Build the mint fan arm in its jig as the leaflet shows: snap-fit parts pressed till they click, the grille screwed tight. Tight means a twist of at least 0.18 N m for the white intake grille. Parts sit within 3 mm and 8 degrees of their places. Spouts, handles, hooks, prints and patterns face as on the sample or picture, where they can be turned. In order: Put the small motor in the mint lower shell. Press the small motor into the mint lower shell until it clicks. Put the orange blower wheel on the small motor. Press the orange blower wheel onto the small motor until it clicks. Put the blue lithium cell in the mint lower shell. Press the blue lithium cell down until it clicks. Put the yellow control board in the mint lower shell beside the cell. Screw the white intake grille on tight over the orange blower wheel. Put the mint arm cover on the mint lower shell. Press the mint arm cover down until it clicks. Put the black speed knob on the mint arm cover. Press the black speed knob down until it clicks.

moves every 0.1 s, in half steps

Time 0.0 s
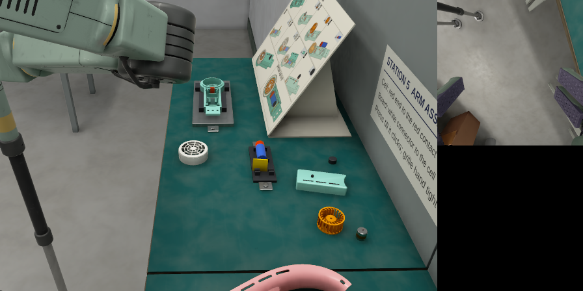C535 R428569322495600497589503454120e480553385

R500500500500500500460
R505502503498498498460
R514504507495496495460e510488524
R530508516488492492460e521476559
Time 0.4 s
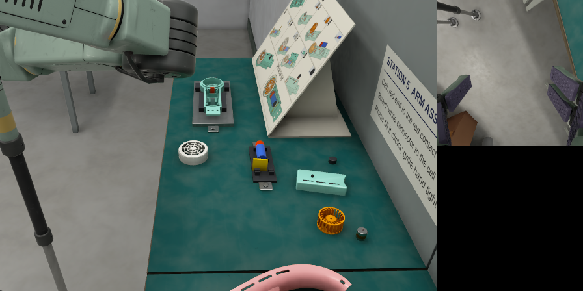C535 R430569323497600494590500456101e481552387

R547512526483488489460e529464592
R563518535478486486460e527454621
R573522541476482483460e525470630
R580526544476480483460e523504618
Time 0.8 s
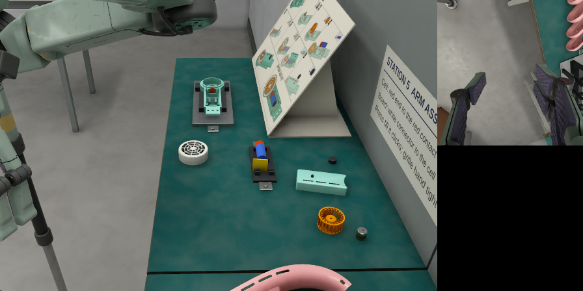C535 R444574331510597478593483468064e486544410

R586528544476480483460e521528612
R588528544478480486465e514536606
R588528546483478487500e508542601
R593530547487478489500e500542592
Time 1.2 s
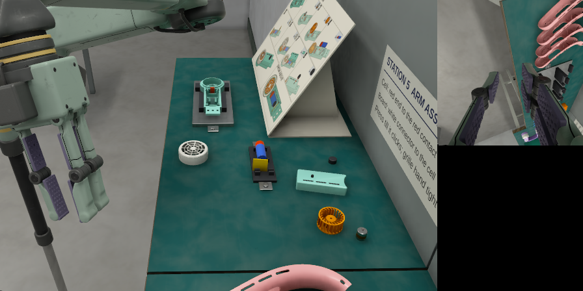C535 R463580341525591466594469486028e489552433

R592530545492478492500
R592530545494478493500
R592528543497478495500
R594530544499478496500
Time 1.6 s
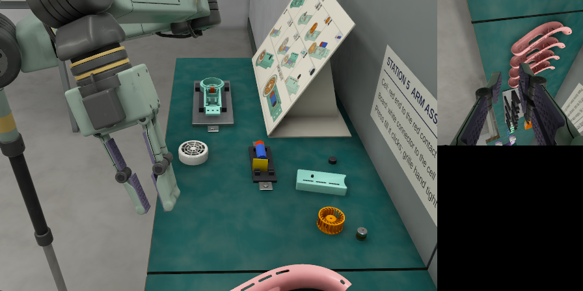C535 R483586351534588468594465503025e488561450

R592530543502478498500e486520554
R592530543502476498500
R592528543502478498500
R594530542500478498500
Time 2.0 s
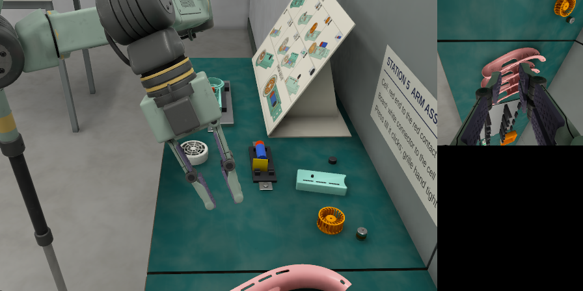C535 R503593360539588474592464518025e484566461

R594530542500478498500e488518527
R592530543502478498500e489512525
R592530543502478498500e491516523
R591532541498478498500e492520518
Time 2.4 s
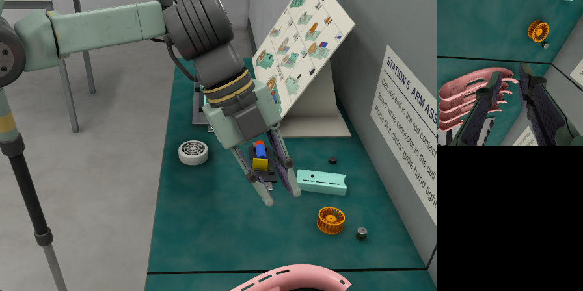C535 R523600370544588481587464533025e482570466

R591532541495478497500
R585528540494480493500e492534512
R581528539494482493500e491540514
R562522529494488493500
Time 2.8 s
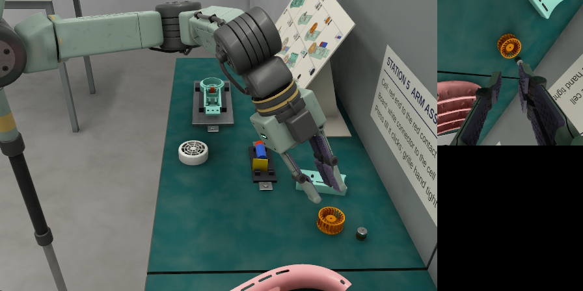C535 R541606379549586484580462546025e480577469

R543516519495492495500
R523508509495494497500
hold
hold
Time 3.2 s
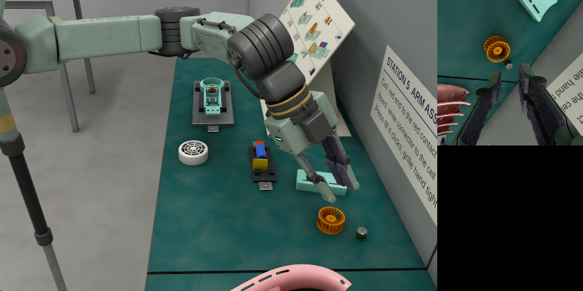C535 R545608380551584484578462550025e479580471

R500500500
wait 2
R503502497503502503500
R509506494505502511500
R514512491508502519500
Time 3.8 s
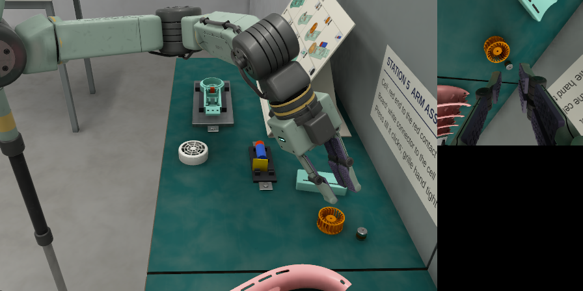C535 R546608380548586485580464548025e480579469

R520516489510504524500
R524520488511504528500
R526522486513504532500
R526522486514506534500
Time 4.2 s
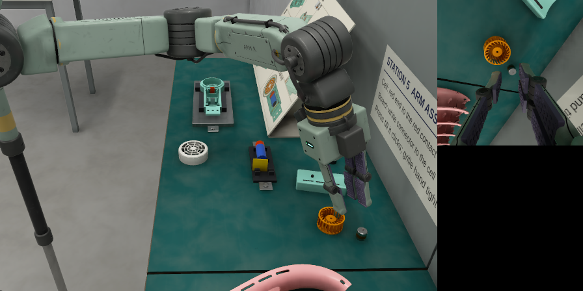C535 R551613377528596491587478544025e486576456

R526522486511506532500
R526522486511504530500
R522518489510504524500
R517512492508502517500
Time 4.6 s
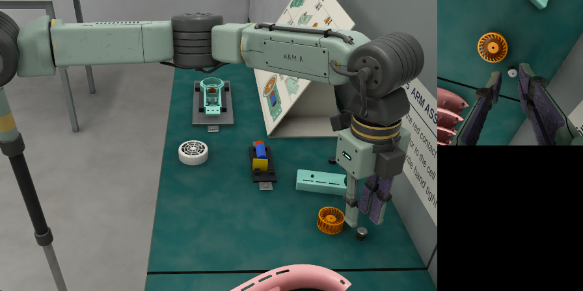C535 R556617375505600498592496539025e491573439

R509508496504502509500
hold
R502502500500500502500
hold
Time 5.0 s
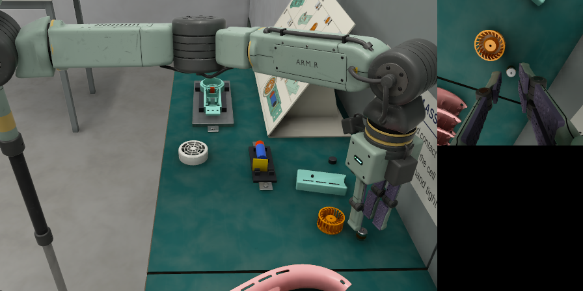C535 R557618374500600500593500538025e491572434

hold
R500506502
R500512502
R500518500e499502504
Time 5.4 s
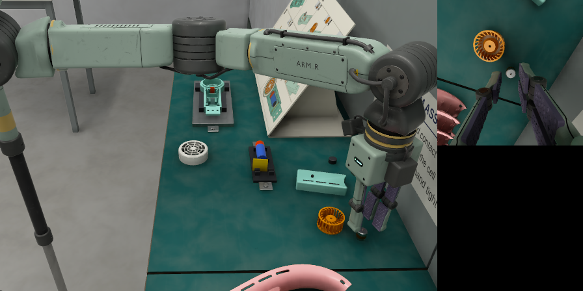C535 R557619374500600500592500538025e491573434

R500520500
R500518500
R500514500
hold
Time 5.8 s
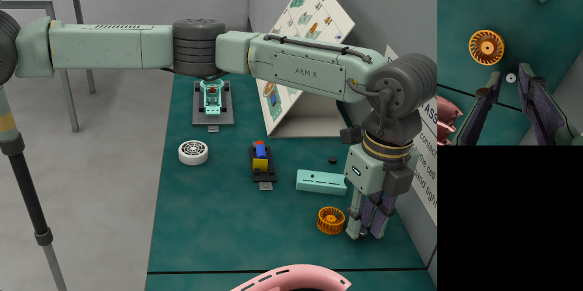C535 R557623374500600500592500538025e491574434

hold
R500500500500500498487
hold
hold
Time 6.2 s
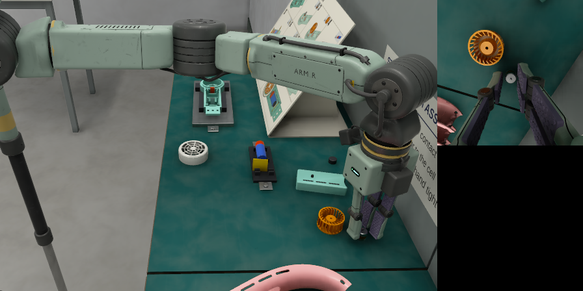C535 R557623374501600500592499538018e491574435

hold
hold
hold
R498490502
R495480505499500496500
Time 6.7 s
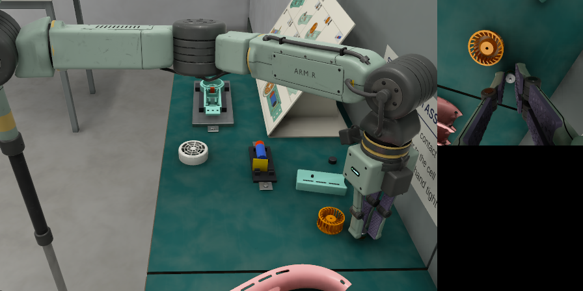C535 R557623374501600500592500538014e491574435

R489466513497502486500
R483458522493504479500
R473454535492506473500
R467456544493508467500e468500612
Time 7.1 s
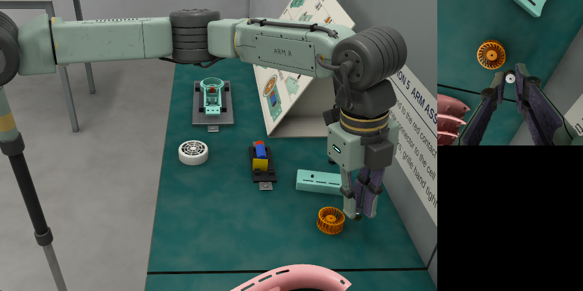C535 R554614379515599496592487536014e488574450

R459460554494508464500e457498616
R454464562494508464500e448502614
R452470570497508468500
R449474581502508473500
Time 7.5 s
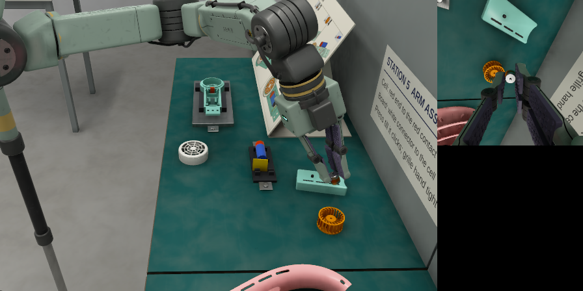C535 R544606392541591491588463532014e477574475

R450478587506506482500
R449482592510506490500
R450488595513506495500e432492571
R449490600515506501500e427486568
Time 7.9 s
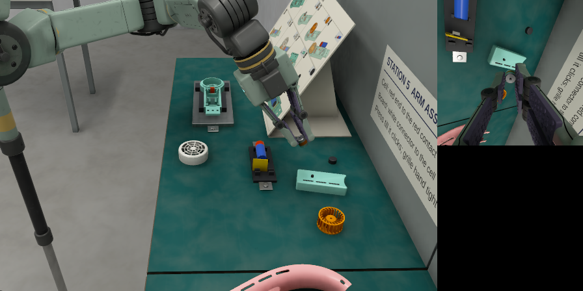C535 R532602412550586495584452525014e462575492

R451494599515504505500e431488557
R453498601516504507500e426490554
R455502600516504509500
R454502603515504513500
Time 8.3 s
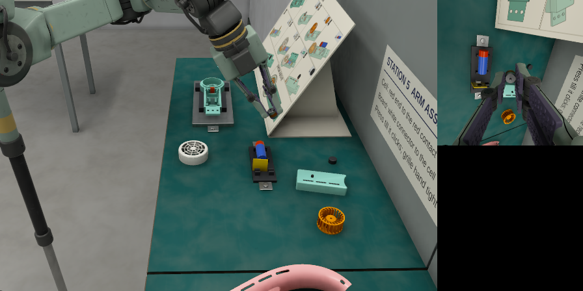C535 R522601433548588503586452517014e445573504

R454506603512504518500
R457506602511504522500
R458510604508504527500e436488527
R458512604506504527500e435484523
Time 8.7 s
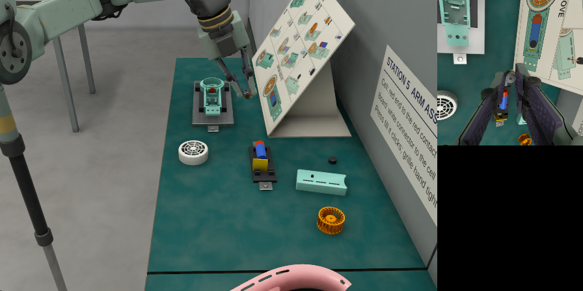C535 R512603455534594508593465510014e430573511

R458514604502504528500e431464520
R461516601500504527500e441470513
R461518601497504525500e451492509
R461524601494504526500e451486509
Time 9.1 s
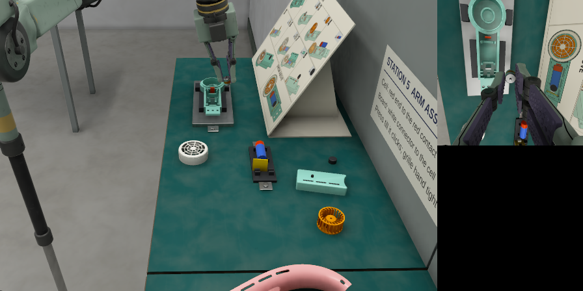C535 R503606477516599507598484507014e416569515

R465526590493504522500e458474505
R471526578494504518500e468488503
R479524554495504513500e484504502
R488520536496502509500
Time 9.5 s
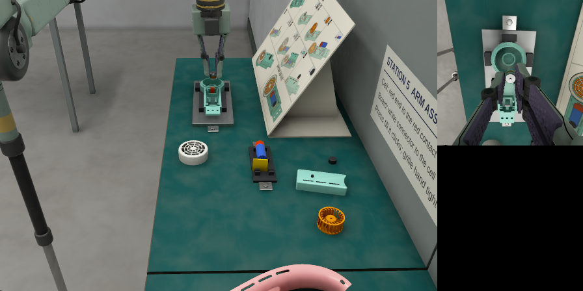C535 R496612494502600500600498505014e409567515

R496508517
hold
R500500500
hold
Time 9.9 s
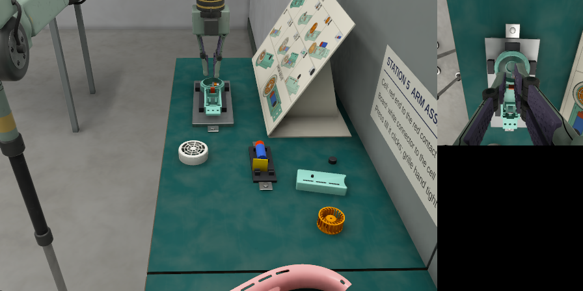C535 R495613496500600500600500504012e408567516

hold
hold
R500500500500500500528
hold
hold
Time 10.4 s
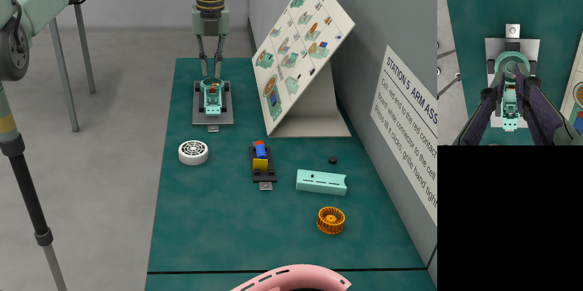C535 R495613496500600500600500504019e408567516

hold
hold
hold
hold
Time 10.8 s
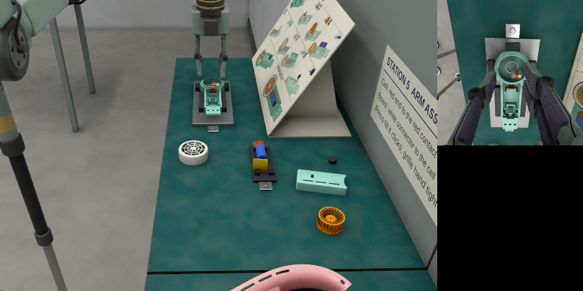C535 R495613496500600500600500504040e408567516

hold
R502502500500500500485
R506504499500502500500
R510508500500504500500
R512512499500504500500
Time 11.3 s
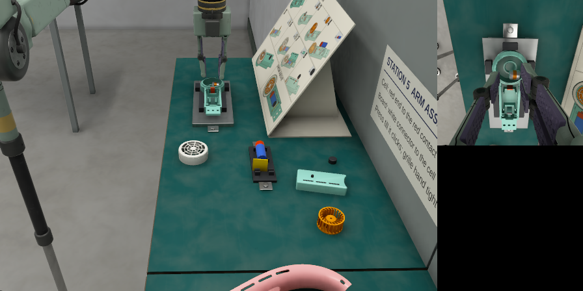C535 R497614496500600500600500503026e409568516

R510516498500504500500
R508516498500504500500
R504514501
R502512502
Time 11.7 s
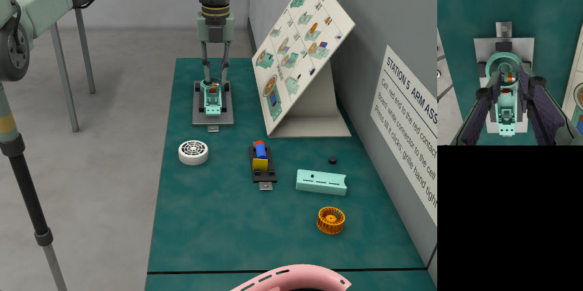C535 R498617496500600500600500500025e411570515

R500510500
R500506500
R500504500
R500502500500500500489
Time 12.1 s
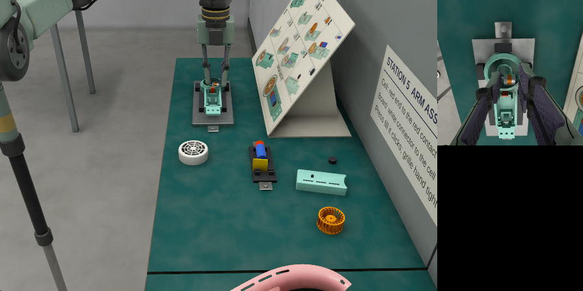C535 R498619496500600500600500500025e411570515

hold
hold
hold
hold
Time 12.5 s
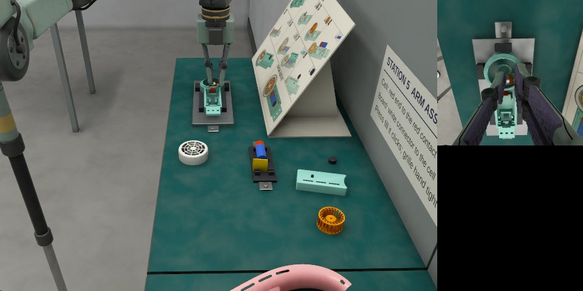C535 R498618496500600500600500500014e411570515

hold
R500500500
R500496500500500502536
R500492500
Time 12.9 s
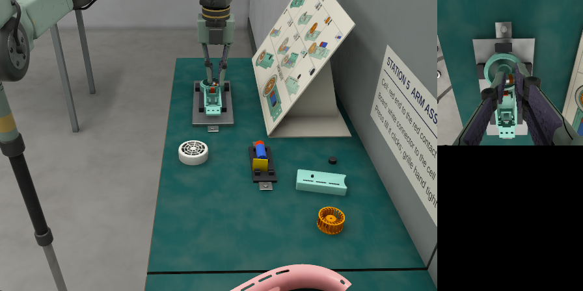C535 R498618496500600500600500500016e411570515

R500488500500500500500
R500490500
R500492500
hold
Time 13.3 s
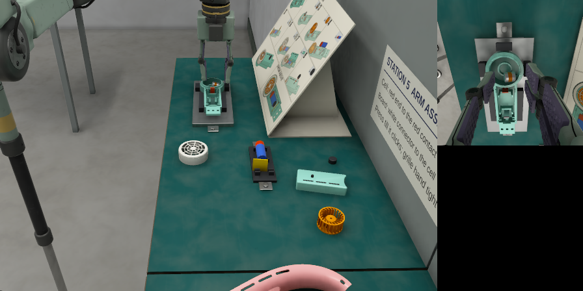C535 R498616496500600500600500500048e411569515

hold
hold
R500498500500504500468
R500494500498510498500
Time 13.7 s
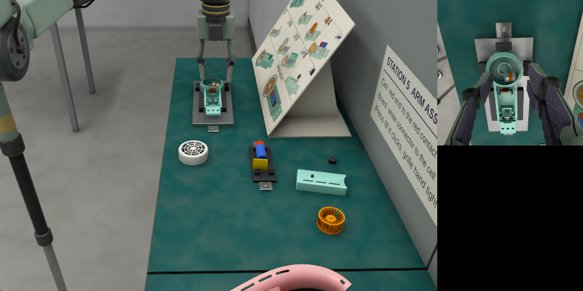C535 R498616496500600500600500498049e411569515

R500492500496518499500
R500492502494526499500e496498501
R500492500491532498500
R500492500489534498500
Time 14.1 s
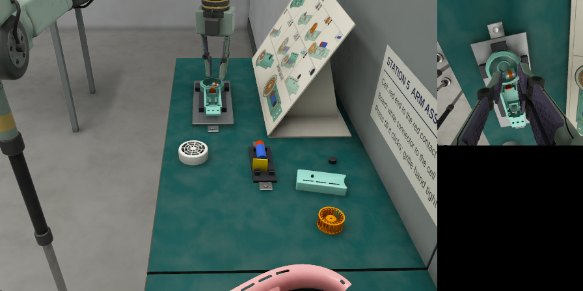C535 R498614496501600494598498478018e411569515

R500494502489536498500
R500494502491536496500
R498496500493534495500
R498496502490534494500e498506500
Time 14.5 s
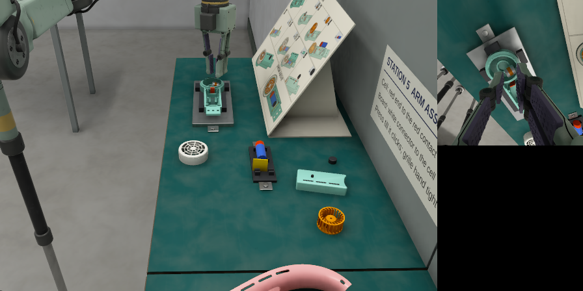C535 R498613496501599487588493453018e411572515

R500498502490534494500
R500498500490534494500e496494501
R500498500492534494500e495484503
R498498502492534492500e494492501
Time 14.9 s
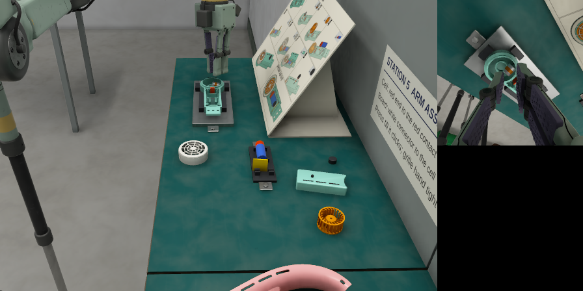C535 R498612496502598480573485433018e409571516

R500498500490534492500
R500500500492534492500
R500502500492534490500
R500502502492534490500e502514500
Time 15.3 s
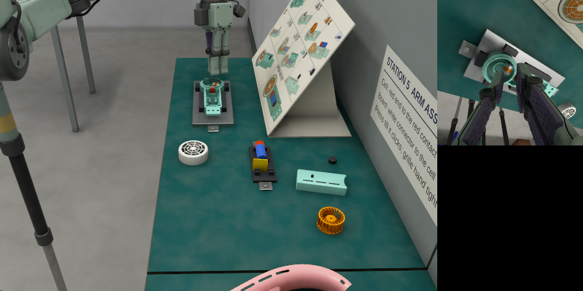C535 R498612497503596473552476418018e409575516

R500502502492534490500
R500504500492534490500
R500504500492534490500
R500504500491532488500
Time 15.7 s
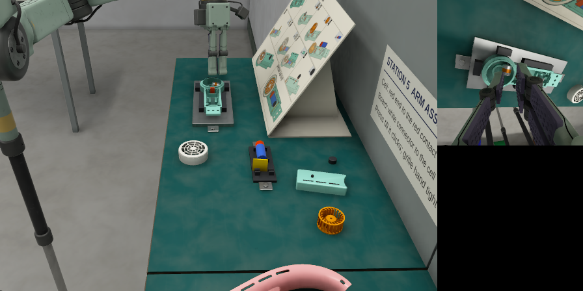C535 R498613497503594466528467410018e409578515

R500506500491530488500e498516498
R498508502493526489500
R500506502496520493500
R500506500497512497500
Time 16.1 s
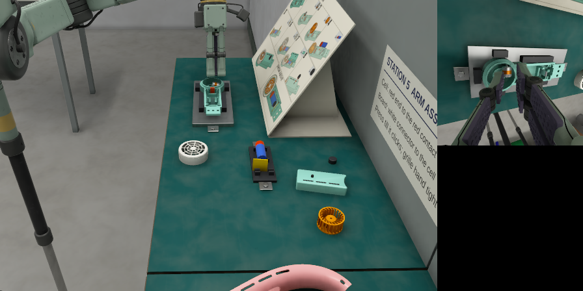C535 R498614497503592462509461408018e409582515

R500502500500506498500
R500500500500502498500
hold
hold
hold
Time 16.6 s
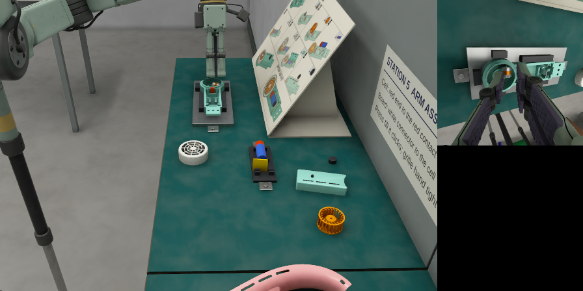C535 R498614497503592461507461408018e409582515

R500504500
R500508500
R500512500
R500516500
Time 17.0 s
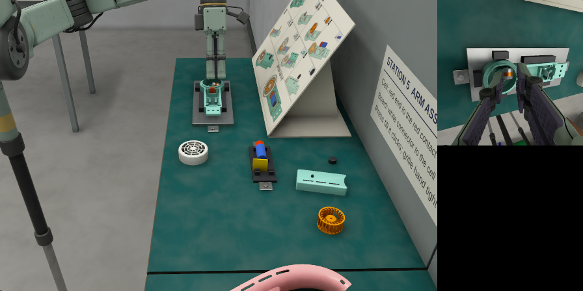C535 R498616497503592461507461408018e409583515

R500516498
R500516498
R500514498
R499510496
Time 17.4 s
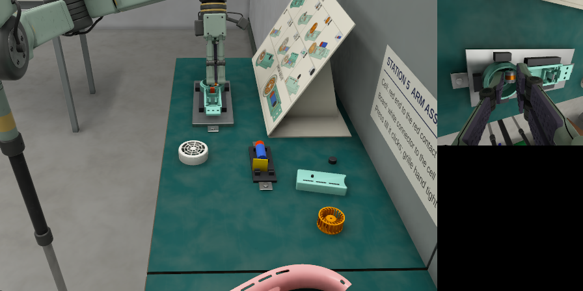C535 R498619496503592461507461408018e409585514

R499506496
R502504498
R502504498
Re500492502
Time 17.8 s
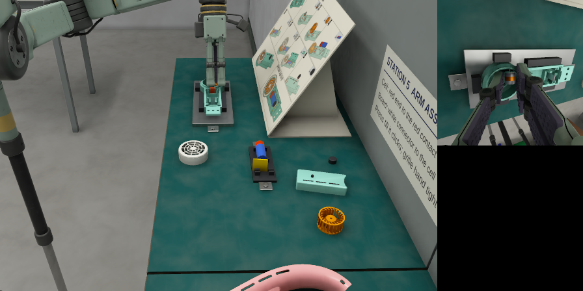C535 R498620496503592461507461408018e409586514

R500502498500500500494
hold
R500502500
hold
hold
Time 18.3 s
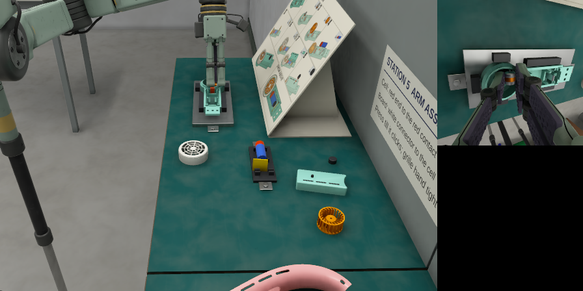C535 R498620496503592461507461408015e409585515

hold
R500500502
R500498502
R498492502
R498486502
R498482502
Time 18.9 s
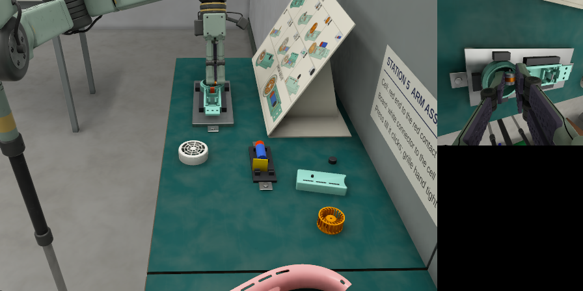C535 R498618496503592461507461408015e409584515

R500482502
R500484502
R498490502
hold
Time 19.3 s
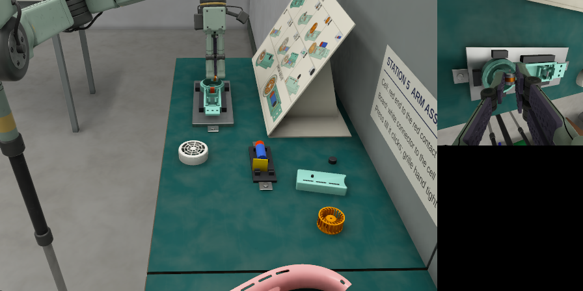C535 R498615497503592461507461408015e409583515

R500498502
hold
hold
R503498497503496503500
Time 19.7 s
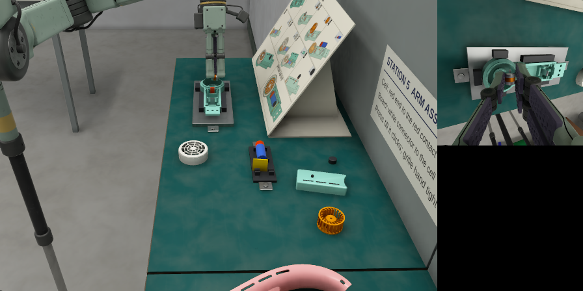C535 R498615497503592461507461408015e409583515

R506498492507492505500
R510496490514488507500
R513494487519484510500
R514492482523478511500
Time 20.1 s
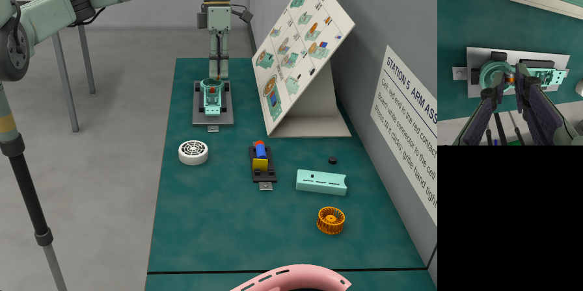C535 R500614495501595470517470406015e412579515

R516492480527476510500e524456499
R514492480526474508500e522456497
R512494479526474508500e526454496
R510494479526474506500e525436492
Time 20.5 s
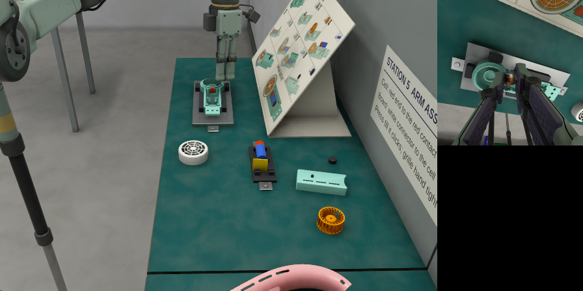C535 R503613491498599489537491408015e418569514

R510496479526476506500e526430490
R508496480526476504500e528448488
R508496480526474504500e532462487
R506496480527474502500e537466483
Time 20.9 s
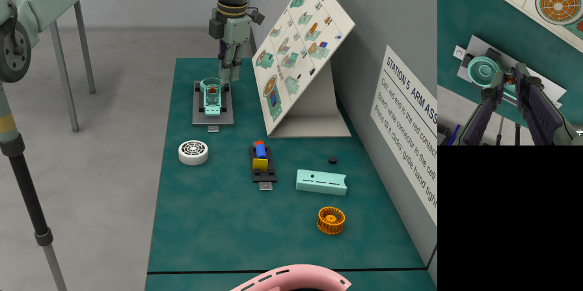C535 R505612486494599508554510416015e424557512

R508496480529474502500e541464481
R505498478529474500500
R506498480528476498500
R504498481528476498500
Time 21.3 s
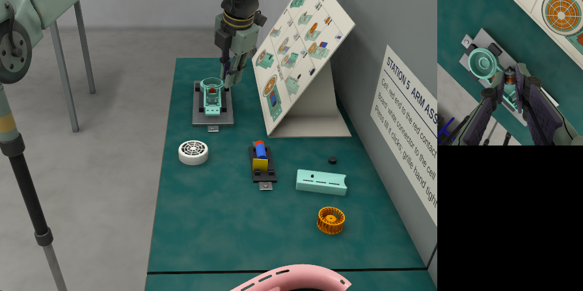C535 R506611482490595528568527432015e433550508

R502498481528476498500
R501500479528476496500
R501500479529476493500
R499500480529478493500e544478468
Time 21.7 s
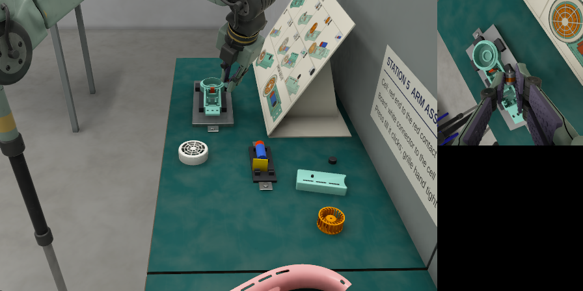C535 R507611478486588546580537453015e443546502

R499502480529480491500
R499502480530480489500e543478464
R498502480528480489500e545464453
R498502480528480489500e545472453
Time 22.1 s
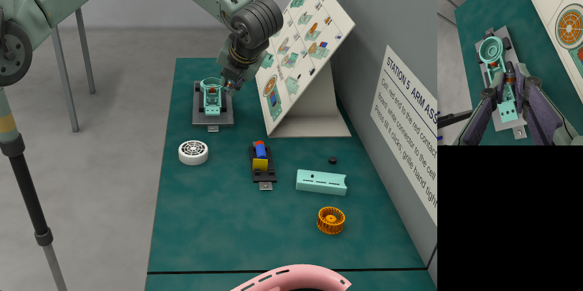C535 R506612473484577562588539475015e452540494

R496502480530480487500e544490457
R496502480530482487500e543500462
R496502480530484487500e544490451
R494504481531484485500e543482443
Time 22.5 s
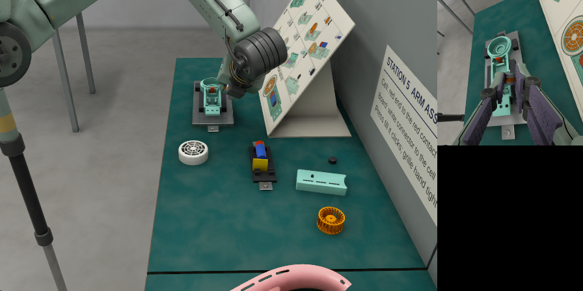C535 R506612469481562576594534496015e462538484

R494506481531484485500e541490446
R491506479531486483500e540490442
R491506479531488483500e539486436
R489506480531490483500e538484430
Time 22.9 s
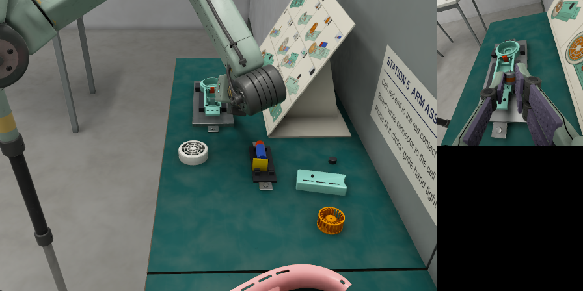C535 R504613465479545587597521512015e471536471

R487508480531490481500e535488427
R485510481529490481500e531494429
R486508485525492484500e527498437
R489504488518494490500e518498453
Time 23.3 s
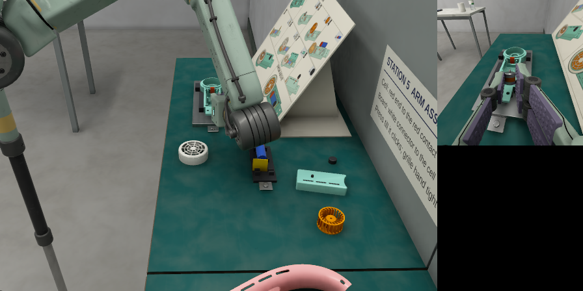C535 R501615461478528593597505522015e478534456

R494502491511498493500e512500471
R497502497505498497500e505500487
hold
R500500500500500500500
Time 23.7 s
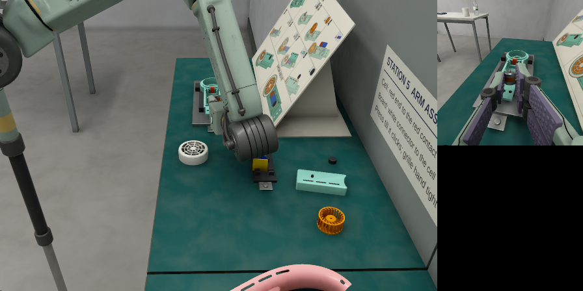C535 R500616460477524594597500524015e479534452

hold
R500500500
R498504500
R498508500
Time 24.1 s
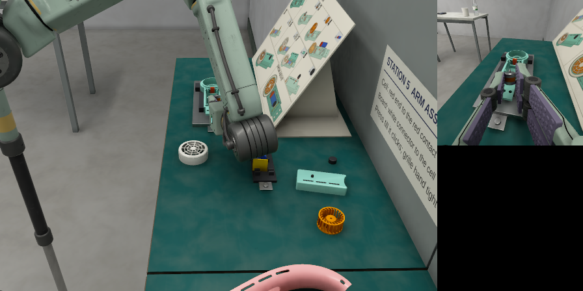C535 R500616460477524594597500523015e479534452

R498512500
R498516500
R500516500
R500514500
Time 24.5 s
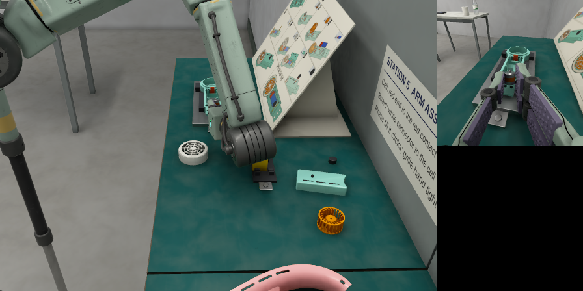C535 R500619460477524594597500523015e480537452

R500510500
R500506500
hold
hold
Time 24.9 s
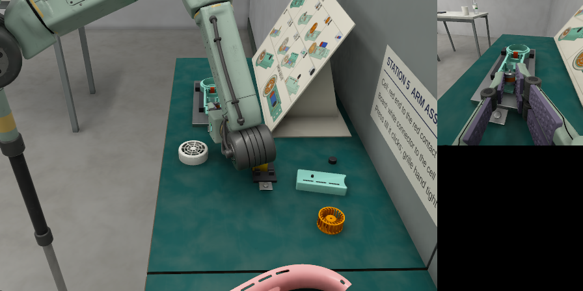C535 R500620460477524594597500523015e481538452

R500500500500500500510
R500502500500500500508
hold
hold
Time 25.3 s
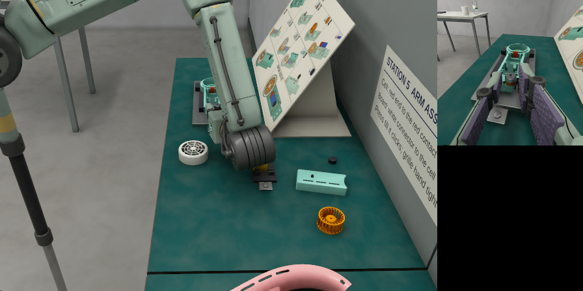C535 R500620460477524594597500523023e481538452

hold
hold
R500494500500500500504
R500490500498500498500
R500486500493500497500
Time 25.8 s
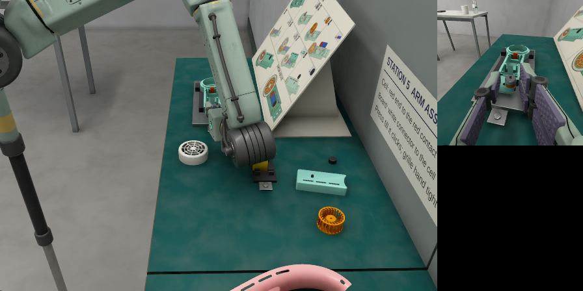C535 R500619460478525594597500523027e480537453

R498484500487500499500
R500484500479500497500e473470535
R500484500472500492500e463472553
R500486502467500491500e455476565
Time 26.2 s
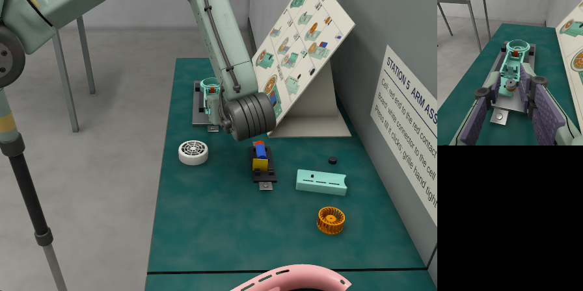C535 R500616460479542588597500523027e475531460

R498488502465500491500e451486575
R498490502463500492500e448494577
R498490502463500492500e448504577
R500492502464500494500e447512575
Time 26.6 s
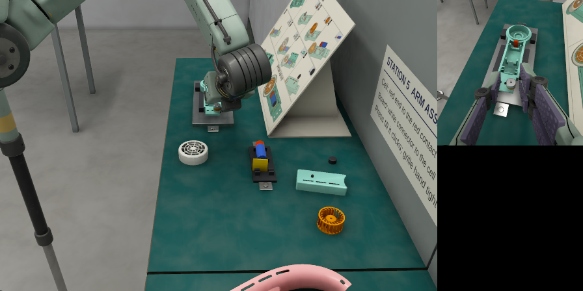C535 R499613460483565574597500523027e463529476

R499492504463498492500e444524578
R499494504463498492500e440520571
R499494504463500492500
R499496504465500491500
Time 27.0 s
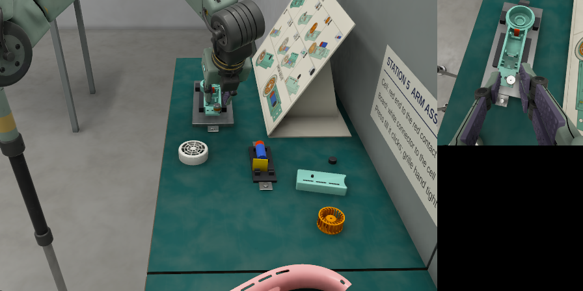C535 R499612461487584553597500523027e451533491

R499498504463500492500
R499498504463500492500e440548561
R497500505463500492500e440564561
R499502506463500492500
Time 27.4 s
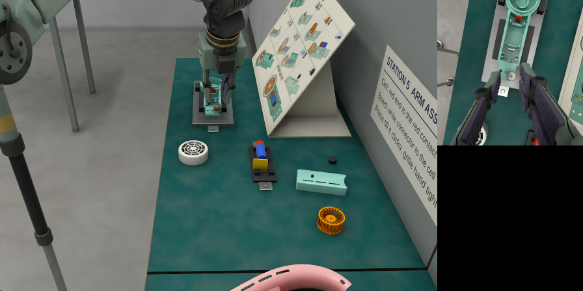C535 R499611462494596528597500523027e437542503

R499502506463500492500
R499502506466500493500
R499502506470500494500
R498502502478500495500
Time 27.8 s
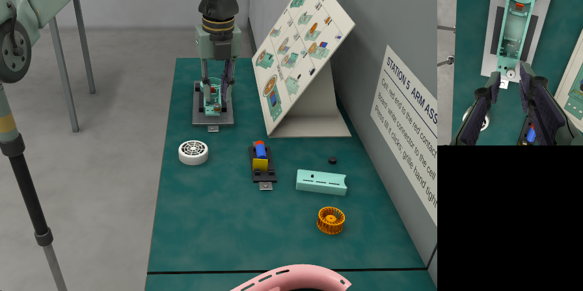C535 R499612463499600505597500523027e426551510

R498502500487500497500
R500502500493500497500
hold
R500500500
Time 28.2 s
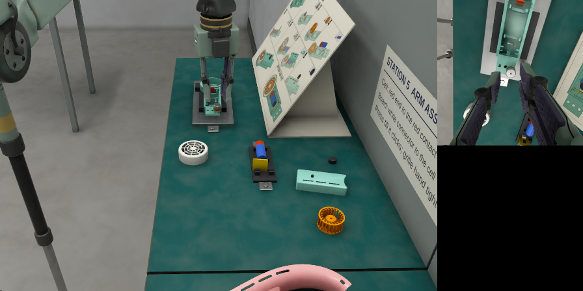C535 R499612463500600500597500523027e422555512

hold
R500500500500500502497
R500504500
R500510500
R500516500
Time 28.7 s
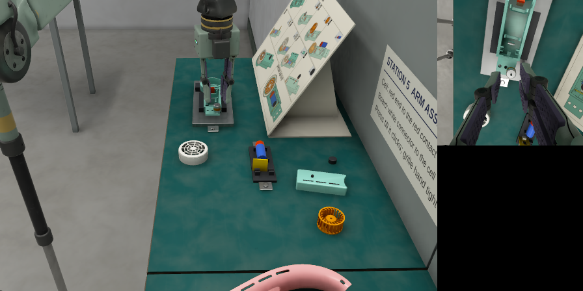C535 R499613463500600500597500523027e423555512

R502520500e498504502
R502518498
R500512500
R500506500
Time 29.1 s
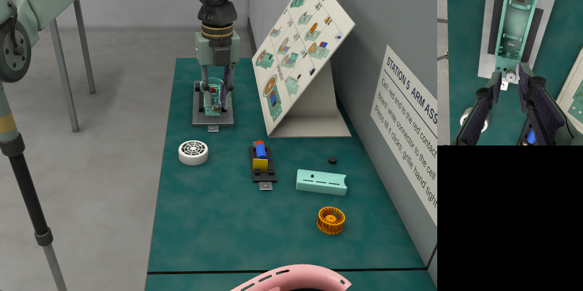C535 R499616463500600500597500523024e423556512

hold
hold
R500500500500500500488
hold
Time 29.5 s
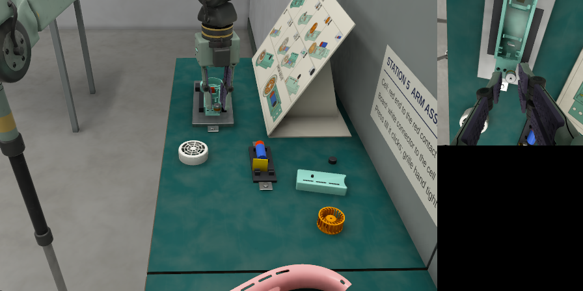C535 R499617463500600500597500523021e423556512

hold
hold
hold
hold
R499492506502500498500
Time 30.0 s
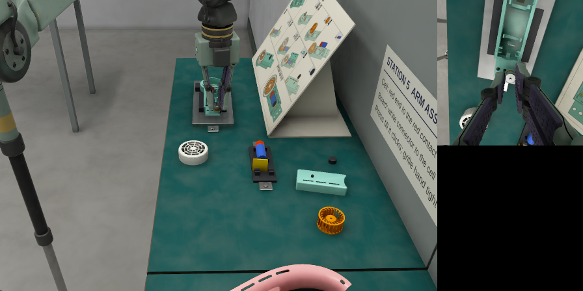C535 R499616463500600500597500523015e423556512

R498484517503500495500
R494476538504500489500
R491472561505500487500e441490509
R490478584506500488500e432492509
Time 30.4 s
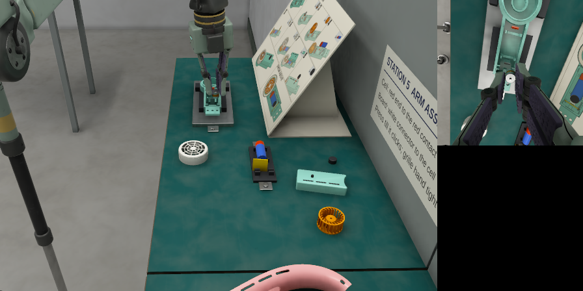C535 R498611473508600504597492523015e415555513

R491488598505500495500e442500507
R491502598499500504500e462514506
R493512588494500512500e484514504
R497516566495500513500
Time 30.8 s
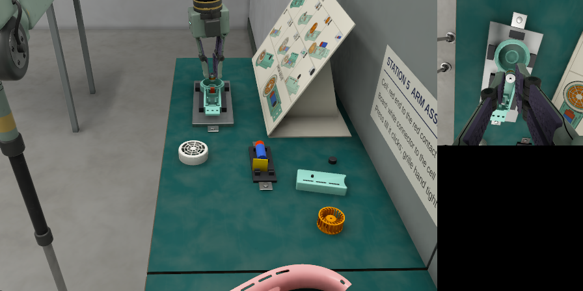C535 R496612493504600502597496523015e406556515

R499514541494500512500
R500508518
hold
hold
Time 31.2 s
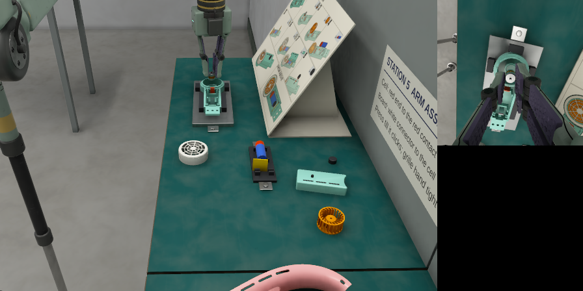C535 R496614497500600500597500523015e407558515

hold
R500504500
R502508500
R502514498
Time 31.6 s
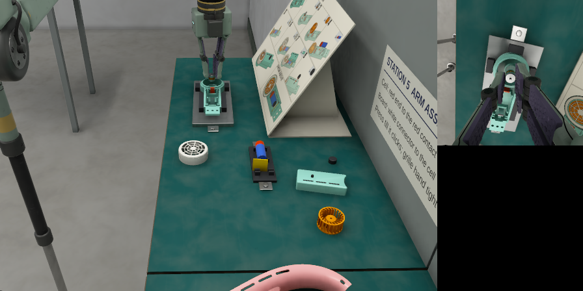C535 R496615497500600500597500523015e407558515

R502518498
R502518500
R500518500
R500512500
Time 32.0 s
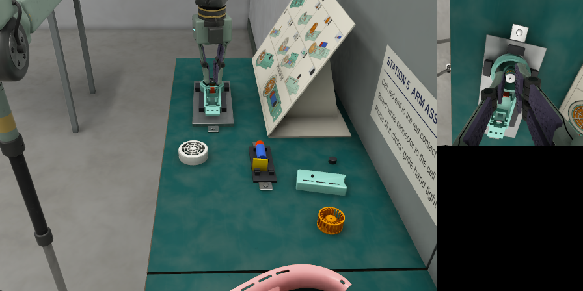C535 R496619496500600500597500523015e408561515

R500506500
hold
hold
R500502500500500500507
hold
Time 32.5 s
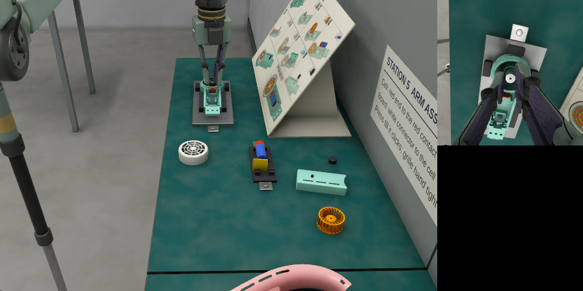C535 R496619496500600500597500523016e408561515

hold
hold
R500500502
R500494502
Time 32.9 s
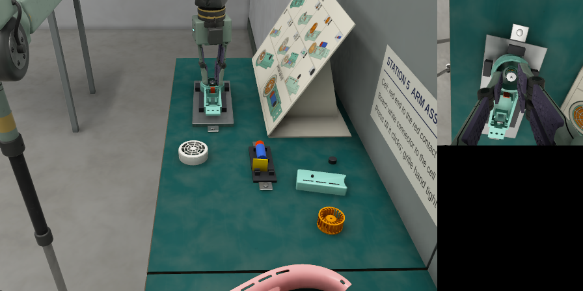C535 R496619497500600500597500523022e408561515

R502492502501500496500
R506490501505500485500e476496501
R506494501504500481500e467496501
R504496499502500489500
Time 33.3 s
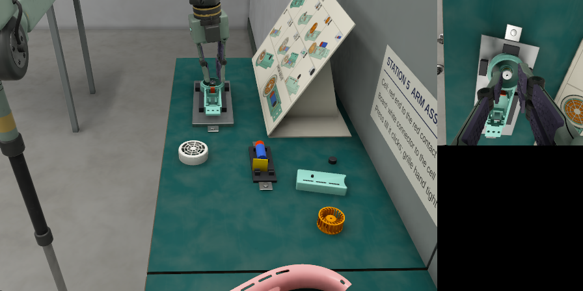C535 R497617497510600502597490523022e403560515

hold
hold
R500502500500500500478
hold
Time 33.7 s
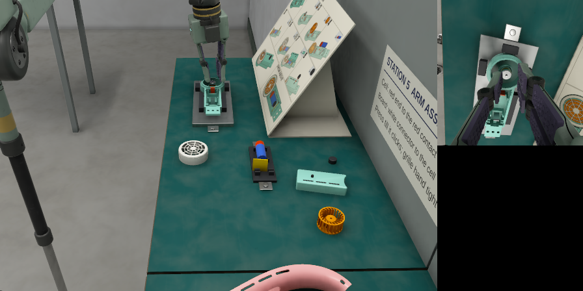C535 R497617497510599503597490523020e403560515

R500500500
hold
hold
hold
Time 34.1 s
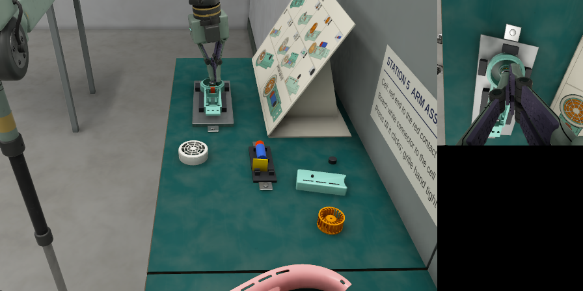C535 R497617497510599502597490523000e403560515

R500504500
R500508500
R500512500
R500512500
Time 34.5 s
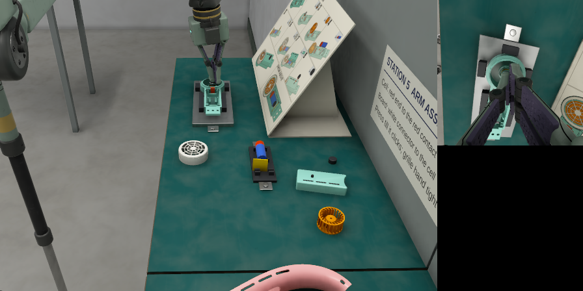C535 R497618497510599503597490523000e403561515

R500518500
R500524500
R500530500
R500534500
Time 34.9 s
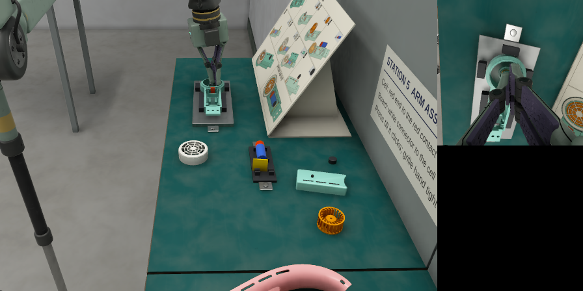C535 R497619497511599503597489523000e403562515

R500536500
hold
hold
R502516502
R502498500
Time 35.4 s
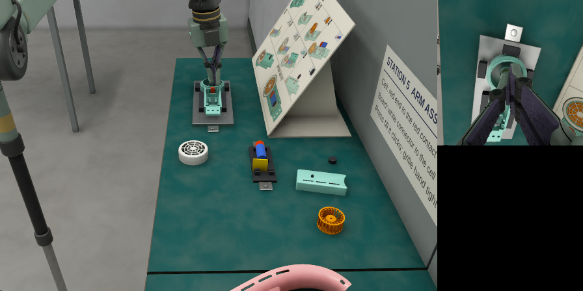C535 R497619497510600503597490523000e403562515

R503490495502500498500
R507482486503500495540
R513476466506500492540
R520472444509502486540e512478497
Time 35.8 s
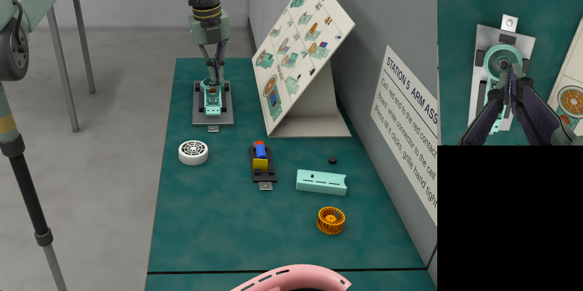C535 R499615492514599506596485522005e404560515

R527472422512504479540e520476496
R534476406513504475540e532480495
R537482399510504473538e540490495
R538486397506506474500e550492493
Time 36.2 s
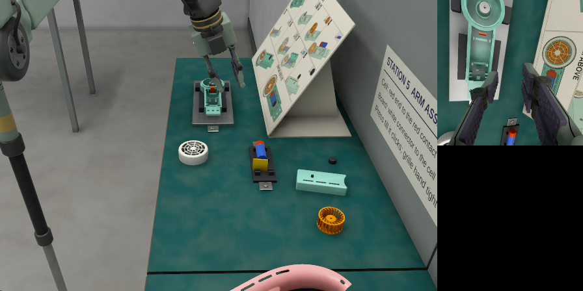C535 R507610471532594514592465517039e411556514

R539492399501506477500e557498491
R540494397497506478500e565500487
R540496397495506485500e574504483
R540496397492508490500e583506475
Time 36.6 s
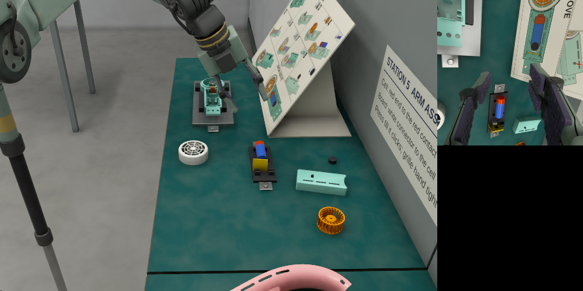C535 R516609449545589511587454514055e426555511

R542498396488508494500e584506471
R543502398489508496500e583506467
R543504400489508498500e585508458
R542506396490508502500
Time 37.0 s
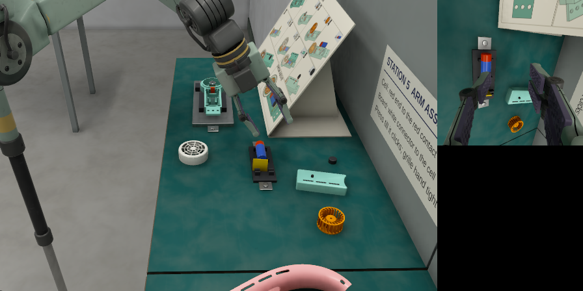C535 R525609427547588501587453513055e445556503

R543508398492506510500
R543510400493506516500
R545514400495506524500e595500413
R545514402498506529500
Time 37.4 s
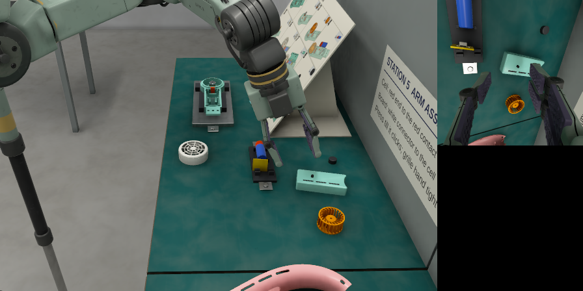C535 R535612405534594496594467510055e465558488

R544516406503504532500
R543520408504504534500
R537522420505504532500
R532522431505504530500
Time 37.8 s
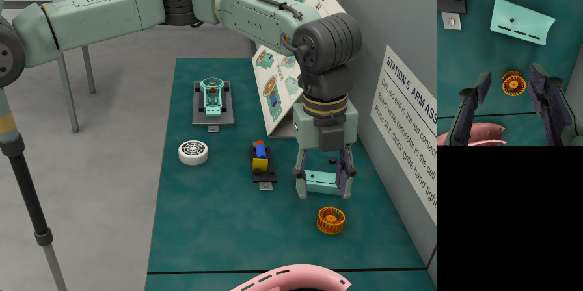C535 R544616387509600498599492507055e483560463

R523520450505502521500
R516516470503500512500e518502445
R508508488501500504500
hold
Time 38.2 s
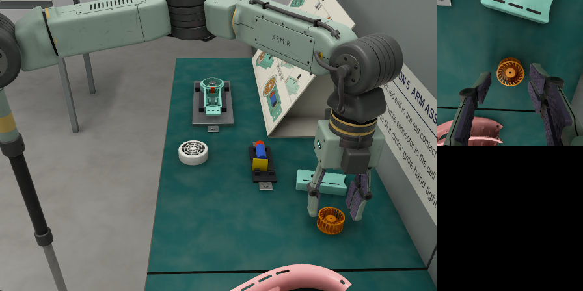C535 R547619381500600500600500506055e488562449

R500498500500500500500
hold
R500500500
hold
R500504502
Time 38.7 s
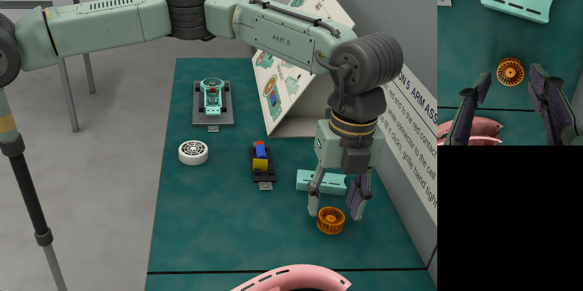C535 R547619381500600500600500506055e488562449

R500510502
R500516500
R500518500
R500514500
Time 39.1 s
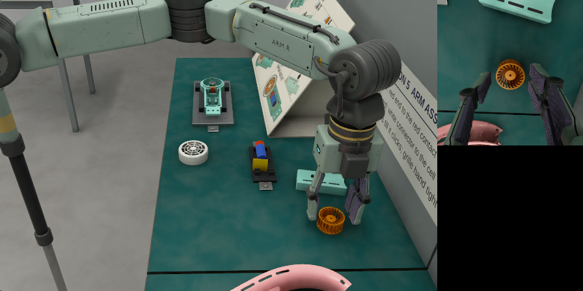C535 R547621381500600500600500506055e488563450

R500512500
hold
hold
R500500500500500500482
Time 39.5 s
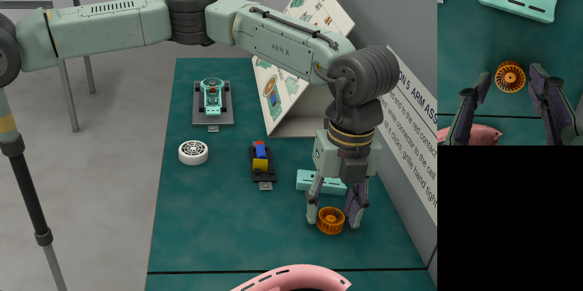C535 R547623381500600500600500506055e488564450

hold
hold
hold
hold
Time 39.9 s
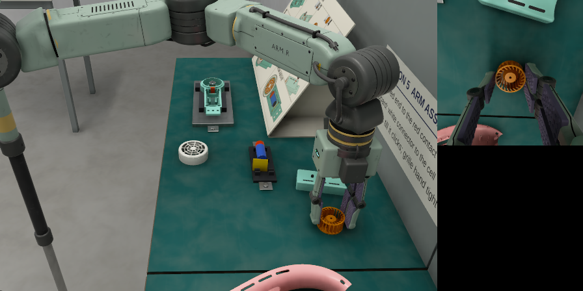C535 R547623381500600500600500506041e488564450

hold
hold
hold
R497492505499500496500
R493482514499500494500
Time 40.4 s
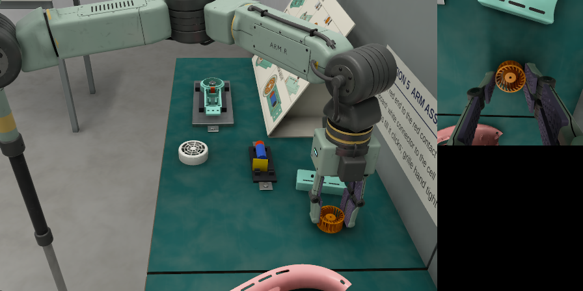C535 R546622382501600500600499506041e488564451

R485472532497500486500
R476466548495500479500
R468464569494500473500e449476608
R461466583495500468500e431474620
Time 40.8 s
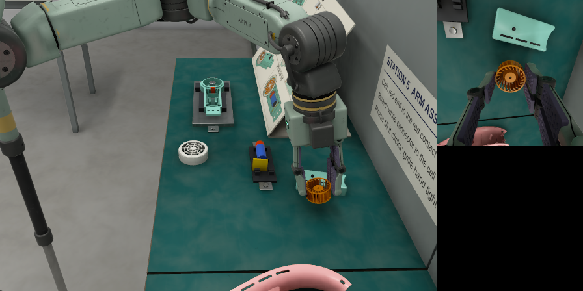C535 R540615394520598496598481507041e480560468

R455472592496500466500e418482619
R455476592499500467500e412488608
R456480594502498473500e409490594
R455482598505498476500e402488586
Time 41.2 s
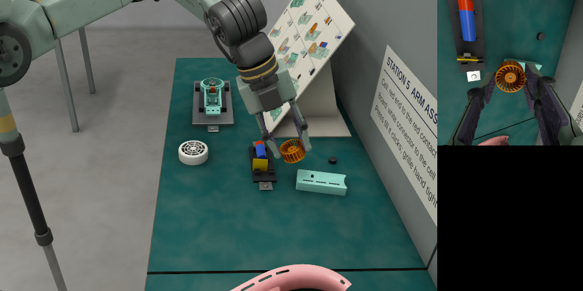C535 R530609414542591497590458507041e461556492

R455486598509498484500
R455488598510498492500
R455490602512498499500
R457490602513498503500e413488540
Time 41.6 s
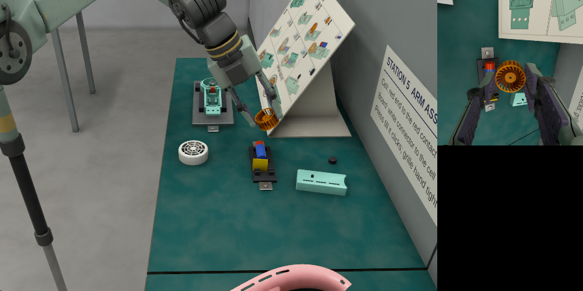C535 R520607436548588504588452505041e440555506

R459494601512496506500e415486532
R457496602512496508500e414490528
R457500602511496512500e419494522
R458502604508496519500e428494516
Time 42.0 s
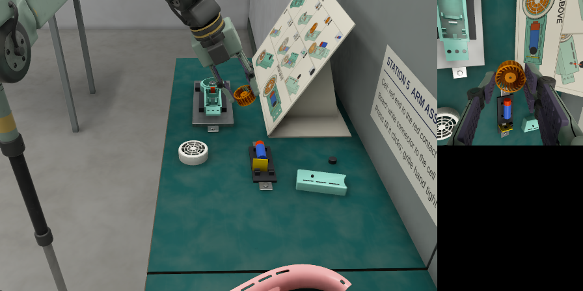C535 R510606458542590512591458504041e421553512

R460504605504498526500e437496512
R462508603499498531500e452498507
R463512601493498534500e468500503
R465514598491500535500
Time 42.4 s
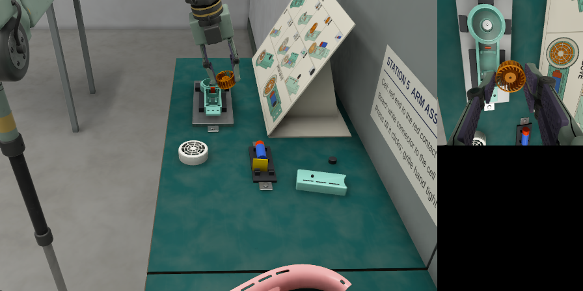C535 R502608481520598509598480505041e409553514

R467518591489500533500
R473524578488500529500
R482522555490500521500
R488516536494498512500e498502500
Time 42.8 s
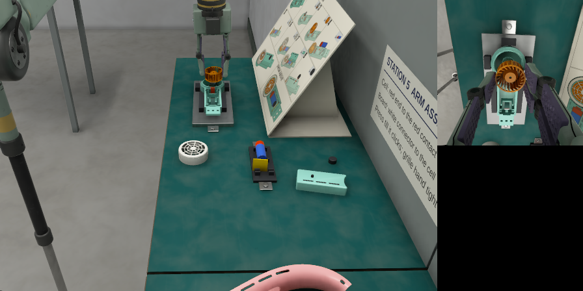C535 R497612495501600501600499506041e408557514

R494508518497498505500e502500500
R499502504500500502500e500498500
hold
R500500500
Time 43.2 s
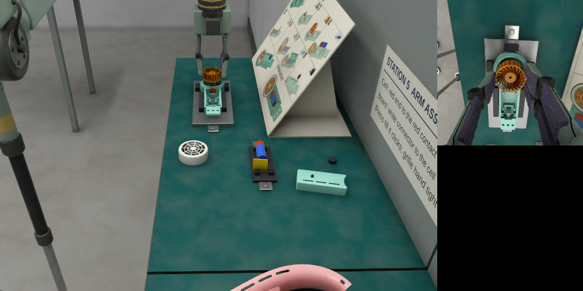C535 R496613497500600501600500506041e408556514

hold
R500502500
R502506500
R502514500
R500518500
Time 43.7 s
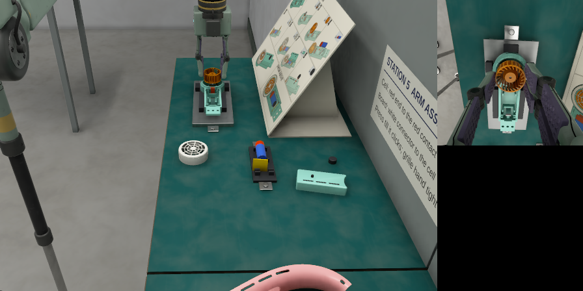C535 R496614497500600501600500506041e408557515

R500518500
R500516500
R500512500
R500506500
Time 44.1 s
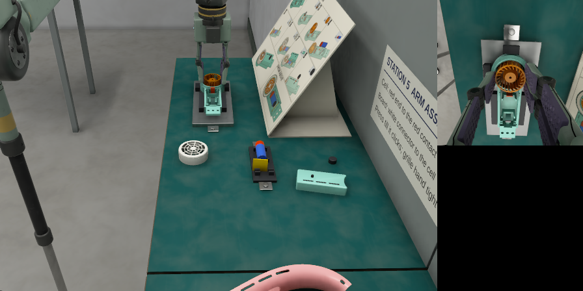C535 R496618497500600501600500506041e408559515

R500502500
hold
hold
R500502500500500500510
hold
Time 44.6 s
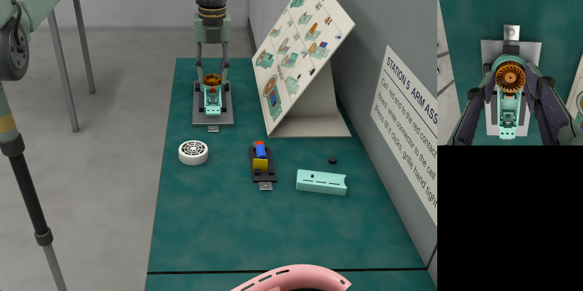C535 R496618497500600500600500506042e408559515

hold
hold
hold
hold
R500496500
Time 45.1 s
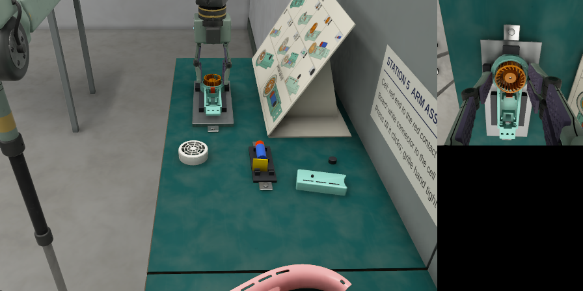C535 R496618497500600500600500506051e408560515

R500488500
R500484500
R500488500
R500492500
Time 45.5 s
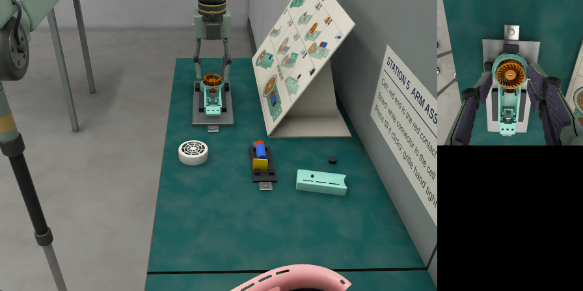C535 R496615497500600500600500506051e408559515

hold
hold
R500500502500500500479
hold
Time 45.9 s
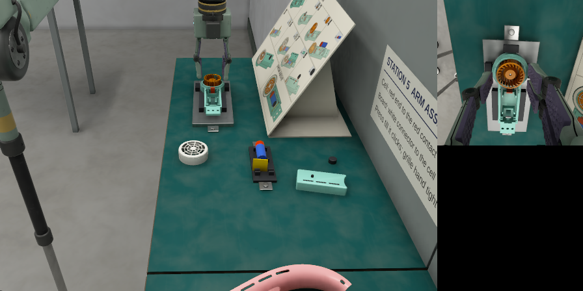C535 R496615497500600500600500506048e408558515

hold
hold
hold
hold
R500502500
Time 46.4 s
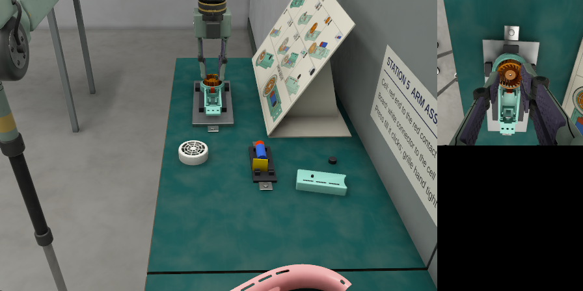C535 R496615497500600500600500506030e408558515

R500504500
R500506500
R500510500
R500514498
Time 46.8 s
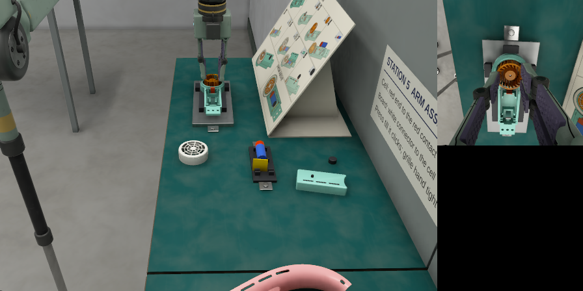C535 R496616497500600501600500506030e408559515

R500520498e498502500
R500528500
R500532500
R502536500
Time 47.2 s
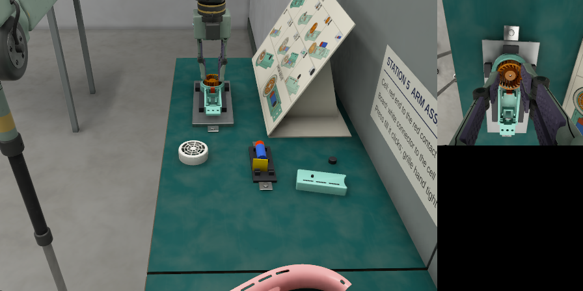C535 R496616497501600501600499506030e408558515

hold
R500536500
R500536500498500500500
hold
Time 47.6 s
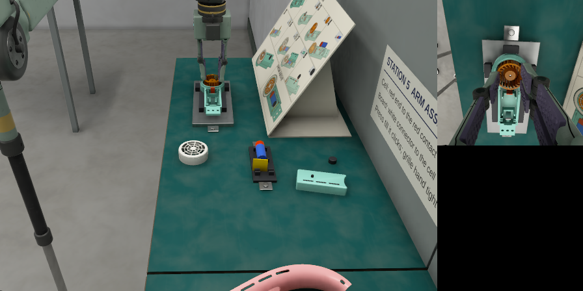C535 R496616497500600501600500506030e408559515

R502532500
R502516500
R502498498
R501490496502500498500
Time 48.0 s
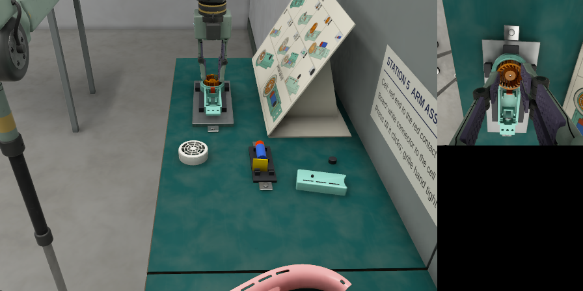C535 R496616497500600500600500506030e408559515

R502486491503500495500
R504482481508500488500
R507480470510500481500e483482498
R511484457513502477500e481482498
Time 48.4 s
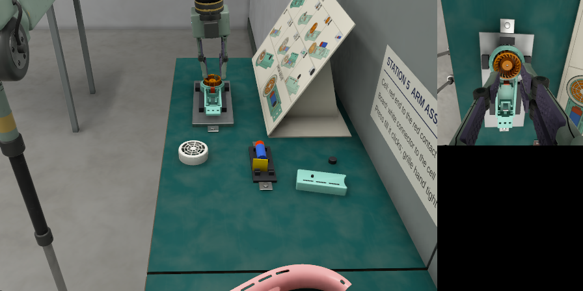C535 R497612493508600505599492506030e406556514

R515488447516502472500
R516492437515502466500
R518496432513502466500
R522498423507502470500
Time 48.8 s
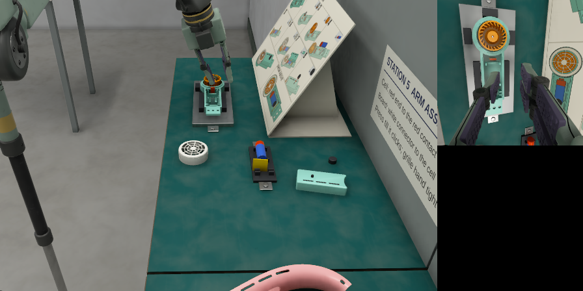C535 R501610480531594517595468502030e404555514

R526500416503502475500e534502498
R531504411496504484500e556500495
R534506404492506492500e575500489
R534508406488504501500
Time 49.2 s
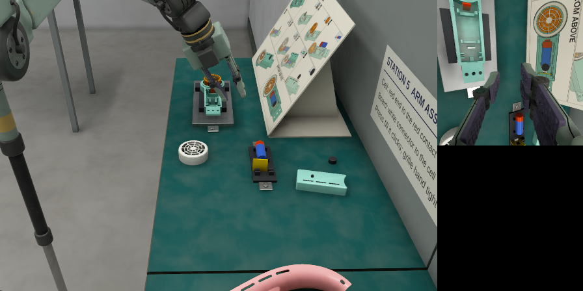C535 R508611460543589515590456500030e415555513

R535510410488504511500
R533512419488504521500
R530512425488502527500
R528514434489502533500
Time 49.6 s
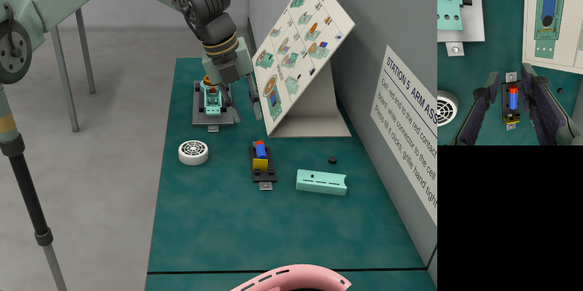C535 R515613442531595506595469502030e437556507

R526516443491502535500e588502453
R523516450493502534500e579498451
R521516456496500530500e569506454
R514514470499500521500e549508464
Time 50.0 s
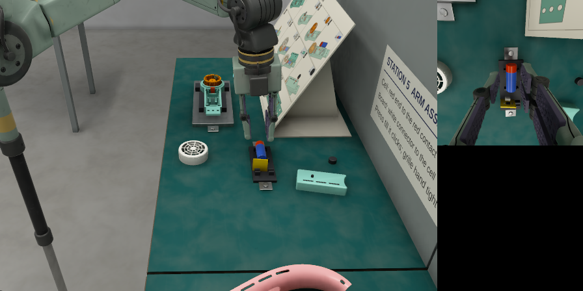C535 R520616431506600501600494502030e455557497

R508510480499500513500
R504504491499500506500
R502502498
hold
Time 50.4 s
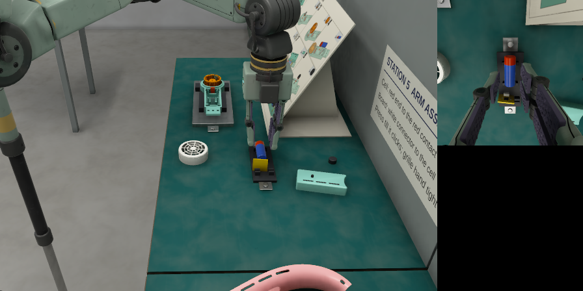C535 R521618429500600500600500502030e459558494

hold
R500504500
R500510500
R500518500
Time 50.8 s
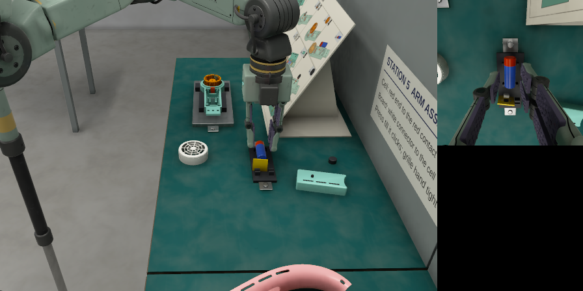C535 R521619429500600500600500502030e459558494

R500520500
R500516500
R500512500
hold
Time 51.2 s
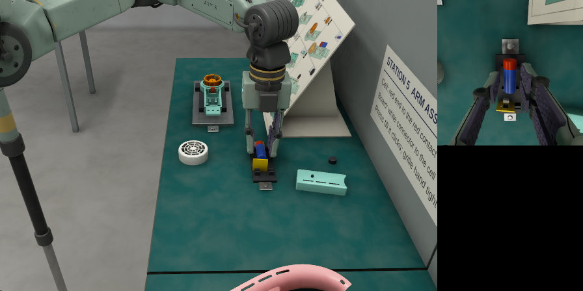C535 R521622428500600500600500502030e459560494

hold
R500500500500502500483
hold
R500500500500500500500
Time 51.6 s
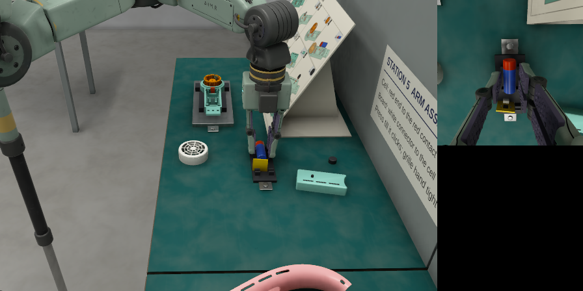C535 R522623428500600500600500501023e459561494

hold
hold
hold
hold
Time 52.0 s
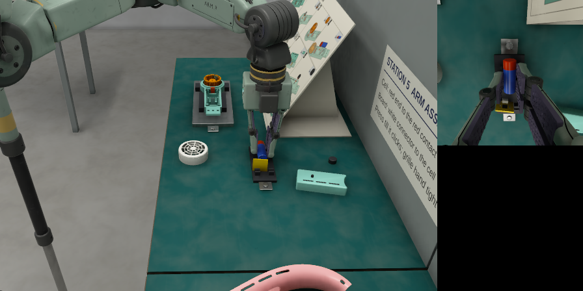C535 R521622428500600500600500502017e459561494

hold
hold
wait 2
R500494500
R500488502
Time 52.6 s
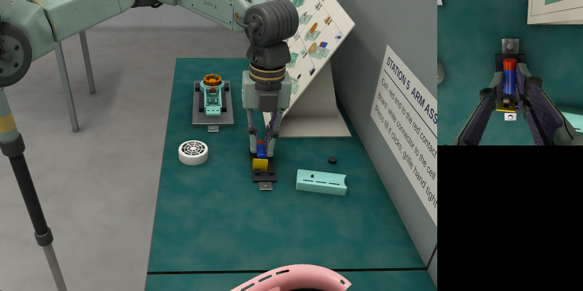C535 R521622428500600500600500501017e459561494

R499486504500500498500
R495486507501500494500
R491482514501500487500
R485478524501500479500e454478531
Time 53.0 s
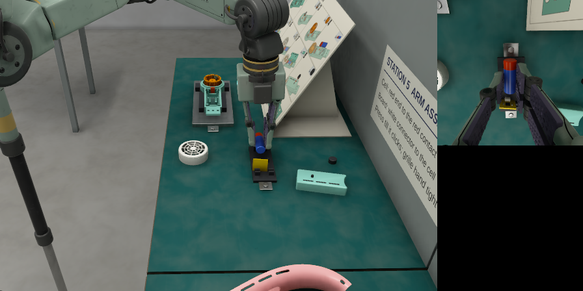C535 R520618431507600501600493501017e456559496

R479480535502500473500e435480541
R475482543503500469500
R470484550505500468500
R468486558507498470500
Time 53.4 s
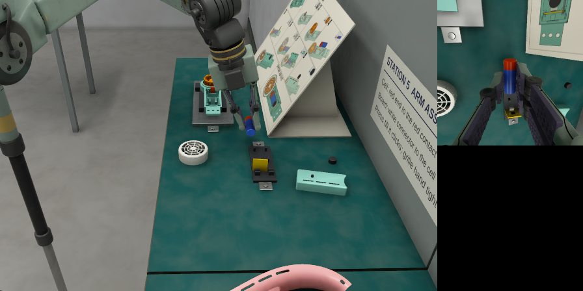C535 R514614441530595504595470501017e439556506

R466488567509498477500
R462488576511498485500e405494532
R460490585509498496500e407488523
R462492585508498508500
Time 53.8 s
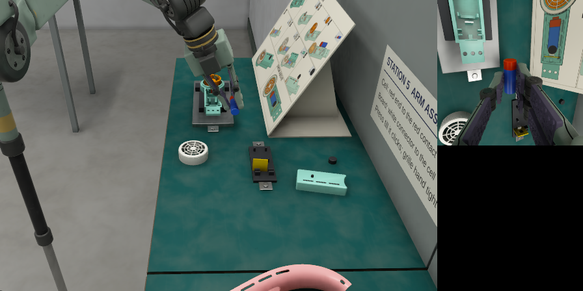C535 R506612458538592511592462500017e419555513

R465496582502498520500
R472498574498498527500
R476502565494500530500
R480504556491500533500
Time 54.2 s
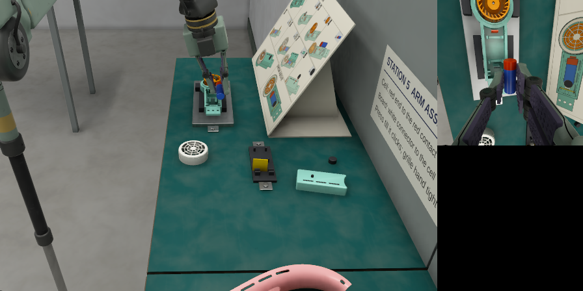C535 R499612473519598508598481501017e410555514

R484506547489500531500e508496498
R488508538490500527500e512500499
R492506528492500520500e510502500
R496506517495500513500e508502500
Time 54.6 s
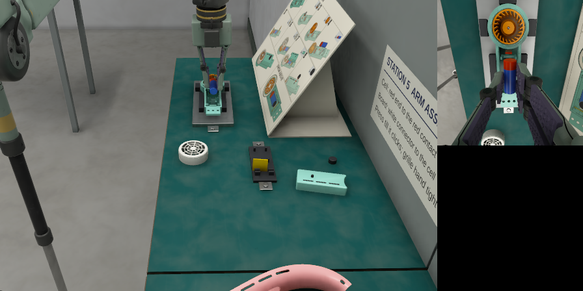C535 R497613480501600501600499502017e412555514

R498504509e504498499
hold
hold
hold
R500504500
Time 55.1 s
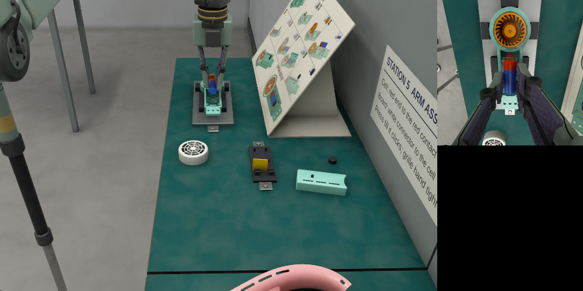C535 R497614481500600500600500502017e413555514

R500508500
R500514500
R500518500
R500518498
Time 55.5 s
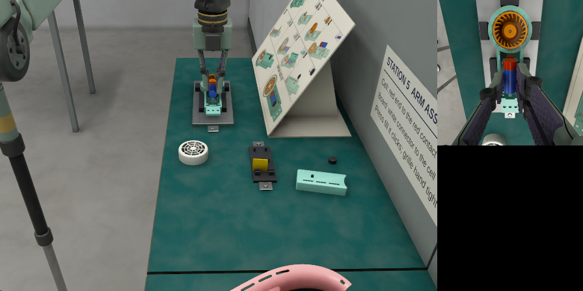C535 R497616481500600501600500502017e413557514

R500516498
R500512500
R500512500498498500500
hold
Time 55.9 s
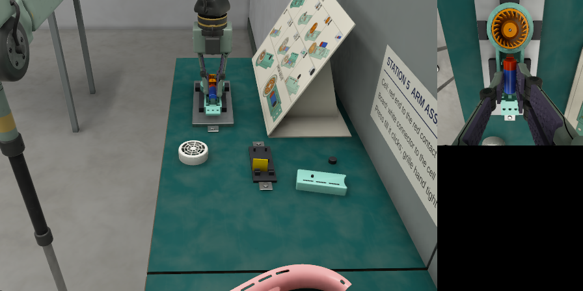C535 R497618481500600500600500502017e413558514

hold
hold
hold
R500506500500500500510
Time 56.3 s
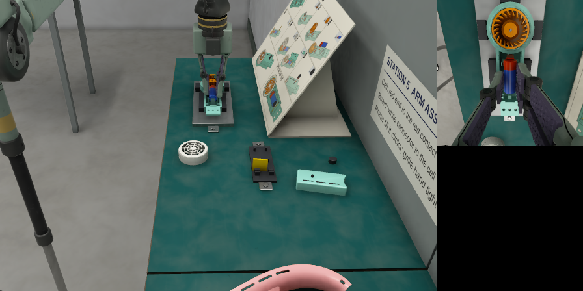C535 R497618481500600500600500502017e413558514

R500506500500500500508
hold
hold
R502502500
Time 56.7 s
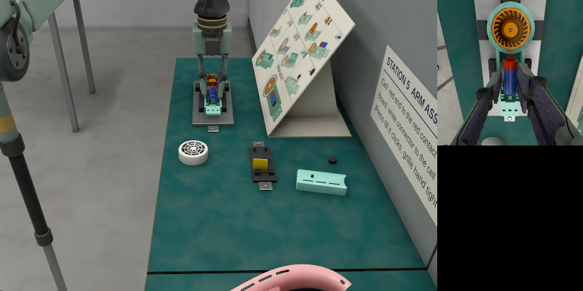C535 R497618481500600500600500502024e412558514

R500494500
R500486500
R500484500
R500488500
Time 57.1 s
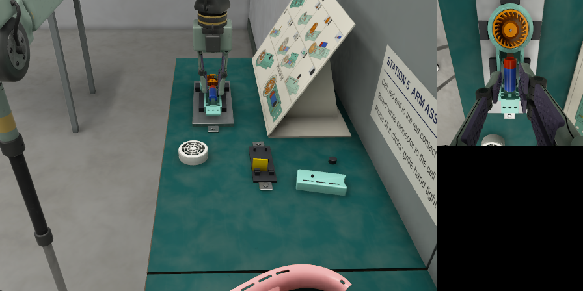C535 R497616481500600500600500502025e412557514

hold
hold
R500500500500500500475
hold
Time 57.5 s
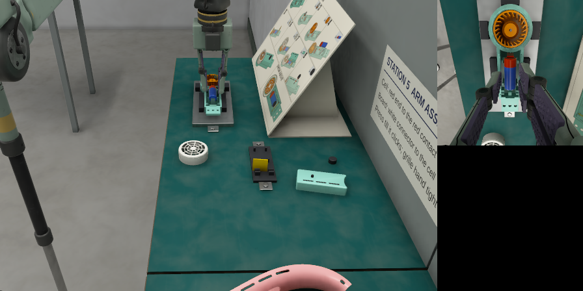C535 R497616481500600500600500502024e412557514

hold
hold
hold
hold
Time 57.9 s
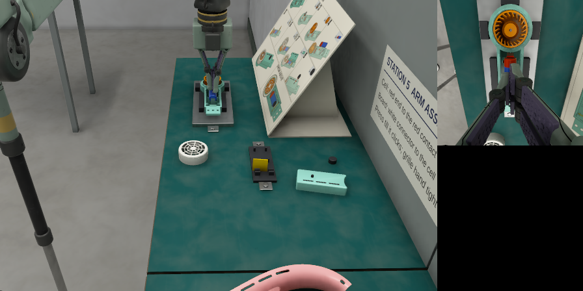C535 R497616481500600500600500502000e412557514

hold
R500506500
R500512500
R500514500
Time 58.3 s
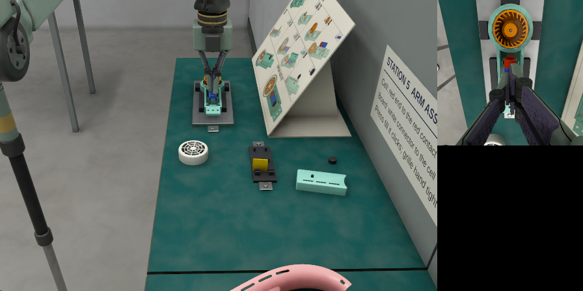C535 R497617481500600500600500502000e412558514

R500516500e500500500
R500522500
R500526500
R500532500
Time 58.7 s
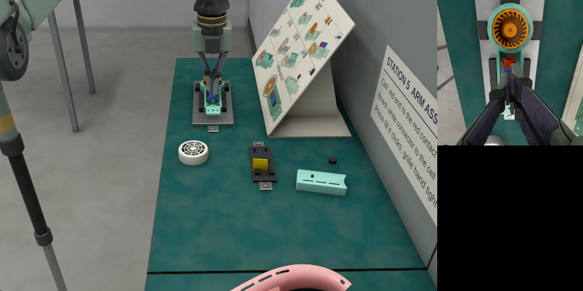C535 R497617481501600500600499502000e412557514

R500536500
hold
hold
R500516500
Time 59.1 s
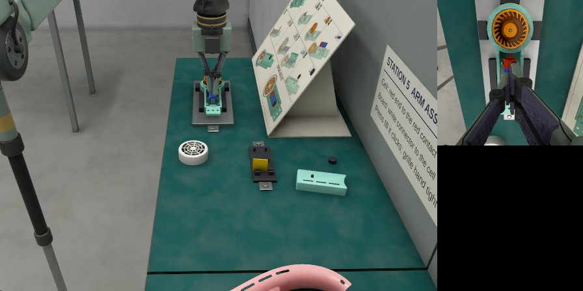C535 R497617481501600500600499502000e412558514

R500500498
R501492496500500500500
R502484491501496496510
R503480485504490489515
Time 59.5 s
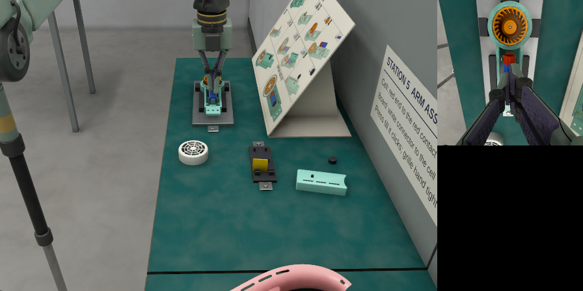C535 R497615480503600501600497505000e412557514

R505480476507486484500e485480499
R509482467507480478500e489478496
R510484461506476474500
R509488459504474472500
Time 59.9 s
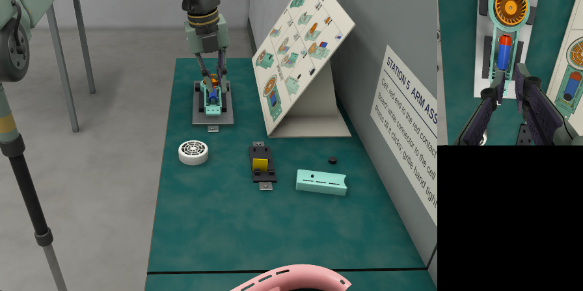C535 R499611472519598508596480519015e410553514

R511490457504474470500
R512494454500474471500
R512496454496474474500
R514496454492472475500
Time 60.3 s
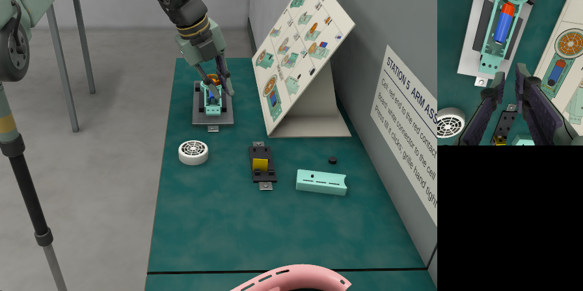C535 R501610463536592513584462538015e410553513

R515496449489472478500e522502499
R517496447484470483500e534502496
R517498447481470488500e540510497
R519500447477470491500e544512494
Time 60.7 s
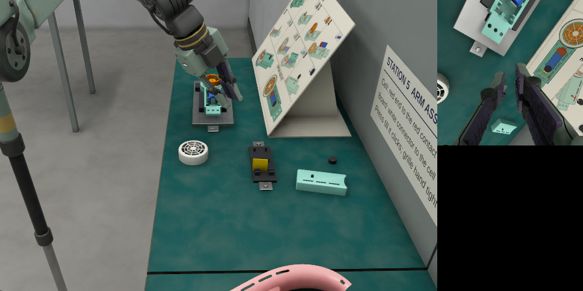C535 R505609451544589511569458560015e417554513

R520500444476470493500
R520502444476470495500
R520504444477470499500
R519504449477470505500
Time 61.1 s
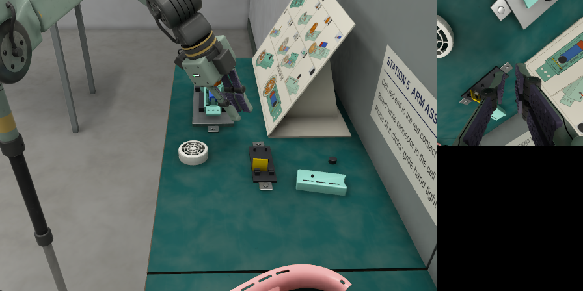C535 R510610439544590506552469580015e429557510

R520504450478470511500
R518506455479474517500e558500475
R519506457482476520500e557500473
R519506457483474522500
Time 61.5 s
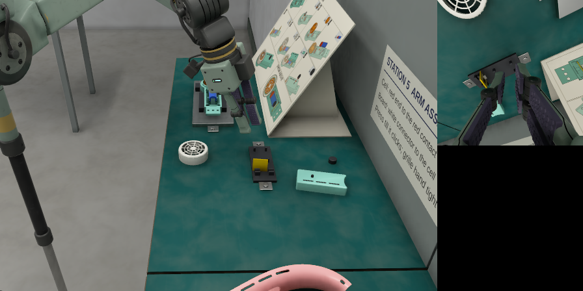C535 R514611430531595500537488592015e442558505

R519508457485474526500
R518510461490476527500
R518512461490478529500
R517514465492478526500
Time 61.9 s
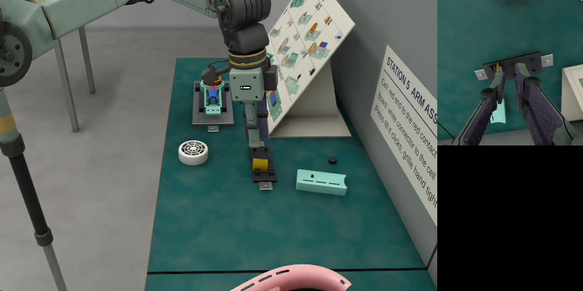C535 R518613421511599496520502598015e456559497

R514514470495480524500
R511512475498486517500
R507508484498492511500
R503504493499496506500
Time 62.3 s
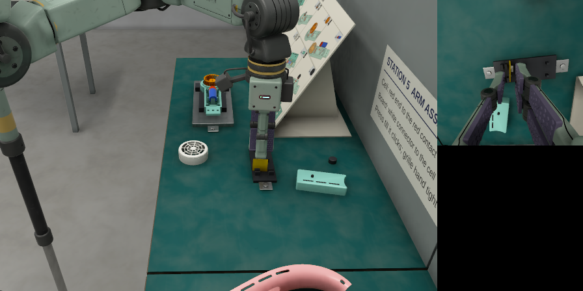C535 R520615416500600494510506599015e463561490

Re502492498
hold
hold
R502506500
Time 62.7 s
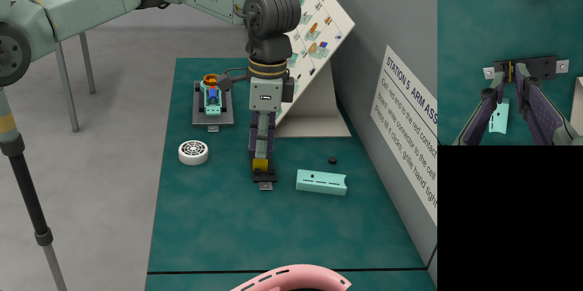C535 R520615417499600494510506599015e464560490

R502510500500498500500
R502514500
R500518500
R500516498
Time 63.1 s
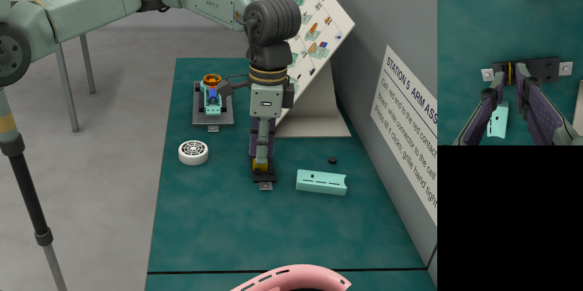C535 R520619416499600494509506599015e464562490

R500510500
R500504500
R500502500
R500500500500498498485
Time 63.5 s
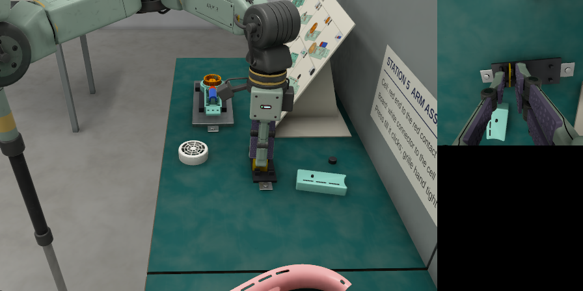C535 R520620416500600494509506599015e464562490

hold
R500500500500500500500
hold
hold
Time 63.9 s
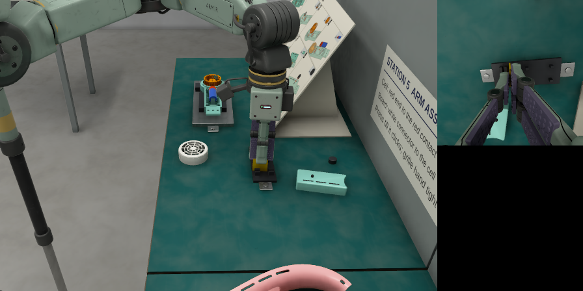C535 R520620416500600494509506599002e464563490

hold
hold
hold
hold
hold
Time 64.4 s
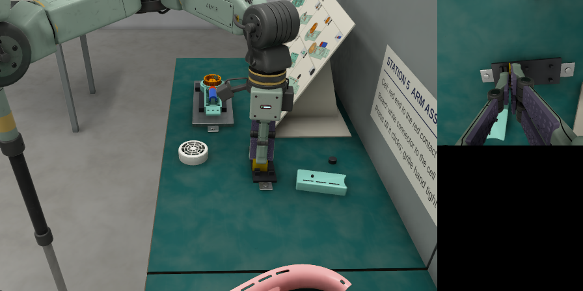C535 R520620416500600494509506599001e464563490

R500494500
R500488500
R498486502500500498500
R495486507501500494500
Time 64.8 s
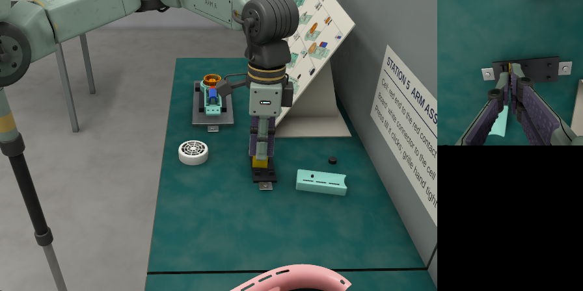C535 R520617417501600494509506599001e463562490

R491482516501498487500
R487480525501498479500
R481480535504498470500e442480544
R477482544505496466500
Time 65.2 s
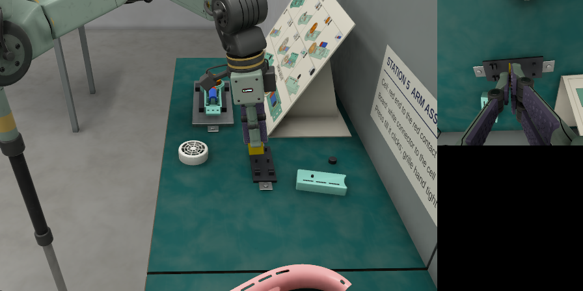C535 R517613423519598497508502600001e455559497

R473484551507496466500
R470486558507496470500
R467486571508494474500
R464488578508494482500e403492540
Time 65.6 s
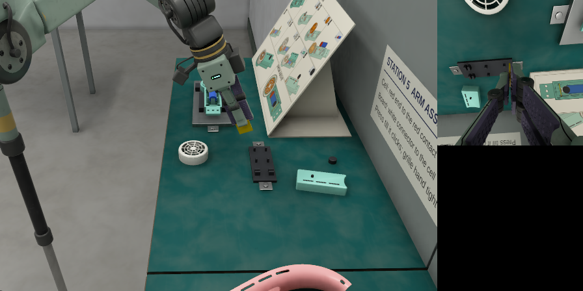C535 R510610436540592503504495600001e437558508

R462490586509494494500
R463490592510492506500
R468494585504492520500
R473498580500494527500
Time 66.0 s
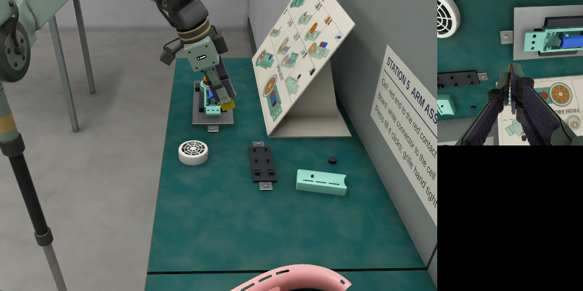C535 R502608455533594509499491600001e419556513

R479500568497496533500e480488502
R482502557496496536500e498484498
R485506551493496534500
R487508542494496530500
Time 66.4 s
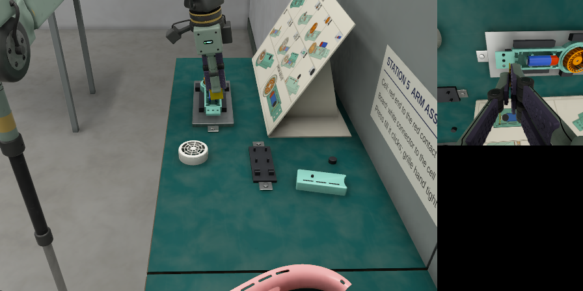C535 R498609467509599505498495600001e416555513

R491508531495498524500
R496506519497500515500
R498504509
hold
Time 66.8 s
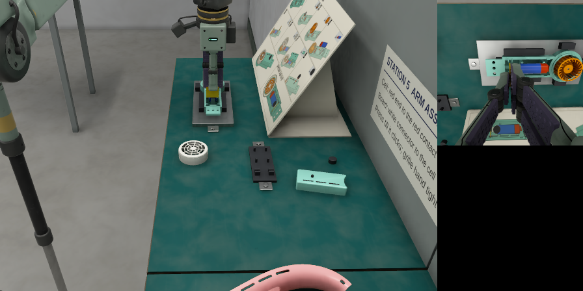C535 R497610471500600503498497600001e418556513

R500500500500498500500
hold
hold
R500502500
R500506502
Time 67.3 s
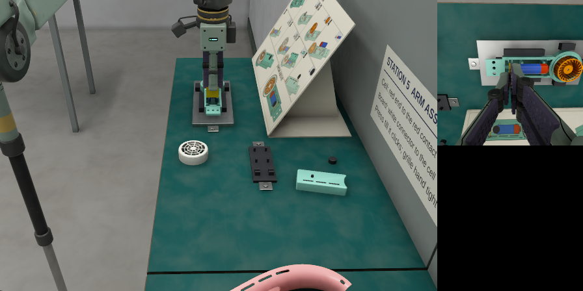C535 R497610471500600503498497600001e418556513

R502512502
R502518502
R500520500
R500520500
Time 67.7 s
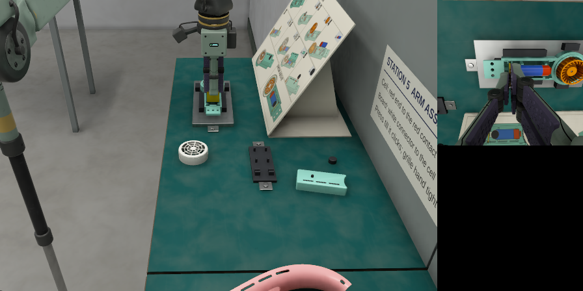C535 R497614471500600503498497600001e418558513

R500518500
R500514500e500500500
R500510500
hold
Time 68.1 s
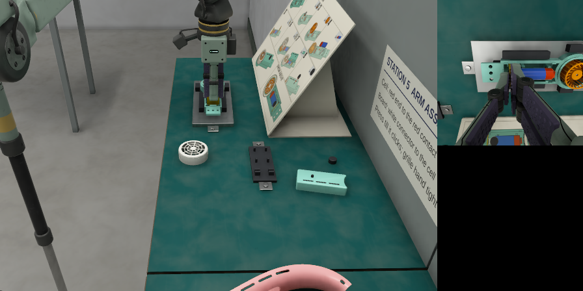C535 R497617471500600503498497600001e418558513

R500502500
hold
hold
R500500500498500500510
R500500500498500500503
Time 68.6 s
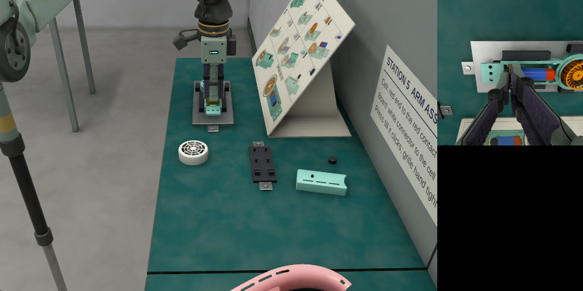C535 R497617471500600502498498600001e418559513

R500498500
R500492498
R500488498502500498500
R499488494501498496500
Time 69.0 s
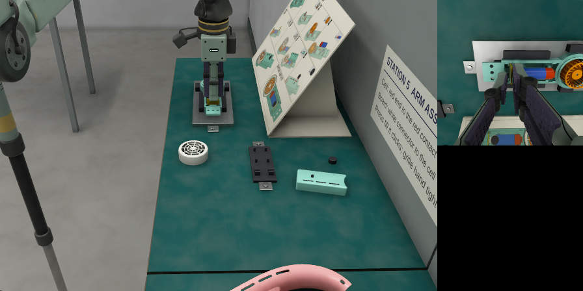C535 R497616471500600502498498600008e418558513

R495488487503496493540
R490484474503492487540
R486484456504488481540
R482490440503482477540e487486499
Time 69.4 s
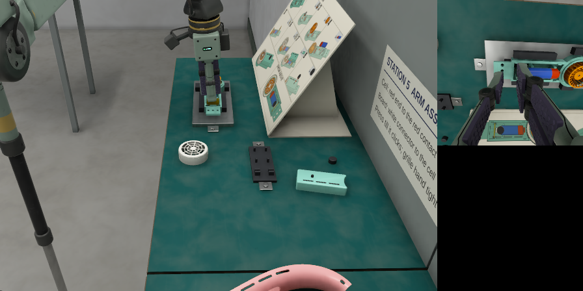C535 R495613465510599505491496600023e415557514

R481498424500478482540e505484497
R479502415493476489540e527488492
R479508408490474500500
R480514410488474511500
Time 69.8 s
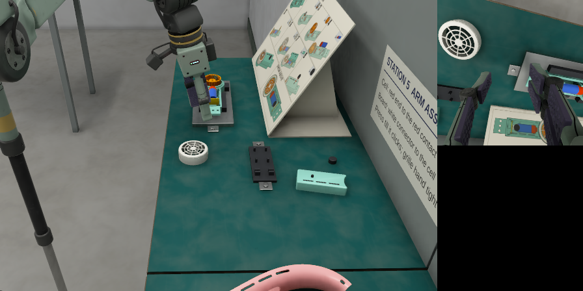C535 R491613448517598505474499596059e421554512

R483518416489476517500
R485520425490478521500e574496473
R489520443494482518500
R493516461497488513500
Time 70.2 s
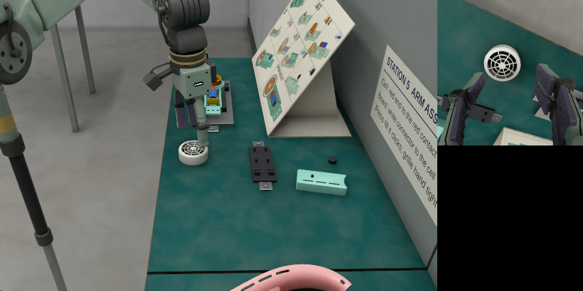C535 R488617432504600501458501591072e436553507

R497510478497494507500
hold
hold
hold
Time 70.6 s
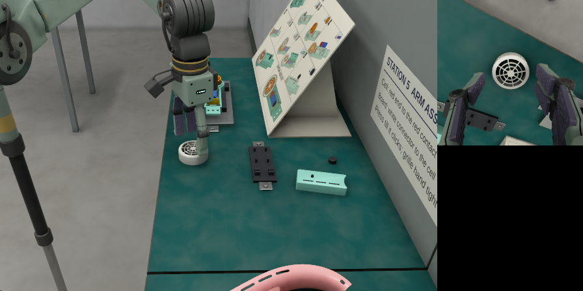C535 R488619429501600500456500590072e439554506

R500504500
R498510500
R498516500
R500518502
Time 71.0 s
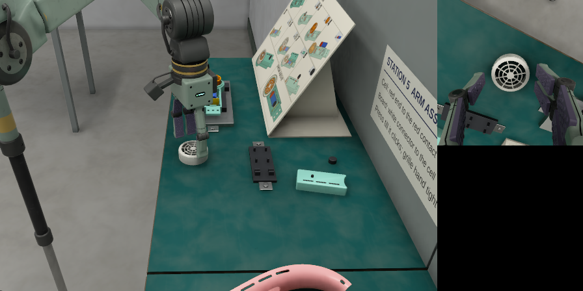C535 R487620429501600500456500590072e439555506

R500516502500500502500
R500512500
hold
hold
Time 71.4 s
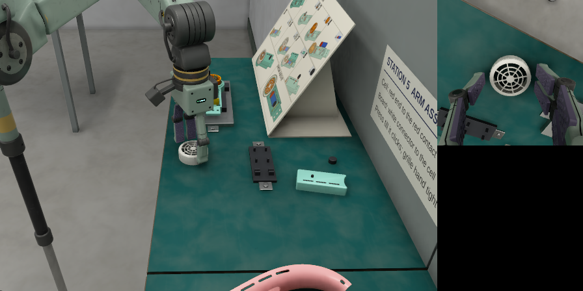C535 R487623429500600500456500590072e440556506

R500500500500500500478
hold
hold
hold
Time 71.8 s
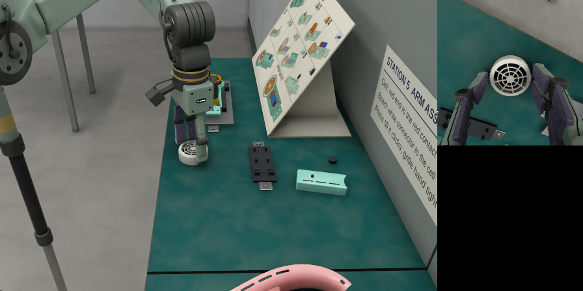C535 R487623429500600500456500590058e440556506

hold
hold
hold
hold
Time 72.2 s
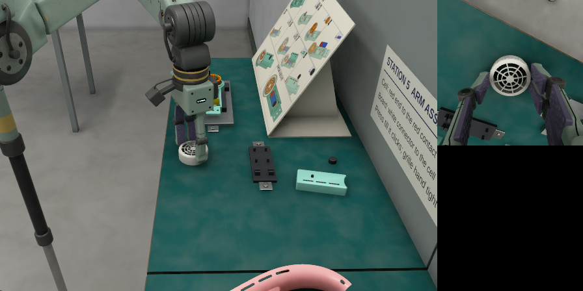C535 R487623429500600500456500590057e440556506

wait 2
R499492506500498498500
R501484514501498494500
R502474528501494487500
R504466544502492481500
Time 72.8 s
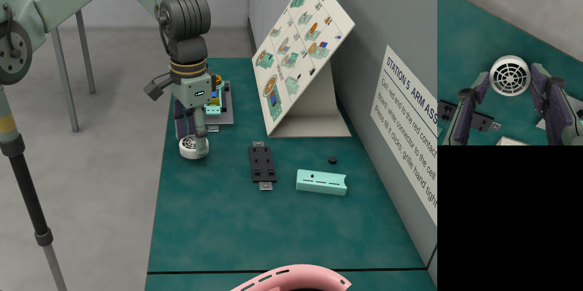C535 R488620432505600501454502589057e435555508

R503464561504488474500e416484527
R506468572507486470500e403484526
R508472580509484467500e398490521
R506478581509484469500e403502516
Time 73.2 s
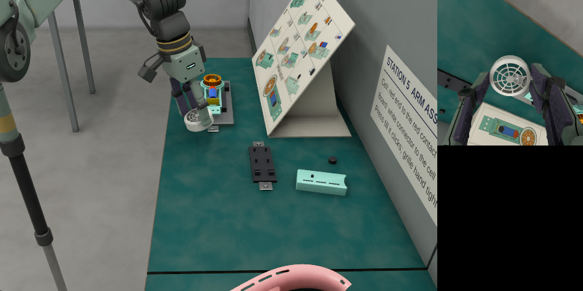C535 R489613447526596507446509584057e415552513

R508480590510482473500e410506508
R511484596510482481500e419508506
R514488597506482492500e441506501
R514490599500480502500e461504499
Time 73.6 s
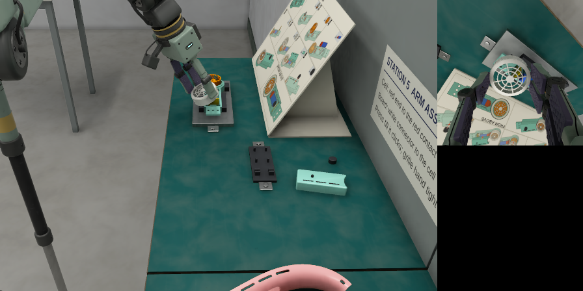C535 R491609467537591517437512577057e398554514

R514494591495482513500e487498499
R515500583489484523500e510496500
R515504568484488528500e529496500
R514506562482490531500
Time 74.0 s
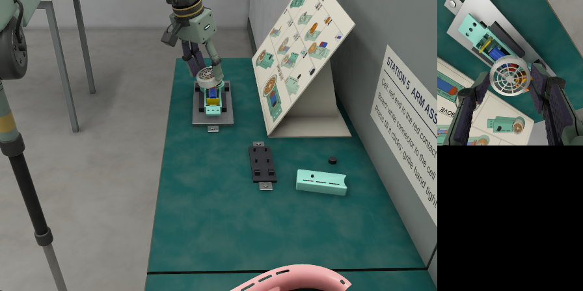C535 R494609486521597512427507568057e398554514

R512508553484490528500
R510510545485492524500
R507510531487494517500
R504508520492496512500
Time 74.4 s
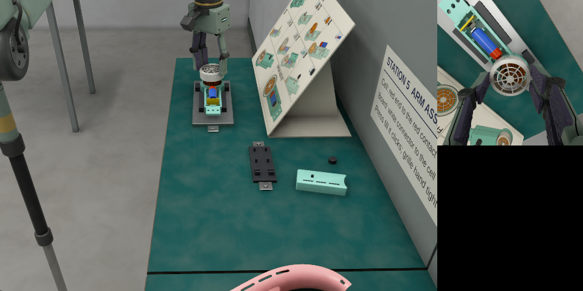C535 R496611496503600501422502563057e406556514

hold
R501502504
hold
hold
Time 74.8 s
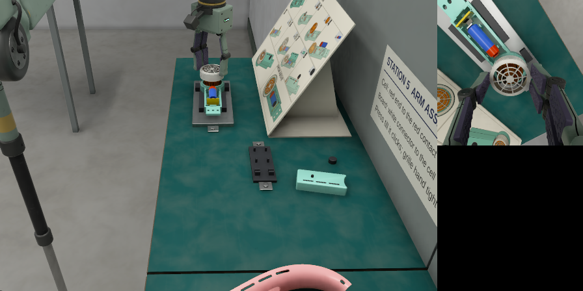C535 R496611497500600500422500562057e407556514

R500502500
R502506500
R502512500
R500516500
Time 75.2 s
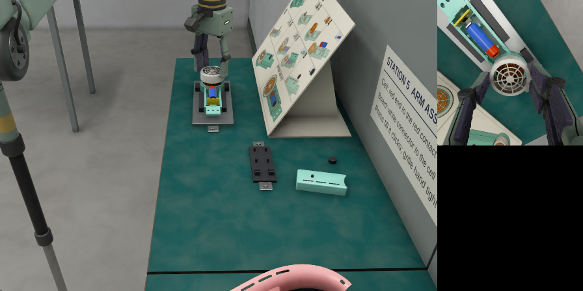C535 R496613497500600500422500562057e408557514

R500516500
R500514500e500500500
R500510500
R500506500
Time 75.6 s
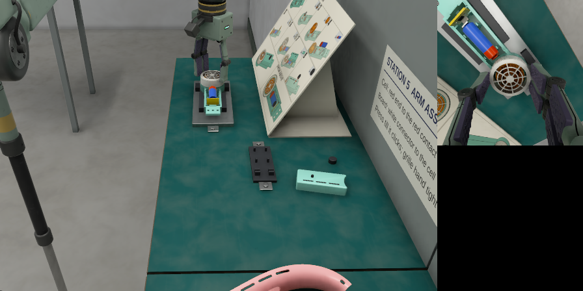C535 R496616497500600500422500562057e408557515

hold
hold
R500502500500524500500
R500502500500552500500
R500502500500580500500e498514502
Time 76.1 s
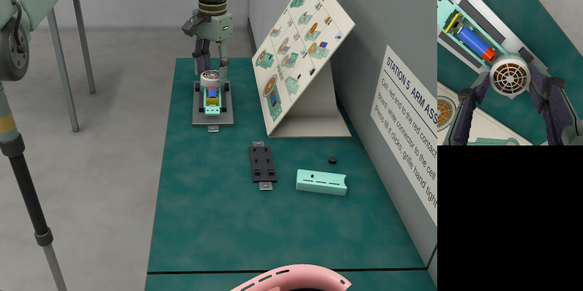C535 R496616497500600500434500575057e408559515

R500502500500598500500
R500502500500606500500e502514502
R500502500500608500500
R500502500500608500500e500514502
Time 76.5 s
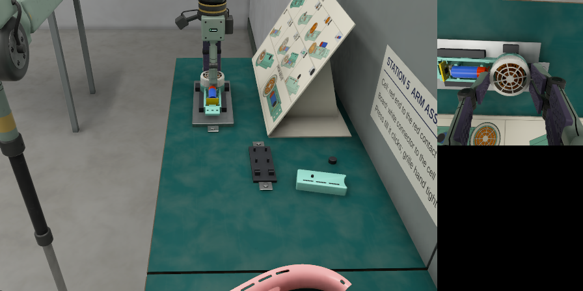C535 R496616497500600500505500600057e408562515

R500502500500606500500
R500502500500606500500e496506501
R500502500500608500500
R500502500500610500500
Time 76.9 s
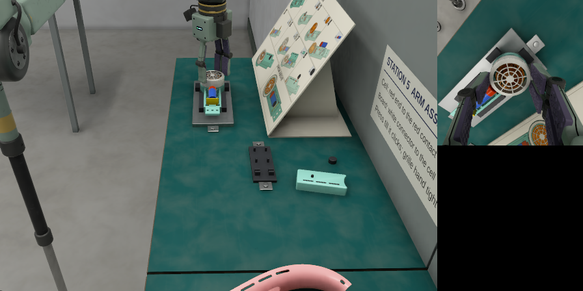C535 R496616497500600500575500566057e408564515

R500502500500608500500e500510502
R500500500500608500500
R500500500500608500500
R500500500500610500500e498508500
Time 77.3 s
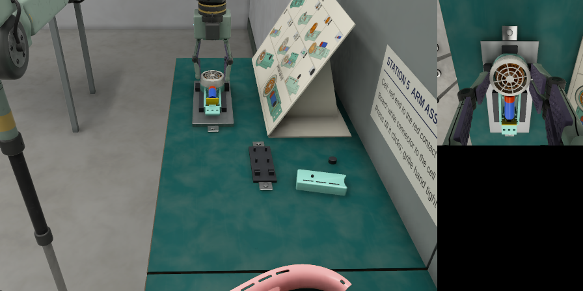C535 R496616497500600500600500492057e409567516

R500500500500606500500
R500500500500606500500e500504500
R500500500500606500500
R500500500500606500500
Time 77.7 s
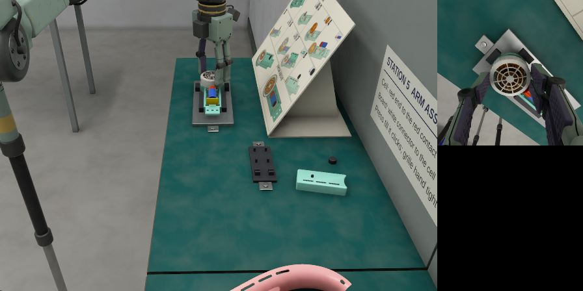C535 R496616497500600500564500423057e409568516

R500500500500606500500e502506502
R500500500500588500500
R500500500500566500500
R502500500500536500500
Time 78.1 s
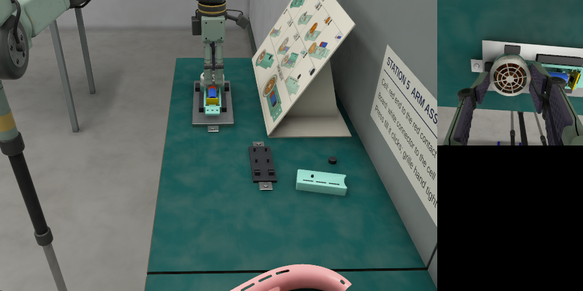C535 R496616497500600500505500400057e409570516

R502500500500514500500
hold
hold
R500500500500500500510
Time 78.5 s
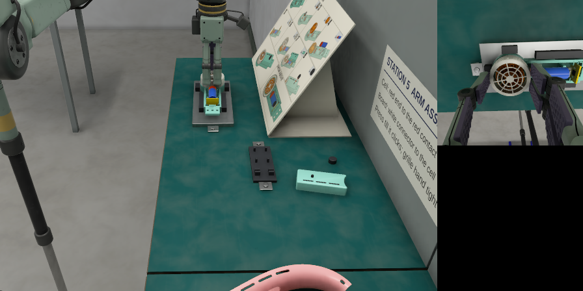C535 R496616497500600500498500400057e409570516

hold
hold
hold
R500500500500496500500
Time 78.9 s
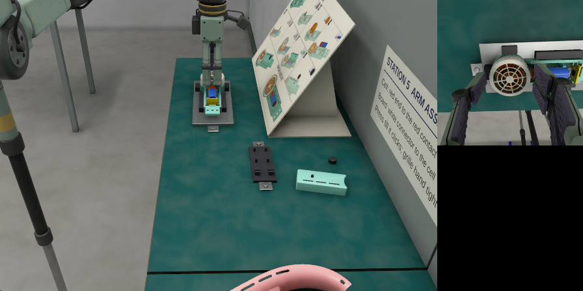C535 R496616497500600500498500400067e409570516

R500500500500476500500e498494500
R500500500500450500500
R500500500500424500500e498492500
R500500500500406500500
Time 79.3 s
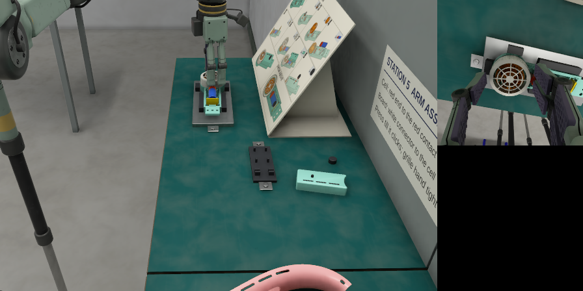C535 R496616497500600500532500405067e409569516

R500498500500396500500e498492500
R500498500500394500500
R500500500500394500500e498490500
R500502500500394500500
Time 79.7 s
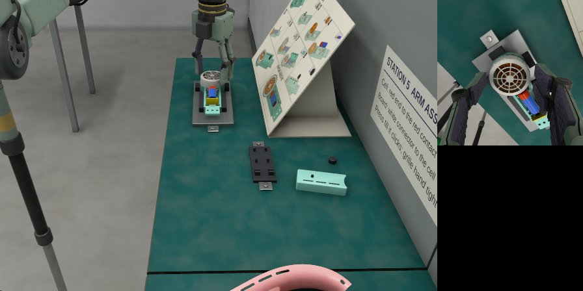C535 R496616497500600500589500455067e409567516

R500500500500396500500e498488498
R500500500500396500500
R498498500500396500500
R500498500500396500500e498490500
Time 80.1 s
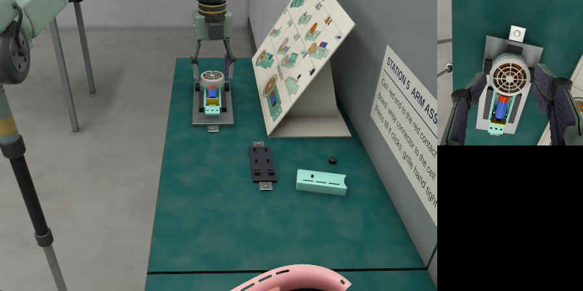C535 R496616497500600500595500532067e408566515

R500502500500394500500
R500502500500396500500e500486500
R500502500500394500500
R500498500500394500500e498484498
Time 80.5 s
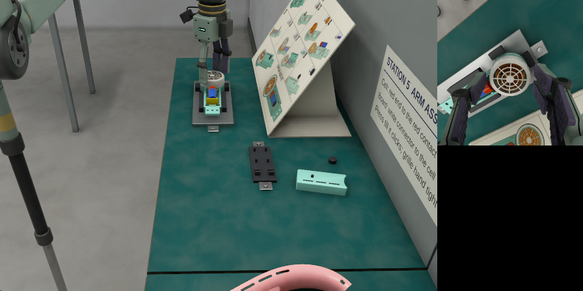C535 R496616497500600500545500589067e408563515

R500500500500394500500
R500498500500396500500e498486498
R500500500500394500500
R500500500500394500500e498484498
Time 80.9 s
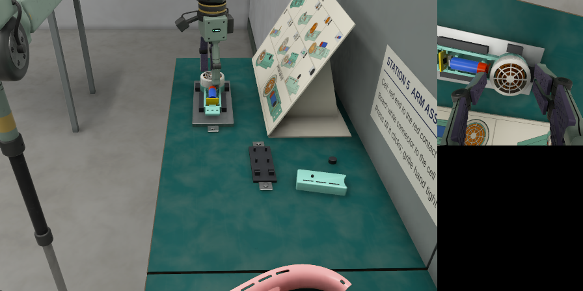C535 R496616497500600500468500595067e408560515

R500500500500394498500
R500500500500394498500e495480497
R500500500498396500500
R500498500500398500500
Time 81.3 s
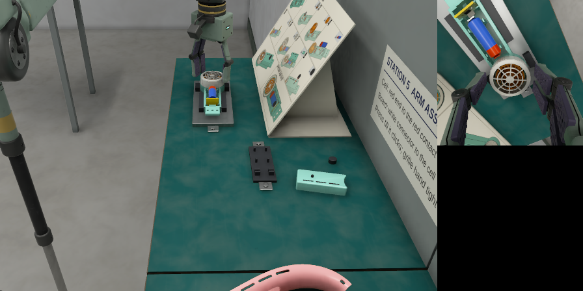C535 R496616497500600500410500544067e408557514

R500500500500416500500e500486498
R500500500500436500500
R500500500500466500500
R500500500500488500500
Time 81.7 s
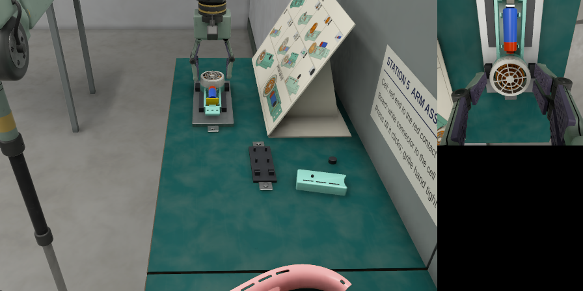C535 R496616497500600500400500498067e408555514

R500500500500498500500
R500500500500500500483
hold
hold
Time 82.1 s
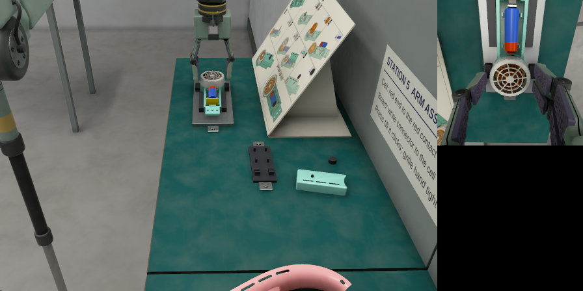C535 R496616497500600500400500497064e408555514

hold
hold
hold
R500500500500504500500
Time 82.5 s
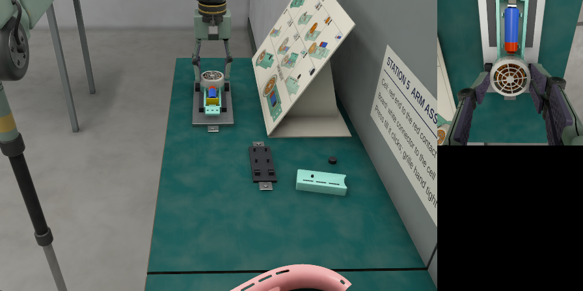C535 R496616497500600500400500497057e408555514

R500500500500522500500
R500500500500546500500e498504500
R500500500500574500500
R500500500500592500500e498512502
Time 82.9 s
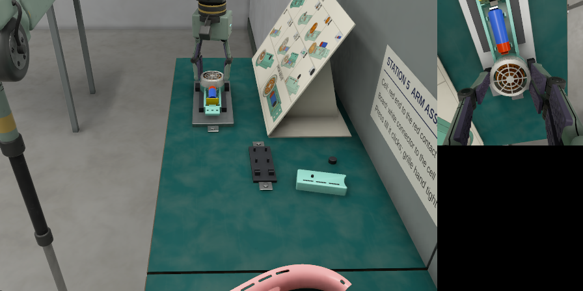C535 R496616497500600500404500529057e408556514

R500500500500600500500
R500500500500602500500
R500500500500602500500e500514502
R500500500500602500500
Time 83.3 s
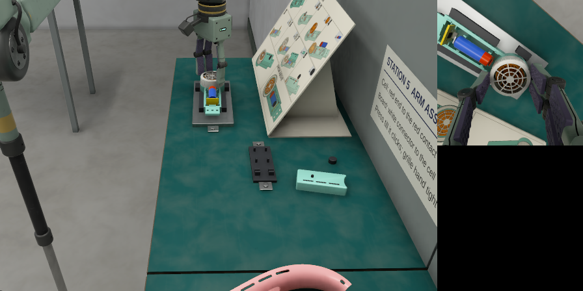C535 R496616497500600500450500587057e408560515

R500500500500600500500e500514502
R500500500500598500500
R500500500500600500500e500508502
R500500500500604500500
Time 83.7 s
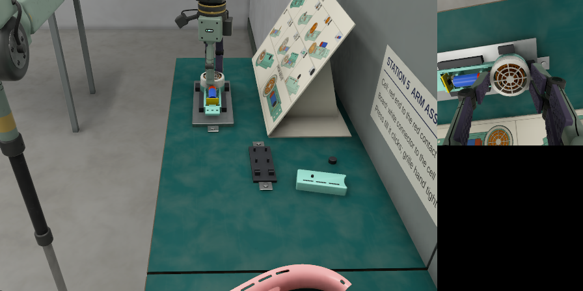C535 R496616497500600500522500597057e408563515

R500500500500602500500e500506500
R500502500500602500500
R500500500500602500500
R500500500500600500500e502508502
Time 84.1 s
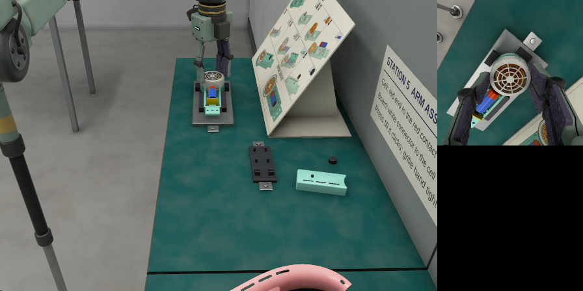C535 R496616497500600500583500556057e408565515

R500500500500602500500
R500500500500594500500
R500502500500562500500e500506500
hold
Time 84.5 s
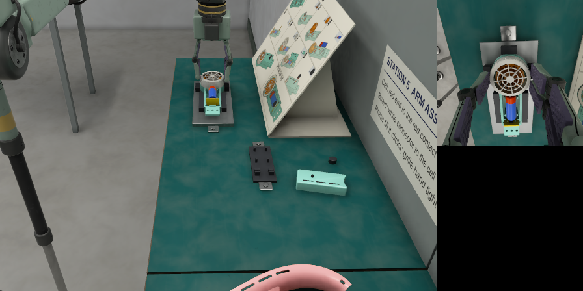C535 R496616497500600500600500496057e409567516

R500500500500504500500
hold
hold
R500500500500542500500
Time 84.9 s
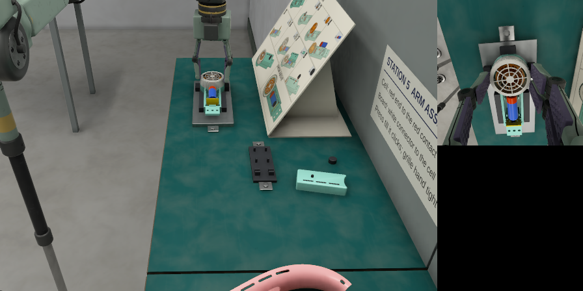C535 R496616497500600500600500494057e409567516

R500500500500584500500e498504500
R500500500500600500500
R500500500500600500500
R500502498500588500500e500504500
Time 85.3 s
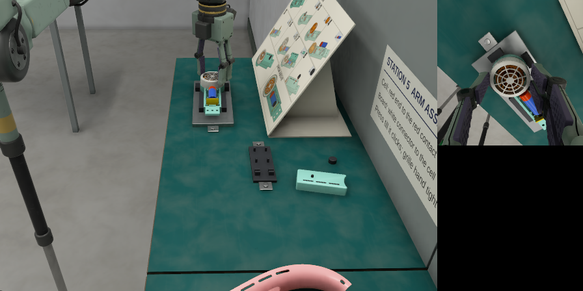C535 R496616497500600500576500435058e409569516

R500502498500566500500
R498502498500538502500
R498500500500518500500
R500500500500508500500
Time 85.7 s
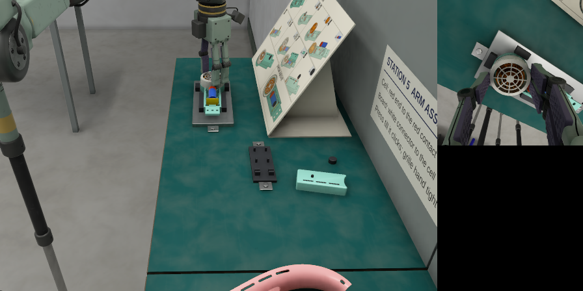C535 R496616497500600500553500415058e409568516

hold
R502500500500502500510
hold
hold
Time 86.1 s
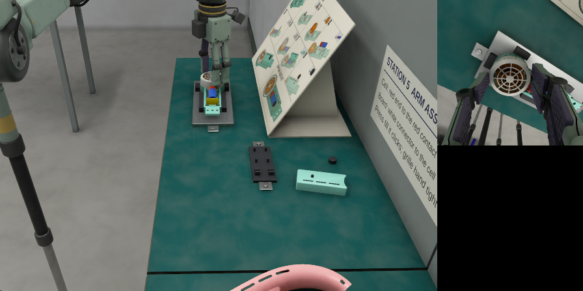C535 R496616497500600500553500415063e409568516

hold
hold
R498496500
R500490500
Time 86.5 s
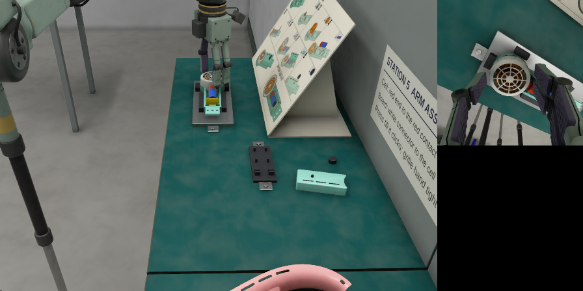C535 R496616497500600500552500415067e409568516

R502488498502502498500
R504486491503502495487
R507482476506504490500
R510478463511508485500
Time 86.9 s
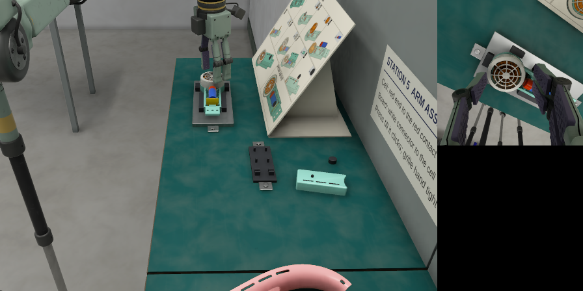C535 R497613494504600502551500414064e409567515

R517480449514512478500
R521484438515514474500e498494500
R525490429516516470500e502494500
R526492426514518470500
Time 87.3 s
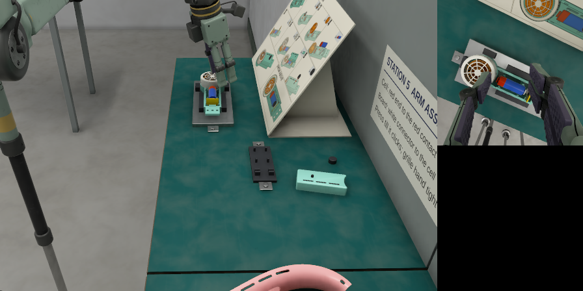C535 R502609482523597513542502409054e409566515

R531494421512520473500
R535496418509520475500
R539498411506520480500
R545500408503522487500e569498487
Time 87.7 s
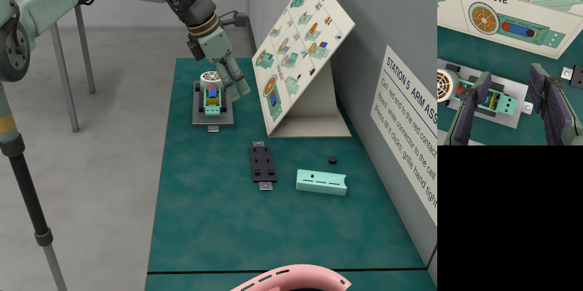C535 R509608464542590515529503404054e417567514

R547502409500522492500e576496481
R550504411499522496500e581498476
R552506410498522500500e584498471
R553508410497522505500
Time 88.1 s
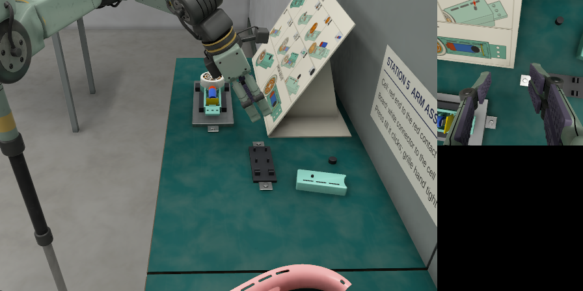C535 R520609444546588508512502401054e436566509

R554510414499522513500
R555510416498520519500
R554512420499518525500
R551514427500518529500
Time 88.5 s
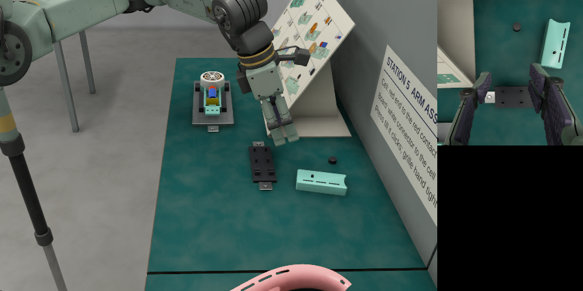C535 R532611426535594501497502400054e457565497

R550514431501518533500
R547516436501516533500
R543518443502512528500
R538518450502510526500e557498417
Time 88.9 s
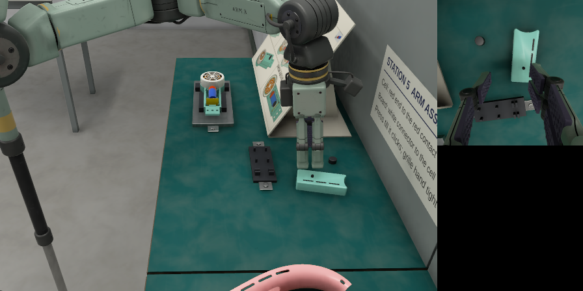C535 R543615412511599499485501401054e475565478

R529516465502508520500
R517512478503506512500
R508506490
R503502497500500500500
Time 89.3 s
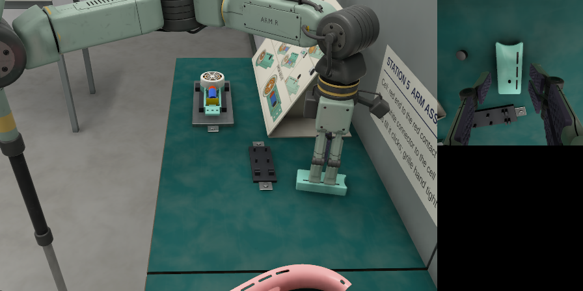C535 R547618406500600500480500402054e481565467

hold
hold
R498504502
R498510502
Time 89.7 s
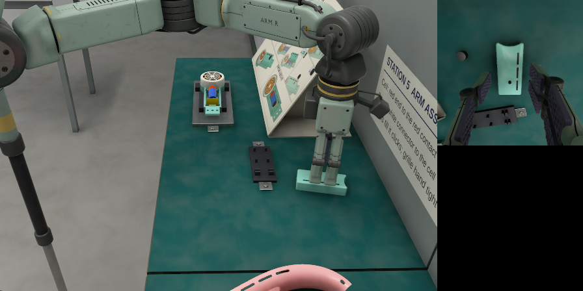C535 R547618407500600500481500402054e481565468

R500516500
R500520500
R500522502
R500520502
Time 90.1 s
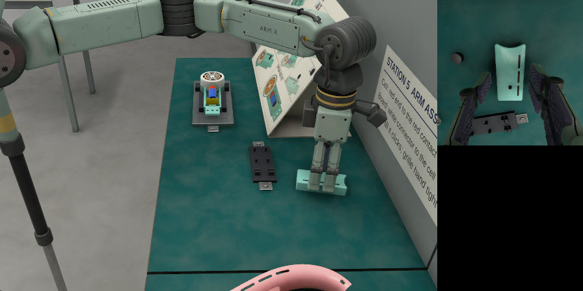C535 R547623407500600500481500402054e481568468

R500514500
R500510500
hold
R500502500
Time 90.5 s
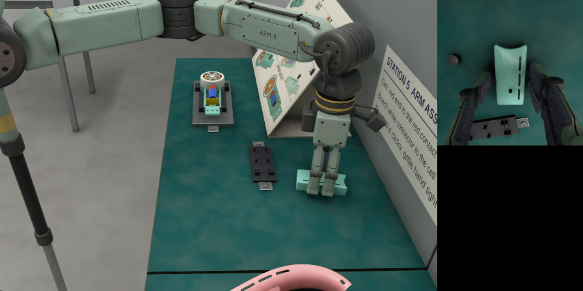C535 R547625407500600500481500402055e481569468

R500500500498500500480
hold
hold
hold
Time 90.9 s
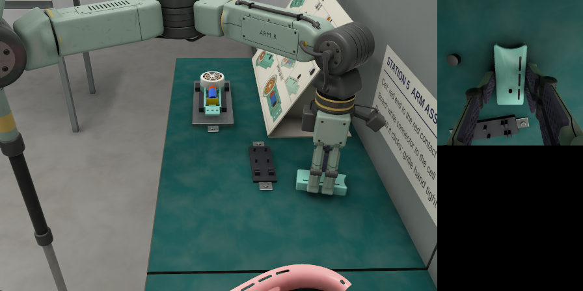C535 R547625407500600499481499402040e481569468

hold
hold
hold
hold
R498494500502498498500
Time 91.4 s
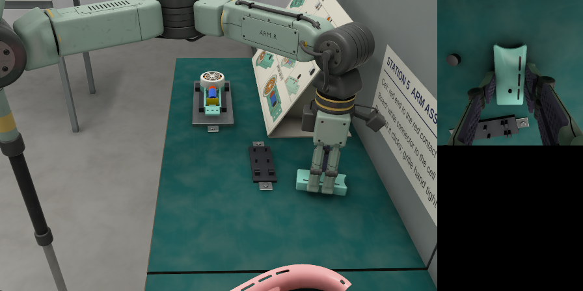C535 R547624407500600500481500402040e481569468

R497486503501496496500
R493478506498490490500
R488476509496486484500e478484538
R481476515496480480500e470486548
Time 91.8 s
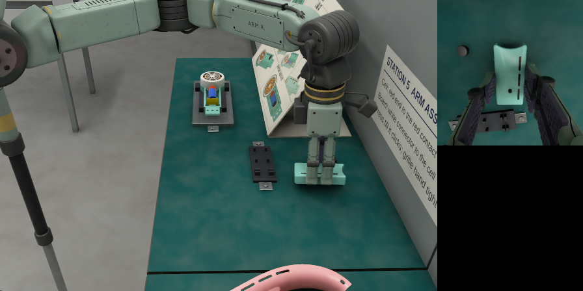C535 R545620408510600499489500401040e478567473

R477478517493476477500e461490556
R478482519492474475500
R476482522492474475500
R474484522491472477500
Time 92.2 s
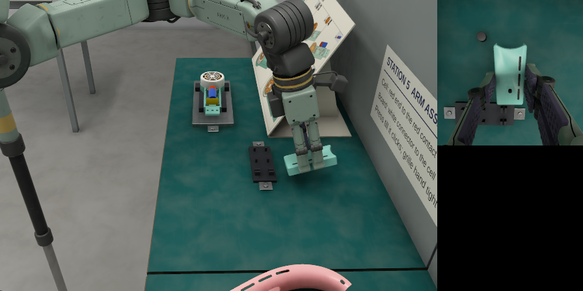C535 R540616413529596497509495401040e469566485

R473486525489472478500
R474488529489472478500
R470488531489470480500
R469488534488470484500
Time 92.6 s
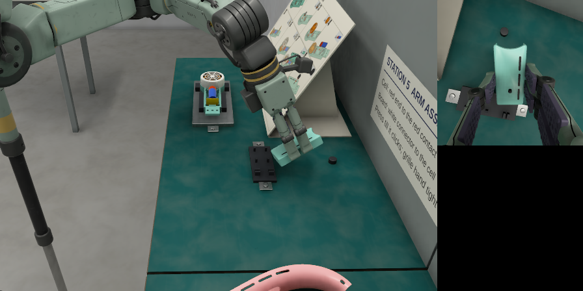C535 R533613419544590497528483406040e459567495

R470488538487470489500
R467488542488466492500e456506532
R465490545489466496500e456500531
R466490549488466501500
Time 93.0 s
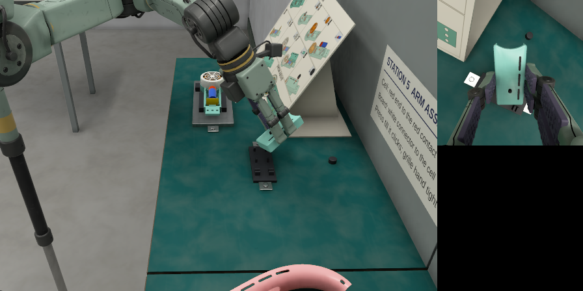C535 R526610428549587501549473417040e449569502

R465490553486464503500
R463492555488464503500
R461496556488464503500
R462496558489466507500
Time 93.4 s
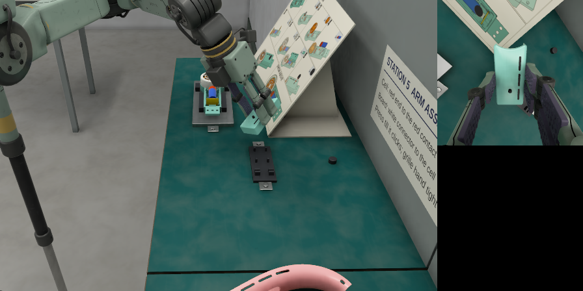C535 R518609440547588505570467436040e438571508

R464496559490466508500
R466498557490466512500
R466500557491468516500e464490512
R468500558490470521500
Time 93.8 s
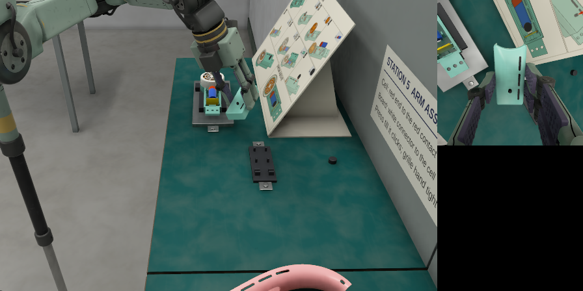C535 R510608453536593509586471458040e429572512

R470500558490472521500
R470502556491472523500
R470504556491472523500
R470506558489472523500e473488506
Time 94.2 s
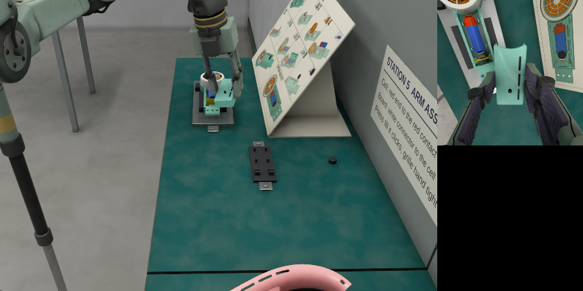C535 R503609465519598507596483480040e423571513

R472508558489472523500e465466508
R474508555490474521500e472468504
R476510548492478518500e480486502
R482510537493484514500e486490501
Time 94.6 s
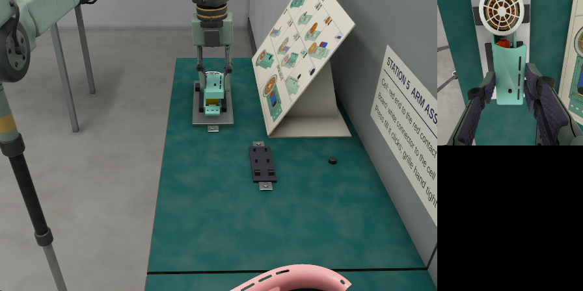C535 R498611476503600501600497498040e416567515

R489508525496490509500e490486500
R493504514499494504500
hold
hold
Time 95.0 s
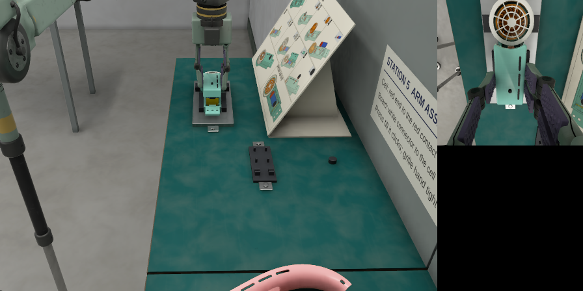C535 R496612479500600500600500502040e414565515

hold
R502504498
R502508498
R502516500
R502522500
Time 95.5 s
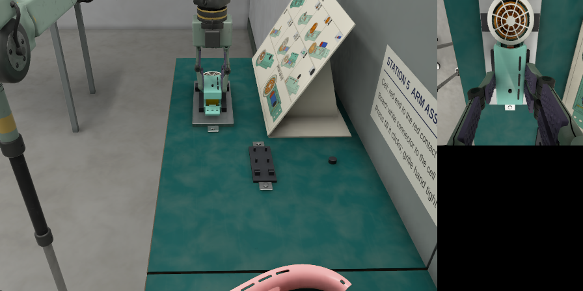C535 R497614478500600500600500502040e415566515

R500522500
R500520500
R500514500
R500508500
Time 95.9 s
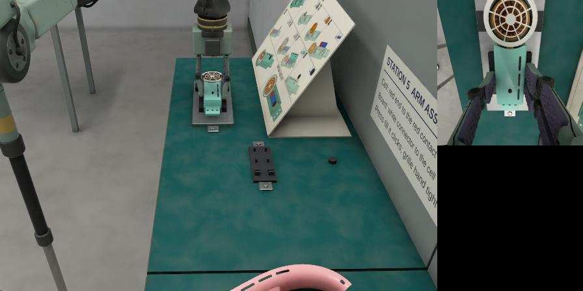C535 R497618478500600500600500502040e415568515

hold
hold
R500504500500500500510
hold
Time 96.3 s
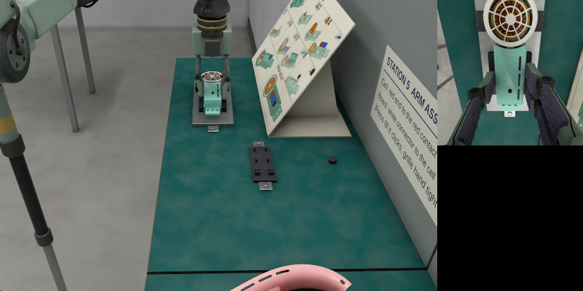C535 R497618478501600500600499502042e415568515

hold
hold
hold
hold
R500494500
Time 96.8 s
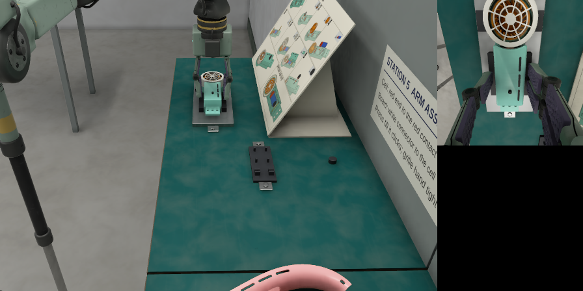C535 R497618478500600500600500502050e414569515

R500486500
R501482506
R502484516
R500490518e494488501
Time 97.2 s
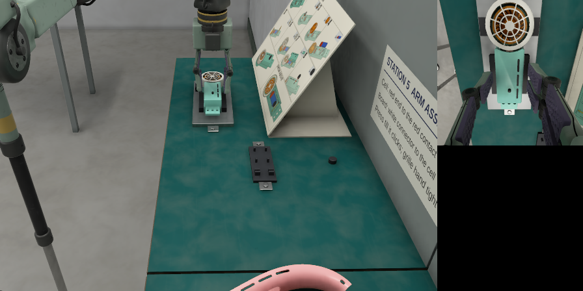C535 R497615480501600500600499502050e414567515

R498496511
hold
hold
R500500500500500500472
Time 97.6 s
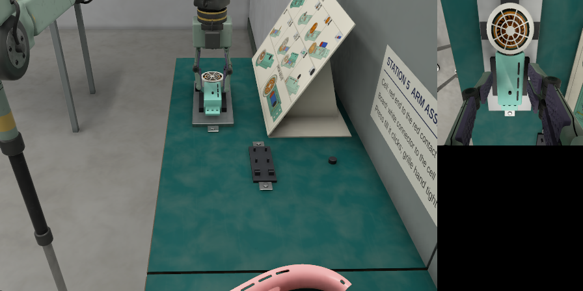C535 R497615481500600500600500502050e413566515

hold
hold
hold
hold
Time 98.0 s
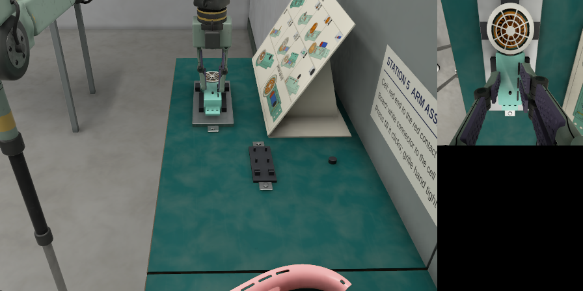C535 R497615481500600500600500502024e413566515

hold
hold
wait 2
R502504500
R502508500
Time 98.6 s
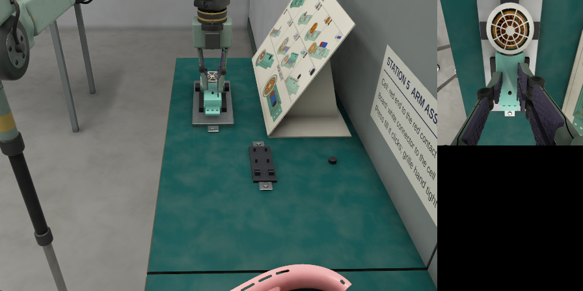C535 R497615481500600500600500502022e414566515

R500512500
R500518500
R500526500
R500530500
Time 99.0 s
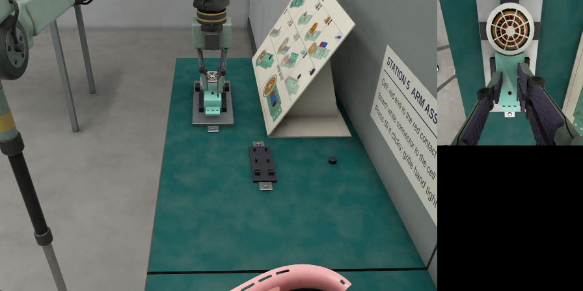C535 R497615481501600500600499502022e413567515

R500536500
R502538500
hold
hold
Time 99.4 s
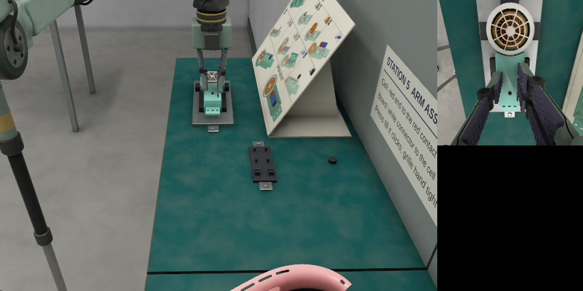C535 R497615481501600500600499502022e414567515

R500518500
R502500500
R503492495500500500500
R506486488503498495505
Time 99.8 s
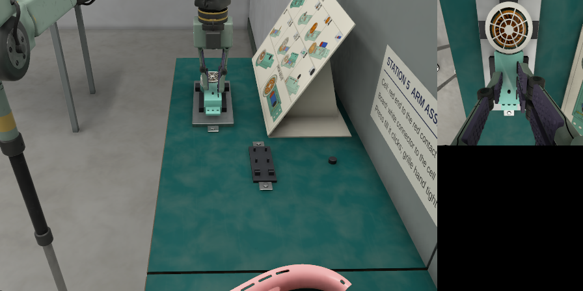C535 R497614481501600500600499502022e414567515

R513482475506496488500e506484499
R523480458506492482500e508482498
R530482444506490474500
R536486434507486470500
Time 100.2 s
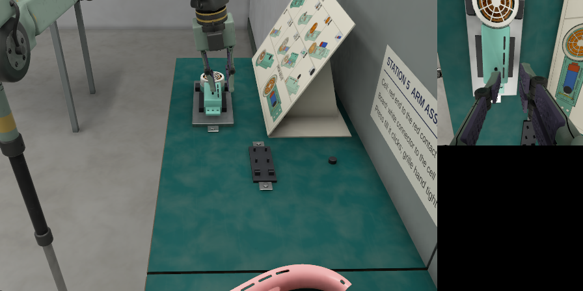C535 R502610471516599506598484508027e416564514

R539490430505486466500
R543492427502486465500
R545496426497484468500e539504491
R548498423491484471500e550508487
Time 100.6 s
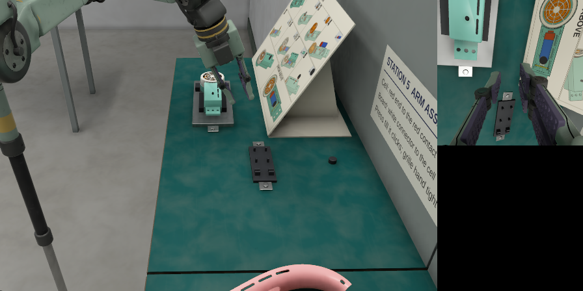C535 R512609455538592510590461519027e424565513

R554500420488482474500e562514482
R557500417483482481500e572518475
R561502416479480490500e584516465
R564506420479478497500e587514460
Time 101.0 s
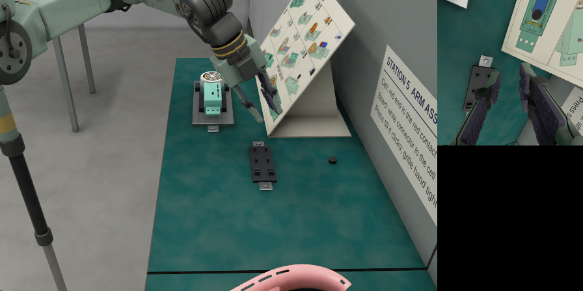C535 R525609438547588505581455537027e440567507

R561510427480480504500e586514452
R554510439483482514500e575506452
R548510450485482524500
R543510462490482529500
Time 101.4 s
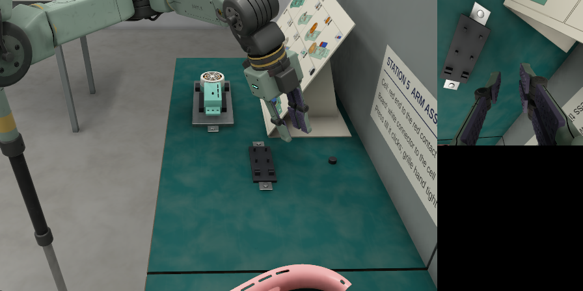C535 R536611425534594500579471553027e458569496

R538510467493484530500
R535514472495486532500
R532516480499488531500
R532518487500490529500
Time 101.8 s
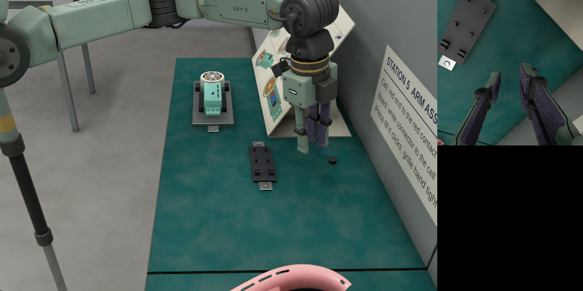C535 R544614420511599500578492562027e471568483

R536518496499492523500
R541520507500494516500
R543518517500496508500e520498469
R544514521500498502500
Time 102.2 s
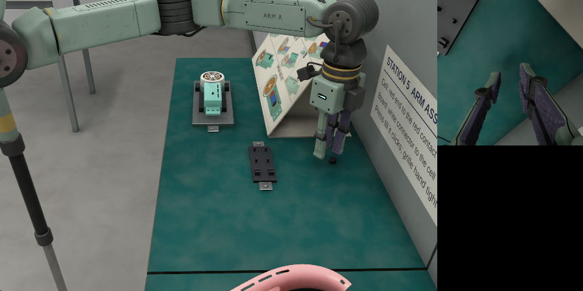C535 R553618422499600499576501565027e478569473

R533508519
R521506512
R512504508
hold
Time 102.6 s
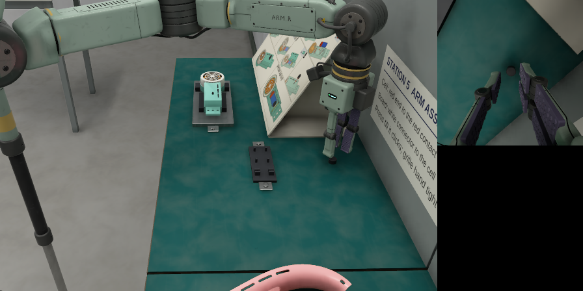C535 R557620424500600500576500565027e480569470

hold
hold
R500502500
R500508500
R500516500
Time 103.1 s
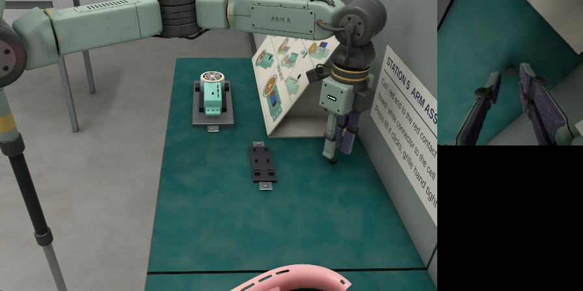C535 R557621424500600500576500565027e480569470

R500520502
R500522502
R500520500
R500516498
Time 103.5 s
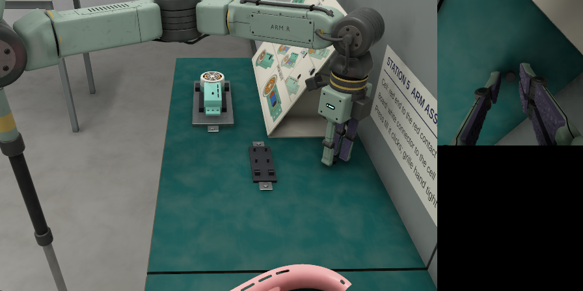C535 R557625425500600500576500565027e480572471

R500510500
hold
hold
R500500500500500500484
hold
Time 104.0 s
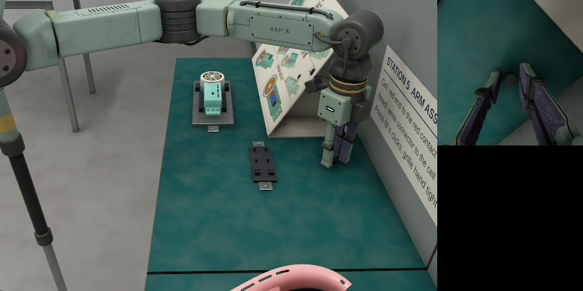C535 R557626425500600500576500565027e480573471

hold
hold
hold
hold
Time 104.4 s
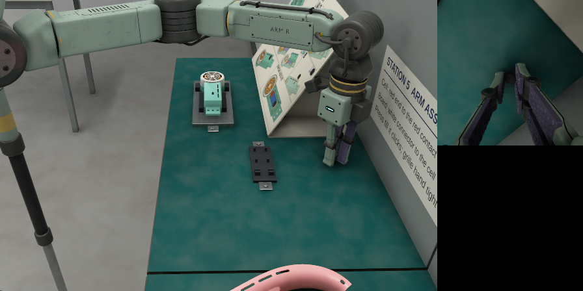C535 R557626425500600500576500565014e480573471

hold
hold
R497494497
R494490491
R485484481
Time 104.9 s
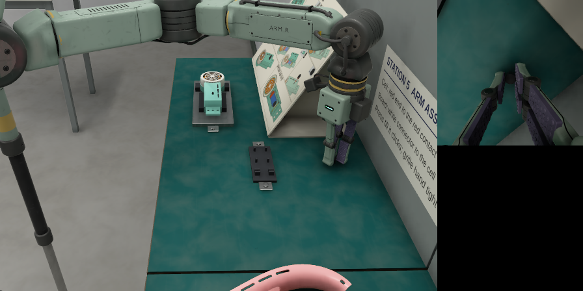C535 R556625423500600500576500565014e480572471

R475482473e497486505
R467480473501500496500
R460478476500500492500
R457474493498500484500
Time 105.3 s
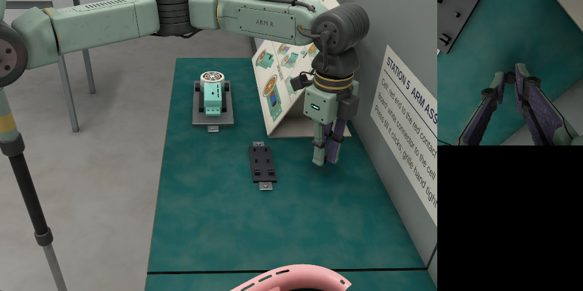C535 R549620418505600500576496565014e478570474

R458472514499500476500
R456474532499500469500
R454476543498500466500e426498582
R450478552500500465500e415498585
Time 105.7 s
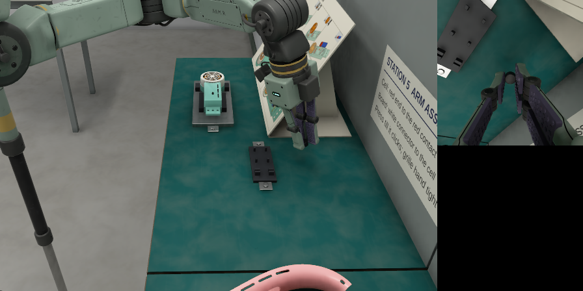C535 R539614425530596500572477566014e464569490

R445480557505500466500e410500576
R438480563506500472500e408502566
R433482568508498480500e406500558
R431484575508498492500e407494552
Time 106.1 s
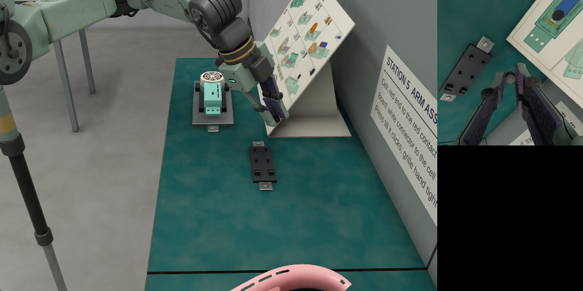C535 R525610439548588505566461564014e444570505

R432488579509498502500
R434492579508498510500
R434494579506498519500
R441496573502498528500
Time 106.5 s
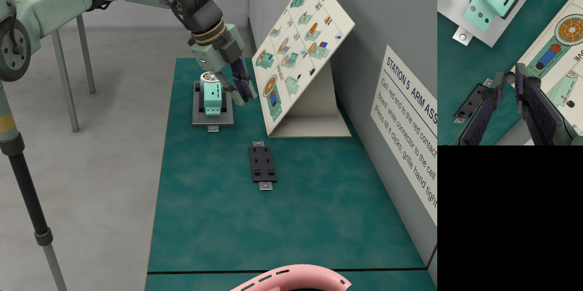C535 R510608456540591510568463563014e425568513

R448500569500498535500e461478509
R455504564496500538500
R459508556492500539500
R465512547489500535500
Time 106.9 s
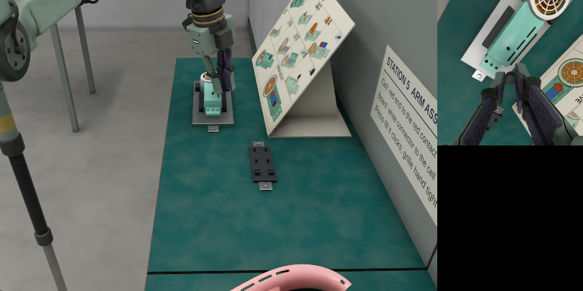C535 R501609469515599506575485565014e418566514

R470514540490500529500
R478512530493500522500
R486510520495500515500
R494506510497500507500
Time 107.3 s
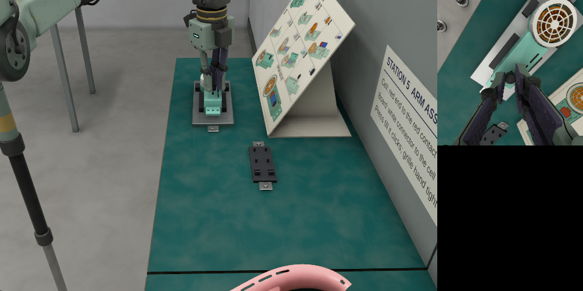C535 R497612474500600500576500565014e417567514

hold
R500500500
hold
hold
R502502500
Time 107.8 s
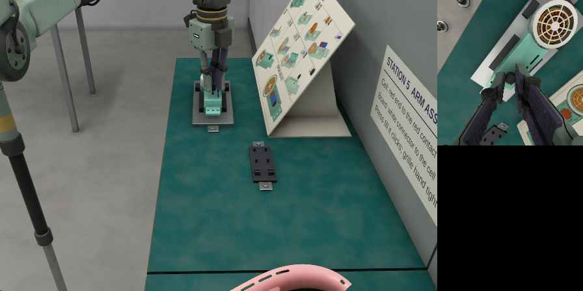C535 R496612474500600500576500565014e417567514

R502506500
R502512500
R500514500
R500512500
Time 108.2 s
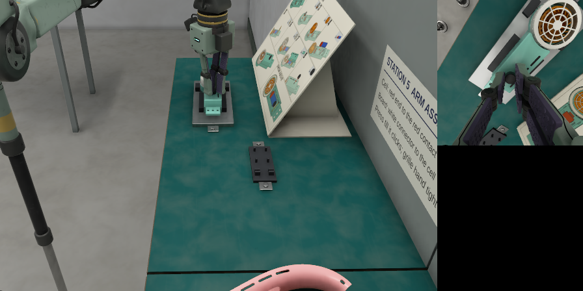C535 R497614474500600500576500565014e417569514

R500508500
hold
hold
R500502500500500500510
R500502500500500500507
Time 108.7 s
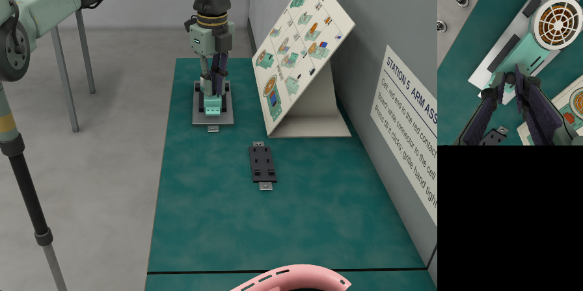C535 R497615474500600500576500565015e417569515

hold
hold
R500496500
R502488500
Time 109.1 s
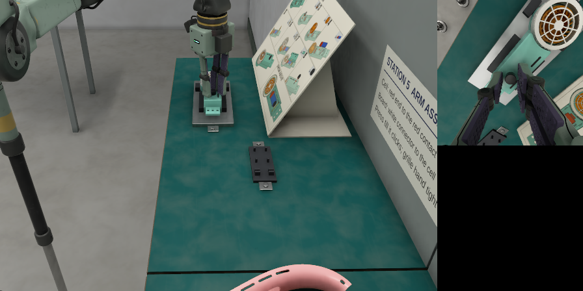C535 R497615474500600500576500565021e417569515

R504486501e504484499
R508488506
R508492508
hold
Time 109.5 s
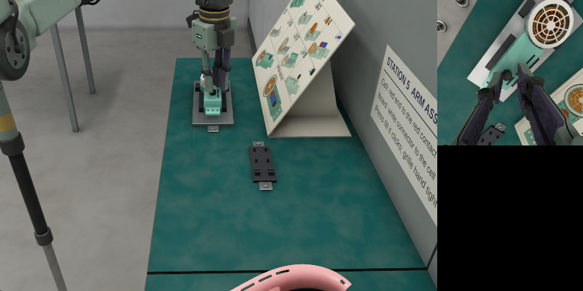C535 R498612475500600500576500565021e418567514

hold
hold
R500500500500500500479
hold
hold
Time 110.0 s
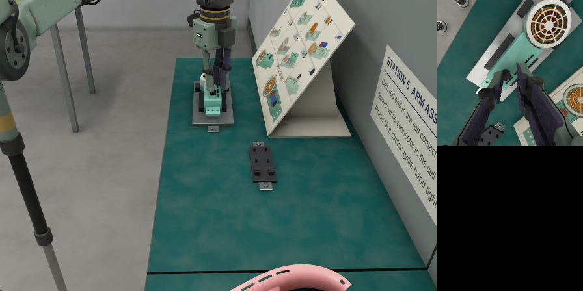C535 R498612475500600500576500565017e418567514

hold
hold
hold
R500504500
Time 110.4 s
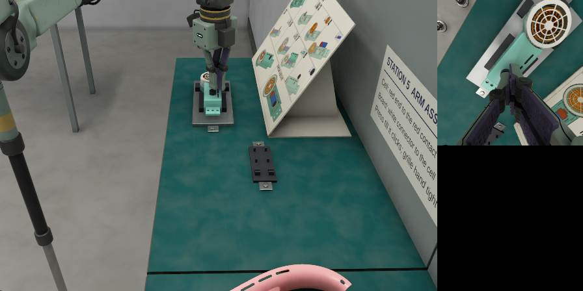C535 R498612475500600500576500565000e418567514

R500508500
R500512500
R500514500
R500518500
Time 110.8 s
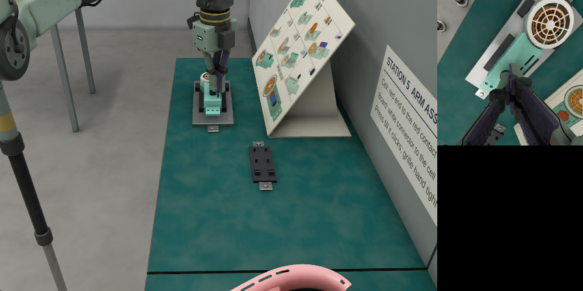C535 R498613475501600500576500565000e418568514

R500524500
R500528498
R500534500
R500536500
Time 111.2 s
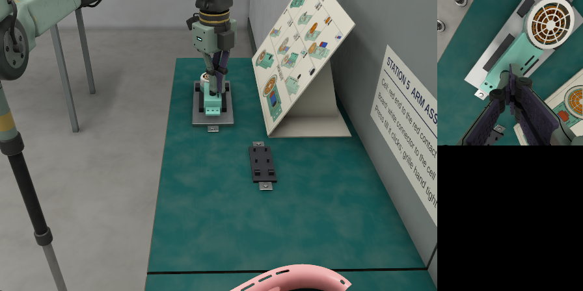C535 R498614475501600500576499565000e418568514

hold
hold
R500516500
R500500498
R496490499500500500500
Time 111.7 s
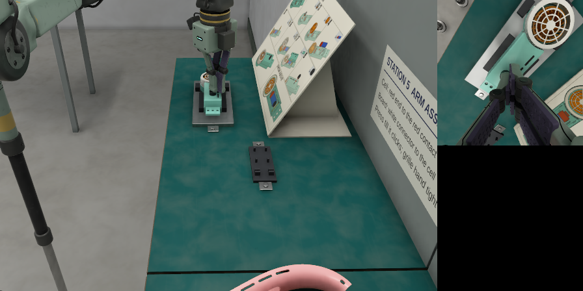C535 R498614475500600500576500565000e418568514

R491482498503500497540
R483470496506500490540e474480504
R474462492509500484540e458476505
R460452488512500479540e444480506
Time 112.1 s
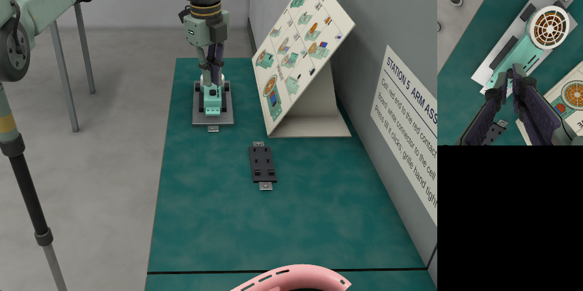C535 R495608474507600504575492565011e413565515

R454448486513500477540e437476504
R454450486513500475540e437484502
R458456487511500477540e443490501
R469468491509500484540
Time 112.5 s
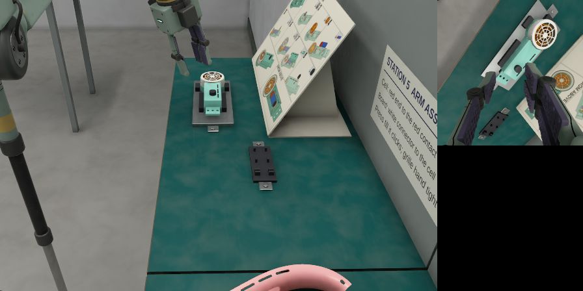C535 R485597471525596514572472563046e400561515

R480480494506500490540
R491492498503500495535
R498498500500500500500
hold
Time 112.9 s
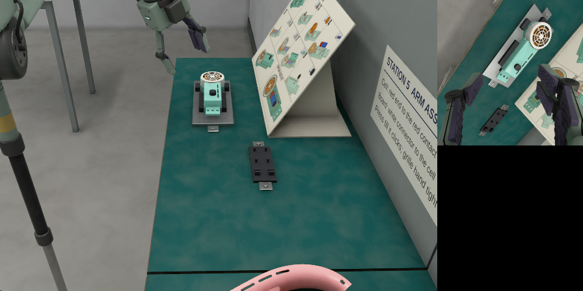C535 R482594470530594517571466562082e396561515

hold
hold
hold
hold
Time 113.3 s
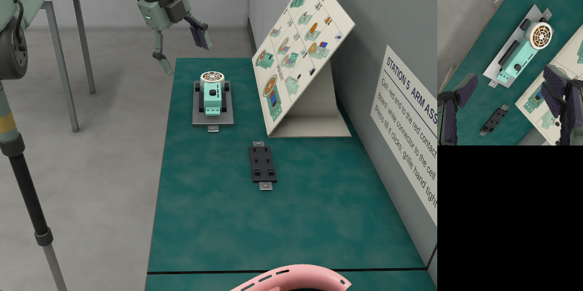C535 R482594470530594517571467562090e396561515

hold
hold
hold
hold
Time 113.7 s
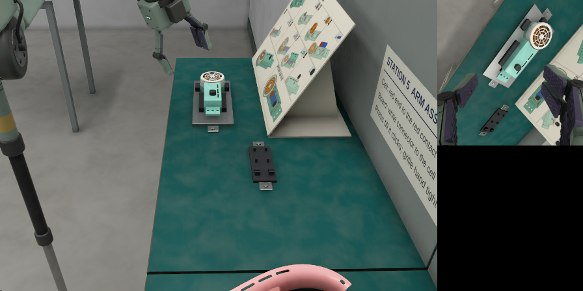C535 R482594470529594517571467562090e396561515

done
